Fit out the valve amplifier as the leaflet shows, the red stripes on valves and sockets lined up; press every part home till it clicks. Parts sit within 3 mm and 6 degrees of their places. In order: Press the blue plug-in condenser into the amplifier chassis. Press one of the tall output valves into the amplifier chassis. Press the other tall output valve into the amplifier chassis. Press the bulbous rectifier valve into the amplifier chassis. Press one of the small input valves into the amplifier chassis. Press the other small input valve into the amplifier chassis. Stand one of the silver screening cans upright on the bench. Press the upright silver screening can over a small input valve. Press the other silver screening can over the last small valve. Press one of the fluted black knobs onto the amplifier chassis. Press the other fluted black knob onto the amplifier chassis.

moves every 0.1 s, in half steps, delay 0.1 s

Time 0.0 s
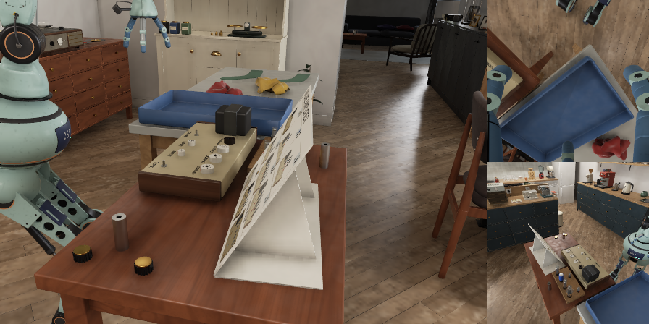C523 R413545604501600500488500599142t500418647i571541647m429541647e336449580

hold
B501499500
B504495500
B509490500
B513485500
B517480500
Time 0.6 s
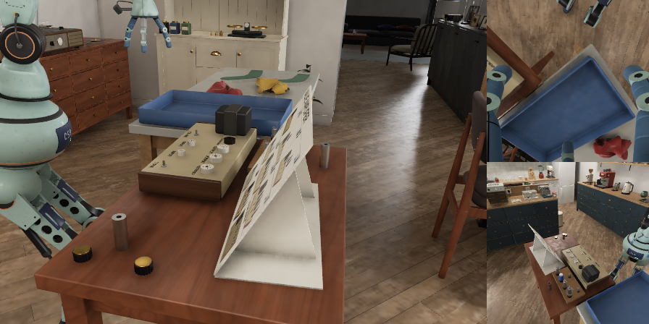C523 R414545603501600500488500599142t500418647i571541647m429541647e338449578

B521476500
B524473501
B527470501
B529467500
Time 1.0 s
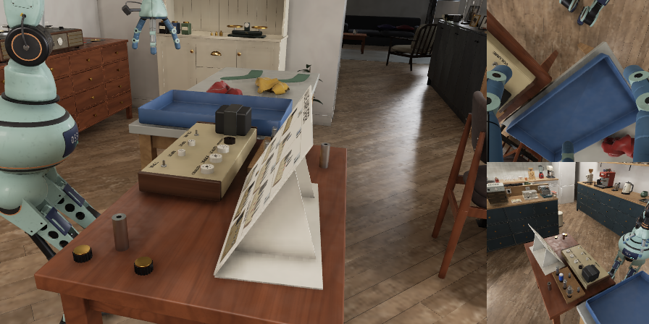C523 R426545593501600500487500599142t500418647i571541647m429541647e351449567

B531465500
B532464501
B533463501
B533463500
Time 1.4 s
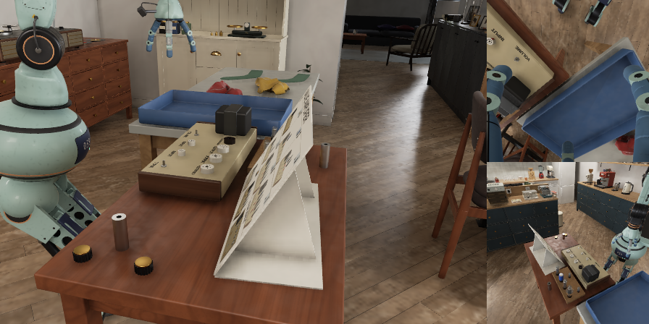C523 R440545581501600500487500599142t500418647i571541647m429541647e362449557

B532464500
B531465501
B529467501
B527469500
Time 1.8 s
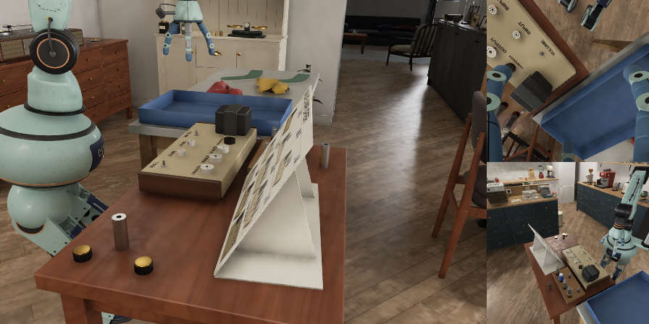C523 R456545567501600500487500599142t500418647i571541647m429541647e379449543

B525472500
B522475500
B518480500
B513484500
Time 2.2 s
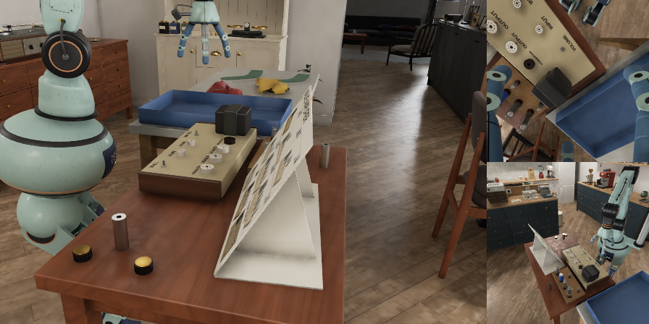C523 R469545555501600500487500599142t500418647i571541647m429541647e393449530

B509489501
B505494501
hold
hold
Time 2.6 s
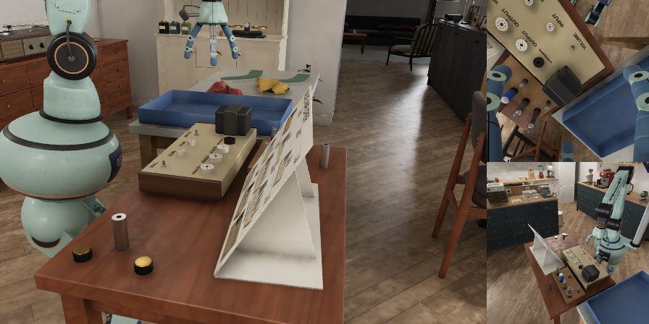C523 R473545552501600500487500599142t500418647i571541647m429541647e396449527

hold
hold
hold
hold
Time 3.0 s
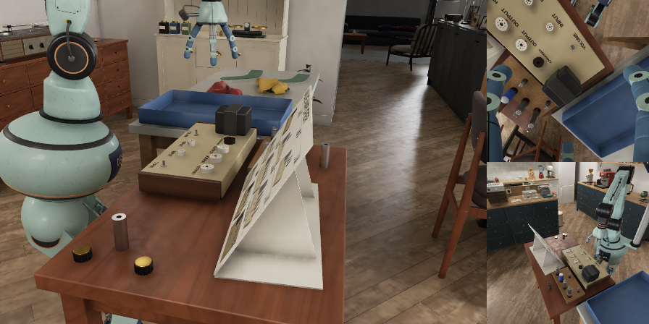C523 R473545552501600500487500599142t500418647i571541647m429541647e396449527

hold
R506502498t500504500i496498500m504498500
R512506495t500512500i490494500m510494500
R518510493i490494500m510494500
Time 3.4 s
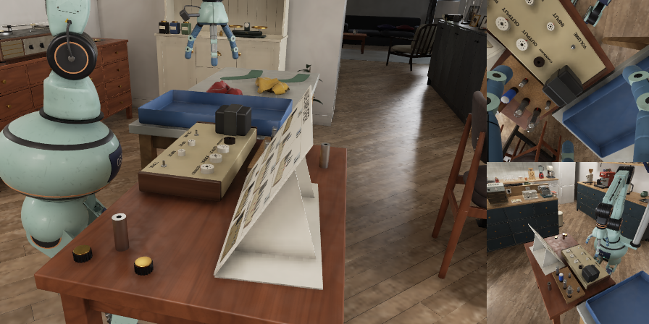C523 R474546551501600500487500599137t500423647i566538647m434538647e397450528

R521512490t500510499i491495499m509495499
R525514489t500507500i491495500m509495500
R531516487500498500500t500506500i490495500m510495500
R537520484t500505500i490494500m510494500
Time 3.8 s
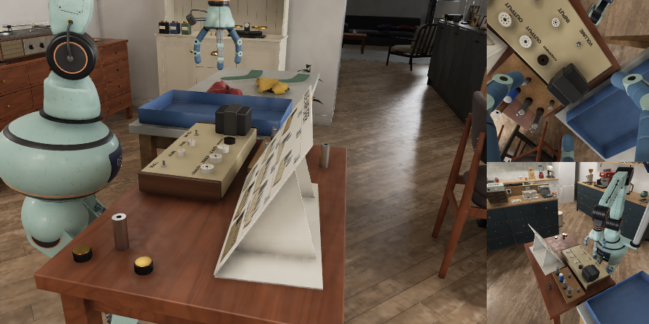C523 R479548550501600500487500599114t500434647i556532647m444532647e401450529

R541524483500498500500t500506500i490494500m510494500
R544526481t500507500i490494500m510494500
R546526479499496498500t500508500i490494500m510494500
R548526480t500508500i490494500m510494500
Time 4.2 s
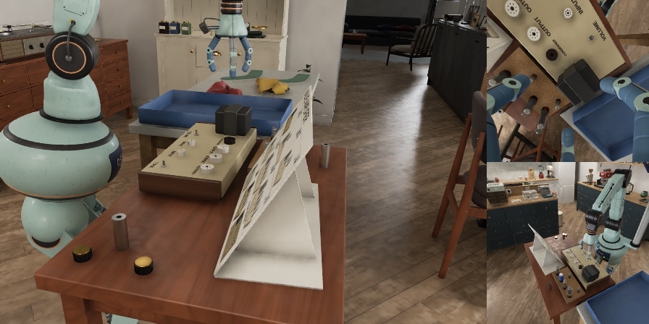C523 R488553546500600500485500599091t500441647i544526647m456526647e410453530

R548526480500496500500t500509500i490494500m510494500
R548528480t500509500i489494500m511494500
R548528480500498500500t500509500i490494500m510494500
R546528479499496498500t500512500i495497500m505497500
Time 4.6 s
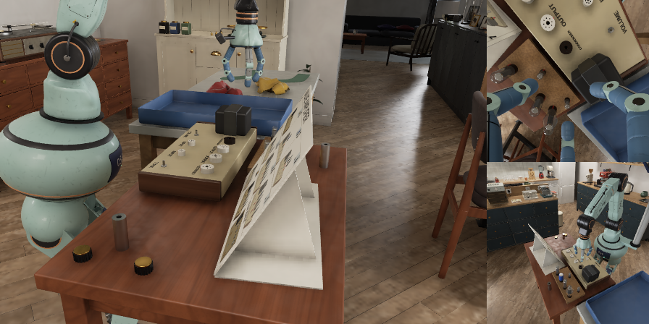C523 R498559541500600500483500598066t500452647i532519647m468519647e421457531

R546528479t500512500i496498500m504498500
R547530481500498497500t500512500
R547530481502496499500t500504499i492495498m508495498
R546530479t500515495i479488491m521488491
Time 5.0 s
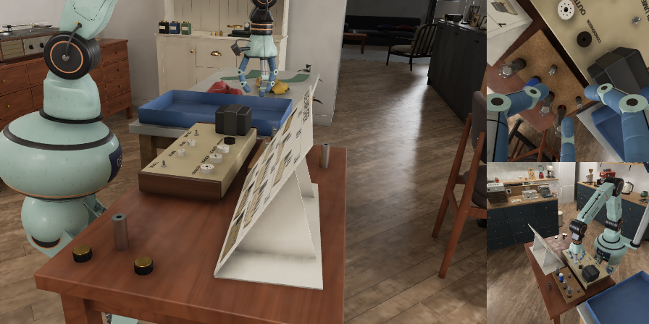C523 R509566537500600500480500598049t500466647i527516647m473516647e431462531

R546530479499498498500t500506499i494496498m506496498
R544530481499496498500t500501501i506503502m494503502
R544530481
R543530482500498500500i509505503m491505503
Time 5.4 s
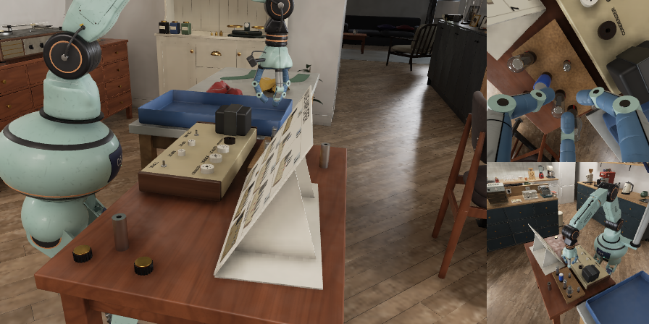C523 R518572533500600500477500597035t500472646i521512645m479512645e441469530

R538530483500498500500
R532528486
R529526488499498498500
R525524489
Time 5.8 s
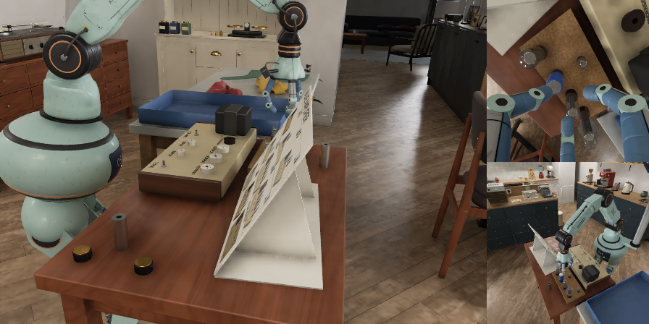C523 R526578530499600500476500597045t500470647i527515647m473515647e449476528

R521522490
R519520492502498499500
R513520494
R510516497
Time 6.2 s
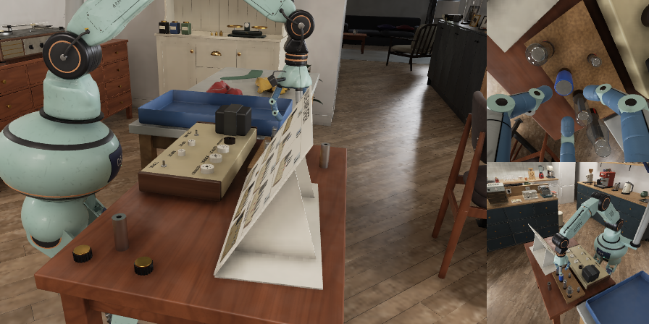C523 R531583528500600500475500597045t500470647i527515647m473515647e453481528

R506514498
R504510499
R503506500
R500504500
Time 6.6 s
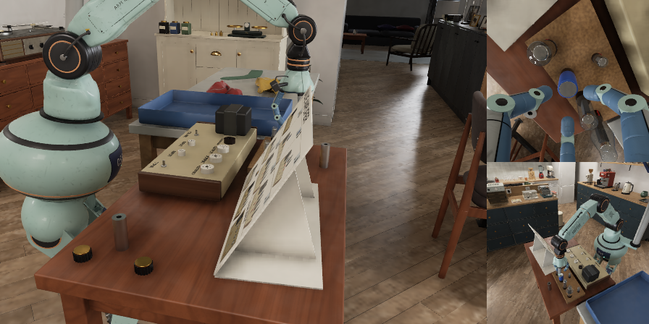C523 R532586527500600500475500597045t500470647i527515647m473515647e456483527

R500502500
hold
hold
R500496500500518500500
R500492500498538501500
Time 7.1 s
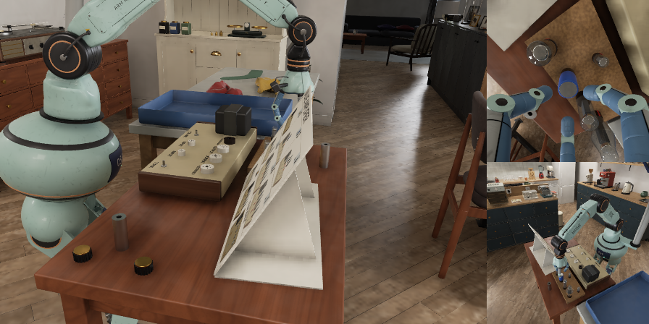C523 R532586527500600500476500597045t500470647i527515647m473515647e456483527

R500490500498556501500
R497490500499566498500
R497494500499568498500
R499502498500562500500
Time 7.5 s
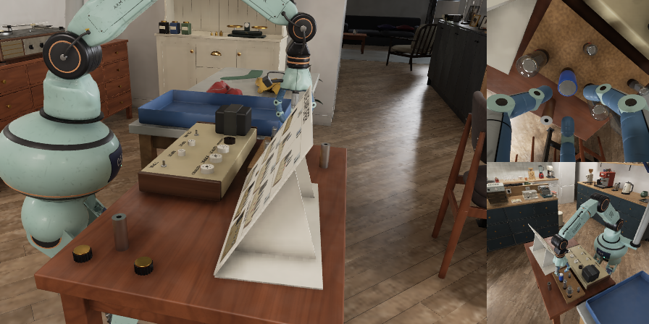C523 R532584527500600500519500598045t500470647i527515647m473515647e455482527

R500508500500560500500
R500508500500558500500
R500506500500544500500
R499506498500528500500
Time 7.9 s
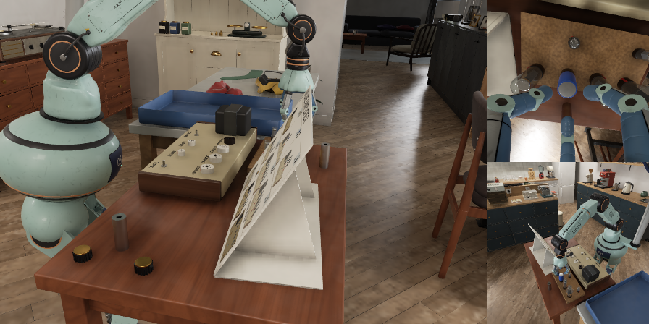C523 R532585527500600500559500581045t500470647i527515647m473515647e455482527

R500504500500514500500
R500502500
hold
hold
R500518500
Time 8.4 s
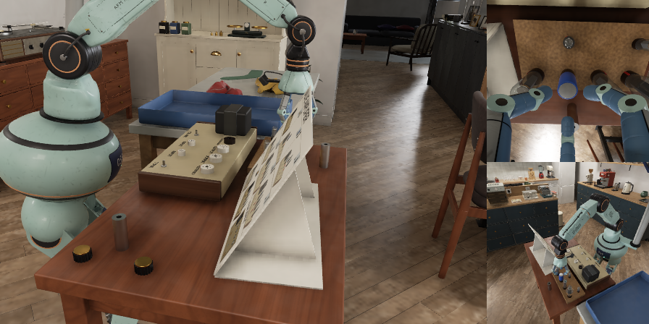C523 R532586527500600500566500575045t500470647i527515647m473515647e455483527

R500536500
R500544500
R500544500t500505500i495498500m505498500
R500536500
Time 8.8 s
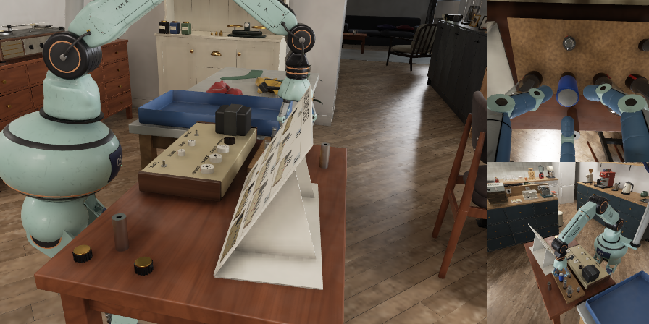C523 R532592527500600500566500575045t500469647i527515647m473515647e457485527

R500524500t500505500i495497500m505497500
Rt500505500i495497500m505497500
Rt500505500i495497500m505497500
R500500500t500505500i495497500m505497500
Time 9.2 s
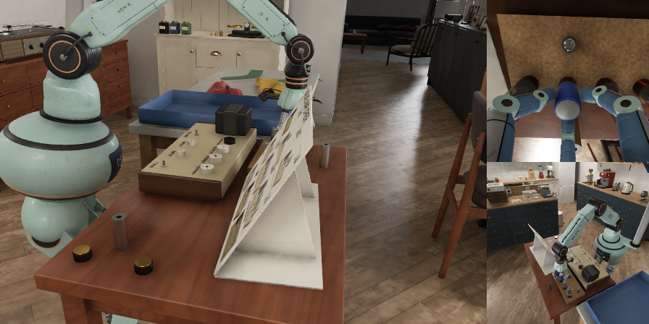C523 R532598527500600500566500575033t500475647i522512647m478512647e459488527

Rt500501499i498499499m502499499
Rt500509496i487493494m513493494
Rt500519491i477486486m523487486
R500498500t500525487i470483479m530483479
R500480500i471483480m529483480
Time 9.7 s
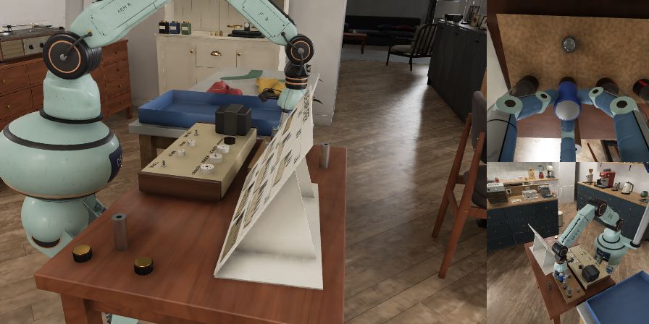C523 R532598527500600500566500575026t500478646i518511646m482511646e459488527

R500458500
R500436500t500523488
R500426500
R500436500
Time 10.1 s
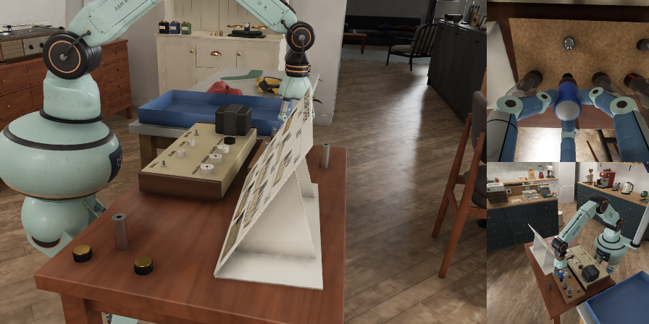C523 R532585527501600500566500575026t500479646i518511646m482511646e455482527

R500458500
R500480500
hold
hold
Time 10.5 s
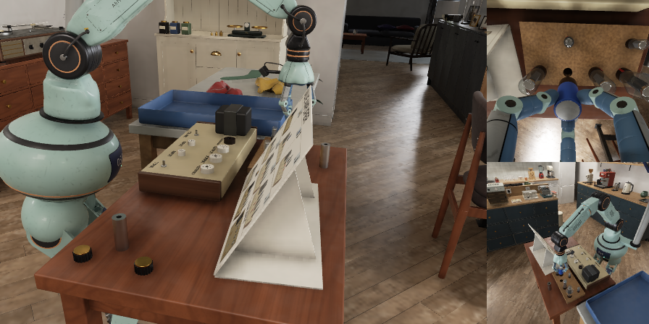C523 R532580527500600500566500575026t500479646i518511646m482511646e453480527

hold
R484494503498506501500
R463490506498516501500
R444486508500536500500
R430484510500558500500
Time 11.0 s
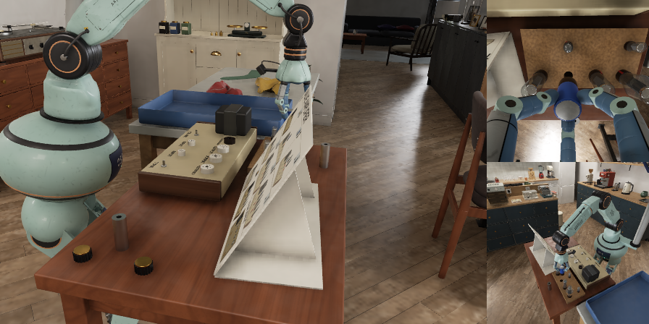C523 R528579527500600499570501571026t500479646i518511646m482511646e451478528

R420482511500574500500
R413482512501582502500
R411484513500584503500
R411486513500584503500
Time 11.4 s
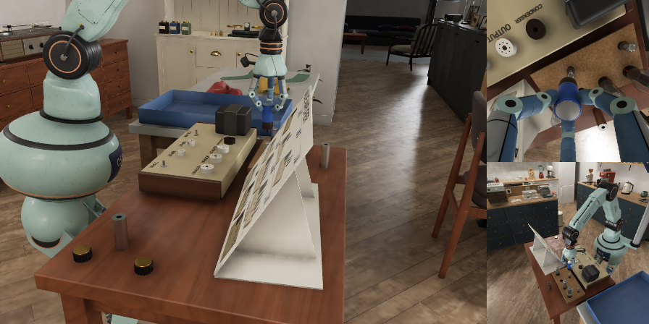C523 R512575530500600500596499527026t500479646i518511646m482511646e438466528

R417492511500580503500
R424498510500572503500
R438508508500554503500
R454518508501536502500
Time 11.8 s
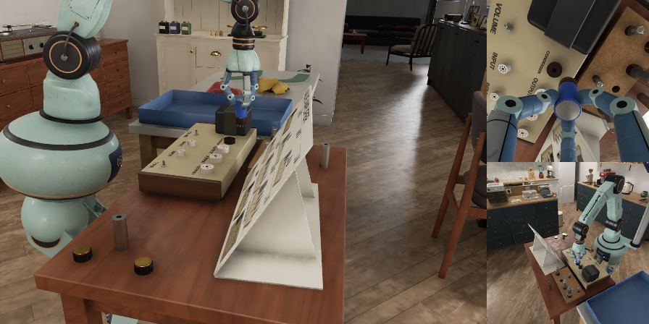C523 R493574532500600501595500469026t500479646i518511646m482511646e425458529

R474524504500520500500
R491522502
R500512500
hold
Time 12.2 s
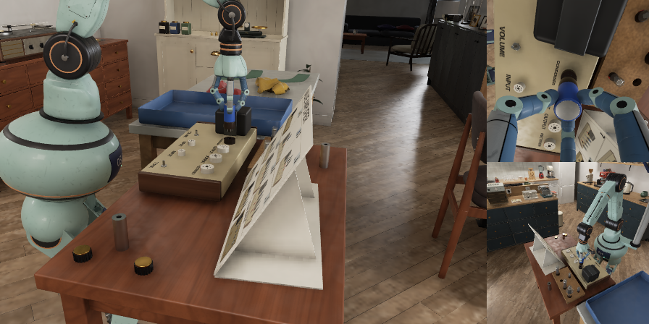C523 R487578533500600501588500453026t500479646i518511646m482511646e423457529

R500500500i472482481m527482481
hold
R500502500
R502510499
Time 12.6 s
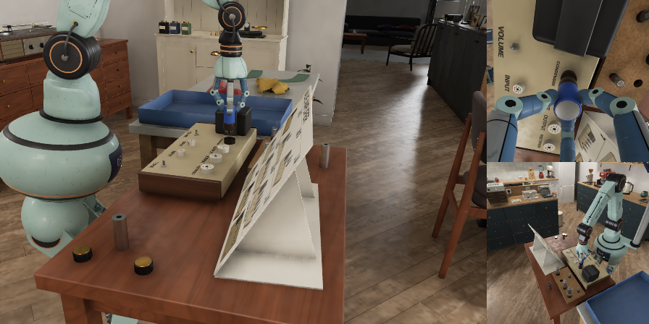C523 R487579533500600501588501453026t500479646i518511646m482510646e423458529

R500520497
R499520498
R500516500
R500512500
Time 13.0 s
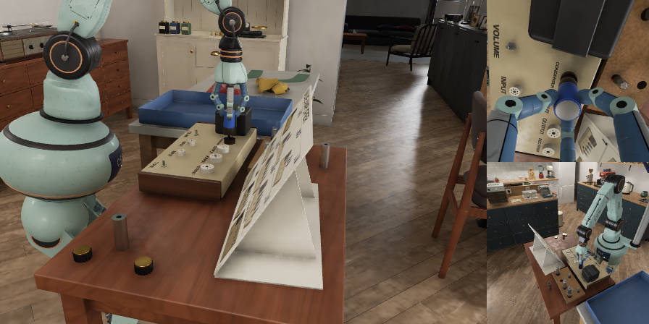C523 R487582532499600501588501453026t500479646i518511646m482510646e425459529

R500510500
R500506500
hold
hold
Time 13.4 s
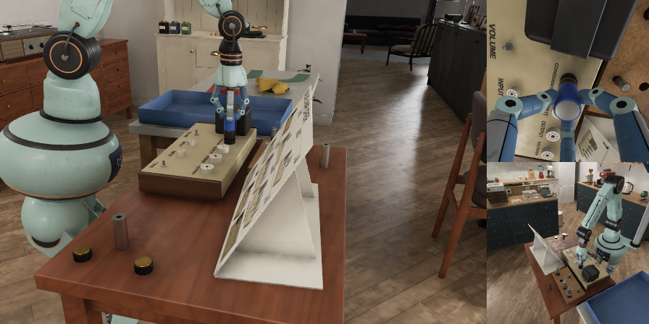C523 R487584533500600501588501453026t500479646i518511646m482510646e427460529

hold
R500506500
R500512500
R500516500
R500516500
R500520500i473482481
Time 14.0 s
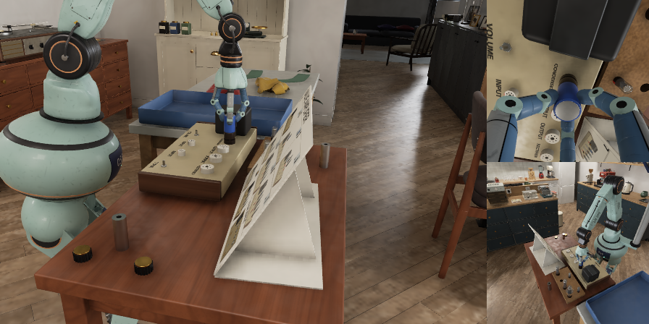C523 R487586533500600501588500453026t500479646i518511646m482510646e428460529

R500524500i472483481m529484481
hold
hold
R497510500500500500500
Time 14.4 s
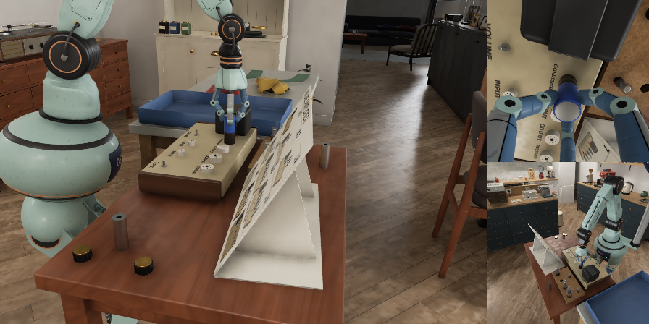C523 R487586532500600501588500453025t500479646i518511645m482510645e428460529

R497502500t500518492i478487487m522487487
R500500500t500506498i492495497m508495497
Rt500499500i501500500m499500500
Rt500497500i502501500m498501500
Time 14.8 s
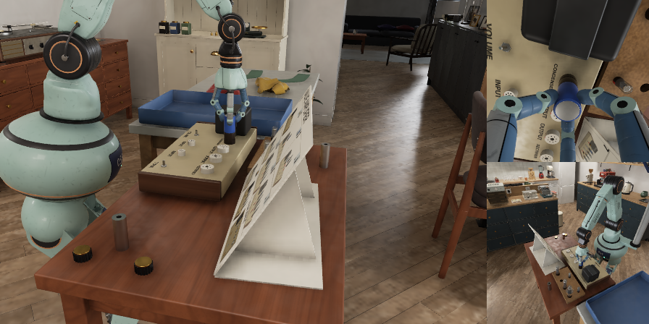C523 R487586532500600501588500453028t500478646i519511646m481511646e428460529

Rt500495500i504502500m496502500
Rt500492500i507504500m493504500
Ri508504500m493504500
Rt500496500i505502500m495503500
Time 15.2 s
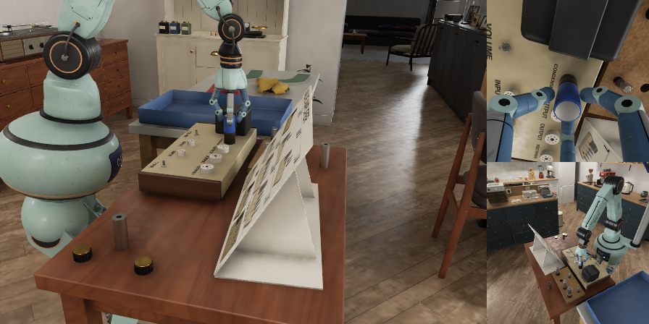C523 R487586532500600501588500453039t500471646i523514646m476514646e428460529

Rm498501500
R500498500
R500496500
R500482500t500506499i492496498m508496498
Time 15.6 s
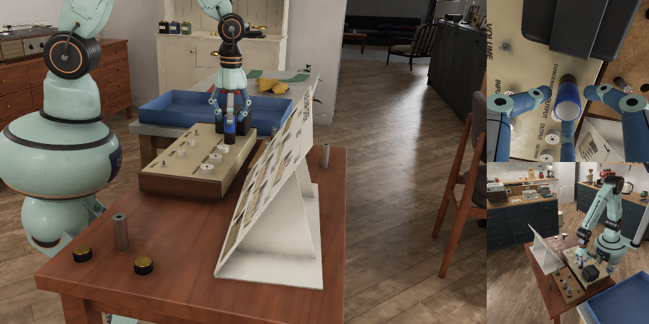C523 R487586532500600501588500453046t500469646i527515646m473515646e428460529

R500468500t500502500i498499500m502499500
R507458502t500508498i489494497m511494497
R520454504t500500501i500500501m500500501
R547462509t500498501i503502501m497501501
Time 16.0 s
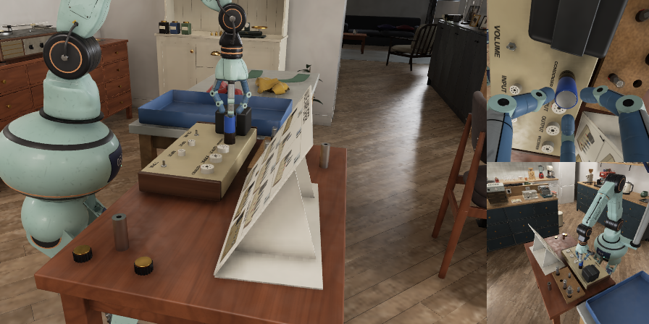C523 R488579533500600501588500453033t500474645i521512645m479512645e424458529

R574474516500498500500
R593486520
R605494521500496500500
R610504521
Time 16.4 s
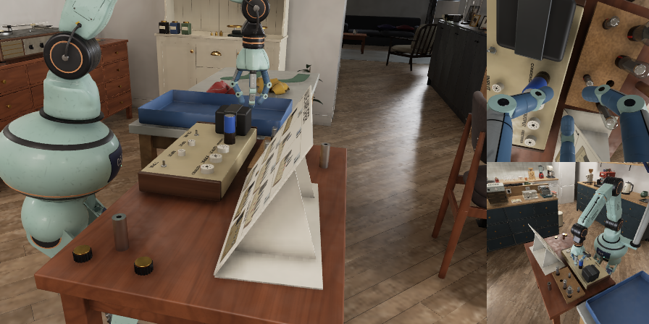C523 R505573537500600501589500454041t500471647i525514646m475514646e431462530

R608512521499498498500
R596518520499498498500
R582522516
R564526514500498497500
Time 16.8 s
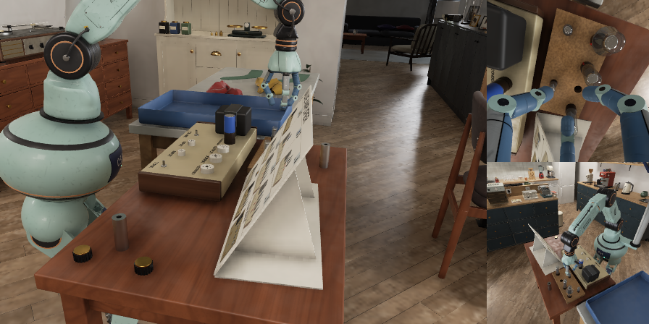C523 R527576541499600500590501456042t500471647i525515646m475514646e447474533

R547528509
R528524505
R513520502
R503512500
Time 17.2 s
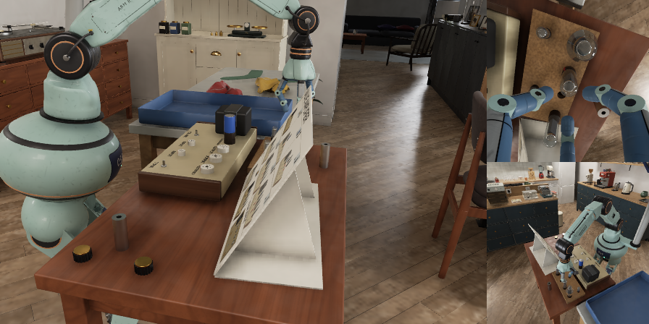C523 R536581543500600500590500457042t500471647i525515646m475514646e456484534

hold
hold
hold
R500516500
R500534500
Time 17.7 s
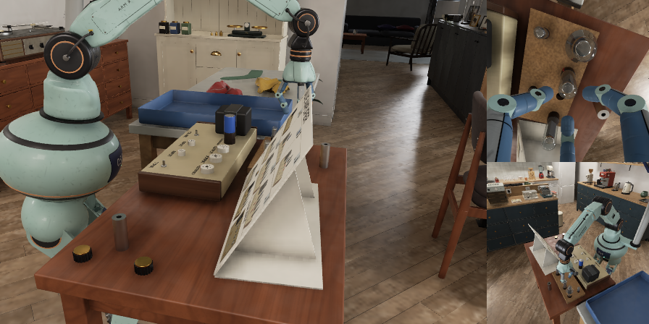C523 R536582543500600500590500456042t500471647i525515646m475514646e456485534

R500546500
R500546500t500505500i496498500m504498500
R500534500
R500522500t500505500
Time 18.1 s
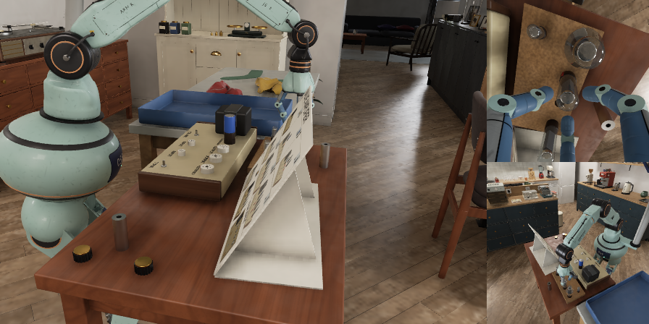C523 R536591543500600500590500456041t500472647i525514646m475514646e459488535

R500512500t500505500i496498500m504498500
Rt500505500i496498500m504498500
Rt500505500i496498500
Rt500503500i496498500m504498500
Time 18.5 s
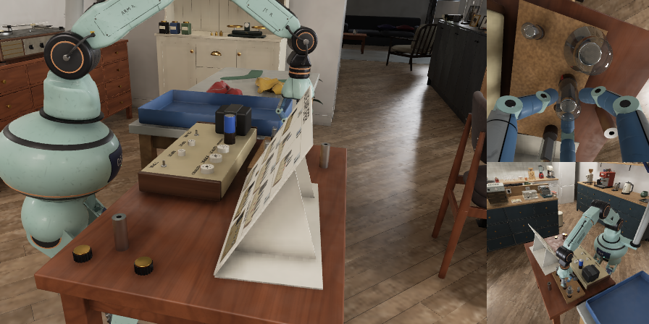C523 R536594543500600500590500456028t500479647i520512647m480511647e460490535

Rt500503498i496497498m504498498
Rt500509495i489493494m512493494
R500496500t500515492i482489489m519489489
R500478500t500516493i481489489m520489489
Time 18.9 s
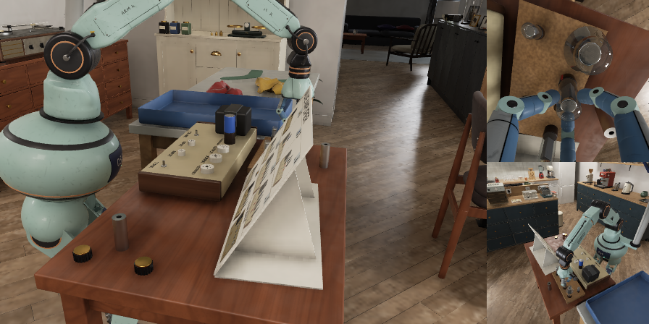C523 R536594543500600500590500456025t500480646i518511646m482510646e460489535

R500458500m519489489
R500438500
R500426500
R500438500
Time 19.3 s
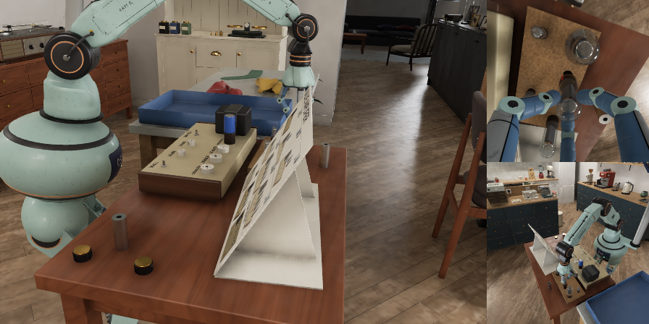C523 R536583543501600500590499456024t500481646i518511646m482510646e457486534

R500458500
R500480500
hold
hold
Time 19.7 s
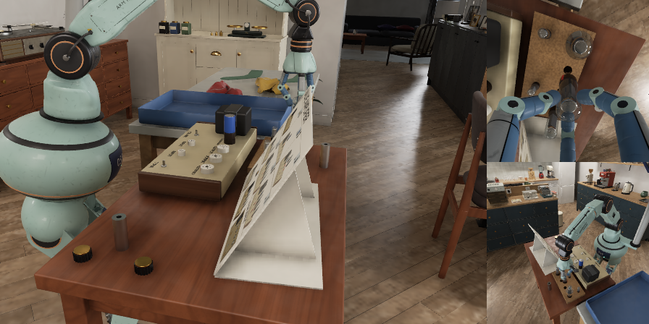C523 R536576543501600500590500456024t500481646i518511646m482510646e455482534

R485496489500498500500
R468492475500496500500
R445488457500488500500
R429488445500480500500
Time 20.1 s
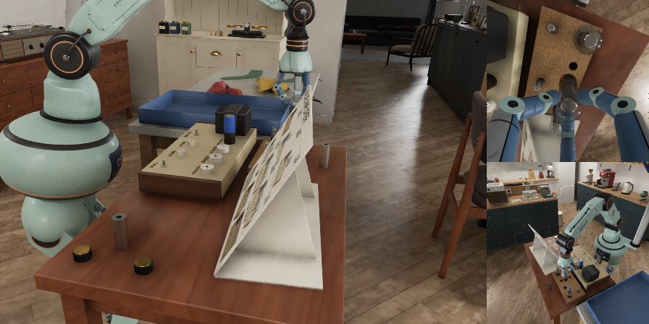C523 R531575539501600500591499459024t500481646i518511646m482510646e452479533

R414486434500474500500
R406486427498468501500
R404488424498466501500
R402490423498466501500
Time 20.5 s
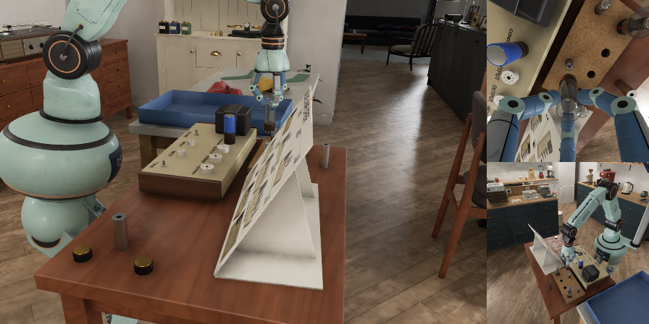C523 R510572522501600500598499482024t500481646i518511646m482510646e435464526

R401492424498466501500
R404496427498468501500
R410502429498470501500
R421506439498474501500
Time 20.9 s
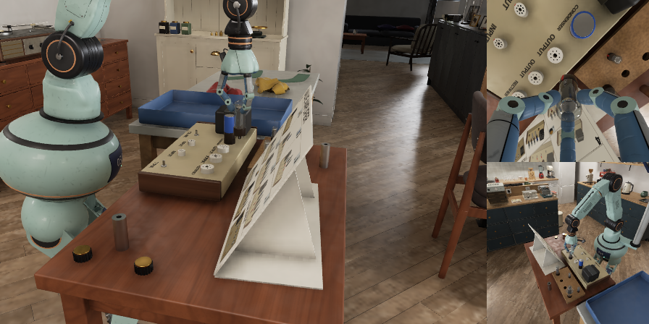C523 R492571508502600500600498503024t500481646i518511646m482510646e424458523

R437516451498482501500
R455524462498488501500
R476526478
R492522494
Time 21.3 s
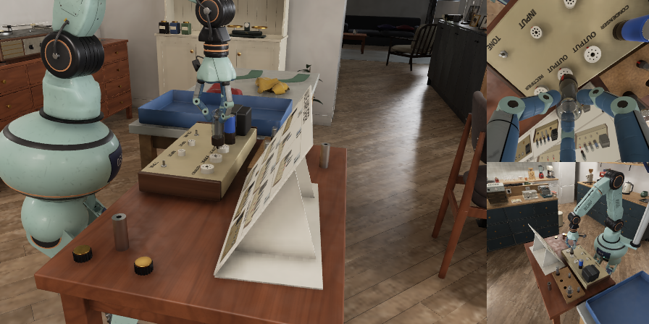C523 R479575498502600499599498516024t500481646i518511646m482510646e417455521

R498514501
hold
hold
hold
R502500499501500502500
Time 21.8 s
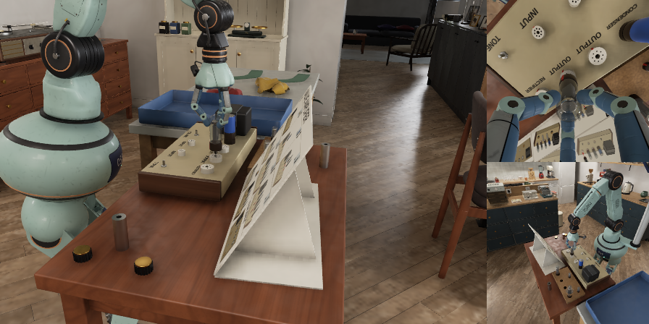C523 R479577498502600499599499516024t500481646i518511646m482510646e418456520

R502502499
R502508499501498502500
R500510500
R500510500
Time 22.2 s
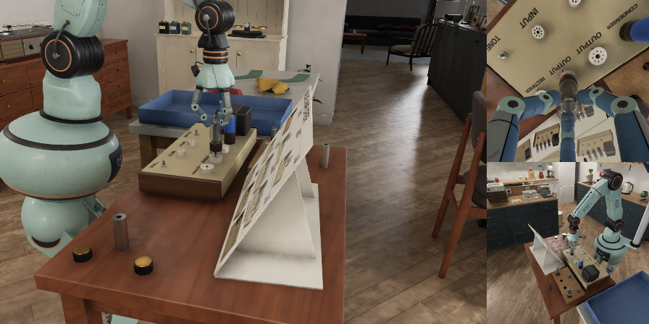C523 R479578498501600500599499516024t500481646i518511646m482510646e420456520

R500510500
hold
hold
hold
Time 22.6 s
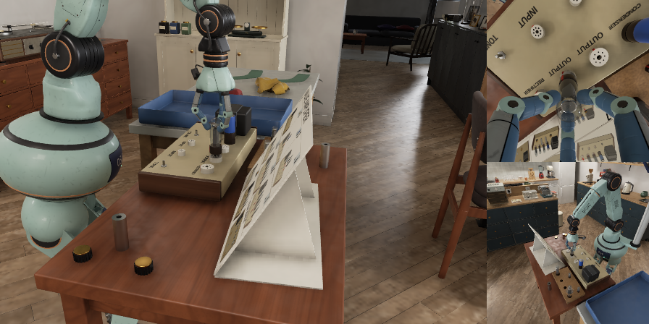C523 R479580498500600500599500517024t500481646i518511646m482510646e421457520

R500508500
R500514500
R498518501
R500518500
R499520498
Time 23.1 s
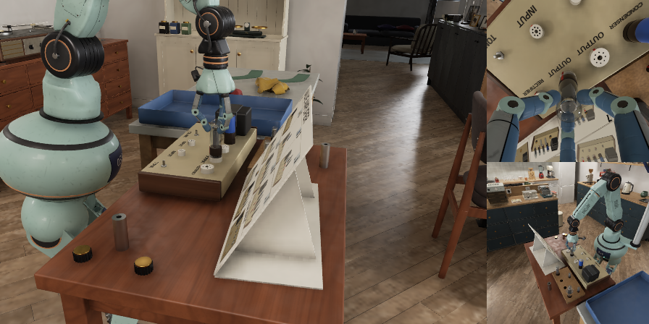C523 R479581498501600500599499517024t500481646i518511645m482510645e422457519

R499520498
R500520500
hold
hold
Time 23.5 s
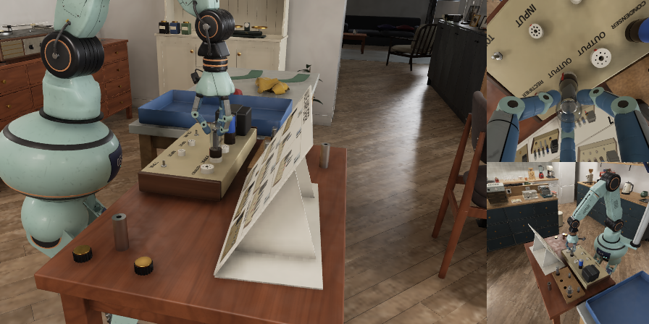C523 R479582497501600500599499516024t500481646i518511645m482510645e422458519

R500506500
R500500500t500511495i486492493m514492493
R500500500t500504498i495497498m505497498
R500500500t500499500i501500500m499500500
Rt500497500i502501500m498501500
R500500500t500495500i504502500m496502500
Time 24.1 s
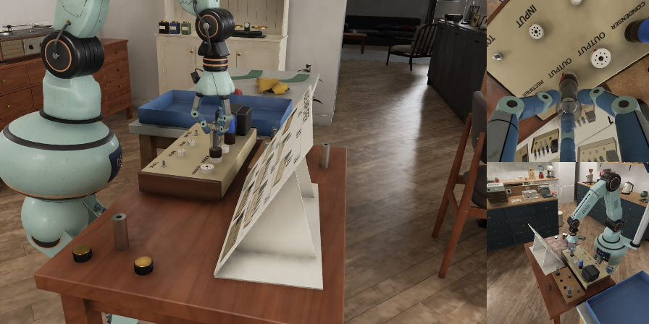C523 R479582498500600500599500516026t500480646i519511646m481511646e422457519

Rt500492500i506504500m494504500
Ri506503501m494504501
Ri503502501m497502501
hold
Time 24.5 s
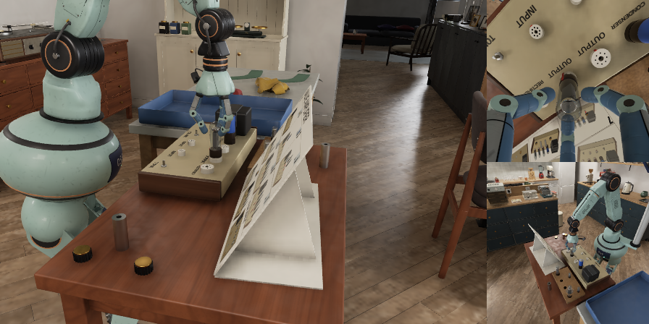C523 R479582498500600500599500516041t500472646i525515646m475514646e422457519

hold
R500496500
R500480500
R501462502
R504452502500496500500
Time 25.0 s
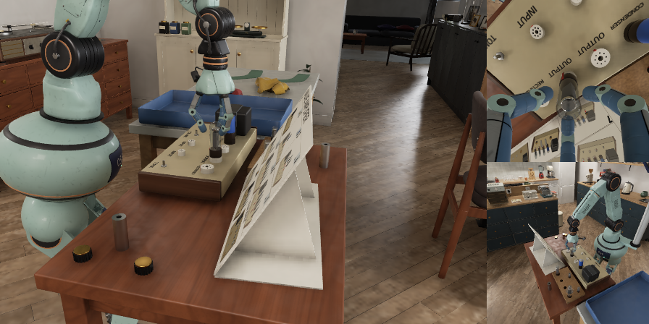C523 R479580498501600500599500517042t500471646i525515646m475514646e421457520

R513452502500490500500
R539460509500478500500
R565476515500468500500
R592492521500458500500
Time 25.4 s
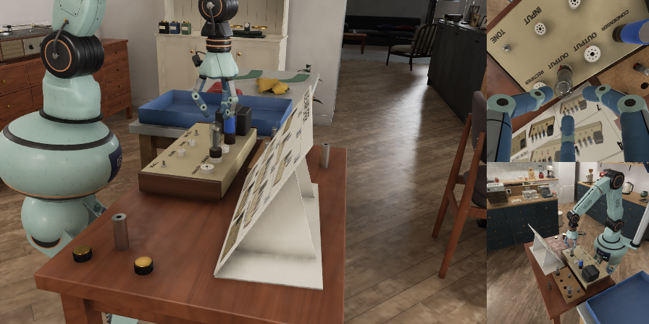C523 R483570499501600500597499525042t500471646i525515646m475514646e417455521

R609504526500452500500
R614514529500450500500
R611522529500454500500
R603530525502470499500
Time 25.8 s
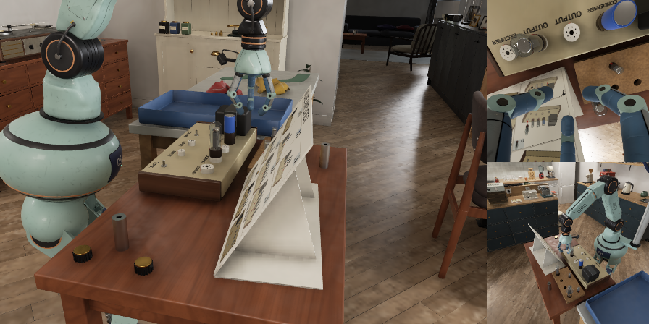C523 R505570504500600500583500556042t500471646i525515646m475514646e432463520

R589534521500488497500
R571534518500496497500
R553534513
R531530508
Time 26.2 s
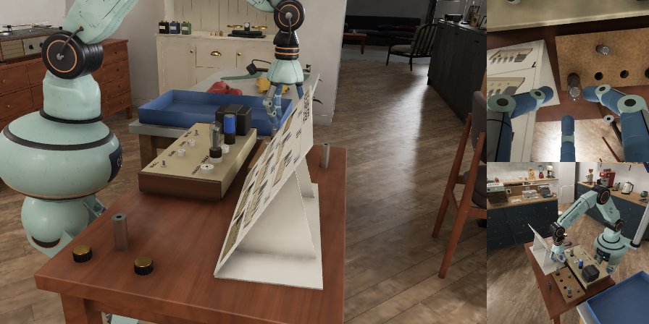C523 R524577509500600500574501567042t500471646i525515646m475514646e448475520

R513522502
R504512499
hold
R500502500
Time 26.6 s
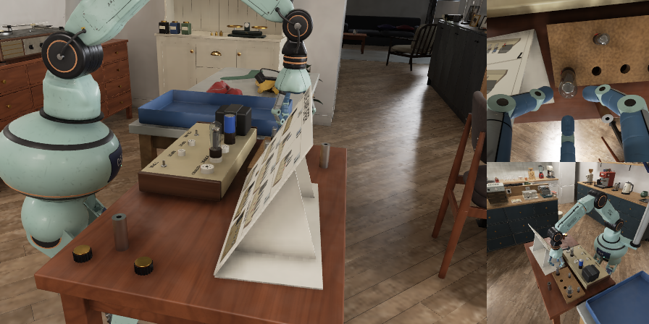C523 R528582510500600500574500567042t500471646i525515646m475514646e452479520

hold
R500496500
R500482500500492500500
R500468500500482500500
R500456500500460500500
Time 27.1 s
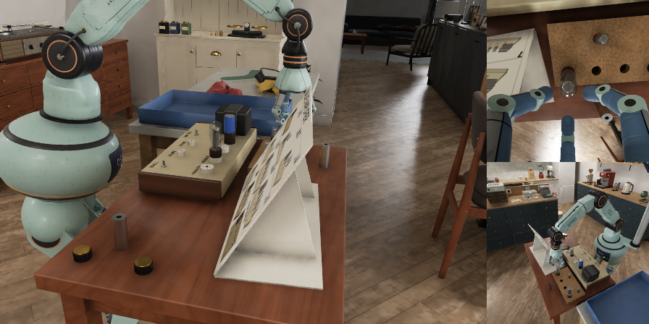C523 R528580510501600500573500569042t500471646i525515646m475514646e451478520

R500450500500436500500
R500446500500422500500
R500444500500418500500
R500444500500416500500
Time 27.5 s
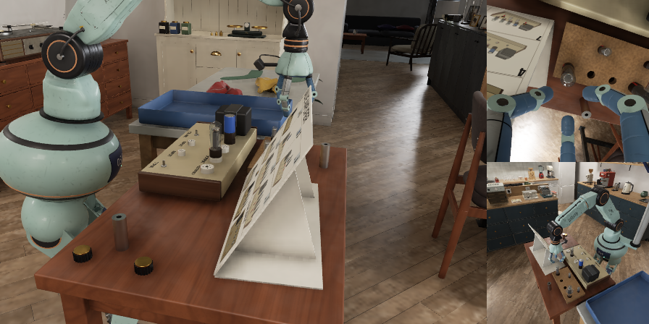C523 R528570510501600500538500593042t500471646i525515646m475514646e448475521

R500446500501416502500
R501448502501422502500
R500454500500428500500
R500468500500436500500
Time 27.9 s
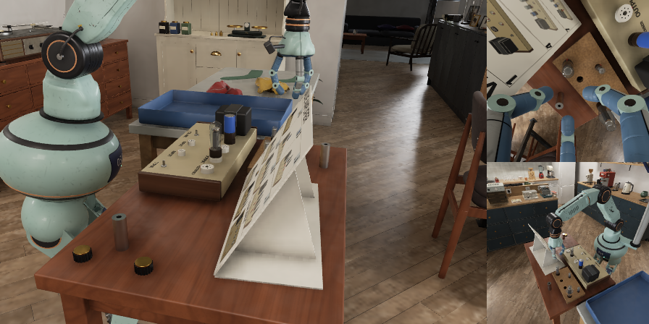C523 R528558510501600500478500598042t500471646i525515646m475514646e445472521

R500486500500446500500
R501514502500442500500
R500538500500434500500
R500554500500432500500
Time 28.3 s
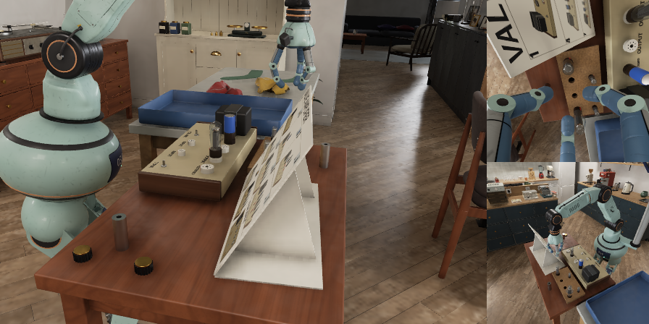C523 R528555510501600500437500577042t500471646i525515646m475514646e444472521

R500560500500438500500
R500558500500462500500
R500554500
R500542500
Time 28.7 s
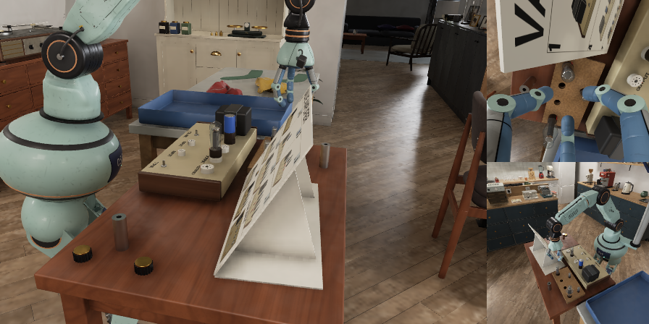C523 R528567510500600500410500545042t500471646i525515646m475514646e447475521

R500528500
R500512500
hold
hold
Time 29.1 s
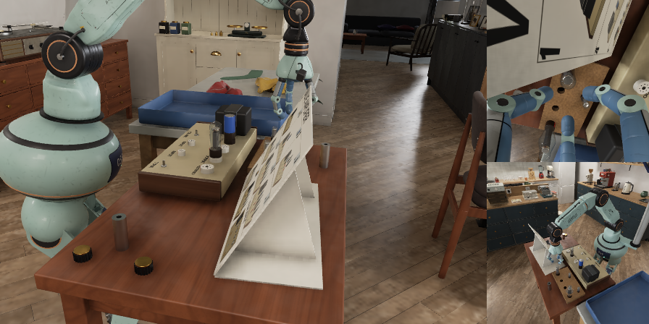C523 R528574510500600500410500544042t500471646i525515646m475514646e449476521

R500508500495510497500
R498516501490524495500
R497522503488534492500
R497526503485540489500
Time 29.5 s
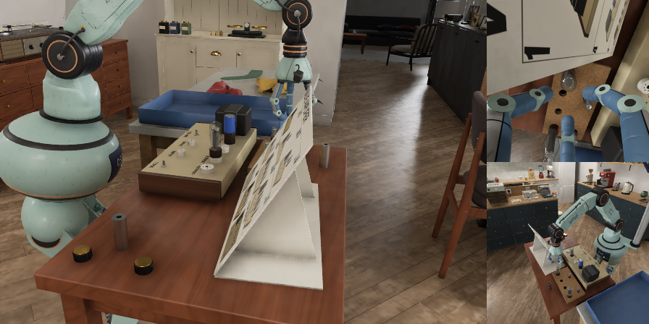C523 R528576510502600497414504551042t500471646i525515646m475514646e449476522

R497532503485540489500
R498536501488536489500
R498542501491524492500
R500544500495512497500
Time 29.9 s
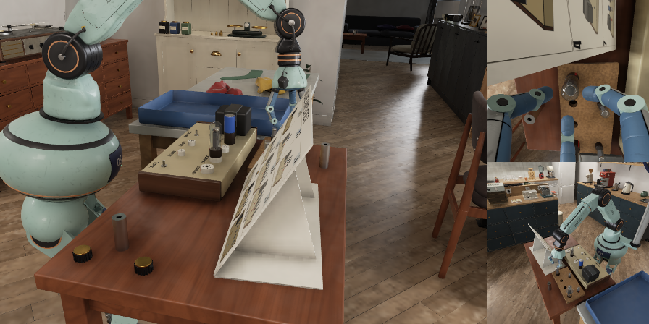C523 R528582511508599486433516573042t500471646i525515646m475514646e449476524

R500544500
R500542500t500504500i496497500m504498500
R500532500
R500520500t500504500m504498500
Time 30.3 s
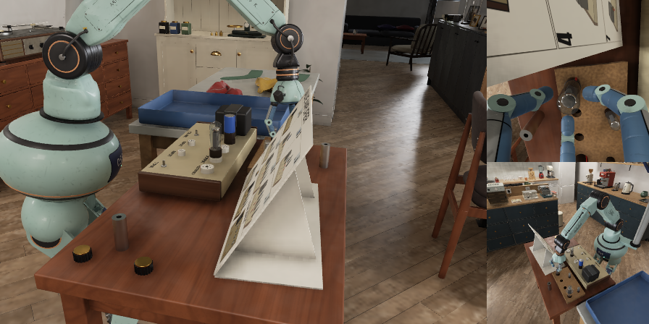C523 R528592511508598483437518576041t500471646i525515647m476514647e452480525

R500510500t500504500i496498500m504498500
Rt500504500i496498500m504498500
Rt500504500i496498500m504497500
Rt500504500i496498500m502499500
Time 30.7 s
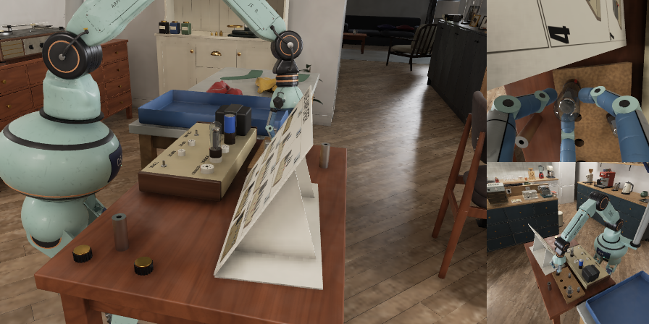C523 R528595511508598483437518576029t500478646i520511647m481511647e454481525

Rt500503499i495497498m505497498
Rt500508496i488493494m513493494
R500498500t500514493i481489489m520489489
R500486500t500515493i480489488m520488488
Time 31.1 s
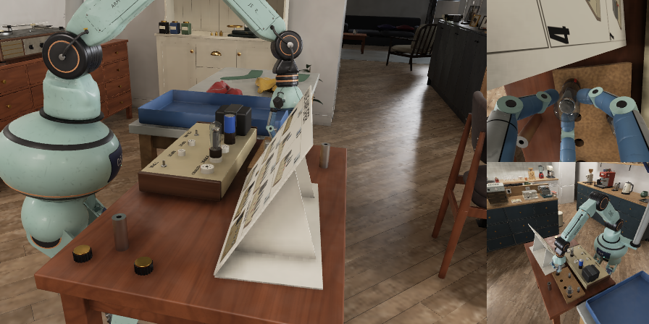C523 R528595511508598483437518576026t500479646i518510646m482511647e454481525

R498472501i481489489
R498456504
R498444507
R497442508m519489489
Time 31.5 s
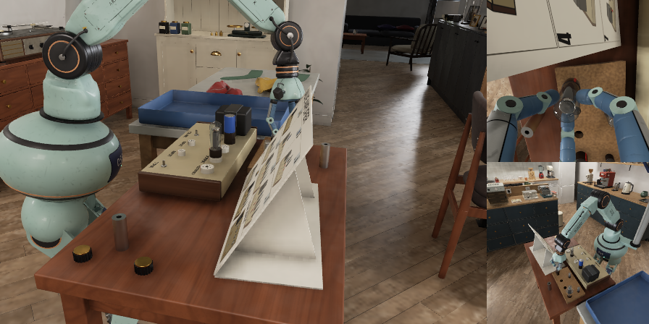C523 R528587511508598483437518576025t500479646i518510646m482510646e451478525

R497446508
R498460507
R500476506
R500488503
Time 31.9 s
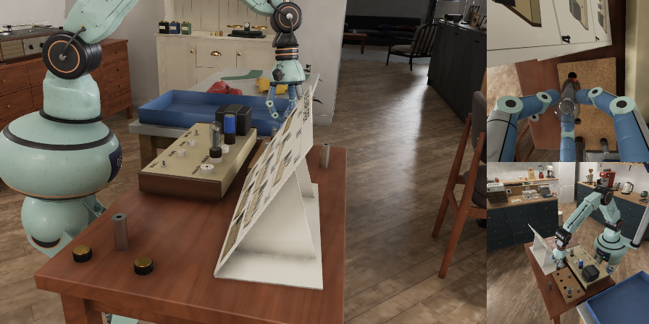C523 R527577513508598483437518576025t500479646i518510646m482510646e446473526

hold
hold
hold
R483496501502504499500
R466490503502512499500
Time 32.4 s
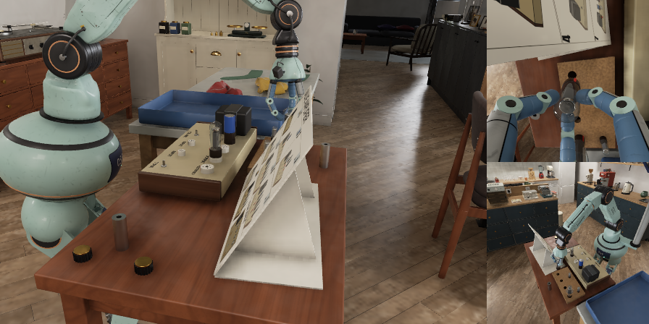C523 R527576513508598483437518576025t500479646i518510646m482510646e446473526

R446486504503528500500
R433486505504544502500
R423486505504556502500
R417486505503564500500
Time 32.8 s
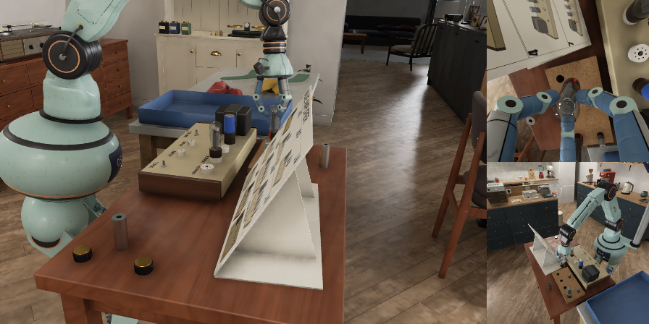C523 R514574514505599484459516590025t500479646i518510646m482510646e436465526

R414488507503566500500
R414492507501564502500
R420498505500560503500
R427504504500556503500
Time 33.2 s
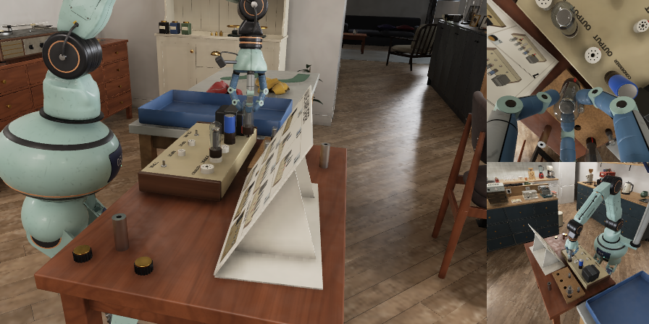C523 R498572515499599485499515599025t500479646i518510646m482510646e428460527

R440514504500542503500
R456522504500528503500
R479524503
R493522501501504502500
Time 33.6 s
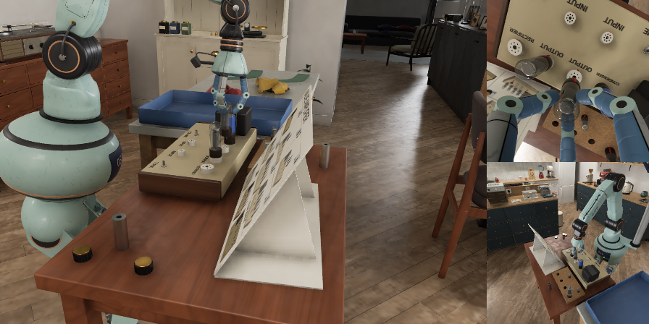C523 R484575516493599487531515594025t500479646i518510646m482510646e422457527

hold
R500504500500500500500
hold
R500500500
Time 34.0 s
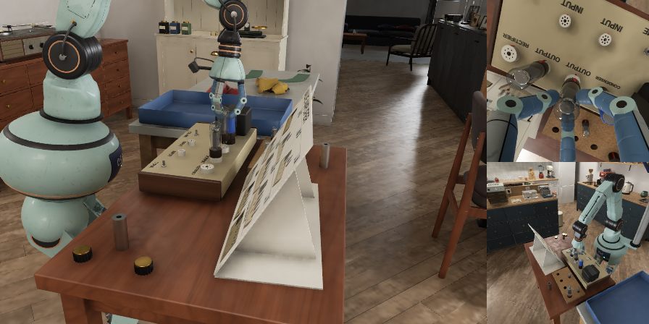C523 R483578516492599487533515593025t500479646i518510646m482510646e423458527

hold
R500504500498500501500
R501508502
R501510502
R500510500
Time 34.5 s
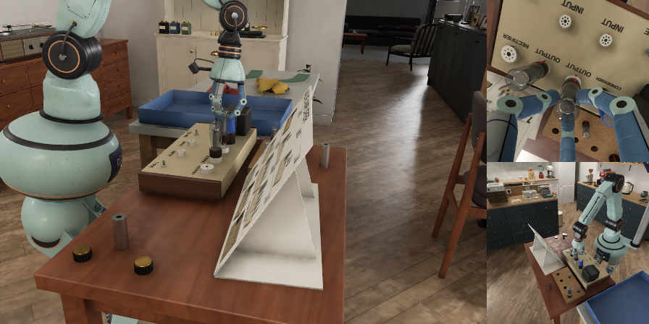C523 R483579516492599487532515593025t500479646i518510646m482510646e424458527

R500510500
R500510500
hold
hold
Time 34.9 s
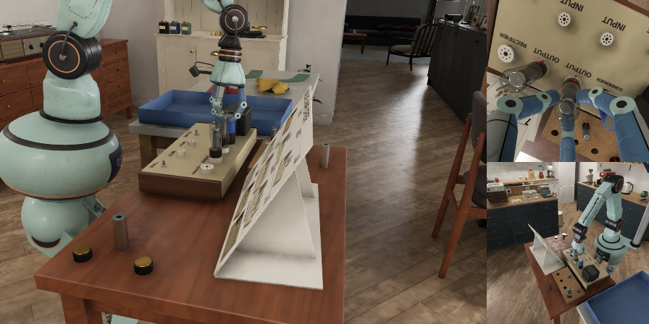C523 R483581516492599486533515593025t500479646i518510646m482510646e426459527

hold
R500508500
R500514500
R500518500
R499520498
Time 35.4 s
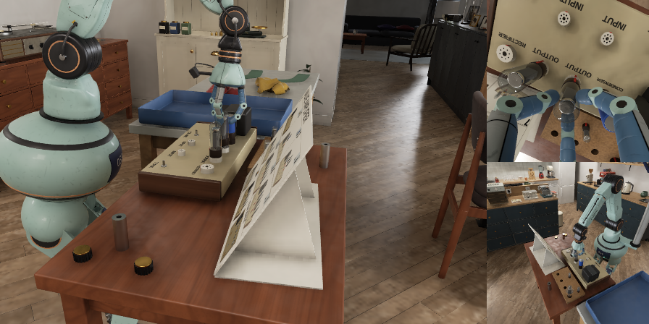C523 R483581516492599486533515593025t500479646i518510646m482510646e426459527

R499522498
R499522498
hold
hold
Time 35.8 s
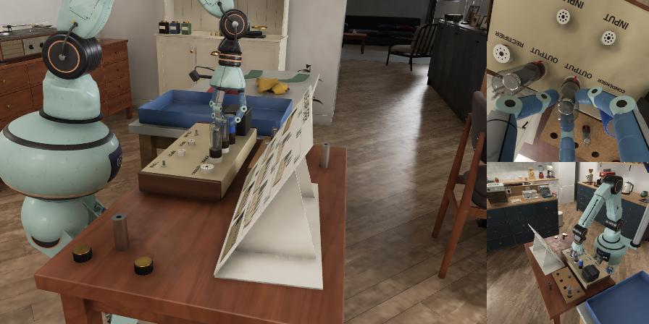C523 R484583516492599486533515593024t500478646i518509645m483509645e428460527

R499506498
R499500498t500511495i486493493m514493493
R500500500t500504498i495497498m505497498
R500500500t500499500i501500500m499500500
Rt500497500i502501500m498501500
Rt500495500i504502500m496502500
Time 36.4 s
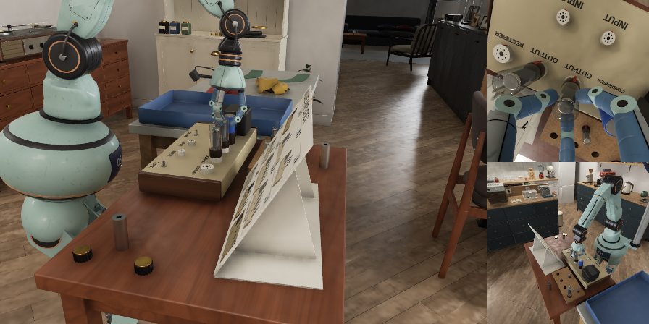C523 R483583516492599487533515593028t500477646i519509645m481510646e427460527

Rt500494500i505504500m494504500
Rt500496501i505504501m494504501
Rm496503501
hold
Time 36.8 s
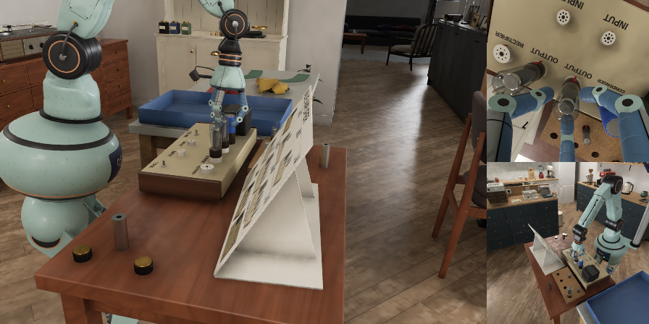C523 R483583516492599487533515593038t500471646i523512646m476513646e427460527

hold
R500496500
R500482500
R500466500
R501456502
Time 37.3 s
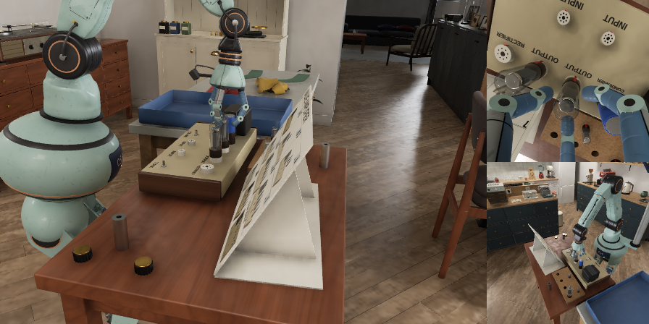C523 R484582516492599487533515593041t500471647i525514646m475514646e426459527

R507452505
R524460519502496499500
R546468535503494497500
R566480549504492499500
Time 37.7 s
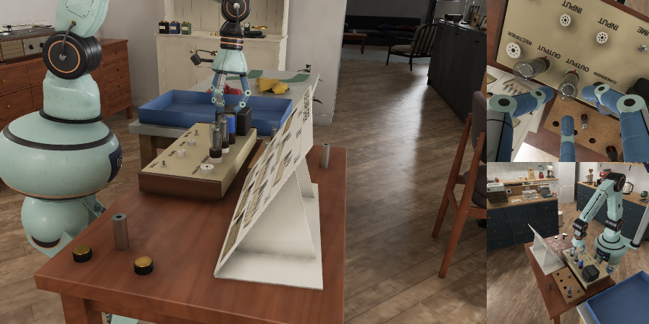C523 R487571519493599487531514594041t500471647i525514646m475514646e423457528

R580486560507490499500
R588494566509488498500
R590500568507488496500
R590504568509490495500
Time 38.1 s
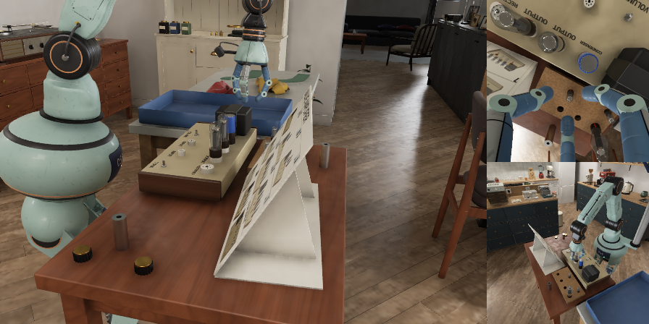C523 R502568530494599491525510596041t500471647i525514646m475514646e431462530

R590508568509490495500
R590512568508488494500
R588516566508488494500
R579518559506490495500
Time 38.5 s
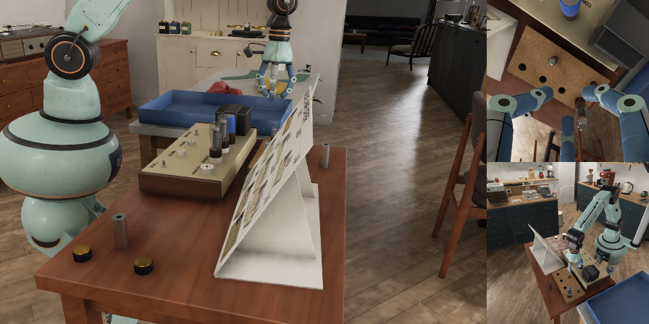C523 R521570545498600496517505598041t500471647i525514646m475514646e444472535

R567522551506492495500
R552524540505494496500
R540524529503496497500
R526524518
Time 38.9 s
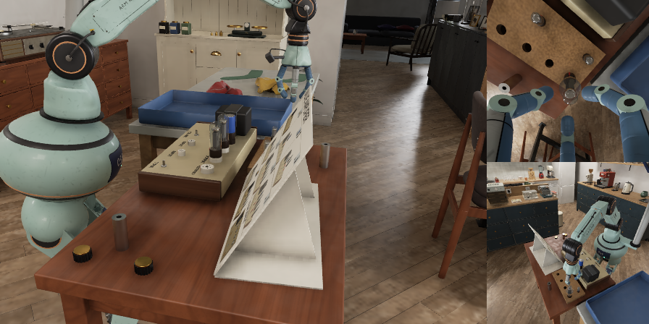C523 R536574557500600499511501599041t500471647i525514646m475514646e455484540

R513520510
hold
R500502500
hold
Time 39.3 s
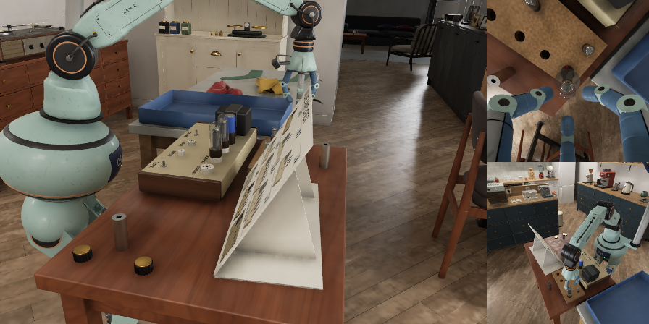C523 R539578560500600500510500599041t500471647i525514646m475514646e458489542

hold
R500516500
R499532498
R500540497
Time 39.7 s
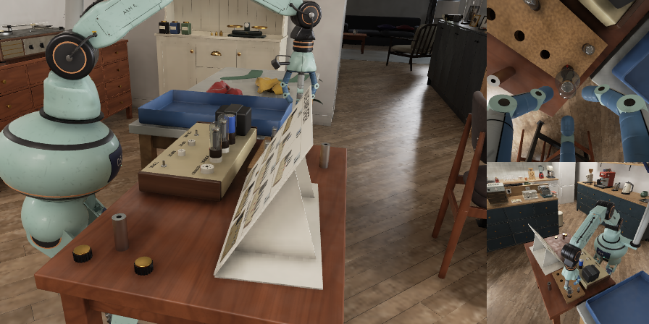C523 R539579560501600500510500599041t500471647i525514646m475514646e458489542

R500538497t500506499i496498500m504498500
R500532500
R500520500t500506500m504498500
R500510500t500504500i496498500m504498500
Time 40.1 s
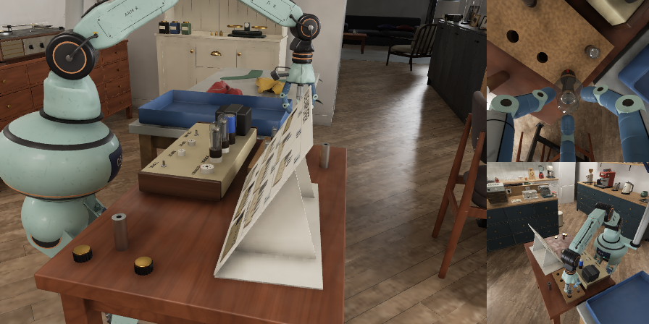C523 R539587559500600500510500599035t500475646i523513646m477513647e460492542

Rt500504500i496498500m504498500
Rt500505500i496498500m504498500
Rt500505500i496498500m504498500
Rt500502499i497499499m504498499
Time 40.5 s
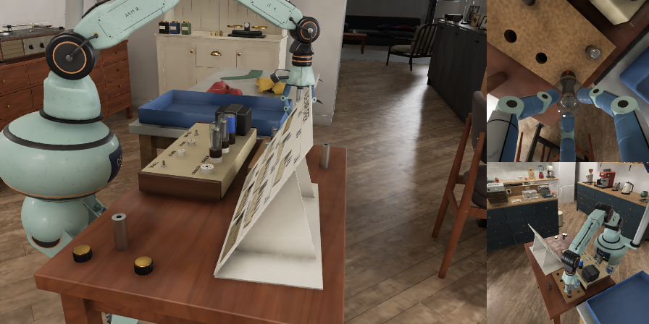C523 R539588559501600500510500599027t500480647i519511647m481511647e461492542

Rt500507496i489494495m511493494
R500498500t500513493i482489490m518489490
R500480500t500516492i480488488m520488488
R500458500t500515493i481489489
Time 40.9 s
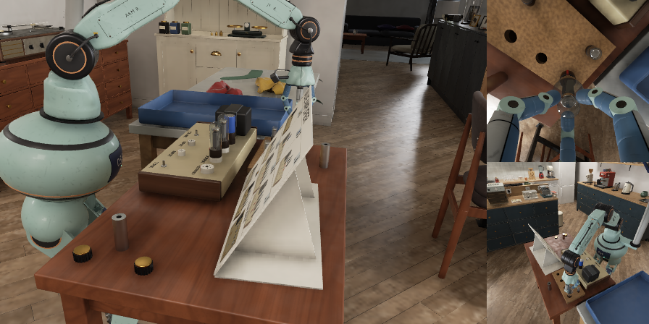C523 R539588559500600500510500599023t500481646i518510646m482510646e460492542

R500436500m519490489
R500426500
R501436502
R500458500
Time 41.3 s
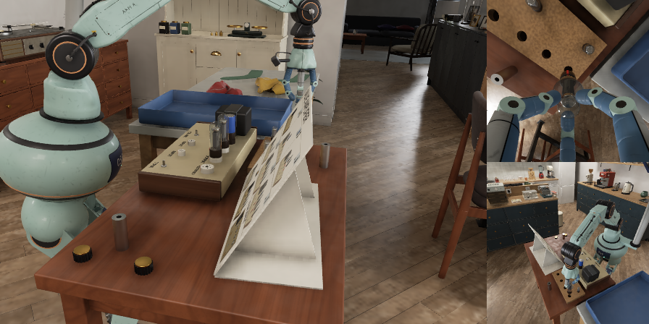C523 R539574559501600500510500599023t500481646i518510646m482510646e458488541

R500480500
R500494500
hold
hold
R488498486
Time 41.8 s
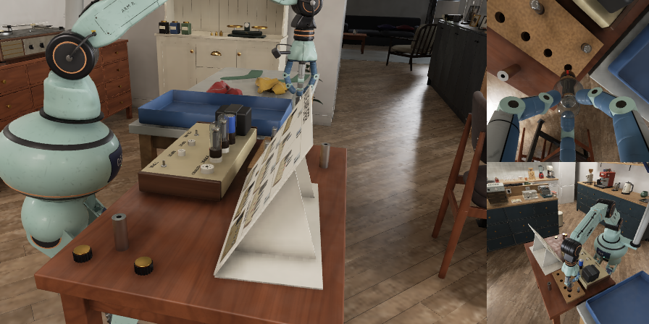C523 R539570559501600500510500599023t500481646i518510646m482510646e457487541

R477496470502502499500
R464492449502506499500
R454490431500510500500
R447490416498518501500
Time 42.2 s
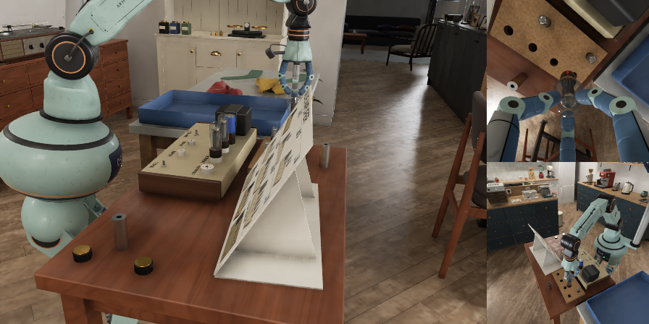C523 R534569551501600500513499599023t500481646i518510646m483510646e453481538

R443490406498524501500
R442490402501524502500
R441490400501524502500
R441490400498526501500
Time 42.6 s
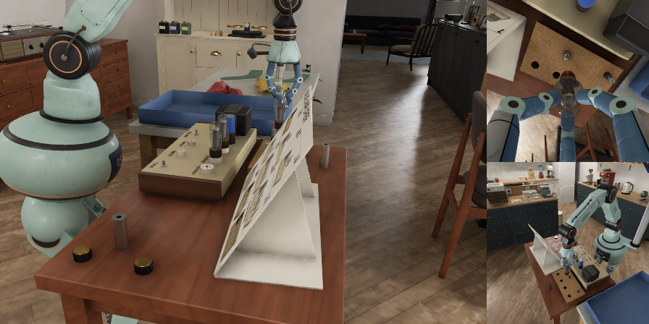C523 R522567530501600501529499596023t500481646i518510646m483510646e443470530

R440490402498526501500
R438492403498526501500
R434494404498526501500
R429494408500526500500
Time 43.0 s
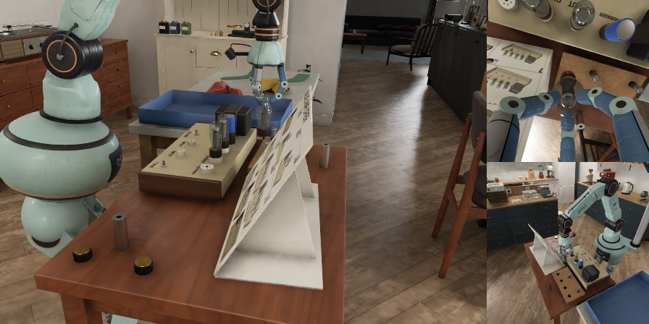C523 R508565509501600501547499588023t500481646i518510646m483510646e433463522

R425496412501526502500
R421498417500524503500
R418500426498524501500
R418504438498520501500
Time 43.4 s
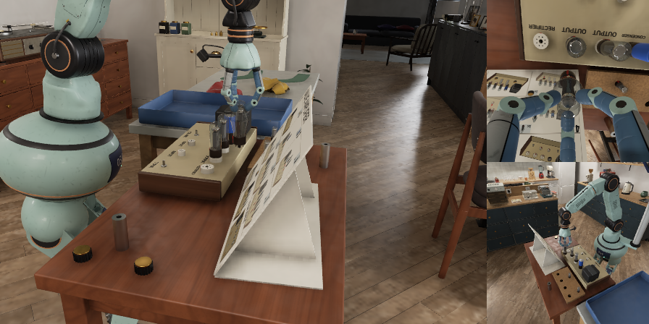C523 R490565488502600501565498576023t500481646i518510646m483510646e421457517

R424508452498516501500
R439516468498510501500
R453520482
R474522491
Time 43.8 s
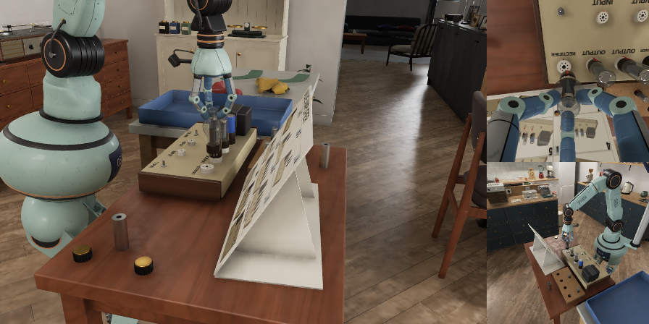C523 R477567480502600501571498571023t500481646i518510646m483510646e416455517

R492520497
R500512500
R500504500
hold
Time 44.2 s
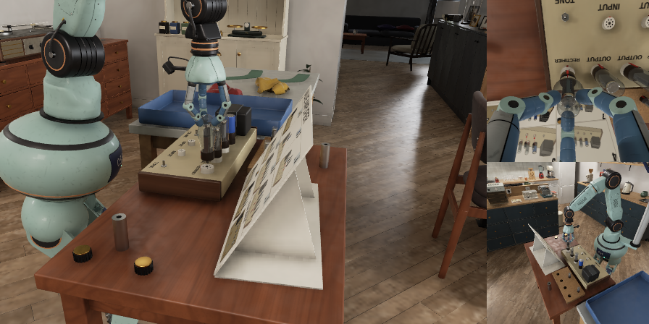C523 R475571480501600500571499571023t500481646i518510646m483510646e416455516

R500500500500502500500
hold
hold
R500502500500500503500
R502508499
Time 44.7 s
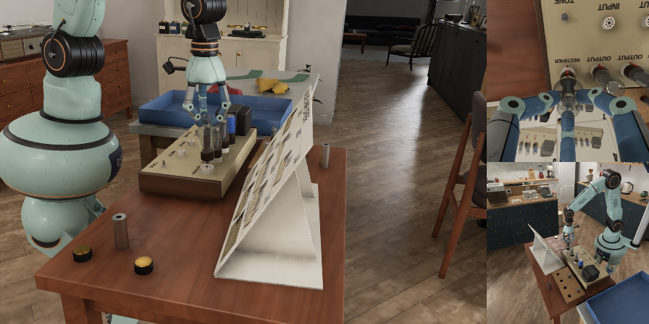C523 R475571480501600500571499570023t500481646i518510646m483510646e416455516

R503510500501500502500
R501512502
R500512500
R500510500
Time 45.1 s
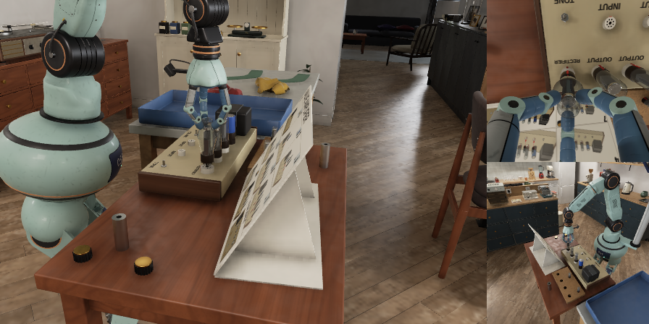C523 R475573480500600501571500570023t500481646i518510646m483510646e418456515

hold
hold
hold
R500508500
R500514500
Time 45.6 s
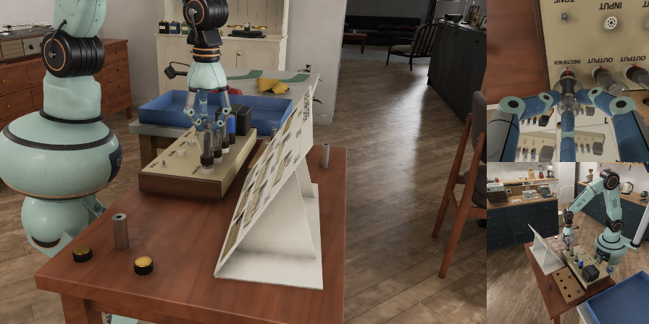C523 R475574480500600501571500570023t500481646i518510646m483510646e419456515

R500518500
R500518500
R498520501
R498522501
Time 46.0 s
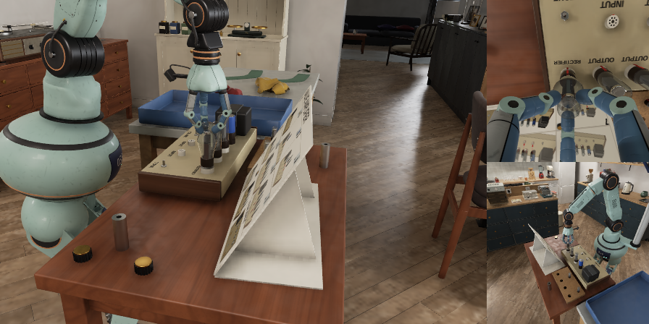C523 R475575479500600501571499570023t500482646i518510646m483510646e420457514

hold
hold
hold
R500506500
R500502500t500511495i485492493m514492493
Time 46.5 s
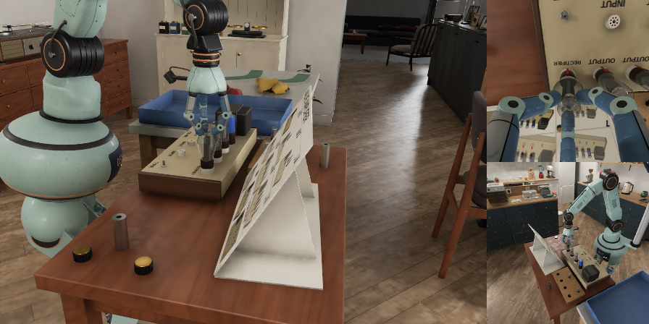C523 R475577480500600501571499570023t500482646i518510645m483510645e420457514

R500500500t500504499i495497498m505497498
R500500500t500499500i501500500m499500500
Rt500497500i503501500m498501500
Rt500495500i504502500m496502500
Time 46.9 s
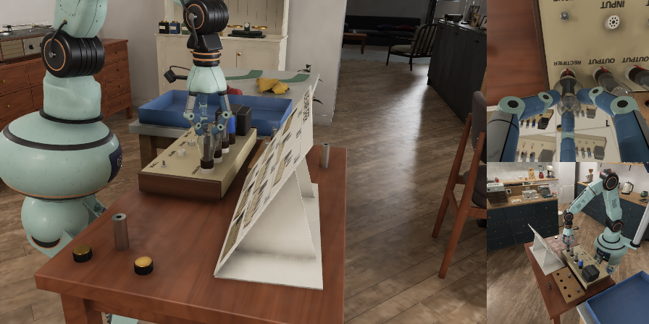C523 R475576479500600501571500570027t500480646i520511646m481511646e420457514

Rt500491500i506504500m493504500
hold
Ri503502500m496502500
hold
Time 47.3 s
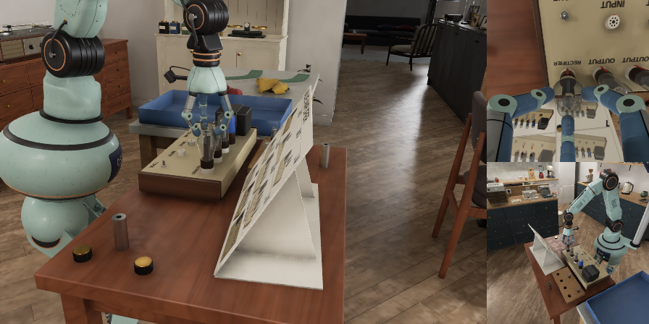C523 R475576480500600501571499570040t500472646i525514646m475514646e420457514

Rm500500501
R500496500i500501500m499501500
R500480500t500504499i495497499m505497499
R501462502t500504500i497498500m504498500
R506450508500498500500i497498501
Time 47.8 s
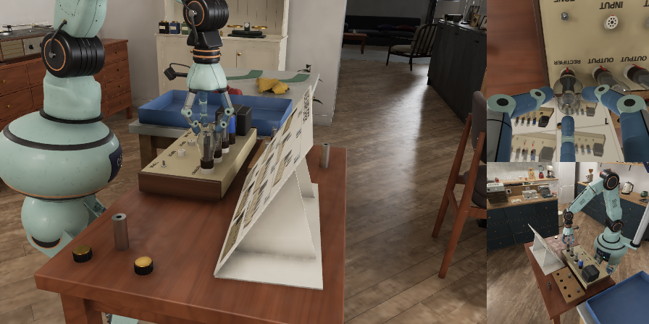C523 R475573480500600501571499570038t500472646i523513646m476514646e419456515

R516450518500494500500t500503501i498499501m502499501
R535468544500488500500t500504499i494497498m506497498
R554492567500482500500t500501500i499500500m501499500
R567516582500476500500
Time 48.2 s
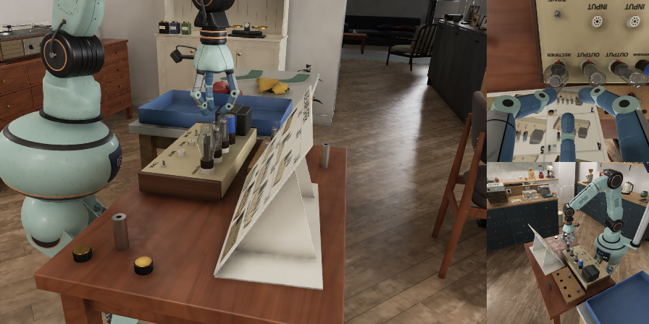C523 R480565486500600501567500574029t500477646i519511646m481511646e415455518

R571530589500474500500t500499501m498501501
R572540591502472499500
R571546589500472497500
R570552588500472497500
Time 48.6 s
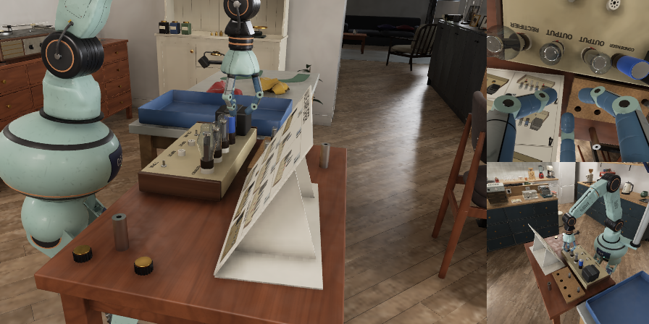C523 R497573508500600500548501587031t500476647i521512647m480512646e428460522

R567556585502474499500
R559556576502476499500
R553556565500478497500
R541550551502484496500
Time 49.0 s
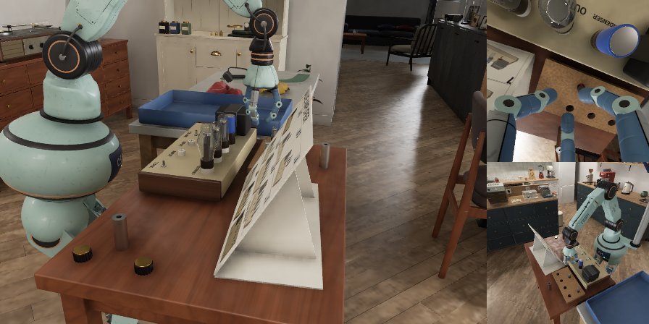C523 R510585525500600499532501595031t500476647i521512647m479512646e442469527

R530544538502490499500
R518534521
R509526511
R504514505
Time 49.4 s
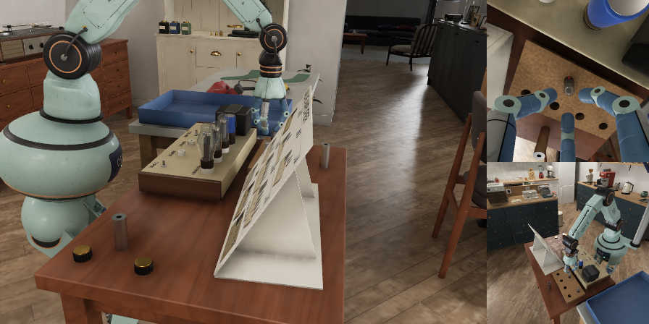C523 R515592530500600500527500596031t500476647i521512647m479512646e447474529

hold
hold
hold
R499514498
R499530498
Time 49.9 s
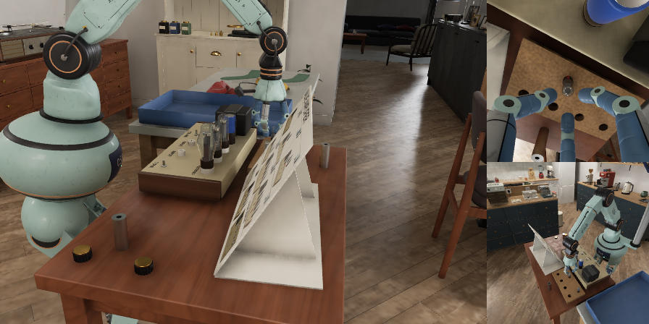C523 R515593531501600500527500596031t500476647i521512647m479512646e448475529

R500540500
R500538500t500505500i496497500m504498500
R498530501
R500518500t500505500i496497500
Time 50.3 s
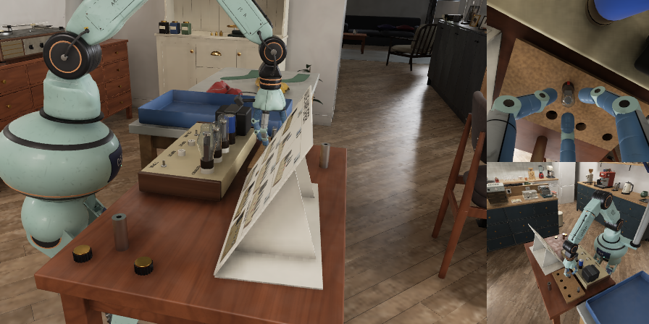C523 R515601531500600500527500596030t500477647i520512647m480511646e451478529

R500510500t500505500i495498500m504498500
Rt500505500i495498500m504498500
Rt500505500i495498500m504498500
Rt500505500i495497500m504498500
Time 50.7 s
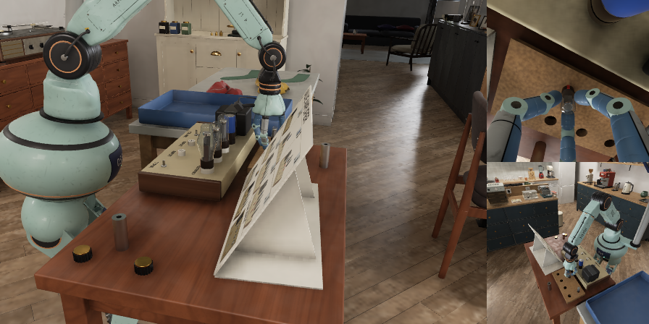C523 R515603531501600500527500596018t500484647i515509647m485509647e453480529

Rt500503498i495497497m504497498
Rt500509495i488492492m512493493
R500496500t500515491i481489486m519489487
R500480500t500516491i481489487m520489487
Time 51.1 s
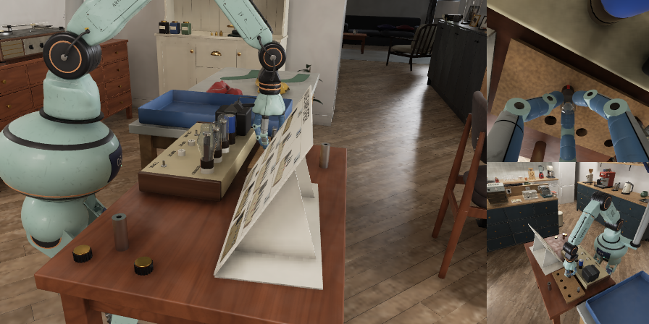C523 R515603531501600500527500596014t500486646i513507646m486508646e452479529

R500460500
R500438500t500515492m519490488
R500426500
R500436500
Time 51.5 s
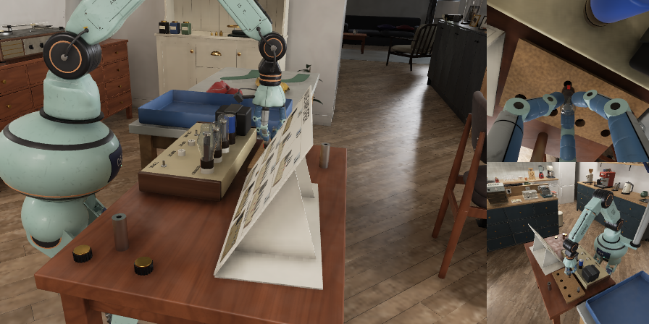C523 R515593531501600500527500596013t500486646i512507646m487508646e447474529

R500458500500500500500
R500480500
hold
hold
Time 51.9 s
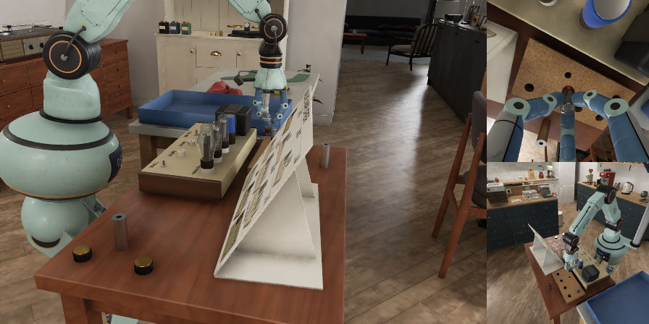C523 R515585531501600500527500596013t500486646i512507646m487508646e444471529

hold
R497482500
R489462496500502500500
R465446490500508500500
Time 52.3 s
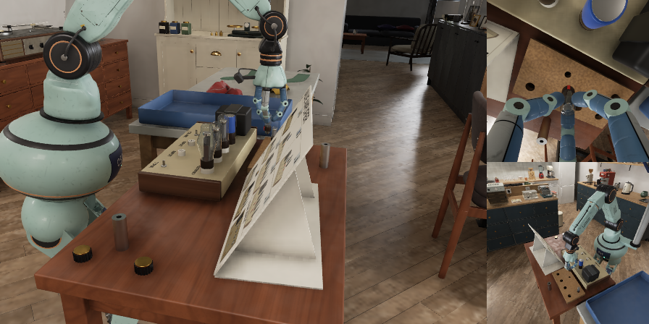C523 R514582531501600500528500596013t500486646i512507646m487508646e443471529

R442438484500512500500
R415440483499518498500
R396450486499522498500
R384466491498522501500
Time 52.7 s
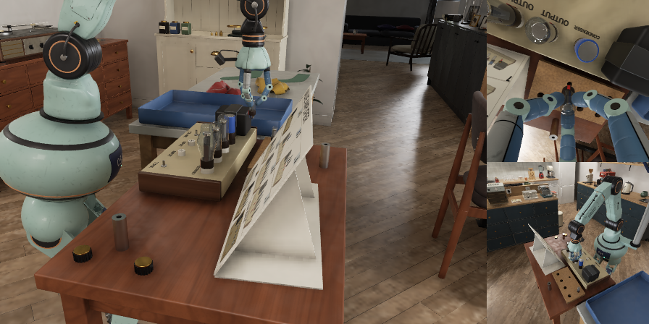C523 R497569527503600499540499592013t500486646i512507646m487508646e423458528

R380484495500522503500
R378506496498524501500
R384524499498522501500
R403544501500520500500
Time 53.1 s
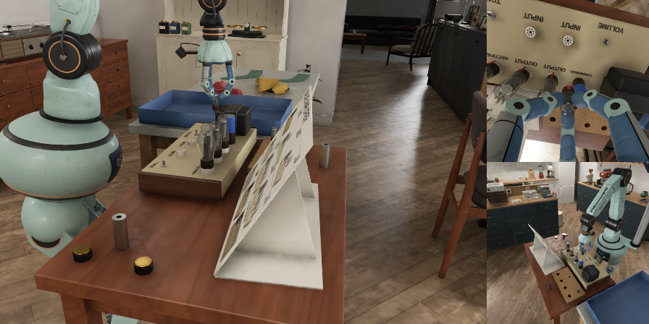C523 R474568526503600498553500585013t500486646i512507646m487508646e407452528

R426560500500518500500
R455564499500512503500
R479558500500506503500
R493544501
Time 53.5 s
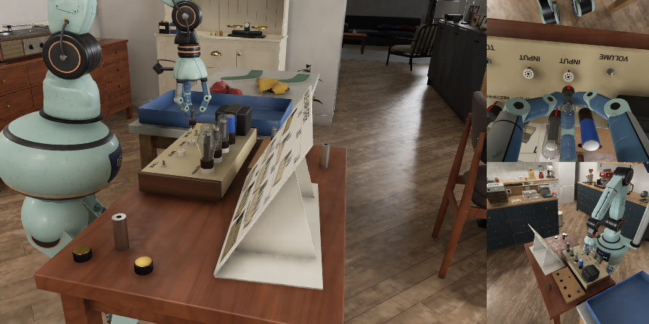C523 R460582526502600498562500578013t500486646i512507646m487508646e405451528

R497530500500502500500i482489489m519489488
R499514498
hold
hold
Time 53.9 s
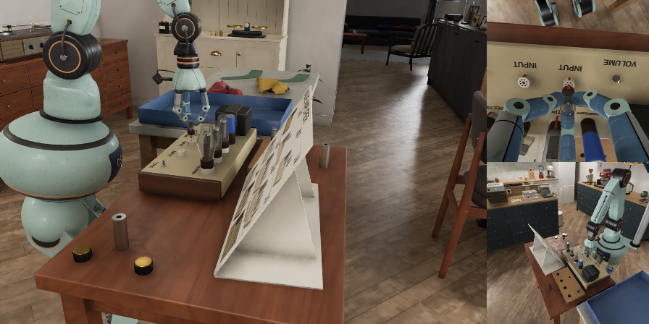C523 R460586526502600498563500578013t500486646i512507646m487508646e409452528

R501504502500498500500
R501508502501496502500
R503510500
R502512499
R500510500
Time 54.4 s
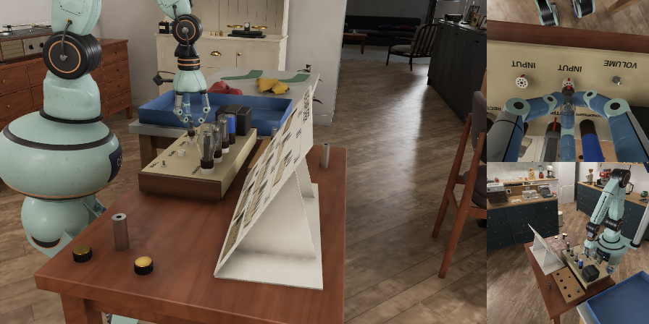C523 R460588526502600499562500579013t500486646i512507646m487508646e411453528

R498508501
hold
hold
hold
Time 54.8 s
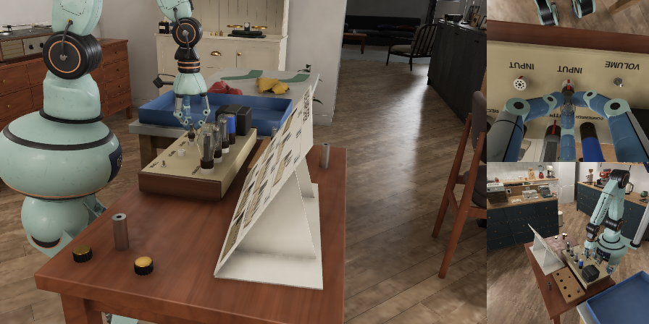C523 R460589526502600499562500579013t500486646i512507646m487508646e412453528

R500508500
R500512500
R500516500
R500516500
R500518500
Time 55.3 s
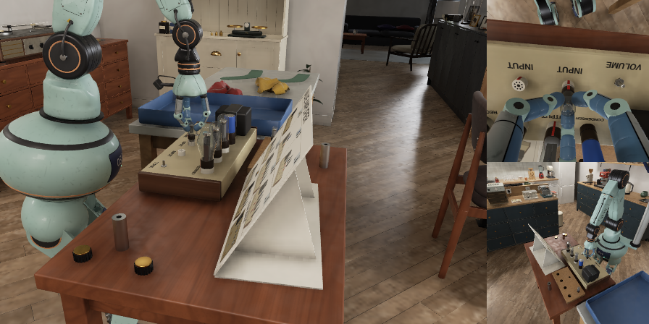C523 R460590526502600499562500579012t500486646i512507646m487508646e414454528

R500518500
hold
hold
R500506500
R500502500t500511495i486492492m514492492
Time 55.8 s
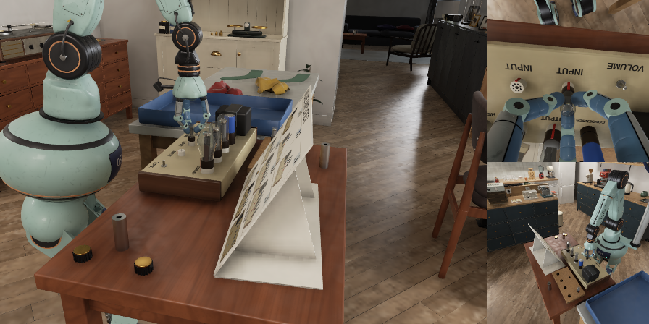C523 R460592526502600499562500579012t500486646i512507646m487507645e415454528

R500502500t500504499i495497498m505497498
R500500500t500499500i501500500m499500500
Rt500497500i503501500m498501500
Rt500495500i504502500m496502500
Rt500492500i507504500m493504500
Rt500493500
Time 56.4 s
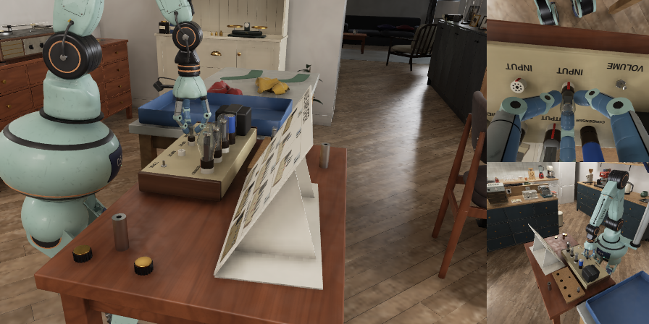C523 R460592526502600499562500579020t500482646i515509646m483509646e415454528

Rm497502500
hold
hold
R500496500
R500482500
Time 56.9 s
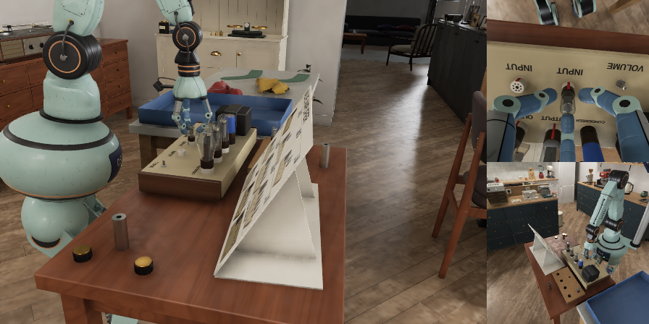C523 R460592526502600499562500579032t500476646i521512646m479512646e415454528

R503464500
R508454503500502500500
R520450512500506500500
R546454526500512500500
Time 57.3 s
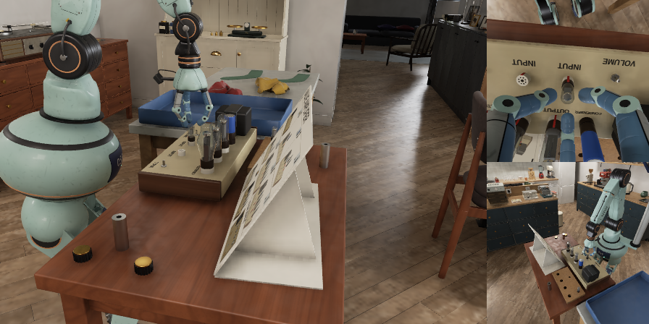C523 R461585526502600499562500578032t500476646i521512646m479512646e408452528

R572460541500518500500
R590470552501524502500
R598478559501528502500
R600488559502530499500
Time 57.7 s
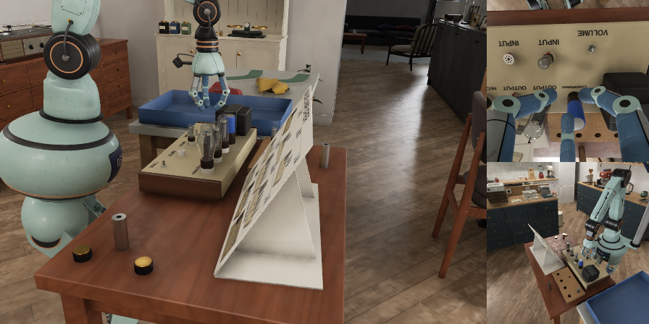C523 R477575536501600499574500568032t500476646i521512646m479512646e415454530

R602496560502530499500
R602504560502528499500
R602512558502528499500
R598522556503528497500
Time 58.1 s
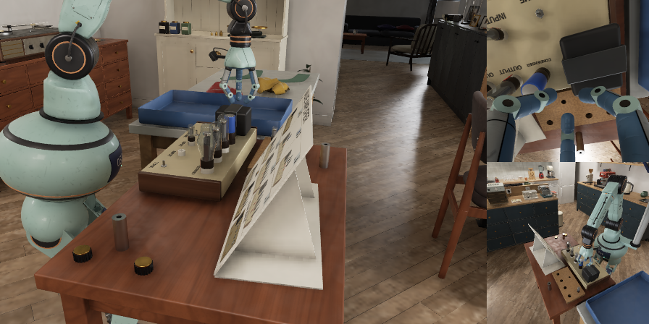C523 R499575549501600499587500550032t500476646i521512646m479512646e432463536

R594532554503528497500
R580544547502526499500
R564554538502522499500
R545556525503514497500
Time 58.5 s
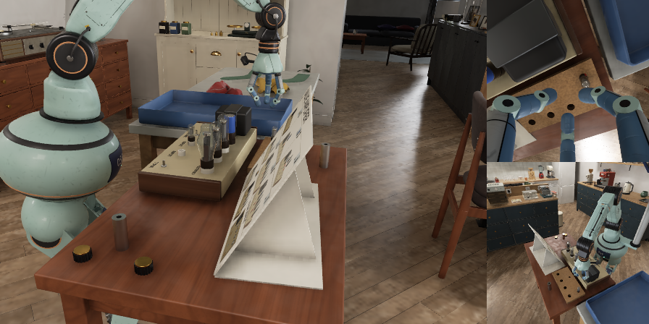C523 R516581560500600499594500533032t500476646i521512646m479512646e444473540

R526552512503508497500
R511540504
R504526502
R501514502
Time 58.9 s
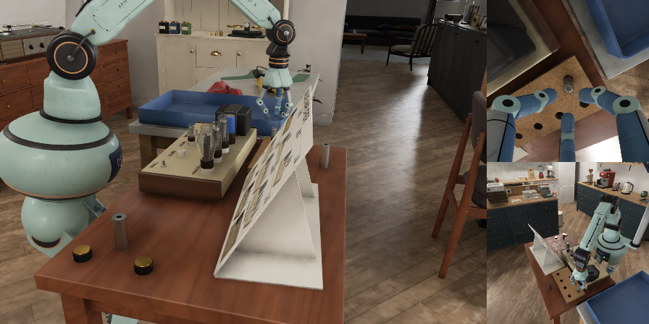C523 R522591563500600501596500526032t500476646i521512646m479512646e452481543

R500504500499500498500
R499500498
hold
R500502500
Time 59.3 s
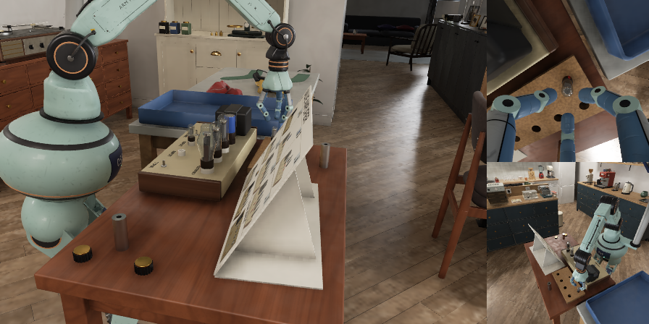C523 R522593563501600500596499526032t500476646i521512646m479512646e452482544

R500514500
R500530500
R500538500
R499538498t500504500i496498500m503498500
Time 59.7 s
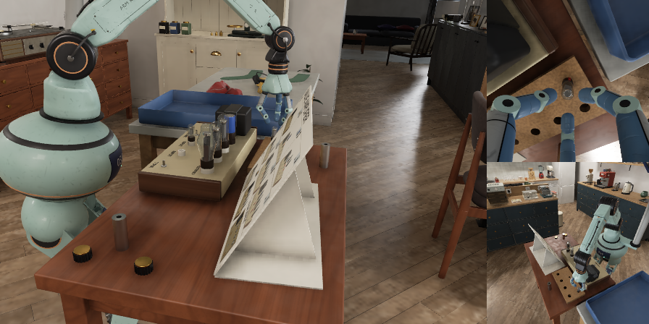C523 R522596564501600500596499526032t500476646i521512646m479512646e454484544

R500530500
R500520500t500504500
R500510500t500504500i496498500m503498500
Rt500504500i496498500m503498500
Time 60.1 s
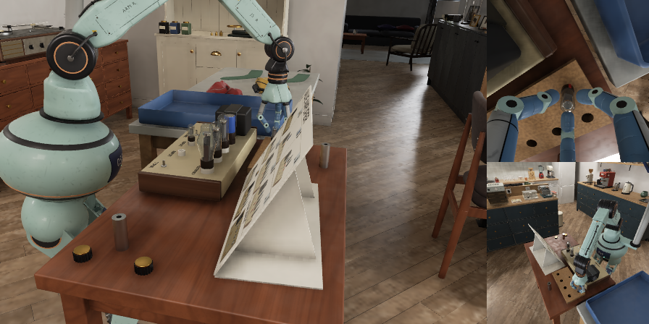C523 R522603563501600500596499526024t500480646i517510646m482510646e456487545

Rt500504500i496498500m503498500
Rt500504500i496498500m504498500
Rt500504500i496498500
Rt500499500i501500500m504498500
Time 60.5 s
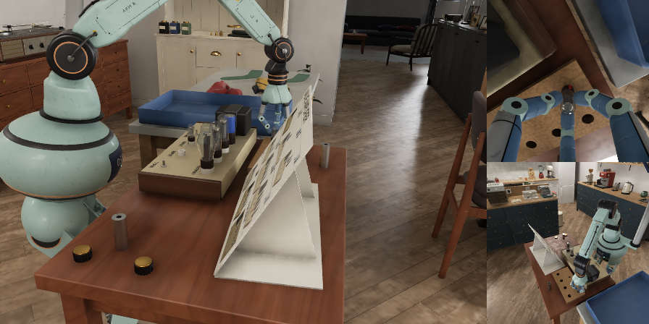C523 R522603563501600500596499526017t500484646i514508647m485508646e456487545

Rt500505498i493495496m506497497
Rt500511494i485491491m514492492
Rt500512494m513493492
hold
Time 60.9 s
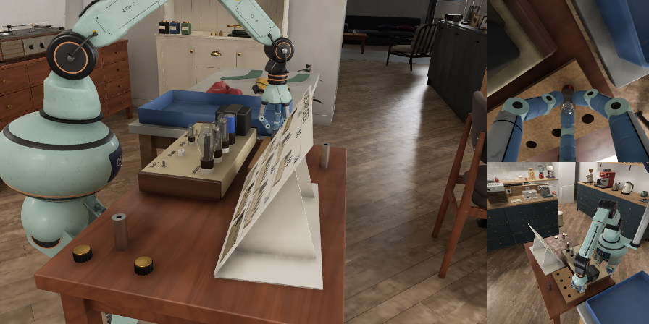C523 R522603563501600500596499526014t500485646i513507646m487507646e456487545

hold
R500480500
R500456500
R500436500
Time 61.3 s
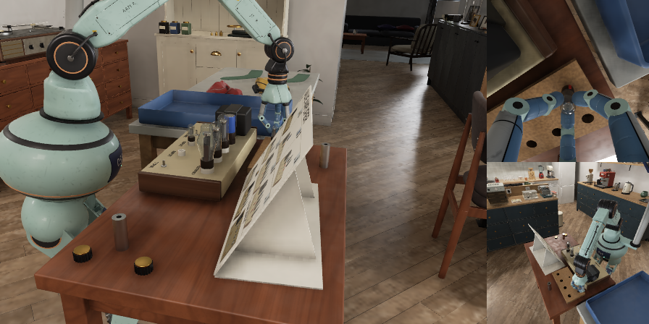C523 R522602563501600500596499526013t500485646i513507646m487507646e455486544

R500426500
R500438500
R500458500
R501480502
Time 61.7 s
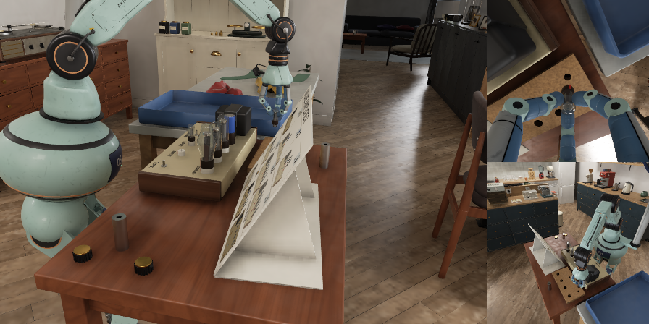C523 R522588563502600500596498526013t500485646i513507646m487507646e450480543

Rm511493493
hold
hold
R497484497
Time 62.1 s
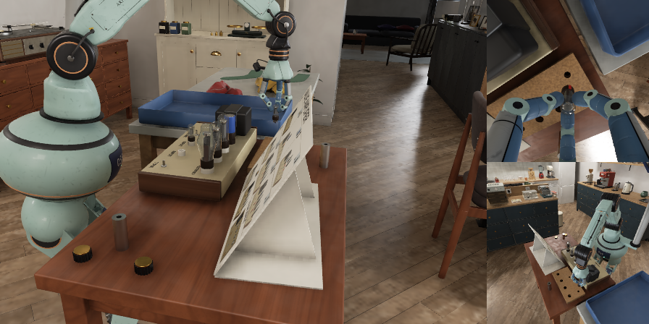C523 R522585564501600500596499526013t500485646i513508646m487507646e450479543

R492466491500498500500
R477450480500492500500
R459442467500486500500
R440444451500480500500
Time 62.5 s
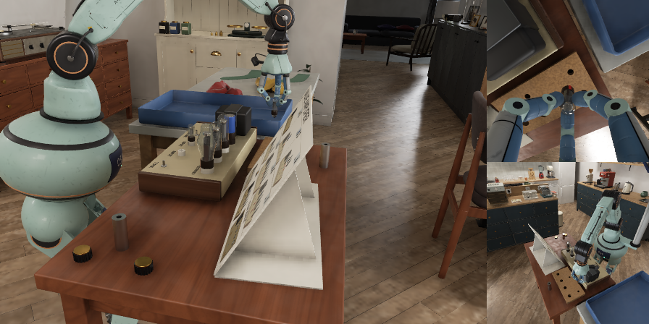C523 R520579561501600500596499529013t500485646i512508646m487507645e446475541

R427454439500472500500t500511495i486491492m513493493
R419464430500468500500t500512494i484490490m515492492
R414474427500466500500t500514493i482489488m517491490
R412482428498466501500t500515492i481488487m517490489
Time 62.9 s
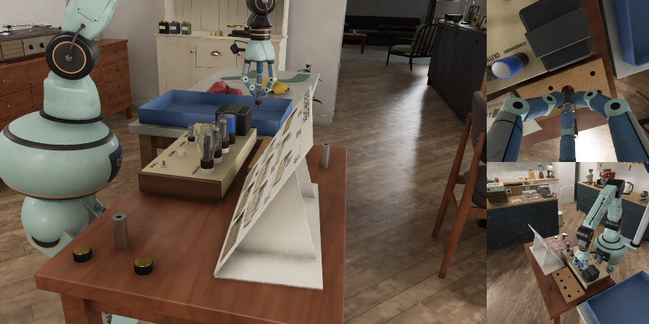C523 R503568547503600501587497549013t500486646i512507646m487507645e426459532

R412490428498468501500
R412498428498468501500i482489488
R411504426498468501500
R411510426497466500500
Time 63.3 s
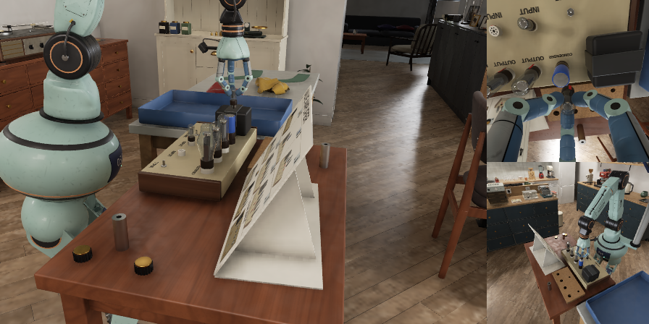C523 R487566533503600501575497567013t500486646i512507646m487507645e414454529

R412518425499466498500
R415528428498468501500
R420536434498470501500
R433544444497474500500
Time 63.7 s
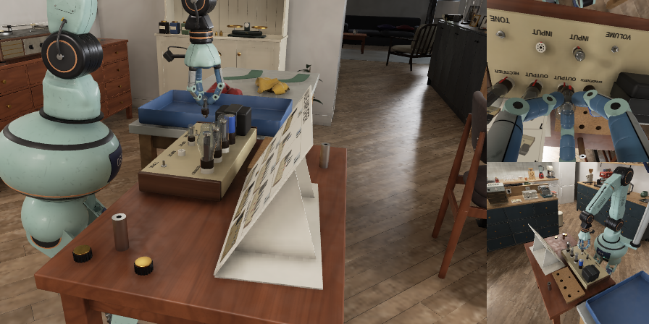C523 R468570517504600501556496583013t500486646i512507646m487507645e401450527

R447550456497480500500
R464552470498488501500
R480548483498494501500
R492538494
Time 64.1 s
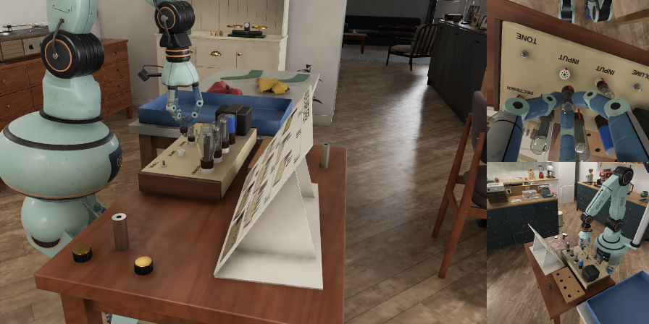C523 R456580507504600501543497590013t500486646i512507646m487507645e402451526

R499526498
Rt500510495i487491492m511494494
R500504500
hold
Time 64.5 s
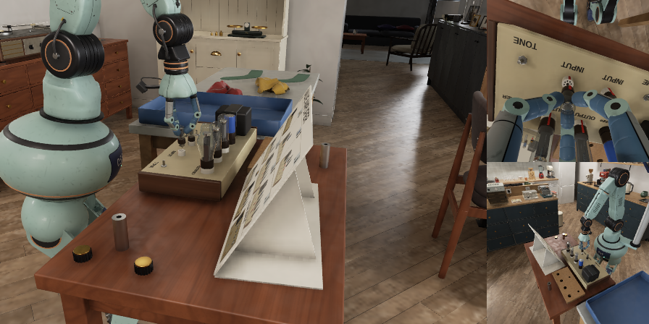C523 R456586506504600501542498591013t500486646i512507646m487507645e408452524

hold
R500504500497496503500
R501508502495494507500
R501510502
R500510500
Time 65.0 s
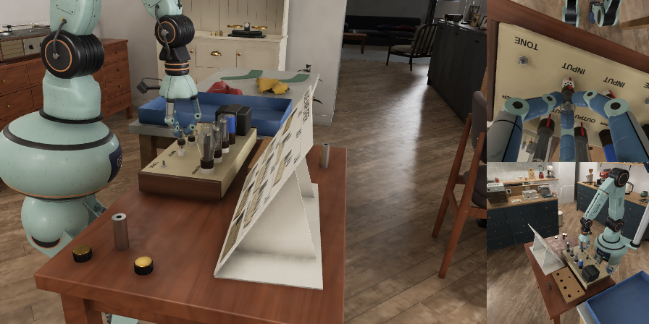C523 R456587506502600499540500592013t500485646i512507646m487507645e409452524

R499510498500498500500
R500508500
hold
R500504500t500512494i486490491m513493493
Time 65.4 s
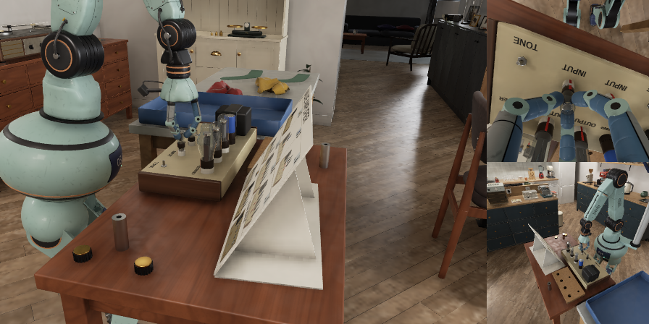C523 R455589506501600499539501592013t500485646i512507646m487507645e412453523

Rt500514493i484489490m515492491
Rt500515492i482488488m517491490
hold
R500506500
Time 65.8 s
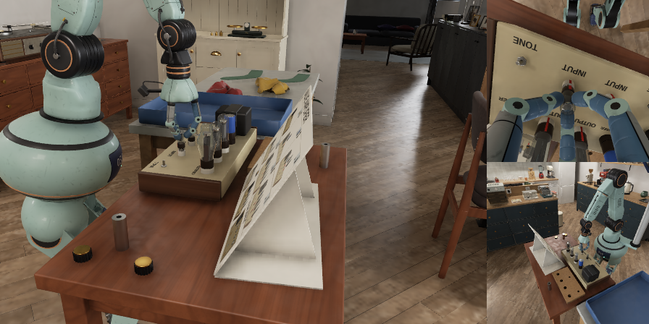C523 R455589506501600499539501592013t500486646i512507646m487507645e412453523

R500512500
R500516500
R500518500
R500518500
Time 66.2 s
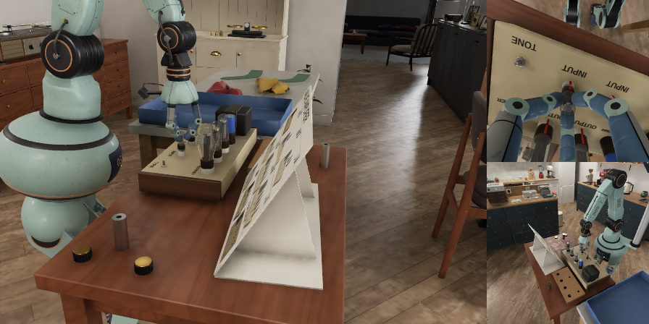C523 R456591506501600499539501592012t500486645i512507645m487507645e413453523

R500518500
hold
Ri481489489m517490490
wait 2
R500506500
R500502500t500511495i486491492m514493493
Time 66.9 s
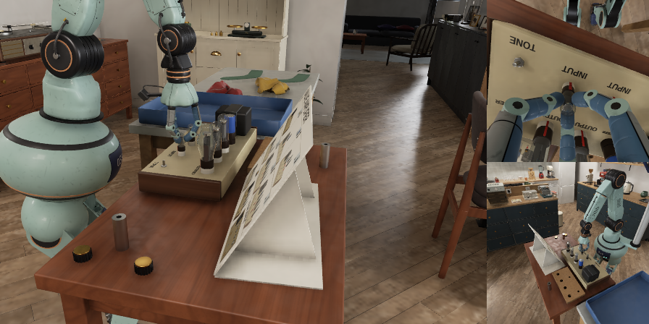C523 R456592506501600499539501592012t500486645i512507645m487507645e414454522

R500500500t500504499i495497498m505497498
Rt500499500i501500500m499500500
R500500500t500497500i502501500m498501500
R500498500t500501499i499500499m501500499
R500482500t500499499i501500499m499500499
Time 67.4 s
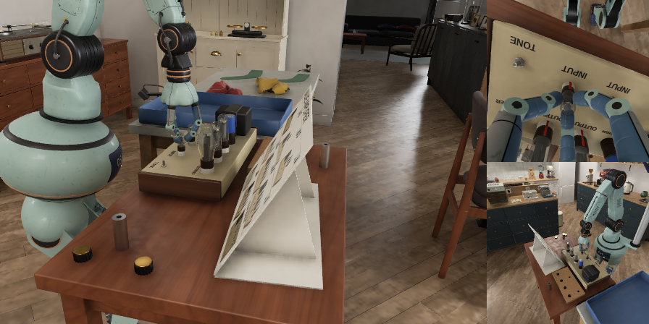C523 R456591506501600499539501592016t500484646i514508646m485508646e414454523

R500466500t500492500i508505500m492505500
R498458491t500488500i511506500m489507500
R496460480t500490501i509505501m492505501
R491470452i504502501
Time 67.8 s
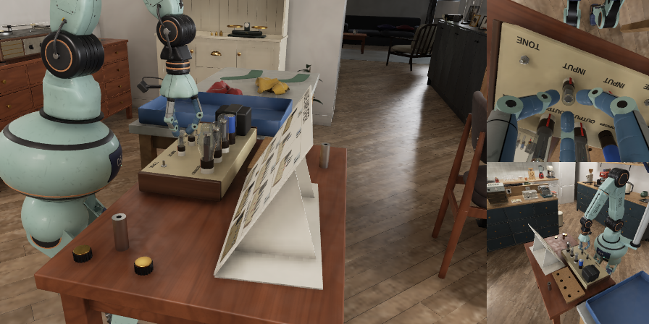C523 R455585505501600499539501592029t500477646i520512646m480511645e408452524

R486480425
R482490405501502502500m500500501
R479496392
R478502385
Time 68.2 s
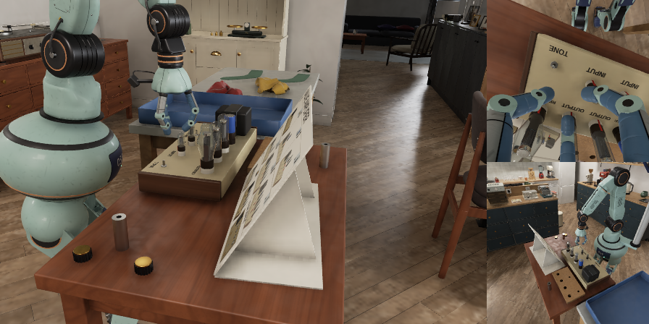C523 R453580491501600500539500592039t500472646i524514647m476514646e406451522

R476504383497502500500
R476508383
R476512383498502501500
R476514383
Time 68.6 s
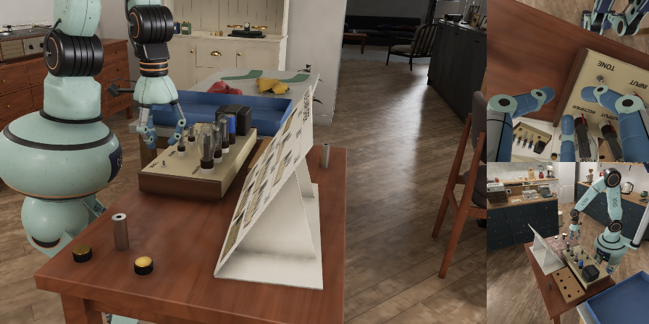C523 R448581466501600500540500592039t500472646i524514647m476514647e411454512

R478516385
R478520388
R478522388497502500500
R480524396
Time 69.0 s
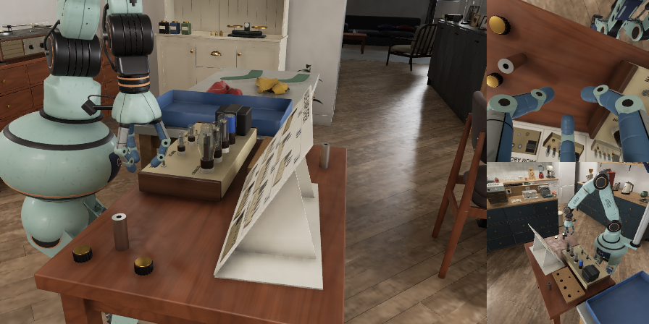C523 R443584441501600500541500591039t500472646i524514647m476514647e416460496

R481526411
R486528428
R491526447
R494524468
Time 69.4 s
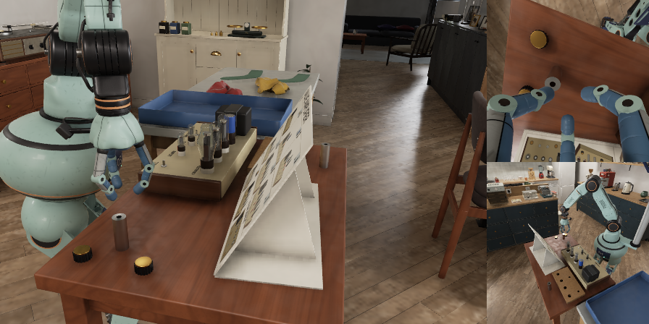C523 R439589422501600500542500591039t500472646i524514647m476514647e418467481

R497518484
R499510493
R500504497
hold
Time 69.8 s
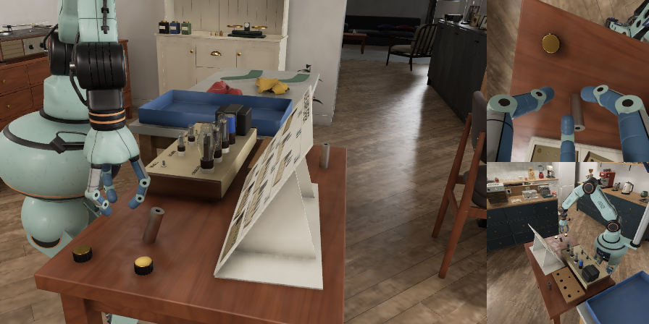C523 R439593417501600499542500591039t500472646i524514647m476514647e418471477

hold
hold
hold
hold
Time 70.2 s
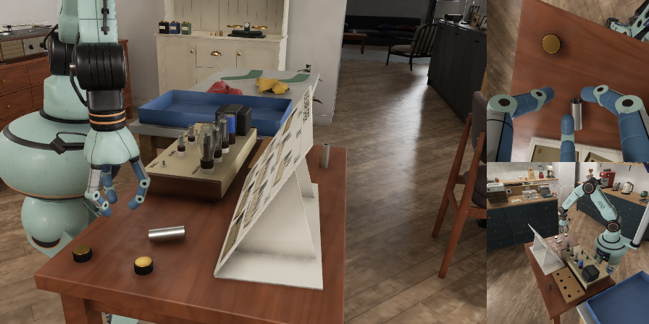C523 R439593417501600499542501591039t500472646i524514647m476514647e418471477

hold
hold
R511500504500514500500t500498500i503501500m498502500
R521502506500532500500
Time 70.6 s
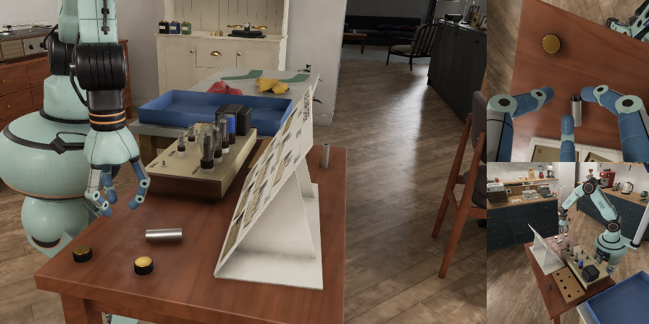C523 R439593417501600499542501591039t500472646i524514647m476514647e418471477

R524504506500552500500t500498500
R522504507500570500500i501501500
R521504506500580500500
R518502506500582500500
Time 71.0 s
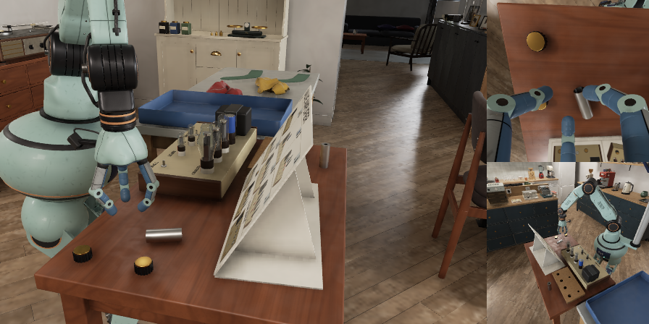C523 R443594418500600499571500570044t500470646i526515647m474515647e420471477

R518504506502584499500
R518504506502584499500
R520504504500582500500
R520502504500582500500
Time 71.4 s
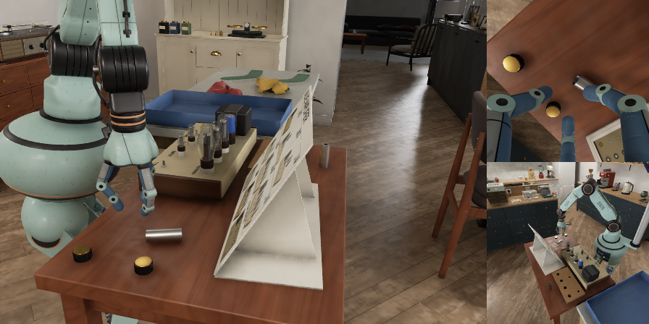C523 R447594419501600499599499515044t500470646i526515647m474515647e422472478

R518502506500584500500
R517504504500584500500
R517504504500584500500
R518504506500582500500
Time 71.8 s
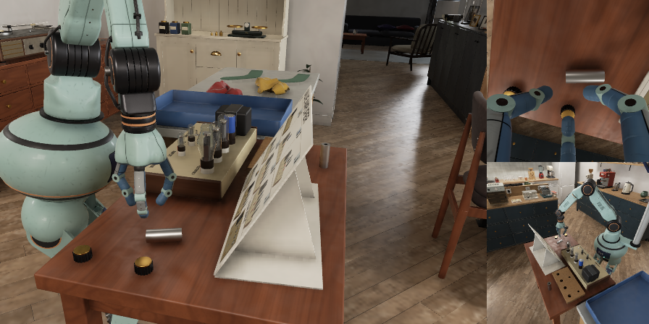C523 R451595420500600499589499454044t500470646i526515647m474515647e424473478

R518504506500584500500
R518504506500584500500
R520504504500584500500
R520506504499582498500
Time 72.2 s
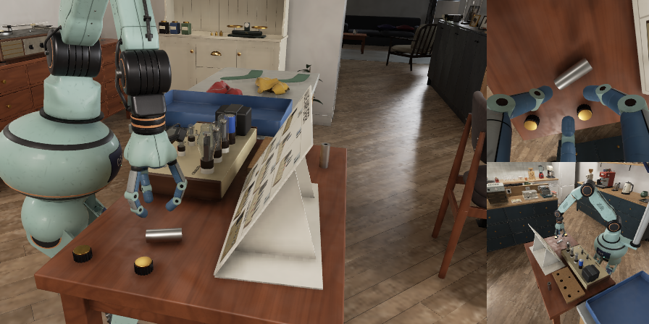C523 R455596422500600499545499411044t500470646i526515647m474515647e426474478

R518506506499584498500
R515506505502584499500
R517506504502584499500
R517506504500582500500
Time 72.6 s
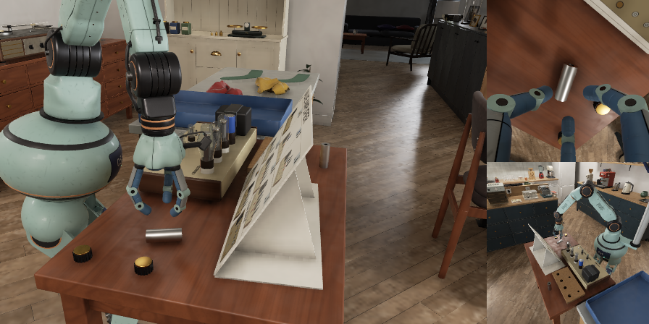C523 R459597423500600499484499401044t500470646i526515647m474515647e428475478

R518506506500582500500
R518508506500582500500
R517510504500584500500
R517510504500580500500
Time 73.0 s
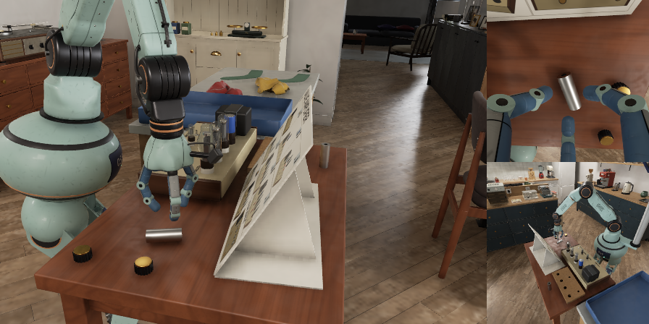C523 R463599424501600500429500429044t500470646i526515647m474515647e430477478

R515510505500570500500
R514512504500558500500
R510514502500538500500
R507514502500522500500
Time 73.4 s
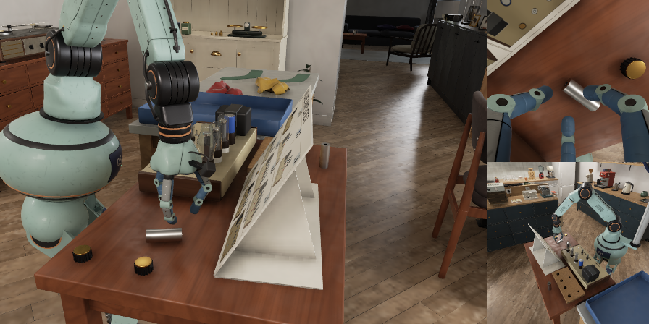C523 R466601425501600500403500474044t500470646i526515647m474515647e432478478

R504510502
hold
hold
hold
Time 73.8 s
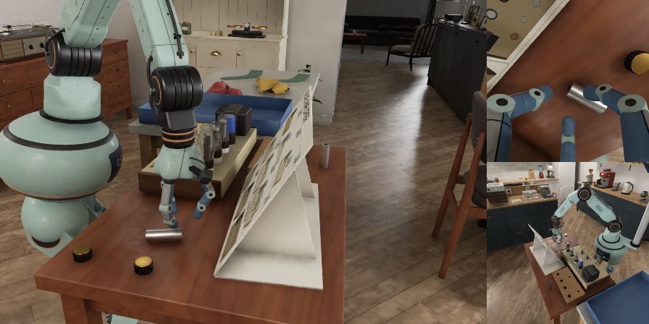C523 R467603425501600500401501484044t500470646i526515647m474515647e433480477

R499512498
R499526498500502500500
R497538500
R497542500
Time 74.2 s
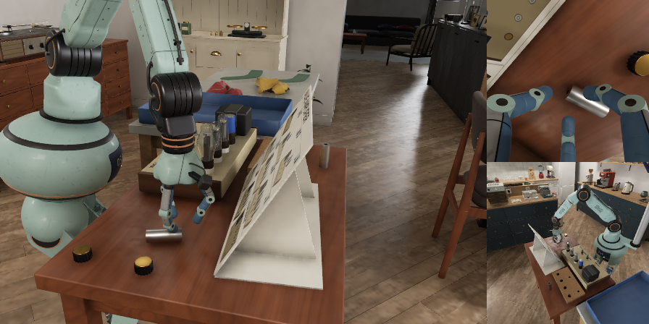C523 R467607425501600500401501485044t500470646i526515647m474515647e434481476

R497536500
R499524498
R500510500
hold
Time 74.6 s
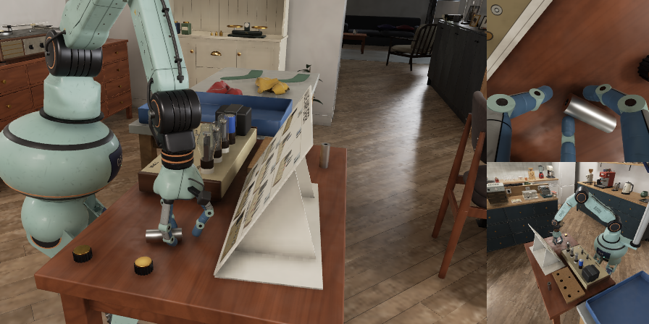C523 R466614425500600500401500485044t500470646i526515647m474515647e436485474

R500500500t500506500i495497500m505497500
Rt500501499i497499499m502498499
Rt500505499i493496498m507495498
Rt500504500i496497500m504497500
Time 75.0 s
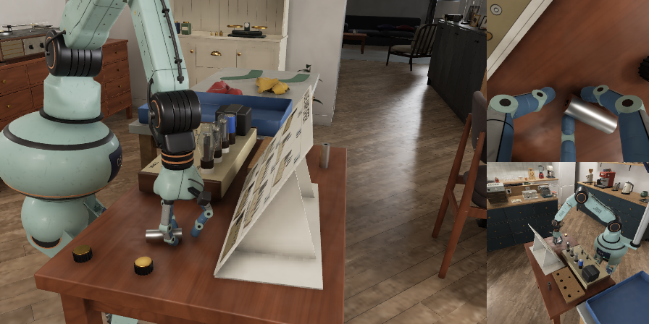C523 R467614425501600500401501485037t500473646i523513646m477513646e436486473

Rt500503501i497498501
Rt500503501i498499501m502499501
Rt500504500i501501500m503499500
Rt500503499i495497498m505498498
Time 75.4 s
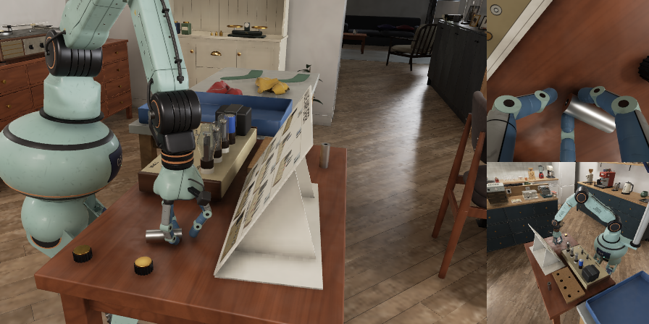C523 R467614425501600500401501485030t500477647i520511647m480511647e436485473

Rt500506497i490494495m510495495
Rt500508496i485492493m513493493
Rm512494494
hold
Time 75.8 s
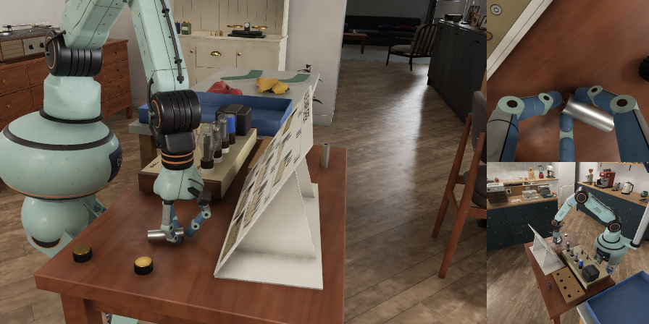C523 R467614425501600500401501485020t500484643i519507645m482507645e436486473

hold
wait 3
R500488500
R500472500
R500458500
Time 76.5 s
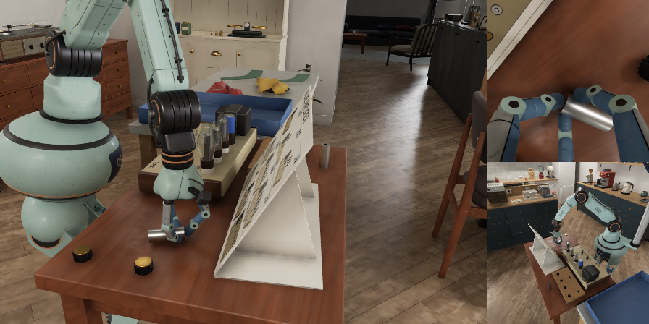C523 R467613425501600500401501485019t500486643i519506645m482506645e436485474

R500454500500502500500i488498495
R500462500
R500474500
hold
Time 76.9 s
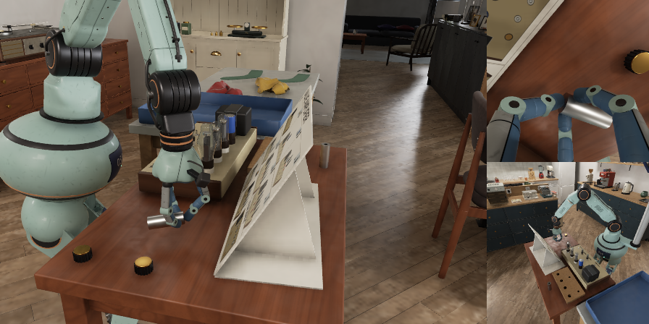C523 R466604425501600500401501486019t500487643i519506645m482506645e433480477

hold
R500500500
hold
R500500500499500498500
R497498503501500489500
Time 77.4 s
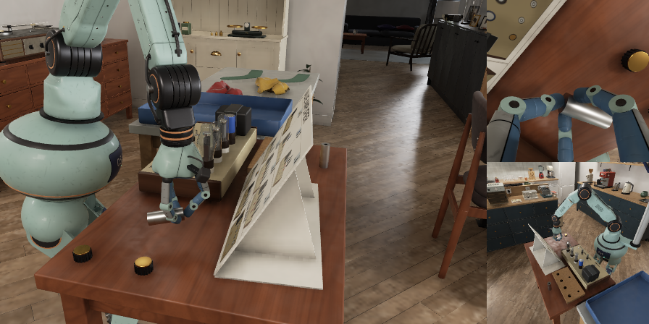C523 R467602425501600500401501486019t500487643i519506645m482506645e433479478

R494494508503500479500
R491494508507500465500
R491494508508498454500
R490496506507500449500
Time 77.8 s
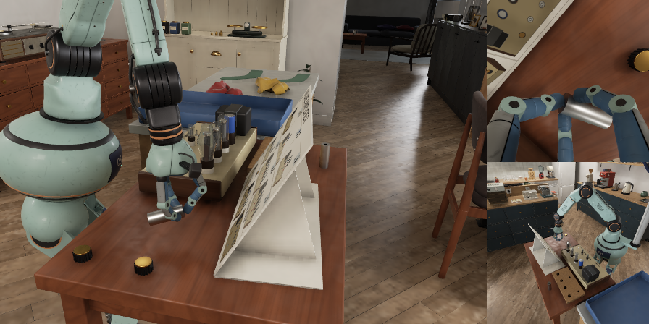C523 R466601426516599502402516486019t500487643i518506645m482506645e429476477

R490496506507500447500
R491494505507500444500
R491496505507500444500
R491498505507500444500
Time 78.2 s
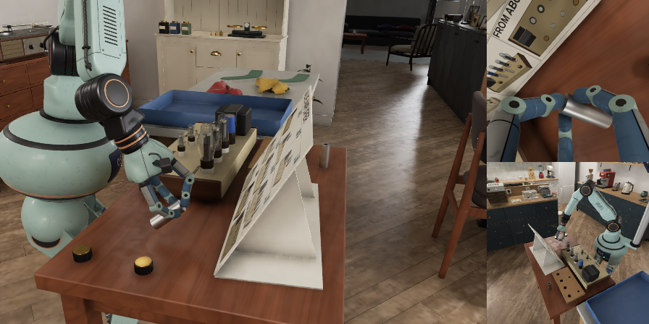C523 R465600428551586508415552487019t500487643i518506645m482506645e420476471

R492498506507500444500
R492496506507502447500
R492498506509500445500
R491500508509500445500
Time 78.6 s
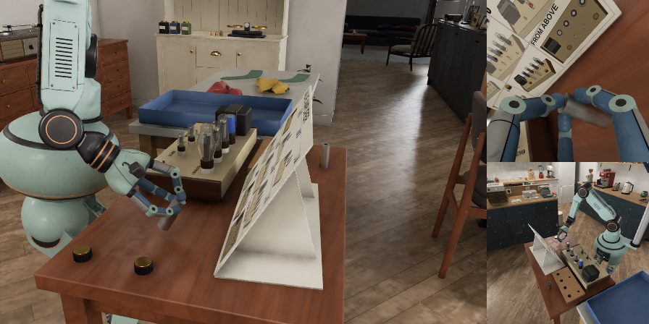C523 R464599429580559511442581491019t500487643i518506645m482506645e414483459

R491502508507500447500
R492504506507500452500
R495506507506500461500
R497512505505500475500
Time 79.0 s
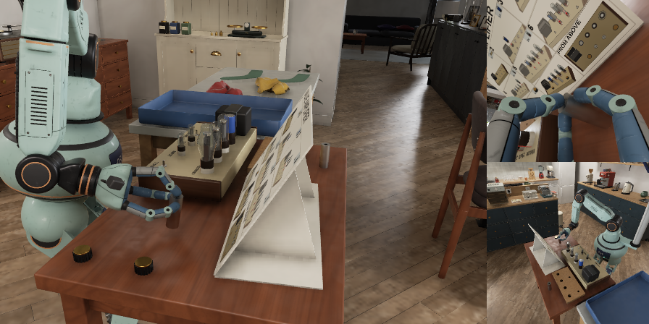C523 R462598431596525514475597495019t500487643i518506645m482506645e409499446

R498514501504500486500
R498510501502500493500
hold
hold
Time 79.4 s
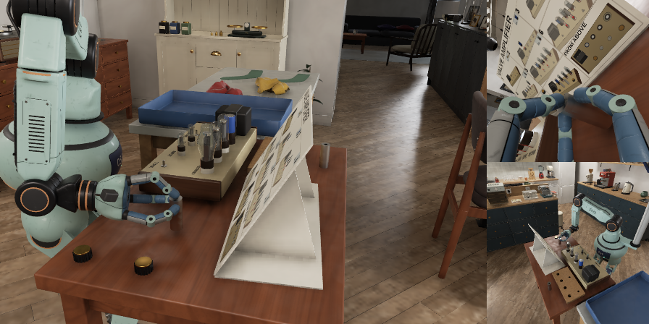C523 R462600431598512514488599498019t500487643i518506645m482506645e409508442

hold
R502506499
R502512499
R501512502
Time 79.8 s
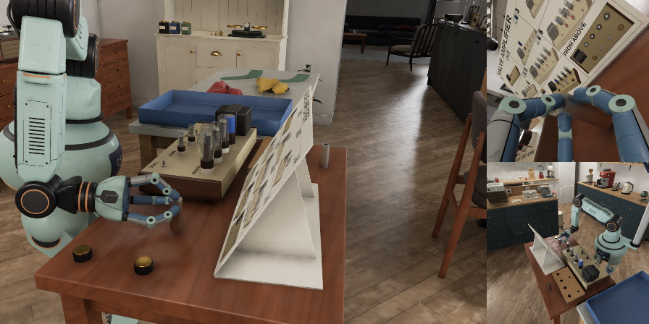C523 R462601431598512514488599498019t500487643i518506645m482506645e409509442

R501508502
R500504500
R500502500
R500502500
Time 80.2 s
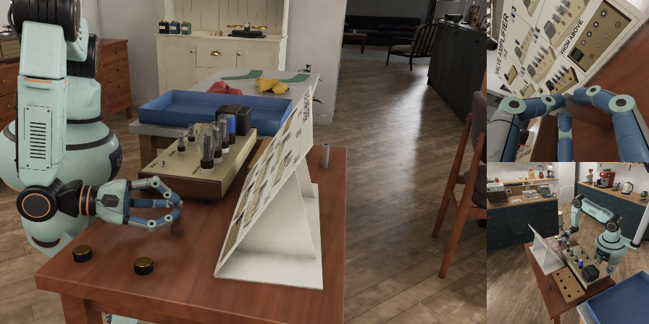C523 R462603431598512514488599498019t500487643i518506645m482506645e409511441

hold
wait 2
Rt500499500i490498496m510498496
Rt500494502i496501499m504501499
Rt500489503i503505501m497505501
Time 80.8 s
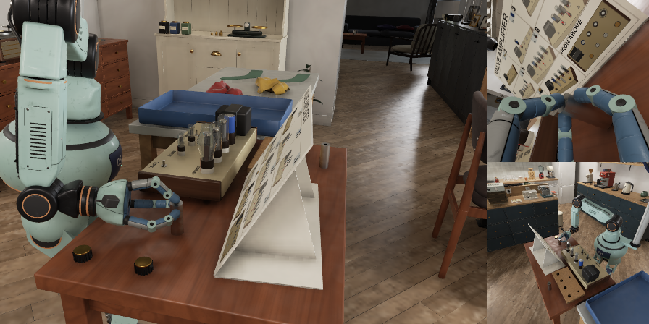C523 R462603431598512514488599498019t500486643i519506645m482506645e409511441

Rt500488504i505507502m495507502
Ri505507502m495507502
Ri503505501m497505501
Ri501502500m499502500
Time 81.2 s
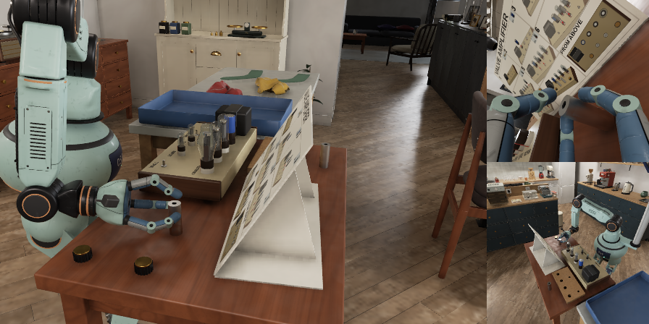C523 R462603431598512514488599498034t500474646i522512647m478512646e409511441

hold
R494500500t500497500i502501500m498501500
R489496499
R479492497
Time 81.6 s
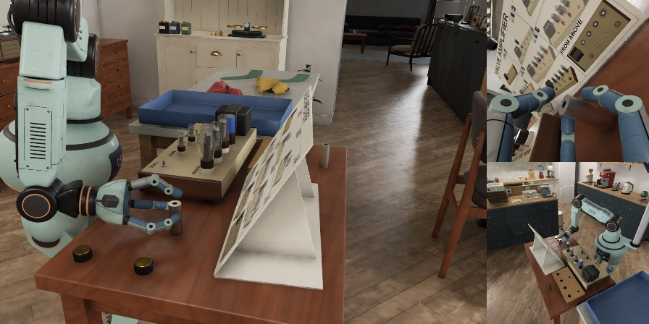C523 R462603431598512514488599498038t500473647i524514647m476514646e409511441

R468488496
R471482496500498503500t500504499i496497499m504498499
R485478497499498508500t500508498i491495497m508495497
R497480500496500520500t500503499i497498499m503498499
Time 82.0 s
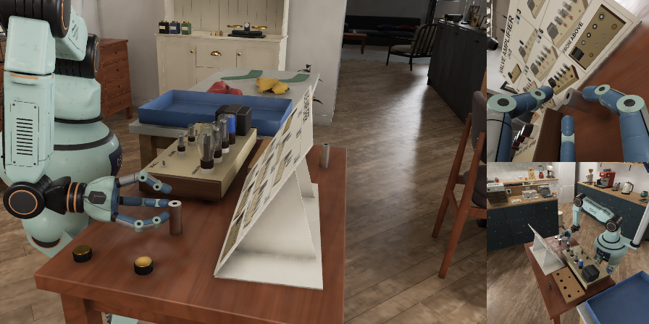C523 R456600431598513514487599498041t500471647i525515647m475514647e404508441

R506482500493500532500t500499501i502501501m498501501
R508484501494500542500t500496501
R510488502493498548500
R510490502492498549500t500499500
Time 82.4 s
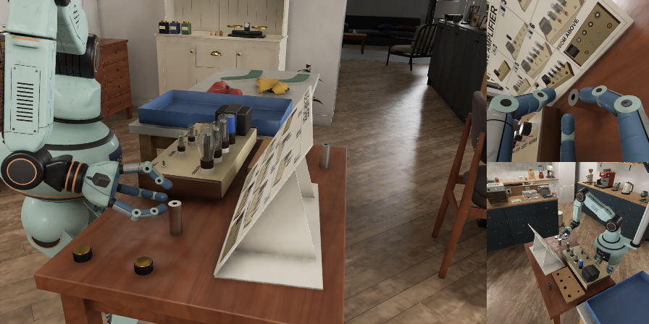C523 R457597431593534513466594494036t500474646i523513646m477513646e405493449

R510490502492500549500
R510490502492500549500
R513492502493498548500
R513492502495498549500
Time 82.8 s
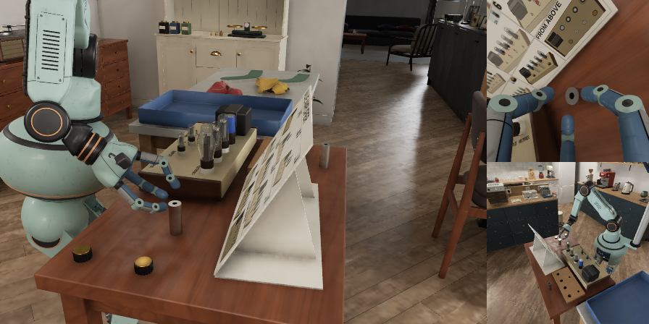C523 R458596431575565511436576489039t500472646i524514647m476514647e411478464

R513492502493498551500
R513492502492498549500
R513492502492498549500
R513494500492500549500
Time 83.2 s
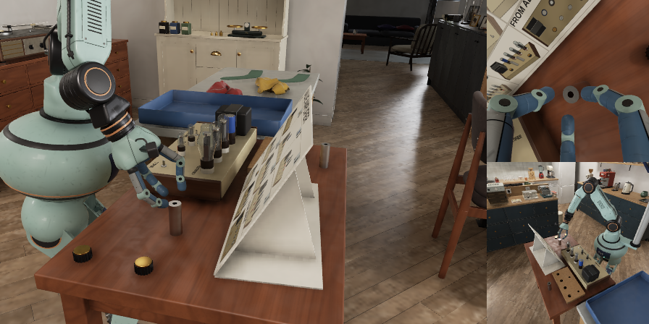C523 R460595432547588507413548484039t500472646i524514647m476514647e417470477

R514494501493500548500
R511496501494498542500
R508496501494498536500
R508498501496500529500
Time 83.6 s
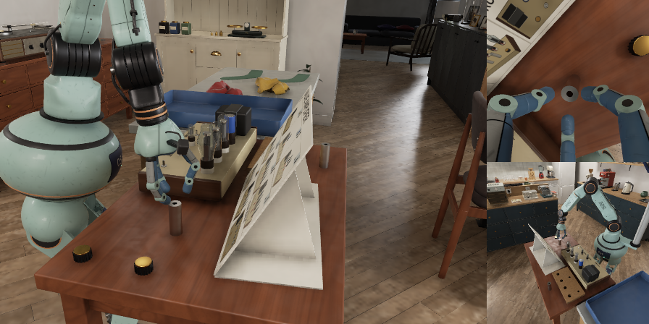C523 R462594431516599502403516482039t500472646i524514647m476514647e424469484

R508500501497502521500
R506502500498500513500
hold
hold
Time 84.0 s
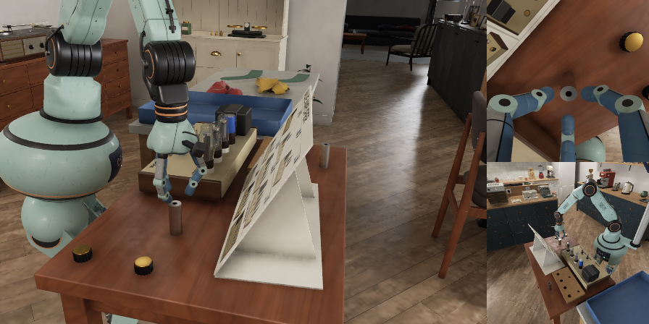C523 R463593431500600499402499482039t500472646i524514647m476514647e429471485

hold
hold
R499514498500500497500
R497528500
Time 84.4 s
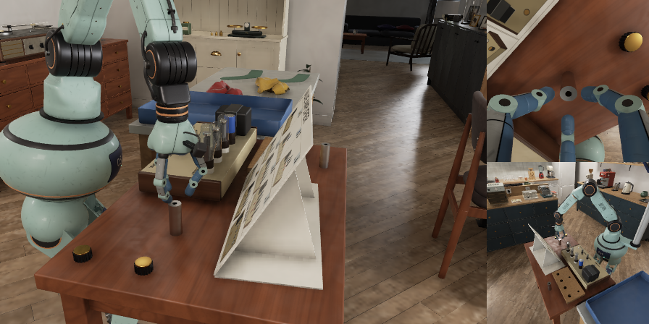C523 R463594431500600499402499481039t500472646i524514647m476514647e429472485

R499534498
R500532500t500505500i495497500m505497500
R500526500
R498516501t500505500i495497500
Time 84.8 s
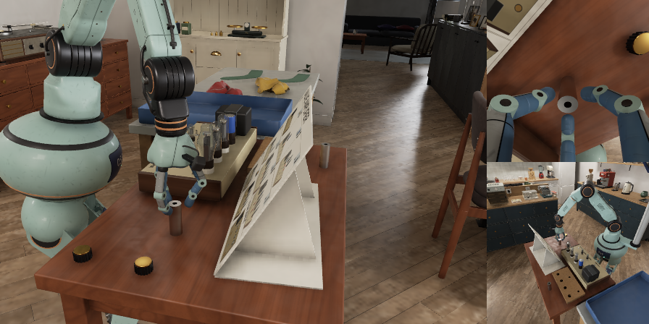C523 R463601431500600499402500481035t500475647i522513647m478513647e431474482

R500508500t500505500i495497500m505497500
Rt500505500i495497500m505497500
R500500500t500505500i495497500m505497500
Rt500501500i498499499m502499499
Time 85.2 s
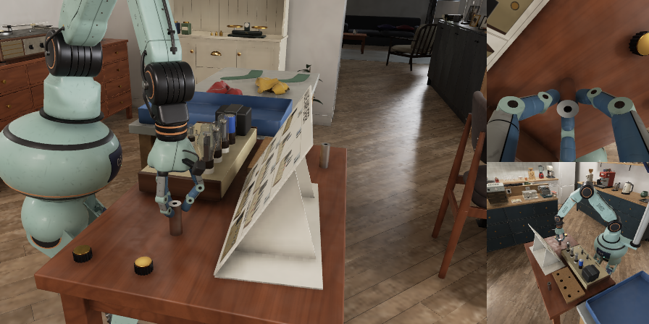C523 R463602431500600499402500481023t500480647i517510647m483510647e431476481

Rt500510495i486492492m513492492
Rt500519489i475486482m525486483
R500498500t500526484i468482475m532482476
R500480500t500525485i469483477m531482477
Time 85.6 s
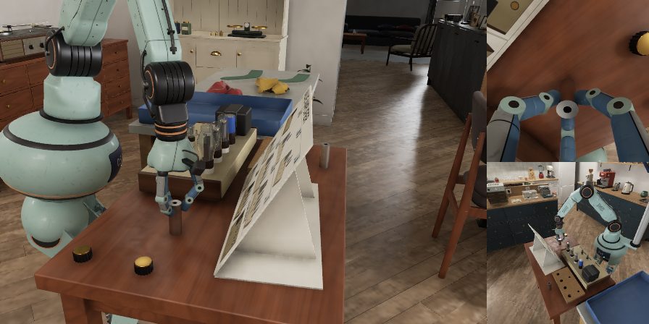C523 R463602431500600499402500481020t500482646i515509646m484509646e431476481

R500458500t500524486i470483478
R500438500
R500426500
R500438500
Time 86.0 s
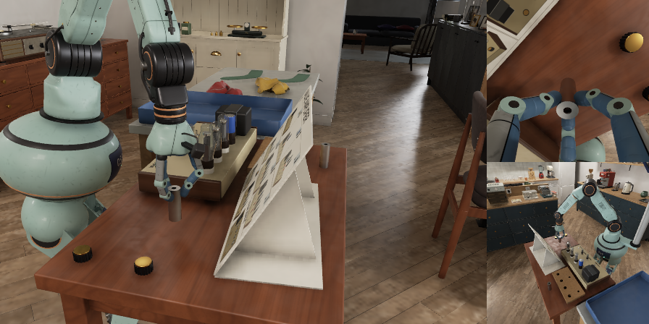C523 R463592431501600499402500481019t500483645i515509646m484510646e429471485

R500458500
R502480499
hold
R500500500
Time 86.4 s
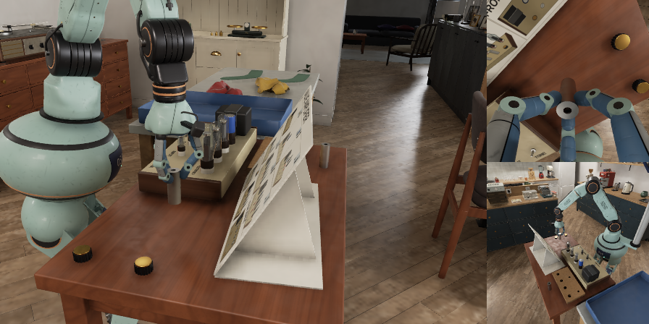C523 R463584431501600499402500481019t500483645i515509646m484510646e425467488

hold
R497500503
R493496516
R489490536
R485482563500498500500
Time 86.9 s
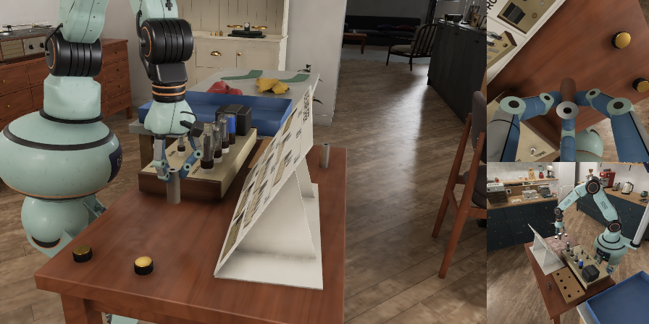C523 R462584433500600499402500481019t500483645i515509646m484510646e425467489

R482478584
R484474601500496500500
R487472611503494500500i471482478m530480476
R494472616503492500500
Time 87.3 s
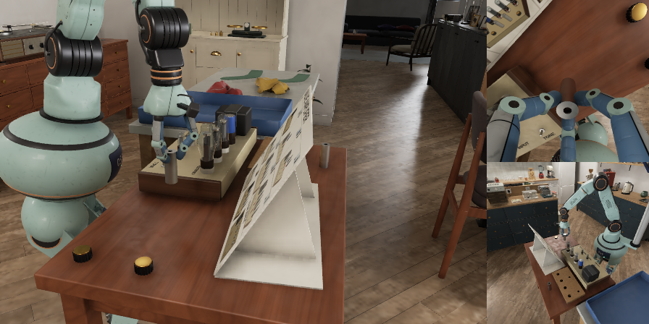C523 R458579453501600499402501479019t500483645i515509646m484510646e417457506

R498472618503492500500
R501472621503492500500
R502472619503494500500
R505474617504494502500
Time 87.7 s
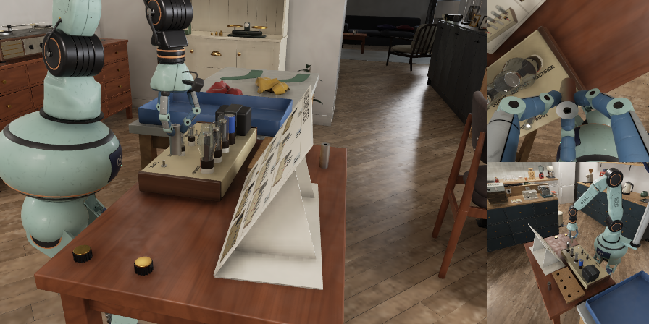C523 R458573475501600499403501474019t500482645i515509646m484509646e409452518

R508476617504492502500
R509478618503492500500
R509482618503494500500
R509486608503494500500
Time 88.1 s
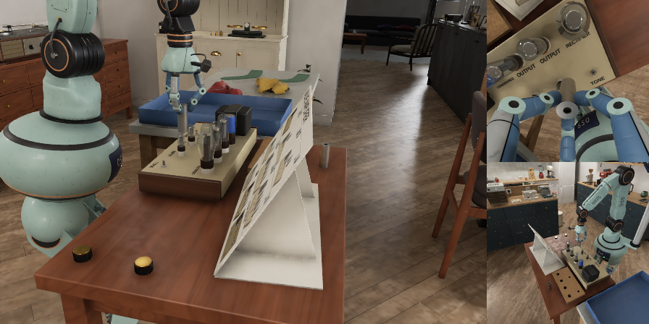C523 R459568501501600500405501469019t500482645i515509645m484509646e397450527

R509492597
R507504576504498499500
R503514558
R502518533503498500500
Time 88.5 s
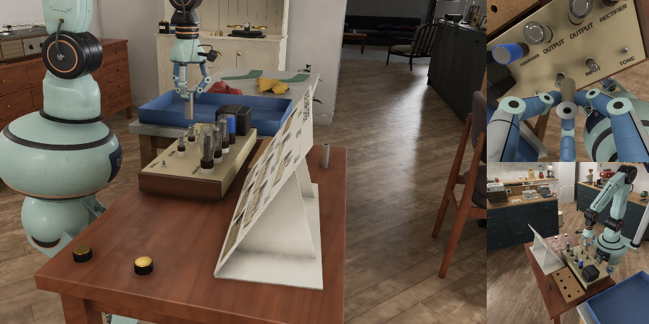C523 R460567521501600501406501466019t500482645i514509645m484509646e393449528

R502518511i471483479
R501512502
hold
hold
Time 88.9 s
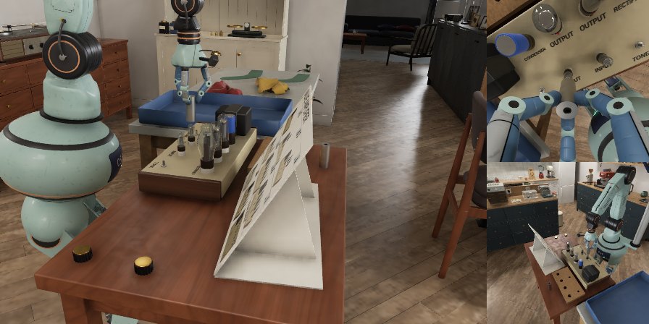C523 R460570526501600502406501465019t500482645i514509646m484509646e395449528

R500508500
R500516500503500500500
R500522500
R500526500
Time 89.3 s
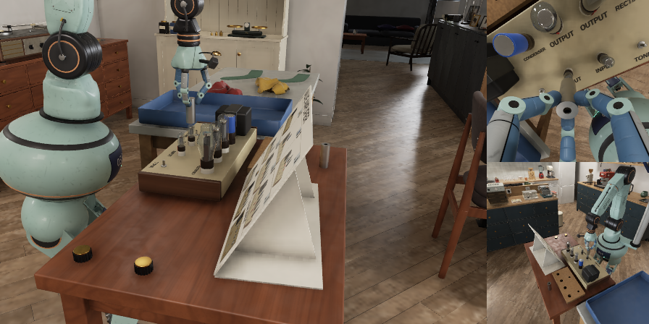C523 R460572526501600503406502465019t500482645i514509646m484509646e397450528

R500538500
R500548500
R500552500
R500550500
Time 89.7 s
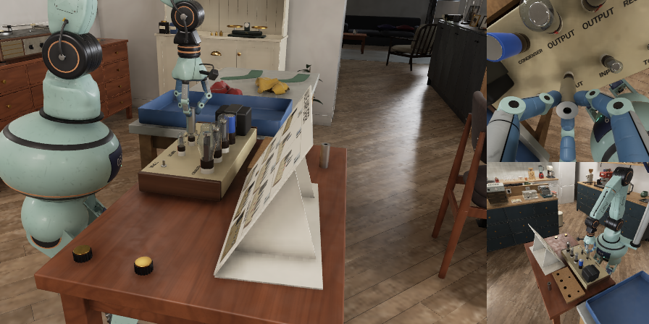C523 R460580526501600503406502466019t500482645i514509646m484509646e404451527

R500540500
R500530500i472482480
R498520501
R498514501
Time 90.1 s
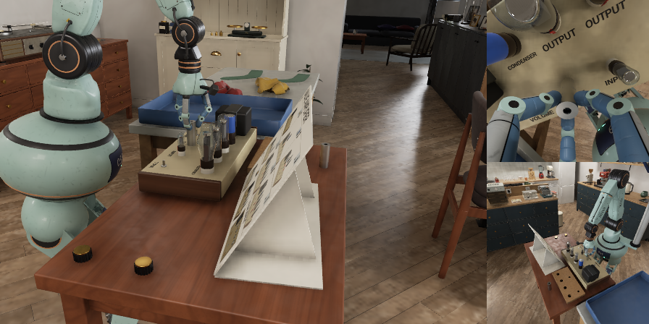C523 R460589526501600503406502466019t500482645i514509645m484509646e413453527

R498514501
Ri470483478m530482478
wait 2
R500506500
R500500500t500518491i477486485m524486485
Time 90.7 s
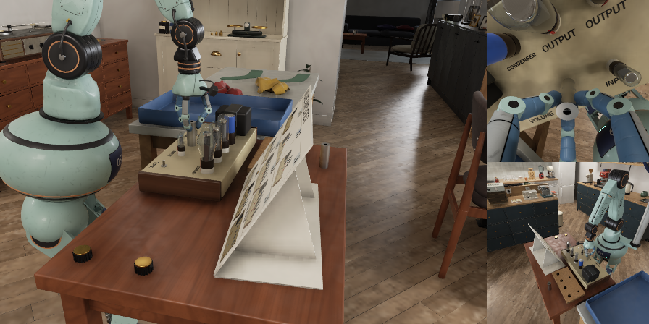C523 R460589526501600503406502466019t500482645i514509645m484509645e413453527

R500500500t500506497i491495496m509495496
R500500500t500499500i501500500m499500500
Rt500497500i502501500m498501500
R500496500t500496500i504502500m497502500
R500480500t500492500i508504500m494504500
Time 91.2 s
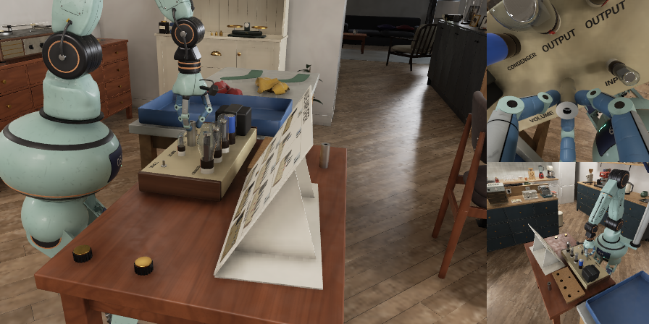C523 R460589525501600503406502466023t500480646i516510646m482510646e413453527

R503462503i508504500m494504500
R513450512t500496501i505503501m496502501
R532448522
R564458535498500501500
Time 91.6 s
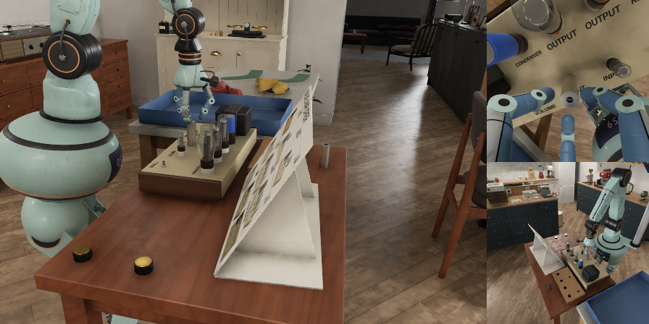C523 R461582527501600503406502466038t500473646i523514646m477514646e406451527

R593470541
R611486534
R619496522499500498500
R621504509
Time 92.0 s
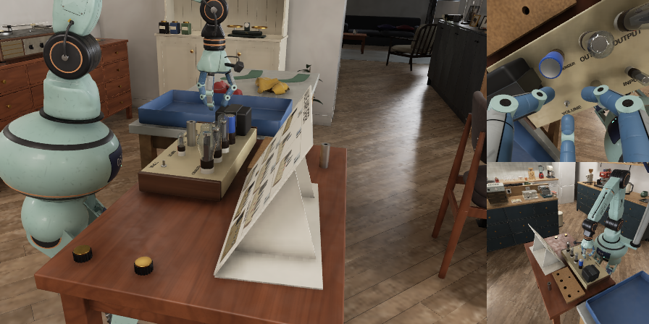C523 R479575534500600502406501466039t500473647i524514647m476514647e415454529

R622510498
R621516488
R622520480499502498500
R618524475
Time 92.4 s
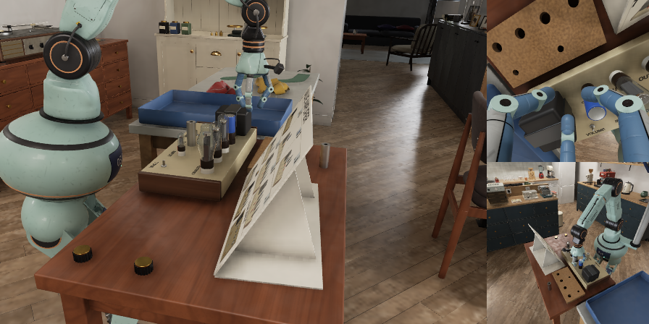C523 R506576535500600501406501466039t500473647i524514647m476514647e434464530

R618526472
R619528470
R616532469
R604536471
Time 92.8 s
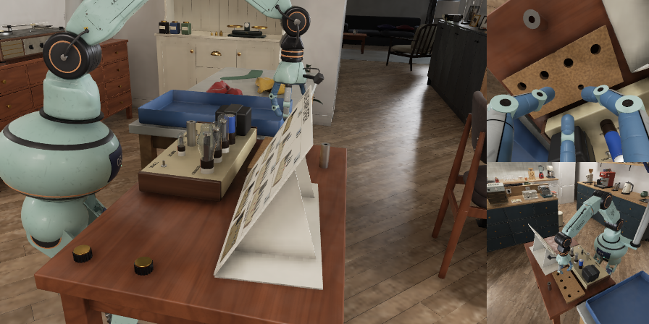C523 R531581530500600501406500466039t500473647i524514647m476514647e453481528

R593536476
R575534483
R559532489
R537528494499500498500
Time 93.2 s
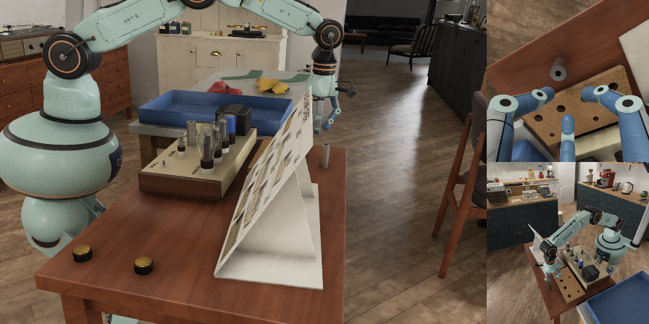C523 R551589525500600501406500466039t500473647i524514647m476514647e468502526

R519522497
R507512499
hold
hold
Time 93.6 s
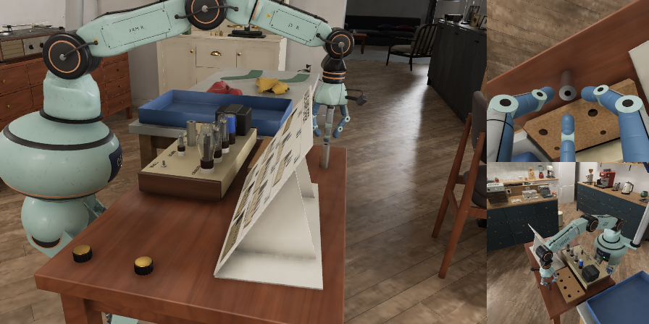C523 R557593525500600500406500466039t500473647i524514647m476514647e472512526

hold
R500514500
R500528500
R500536500
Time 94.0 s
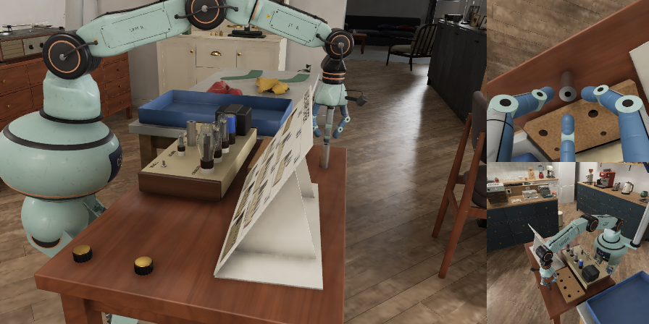C523 R557594525501600500406501466039t500473647i524514647m476514647e472512526

R500534500t500505500i495497500m506497500
R500526500
R500516500t500505500
R500508500t500505500i495497500m506497499
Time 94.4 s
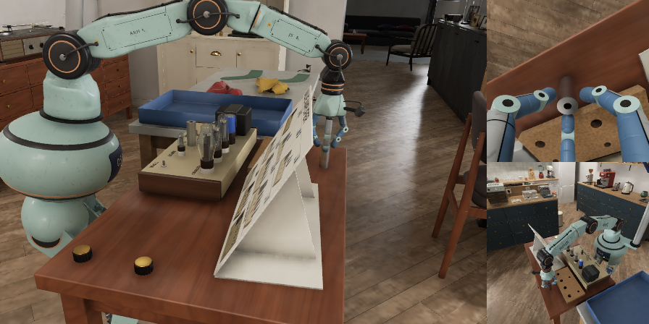C523 R557601525500600500406500466031t500476647i521512647m480512647e473515526

Rt500505500i495497500m506497500
Rt500505500i495497500m505497500
Rt500505498i494496497m506496497
Rt500514493i481489489m519489488
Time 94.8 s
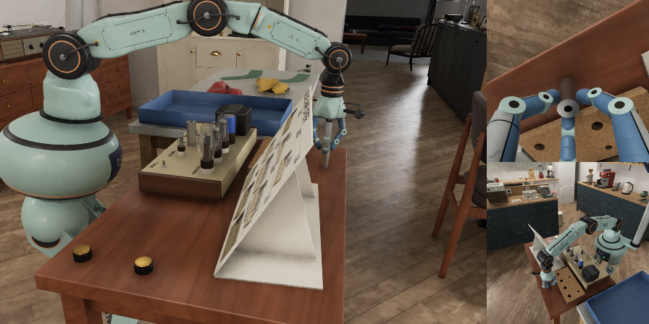C523 R557602525501600500406501466023t500480647i517510648m484510648e473516526

Rt500523486i471483478m529483477
R500496500t500526484i468482475m531482475
R500480500t500525485i469482476m530483477
R500460500
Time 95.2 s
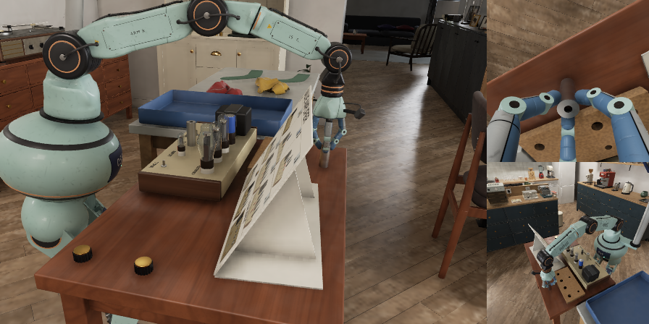C523 R557602525501600500406501466019t500482646i516509646m486508646e473516526

R500438500t500524486
R500426500
R500436500
R500458500500500500500
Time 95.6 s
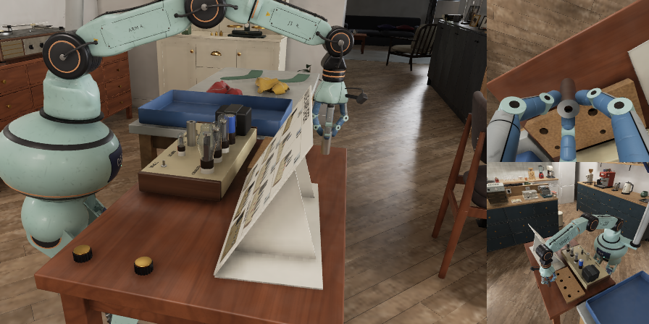C523 R557590525501600500406501466019t500482646i516510646m486509646e471510526

R500480500
hold
hold
hold
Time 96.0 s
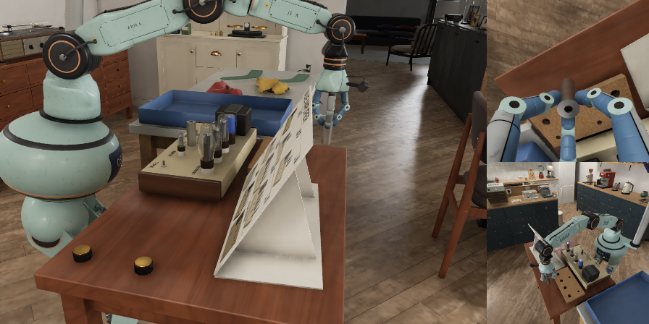C523 R557584525501600500406501466019t500482646i516510646m486509646e470508526

R489486499
R475468495
R448454492
R423450487
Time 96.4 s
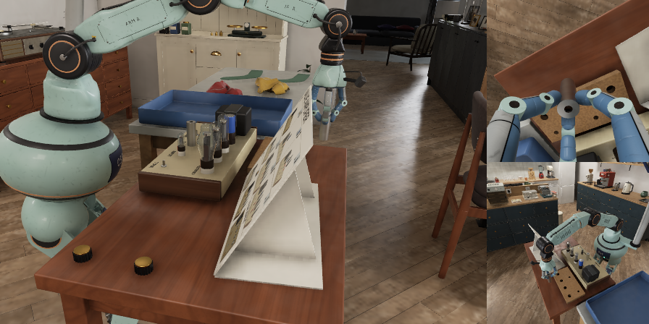C523 R553580524501600500406501466019t500482646i516510646m486509646e468503526

R402448484
R392450482498500501500
R385452483
R384456481498498501500
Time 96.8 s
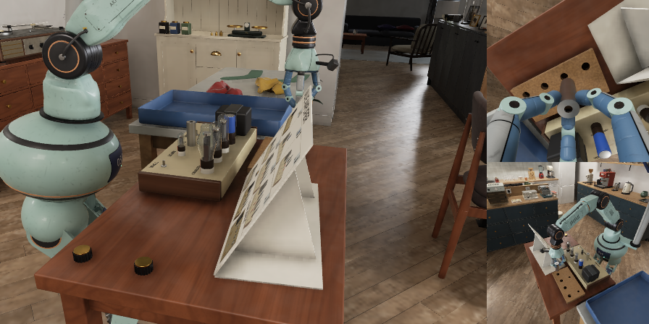C523 R528568520502600499406502466019t500482646i516510646m486509646e447474525

R384462481
R384466481498500501500
R381468481
R380472479
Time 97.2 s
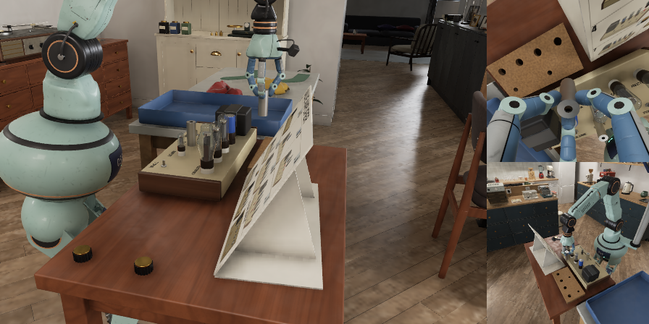C523 R506561516503600499406502466019t500482646i516510646m486509646e430461525

R378478481498498501500
R380484479
R378492481
R380502479
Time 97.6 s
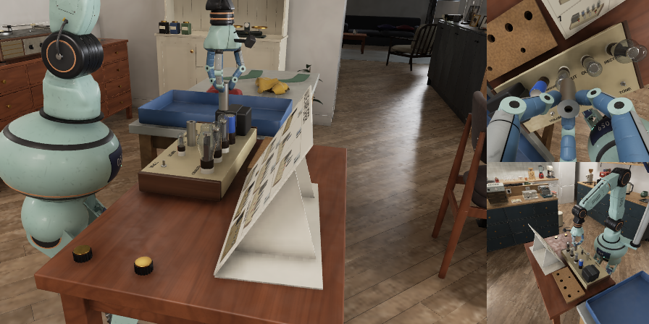C523 R477557510504600498406503465019t500482646i516510646m486509646e401450527

R392518482
R409534486497498503500i470480476m529483478
R438546490
R468550493
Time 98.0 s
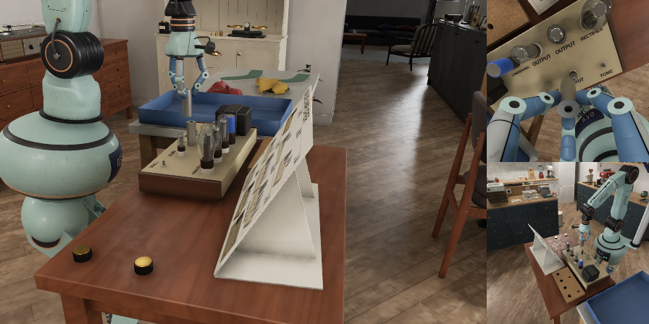C523 R458562507503600497407502464019t500482646i516509646m486509646e390449529

R486542496
R496530498
R500514500
Ri468483476m528482478
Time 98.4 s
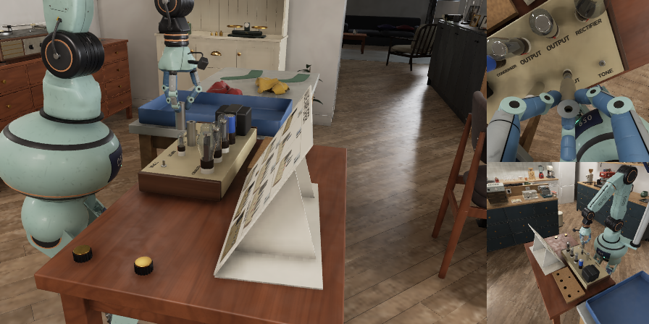C523 R455571506502600497407501464019t500482646i517508646m486509646e393449529

Rt500522488i470485479m526484481
Rt500517491i476488485m520487487
R500502500
R498508501504500502500
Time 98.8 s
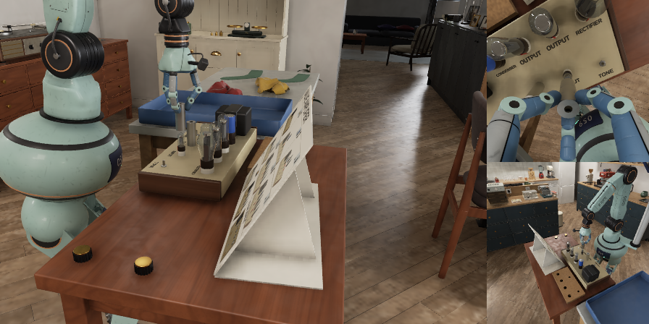C523 R455571506502600497407501464019t500482646i516509646m486508646e394449528

R498516501507500502500
R500522500t500518490i476486484m521487486
R500528500
R500538500t500520490i475485483m522487485
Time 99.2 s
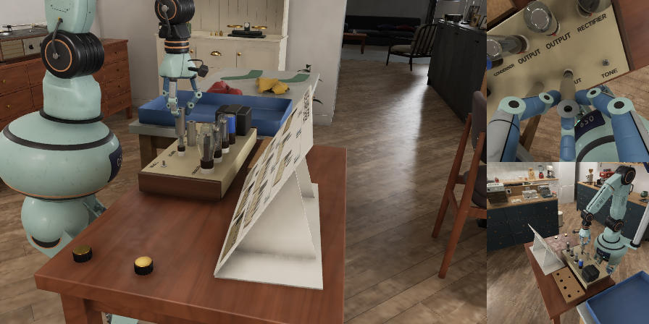C523 R455575507501600500407501464019t500482646i516509646m486508646e397450527

R498548501t500520489i475485482m523487484
R500552500t500521488i473484480m525486483
R500550500500500500500t500524486i470482477m527484480
R500540500t500525486i469482477m529483479
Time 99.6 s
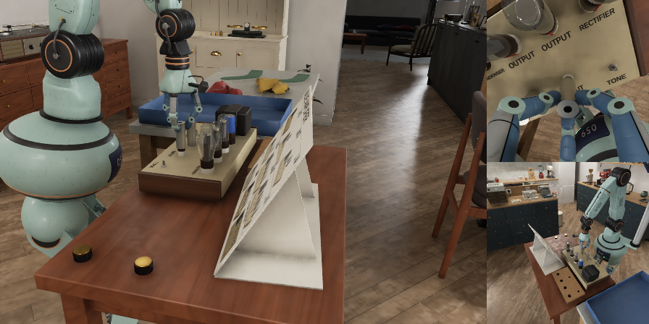C523 R455585507501600500407501464019t500482646i516509646m486508646e406451525

R498530501
R498520501
R498516501
Rm529483477
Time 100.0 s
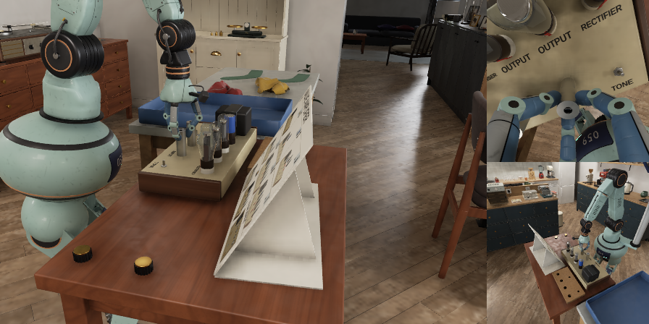C523 R455589506502600499407501464019t500482646i516510646m486508645e412453523

hold
hold
R498506501
R500500500t500519490i476485484m522487485
R500500500t500507497i491495496m508495496
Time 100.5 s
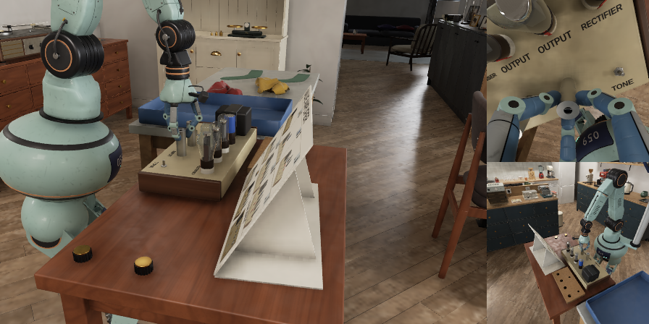C523 R455590507502600499407501464019t500482646i515510646m487508645e412453523

Rt500499500i501500500m499500500
R500500503t500497500i502501500m498501500
R500496503t500499500i500500499m500500499
R500482500t500498500i501501500m499501500
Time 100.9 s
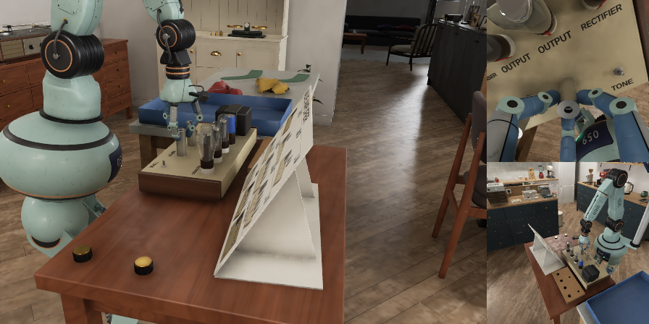C523 R455589507501600500407501464023t500480646i518511647m485509645e411453523

R500466497t500492500i506503500m492504501
R497460487i508504500m491505501
R492464470i507503500m491505501
R491478440i503501500m495503501
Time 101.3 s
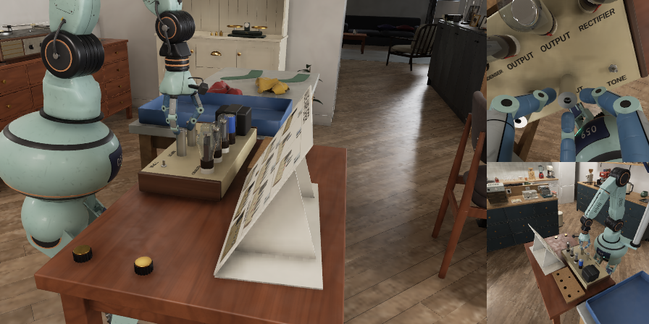C523 R455583506502600500407501464035t500473646i522514647m479512646e406451525

R487492414
R484504395
R485510384498498501500t500499501
R484516380
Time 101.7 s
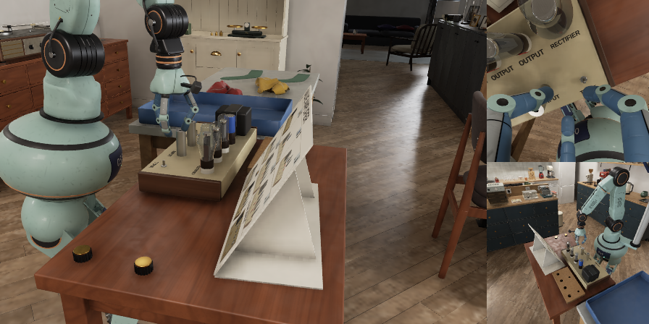C523 R452581489502600500407502464042t500471646i526515647m475515647e406452522

R487520380498498501500
R491522382
R494524382497498500500
R494528382
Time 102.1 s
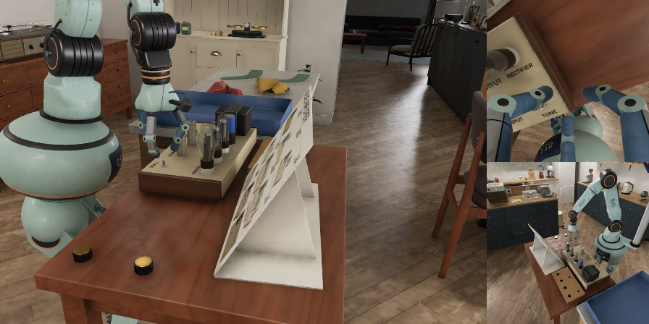C523 R450584463501600501407501463043t500470647i526515647m475515647e415456508

R495530380
R499532379498498501500
R504532381
R506536384497498500500
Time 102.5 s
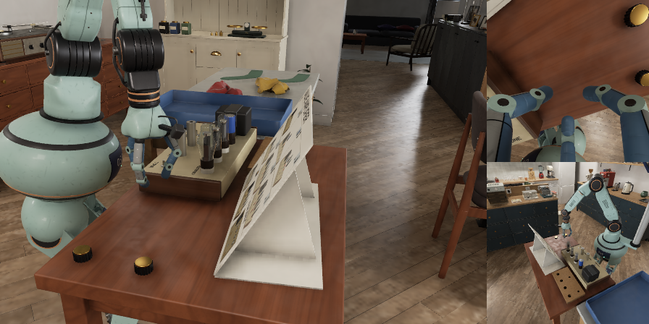C523 R449590437501600501408501462043t500470647i526515647m475515647e421465490

R507538389
R509538397497498500500
R510538407
R513536426
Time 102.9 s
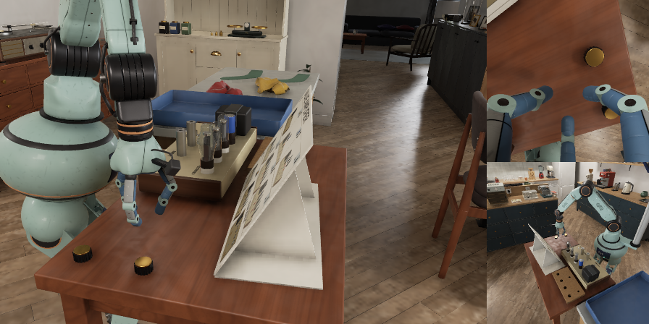C523 R451598413501600500408501461043t500470647i526515647m475515647e425477473

R510532444
R508526467
R506522482
hold
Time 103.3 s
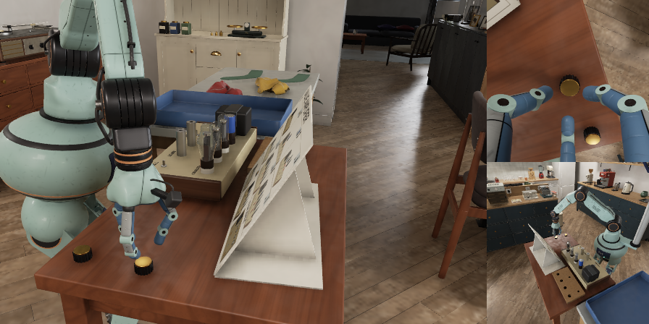C523 R453604401500600500408500461043t500470647i526515647m475515647e426487463

R502504499
hold
hold
R498512501
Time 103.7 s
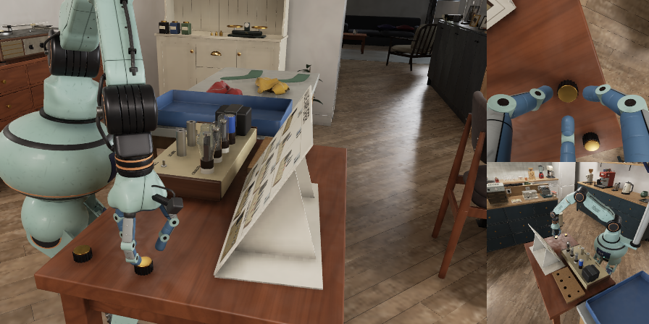C523 R453606400501600499408500461043t500470647i526515647m475515647e427489462

R497526503
R498532501
R500530500t500506500i496497500m505497500
R500524500
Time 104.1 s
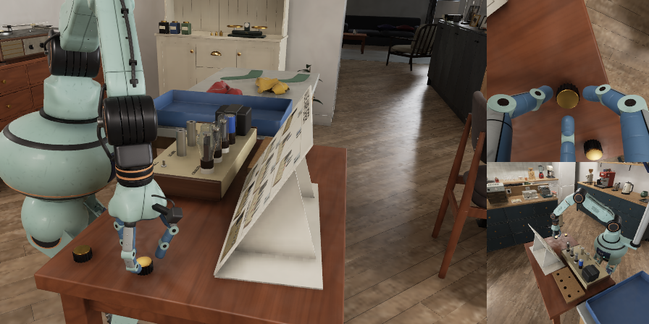C523 R453611400501600499408500461043t500470647i526515647m475515647e428491461

R500516500t500506500i496497500
Rt500506500i496498500m505497500
R500502500t500506500i496498500m505497500
Rt500506500i496498500m505497500
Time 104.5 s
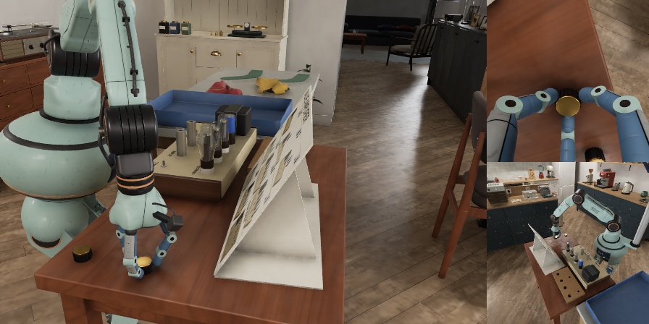C523 R453614400501600499408500461029t500478647i521512647m480511647e428493460

Rt500501500i498499500m501500500
Rt500507497i492496497m508495496
Rt500513493i485491492m516491491
R500498500
R500480500
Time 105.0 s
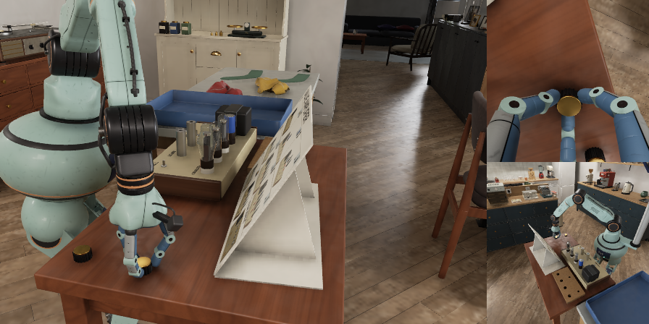C523 R453614400501600499408500461025t500481647i519511647m482510647e428493460

R500458500t500511495
R500436500
R500428500
R500438500
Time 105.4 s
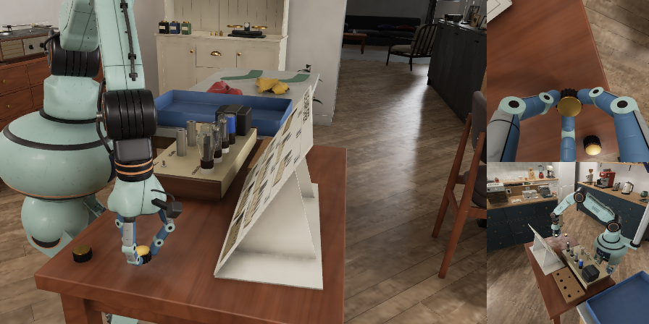C523 R453606400501600499408500461024t500482646i519511646m483511646e427488463

R500458500
R502478499
hold
hold
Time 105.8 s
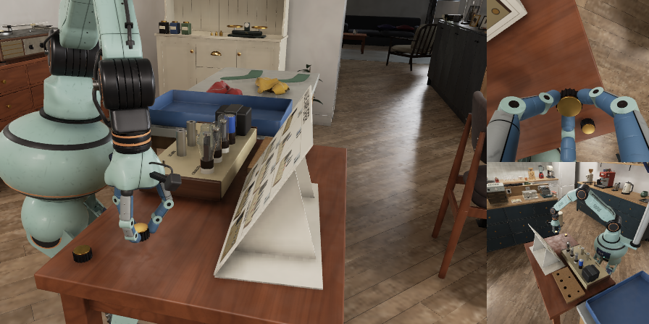C523 R453596400501600499408500461024t500482646i519511646m483511646e425483466

hold
R498498520
R497494542
R497488571
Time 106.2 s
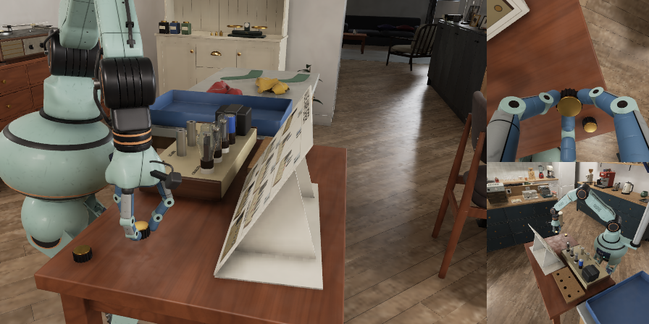C523 R453596403501600499408500461024t500482646i519511646m483511646e425483467

R497486592
R494482607501502502500
R492482617t500512494i484490491m516490491
R492484623501502502500t500514494i482489490m518489490
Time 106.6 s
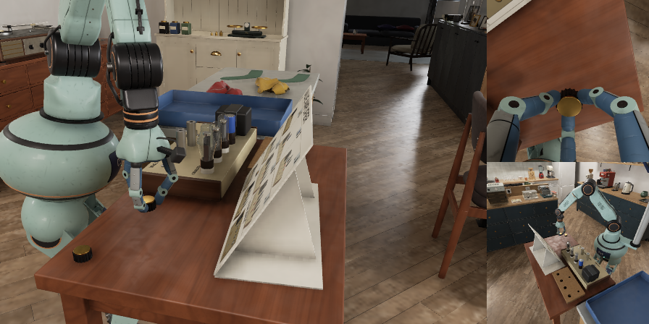C523 R452593423501600499408500461024t500482646i519511646m483511646e424472479

R493484624503504500500t500515493i480488489m520488488
R494486626
R493488624503502500500
R493490624503502503500
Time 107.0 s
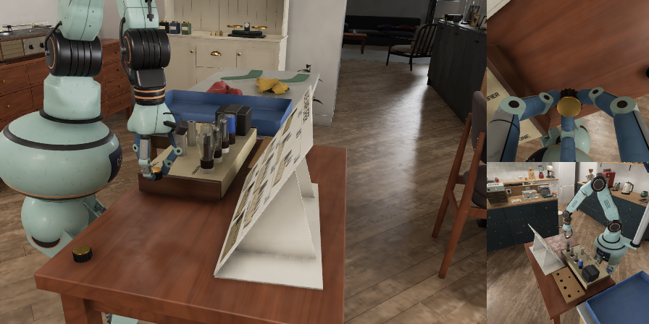C523 R450590450501600499407500463023t500481646i518511646m483510646e420462496

R493492621504504502500
R496496612
R496502600503502500500
R497512579
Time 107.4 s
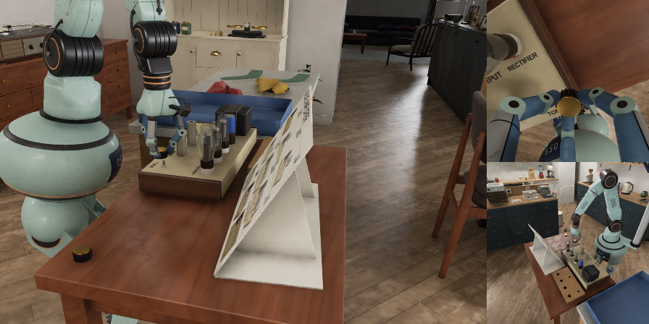C523 R448589478500600500406500465023t500481646i518511646m483510646e414455514

R497520558
R499524533
R499522511t500513494i484490491m517491491
R501512502t500511495i487492493m514492493
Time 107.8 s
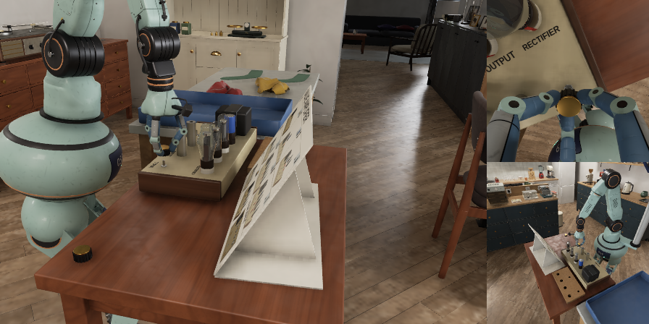C523 R448593486500600501406500465024t500481646i518511646m483510646e416455515

R500504500
R500500500
hold
hold
R502504499
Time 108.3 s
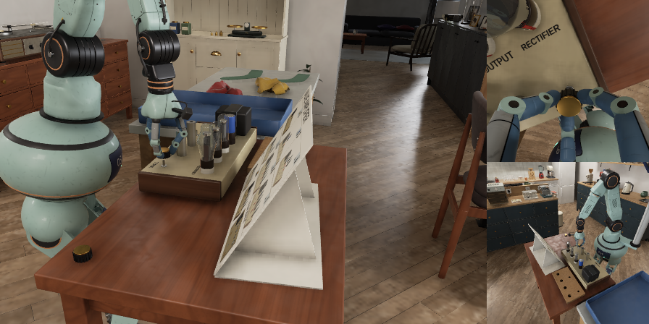C523 R448594486500600501406500465024t500481646i518511646m483510646e416455514

R500510500
R500514500
R500512500
R500510500
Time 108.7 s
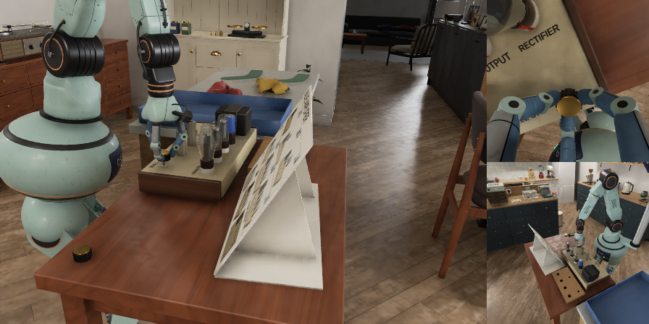C523 R448596486500600501406500465024t500481646i518511646m483510646e418456513

R500508500
R500506500i486490492m516492492
Ri487491493m515492493
hold
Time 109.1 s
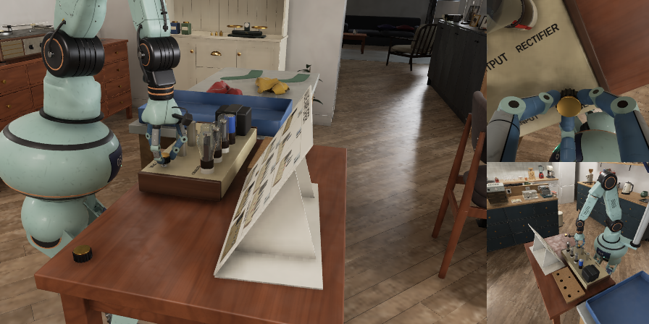C523 R448597486500600501406500465024t500481646i518511646m483510646e419457512

hold
R500506500
R500512500
R500516500
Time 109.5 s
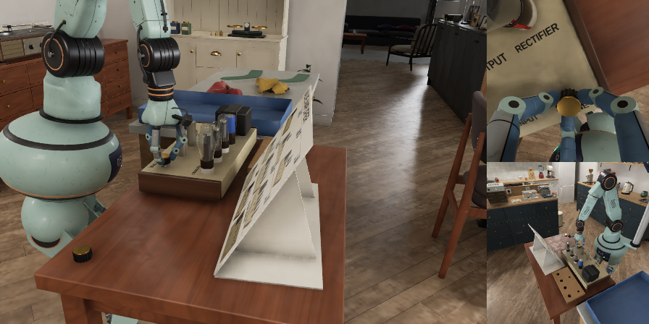C523 R448598486500600501406500465024t500481646i518511646m483510646e420457512

R500514500
R500512500
R500514500t500512495i485490492m517490491
Rt500513494i483489491m518489490
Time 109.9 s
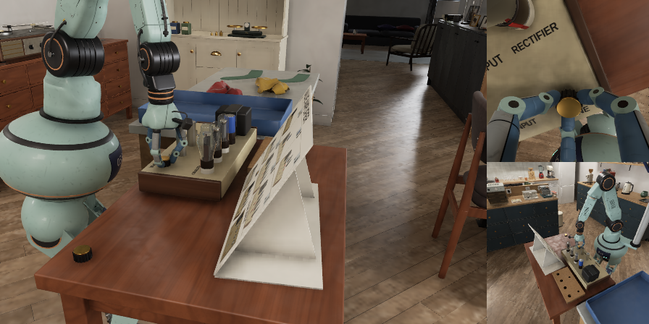C523 R448600486500600501406500465024t500481646i518511645m483510646e422458511

Rt500515493i481488490m520488489
Ri481489490
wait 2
R502506499
R502502499t500512495i486491493m515491492
R502500499t500504498i495497498m506497498
Rt500499500i501500500m499500500
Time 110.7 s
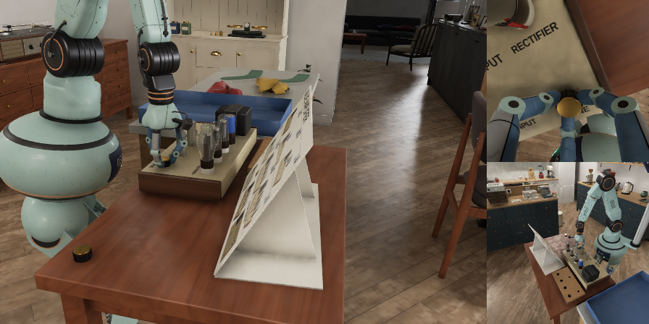C523 R448600486500600501406500465024t500481646i518511645m482511646e422458511

R500500500t500497500i503501500m498501500
R500498500t500495500i504502500m496502500
R500484500t500490500i508504500m493504500
R500468497i506503501
R494462484t500495500i503502501m496502500
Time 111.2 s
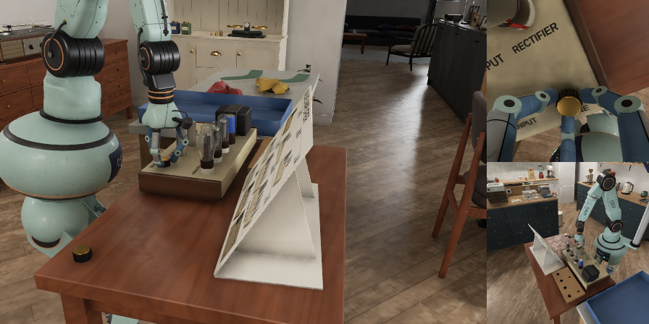C523 R448599486500600501406500465034t500476646i522513646m478513647e420458511

R489468465
R481478438
R471488414498500501500
R465498398
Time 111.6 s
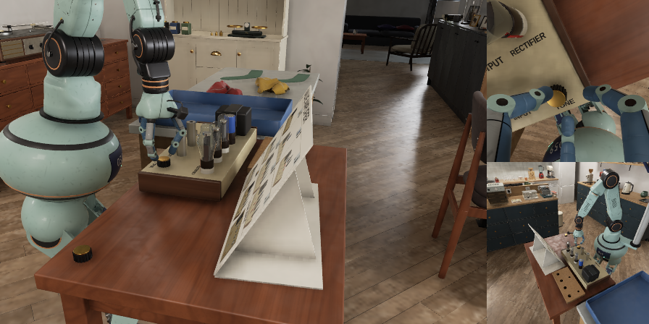C523 R444591476500600501406501465043t500471646i526515647m474515647e415455510

R463506389
R462510388497500500500
R462512388
R462516388
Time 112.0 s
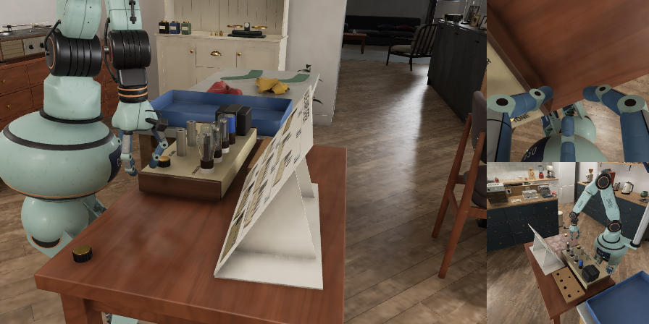C523 R438592455500600501406501465043t500471646i526515647m474515647e416458500

R463520389
R463524389
R463526392
R465528401
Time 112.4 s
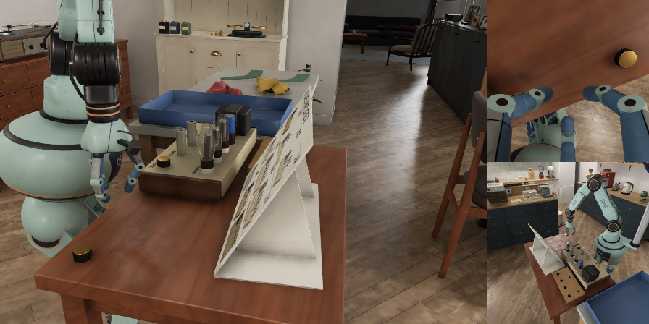C523 R430596431500600501406500465043t500471646i526515647m474515647e415465483

R471530414497498500500
R478530432
R483530449497500500500
R490524469
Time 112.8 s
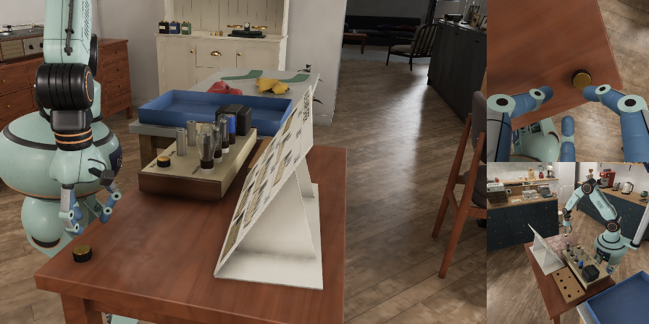C523 R424602413500600500407500464043t500471646i526515647m474515647e413474469

R496520483
hold
hold
hold
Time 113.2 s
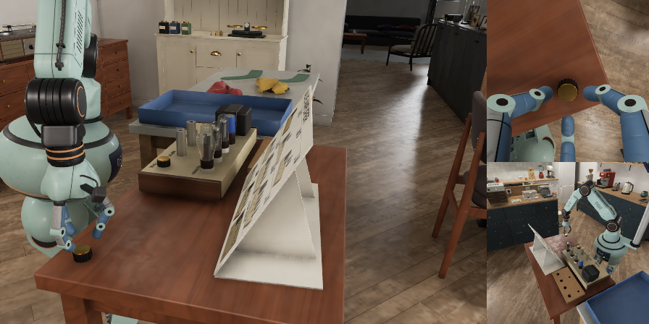C523 R422606408500600499406500465043t500471646i526515647m474515647e413478465

R500514500
R500526500
R500532500
R501530502t500504500i496497500m504498500
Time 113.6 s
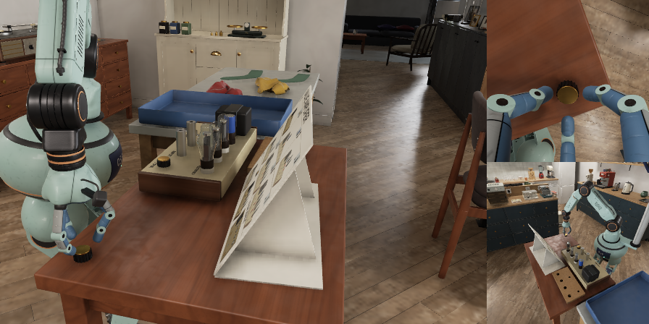C523 R422609408500600499406500465043t500471646i526515647m474515647e414479463

R501524502
R500516500t500504500i496497500m504498500
Rt500504500i496497500m504497500
Rt500504500i496498500m504497500
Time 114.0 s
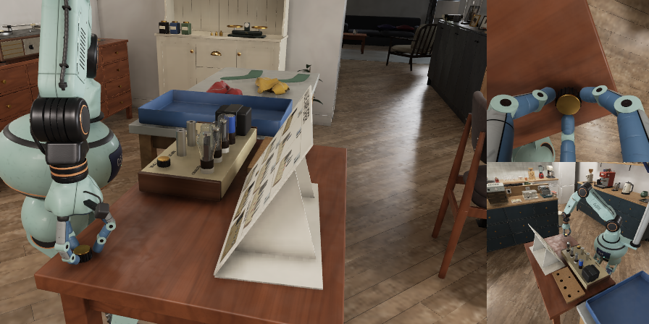C523 R422614408500600499406500465035t500474646i522513647m478513647e415482461

Rt500504500i496498500m504497500
Rt500504500i495498500m505498500
Rt500502501i499500500m505498500
Rt500505498i493496496m507496496
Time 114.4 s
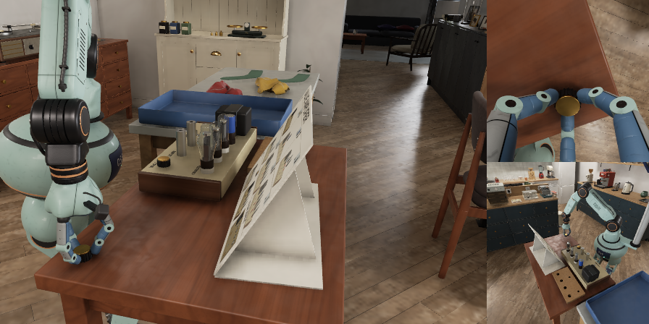C523 R422614408500600499406500465027t500478647i518511647m481511647e415482461

R500498500t500510495i485491492m515492492
R500482500t500516491i479488487m520488487
R500460500t500515493i480489489m519489489
R500436500
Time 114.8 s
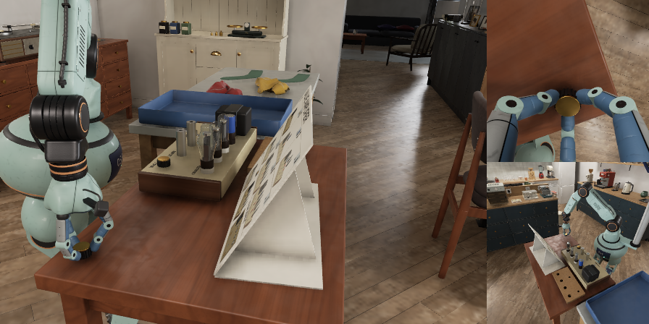C523 R422611408500600499406500465023t500480646i517510646m483510646e414481462

R500426500
R500438500
R500458500
R500480500
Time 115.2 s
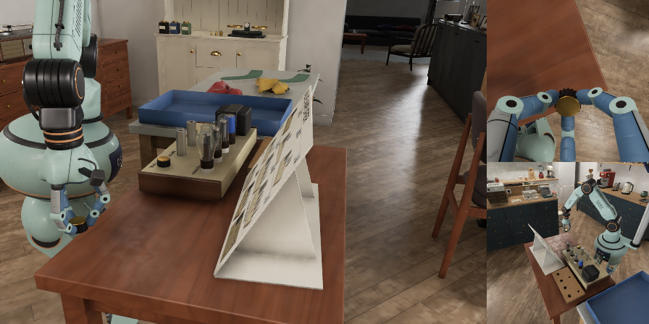C523 R422598408500600499406500465023t500480646i517510646m483510646e412474469

hold
hold
R504496517
R513488539
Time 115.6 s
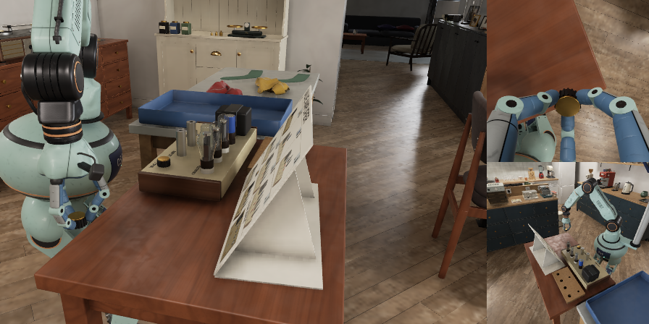C523 R423596409500600499406500465023t500480646i517510646m483510646e412472471

R519480565500498500500
R525476584500494500500
R529472602501490502500
R533470609501488502500
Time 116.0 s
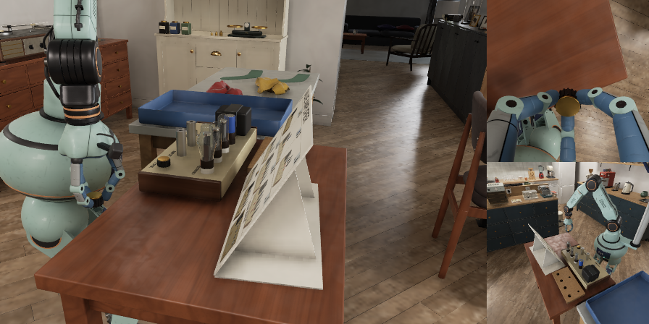C523 R427592424500600498408500462023t500480646i517510646m483510646e413466480

R534470613503488500500
R532472615503486500500
R532474615503486500500
R533474616503486500500
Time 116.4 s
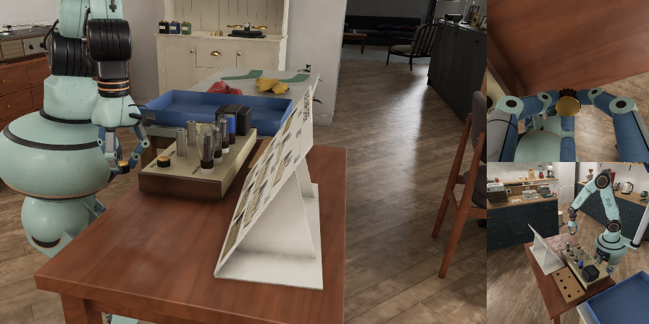C523 R435585452500600499412499452023t500480646i517510646m483510646e412456503

R535474618503486500500
R533476616503486500500
R533480616503484500500
R535480618503484500500
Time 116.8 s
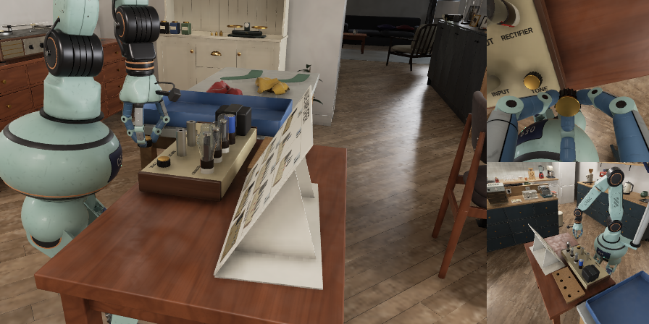C523 R441580474499600499417499444023t500480646i517510646m483510646e407452517

R535482618504486499500
R533484619504486499500
R535488618504486502500
R536492619504486502500
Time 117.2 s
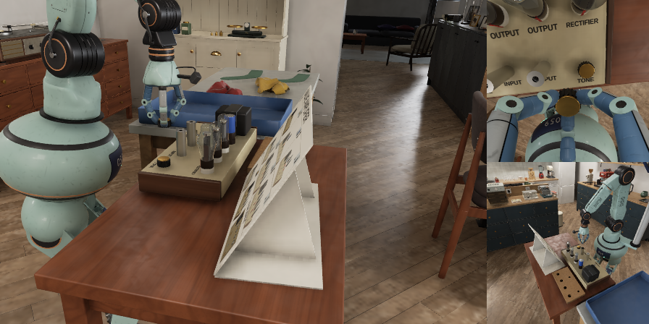C523 R448577499499600499424499435023t500480646i517510646m483510646e398450527

R538496618504486499500
R536502619504486499500
R535512618504486499500
R535524615504486499500
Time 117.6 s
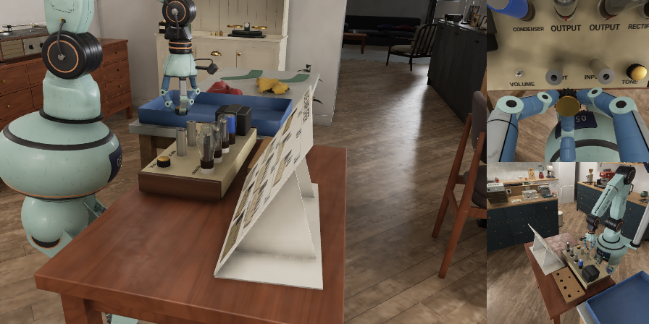C523 R455577525499600500431499427023t500480646i517510646m483510646e396449528

R532538602503488500500
R525550581503492500500
R517558554504496499500
R510556531
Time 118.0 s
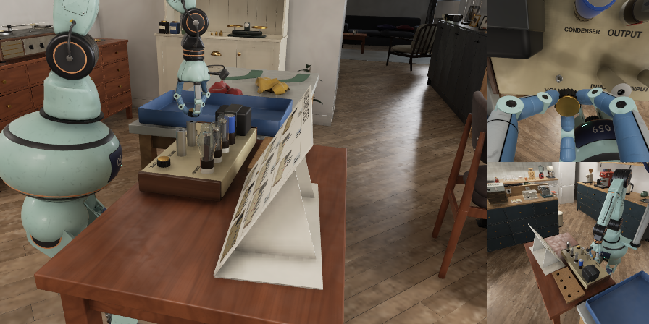C523 R461587546499600501438500422023t500480646i517510646m483510646e413454532

R505544512
R501530504t500514493m518488489
R500514500
hold
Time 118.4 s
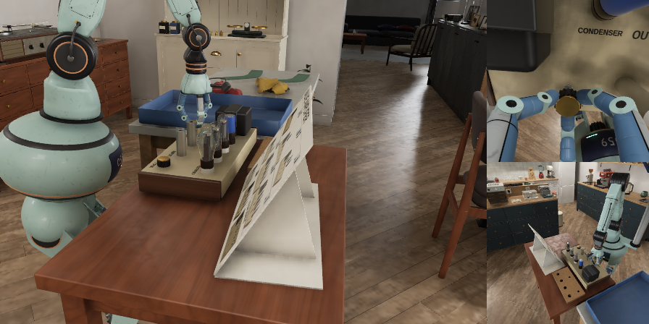C523 R461594548499600502438501422023t500480646i517510646m483509646e420456534

R500500500
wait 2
R500504500
R500510500
R500512500t500515493i482489490
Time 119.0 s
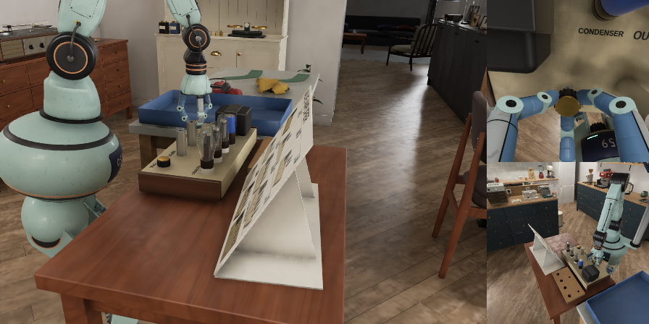C523 R461594548499600502437501422023t500480646i517510646m483509646e421457534

R500512500
R500510500
R500508500
R500506500
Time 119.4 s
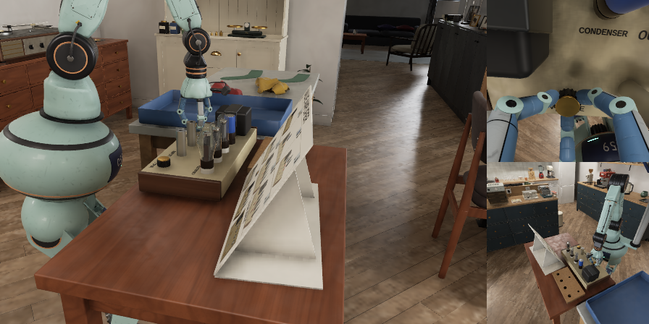C523 R461597548499600502437501422023t500480646i517510646m483509646e422458535

hold
hold
R500506500
R500512500
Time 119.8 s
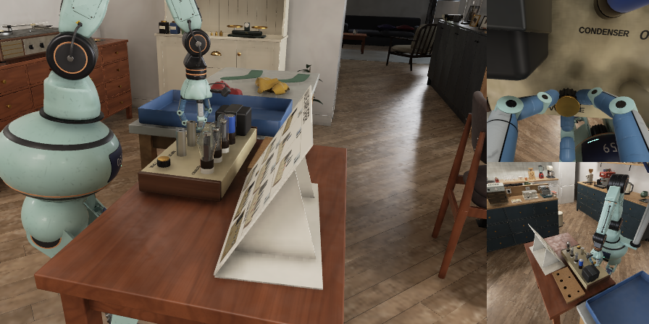C523 R461597548499600502437501422023t500480646i517510646m483509646e423458535

R500516500
R500516500
R500514500
R500514500
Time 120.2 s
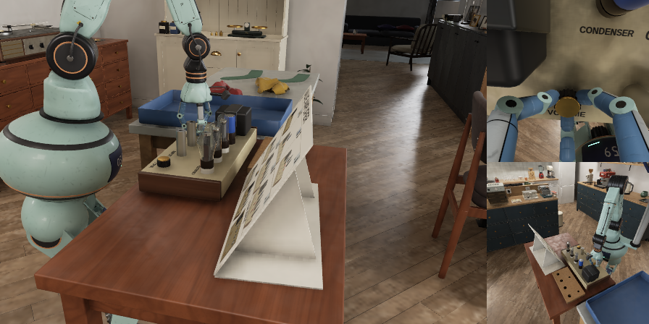C523 R461600547499600502437501422023t500480645i517510646m483509646e425459535

R500514500498498501500
hold
Rt500514494i481489490m519490490
hold
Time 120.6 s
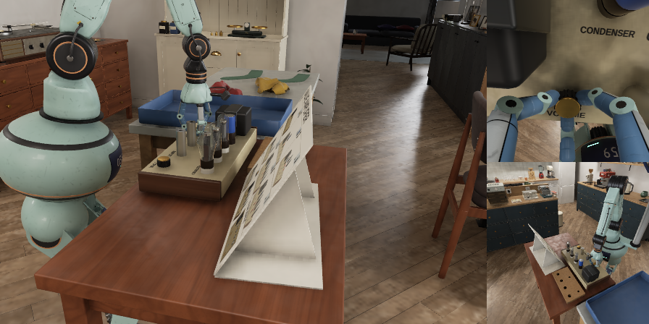C523 R461600547499600501438501421023t500480645i517510645m483509646e426459536

hold
R500506500
R500502500t500510496i486491493m515492493
R500500500t500504499i495497498m505497498
Rt500499500i501500500m499500500
Rt500497500i502502500m498501500
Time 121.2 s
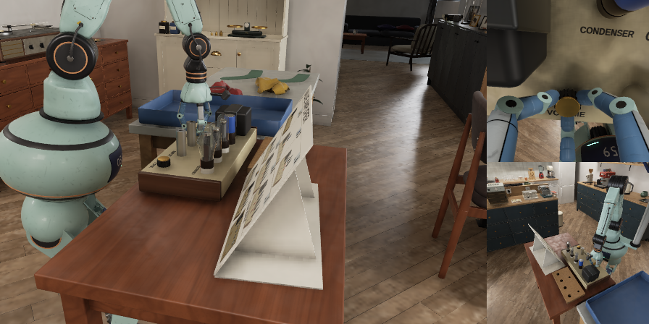C523 R461600547499600501438500421025t500479646i517511646m482510646e425459535

Rt500495500i504502500m496502500
Rt500492500i507504500m493504500
Rm494504500
hold
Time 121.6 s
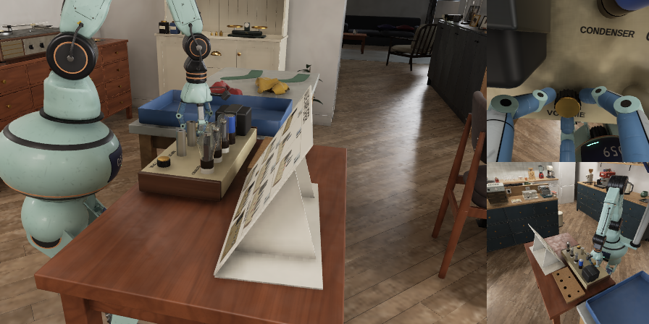C523 R461600547499600501438500421037t500473646i522513646m477513646e425459536

hold
hold
R500496500t500499501i501500501
R500484500
R500468500
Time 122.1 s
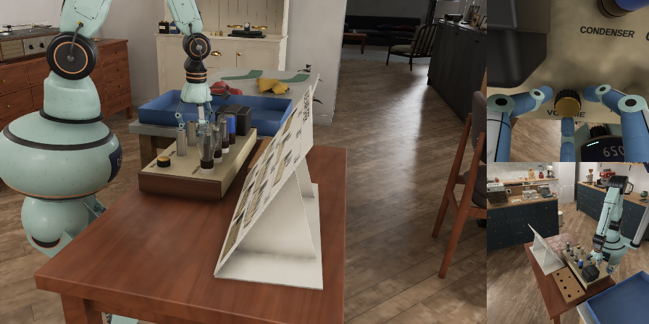C523 R461599547499600501438500421044t500470646i526515646m474515646e424459535

R500446500
R500432500
R500426500
R500428500
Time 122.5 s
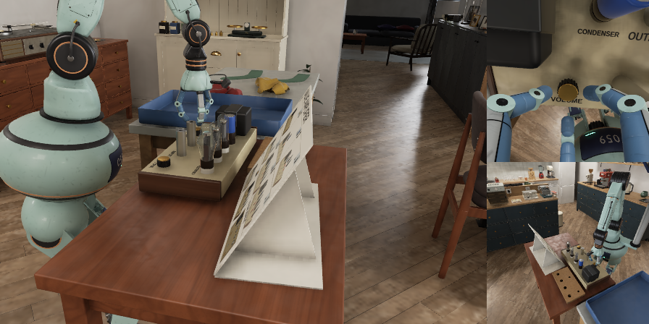C523 R461589547499600501438500421044t500469647i526515647m474515646e415454533

R500438500
R501450502
R501466502
R502480499
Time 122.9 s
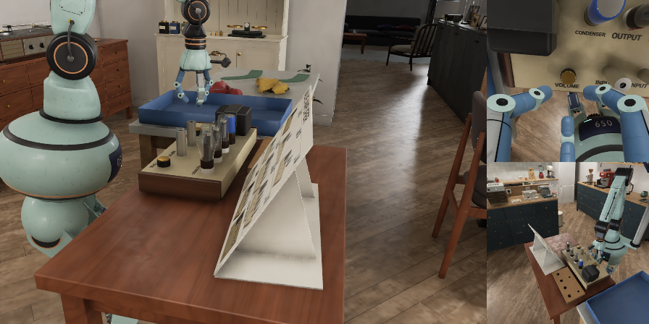C523 R461575548499600501438501421044t500469647i526515647m474515646e403451529

R502490499
R500496500
hold
hold
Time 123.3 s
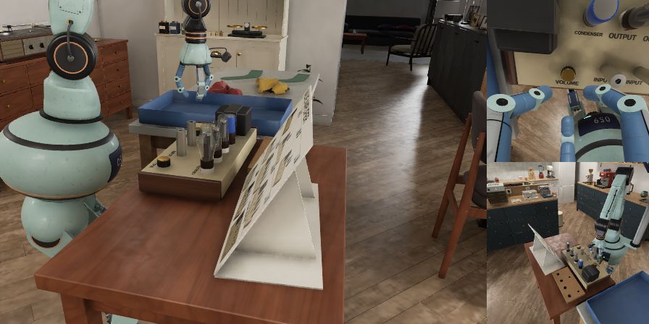C523 R461572547499600501438500421044t500469647i526515647m474515646e401450529

hold
hold
hold
hold
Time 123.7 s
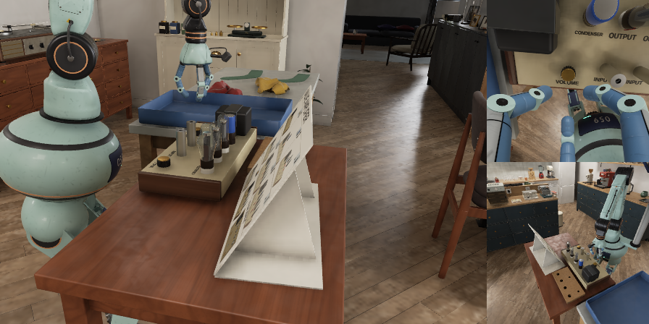C523 R461572548499600501438500421044t500469647i526515647m474515646e401450529

hold
hold
hold
hold
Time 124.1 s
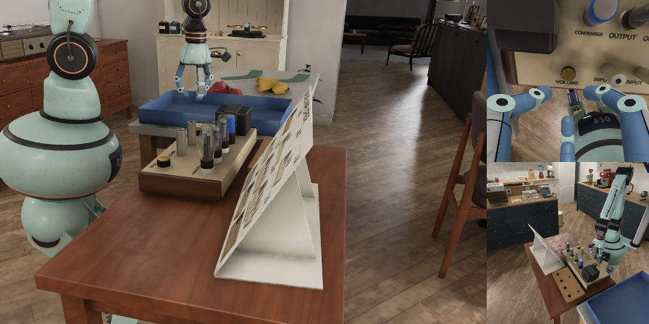C523 R461572548499600501438500421044t500469647i526515647m474515646e401450529

done
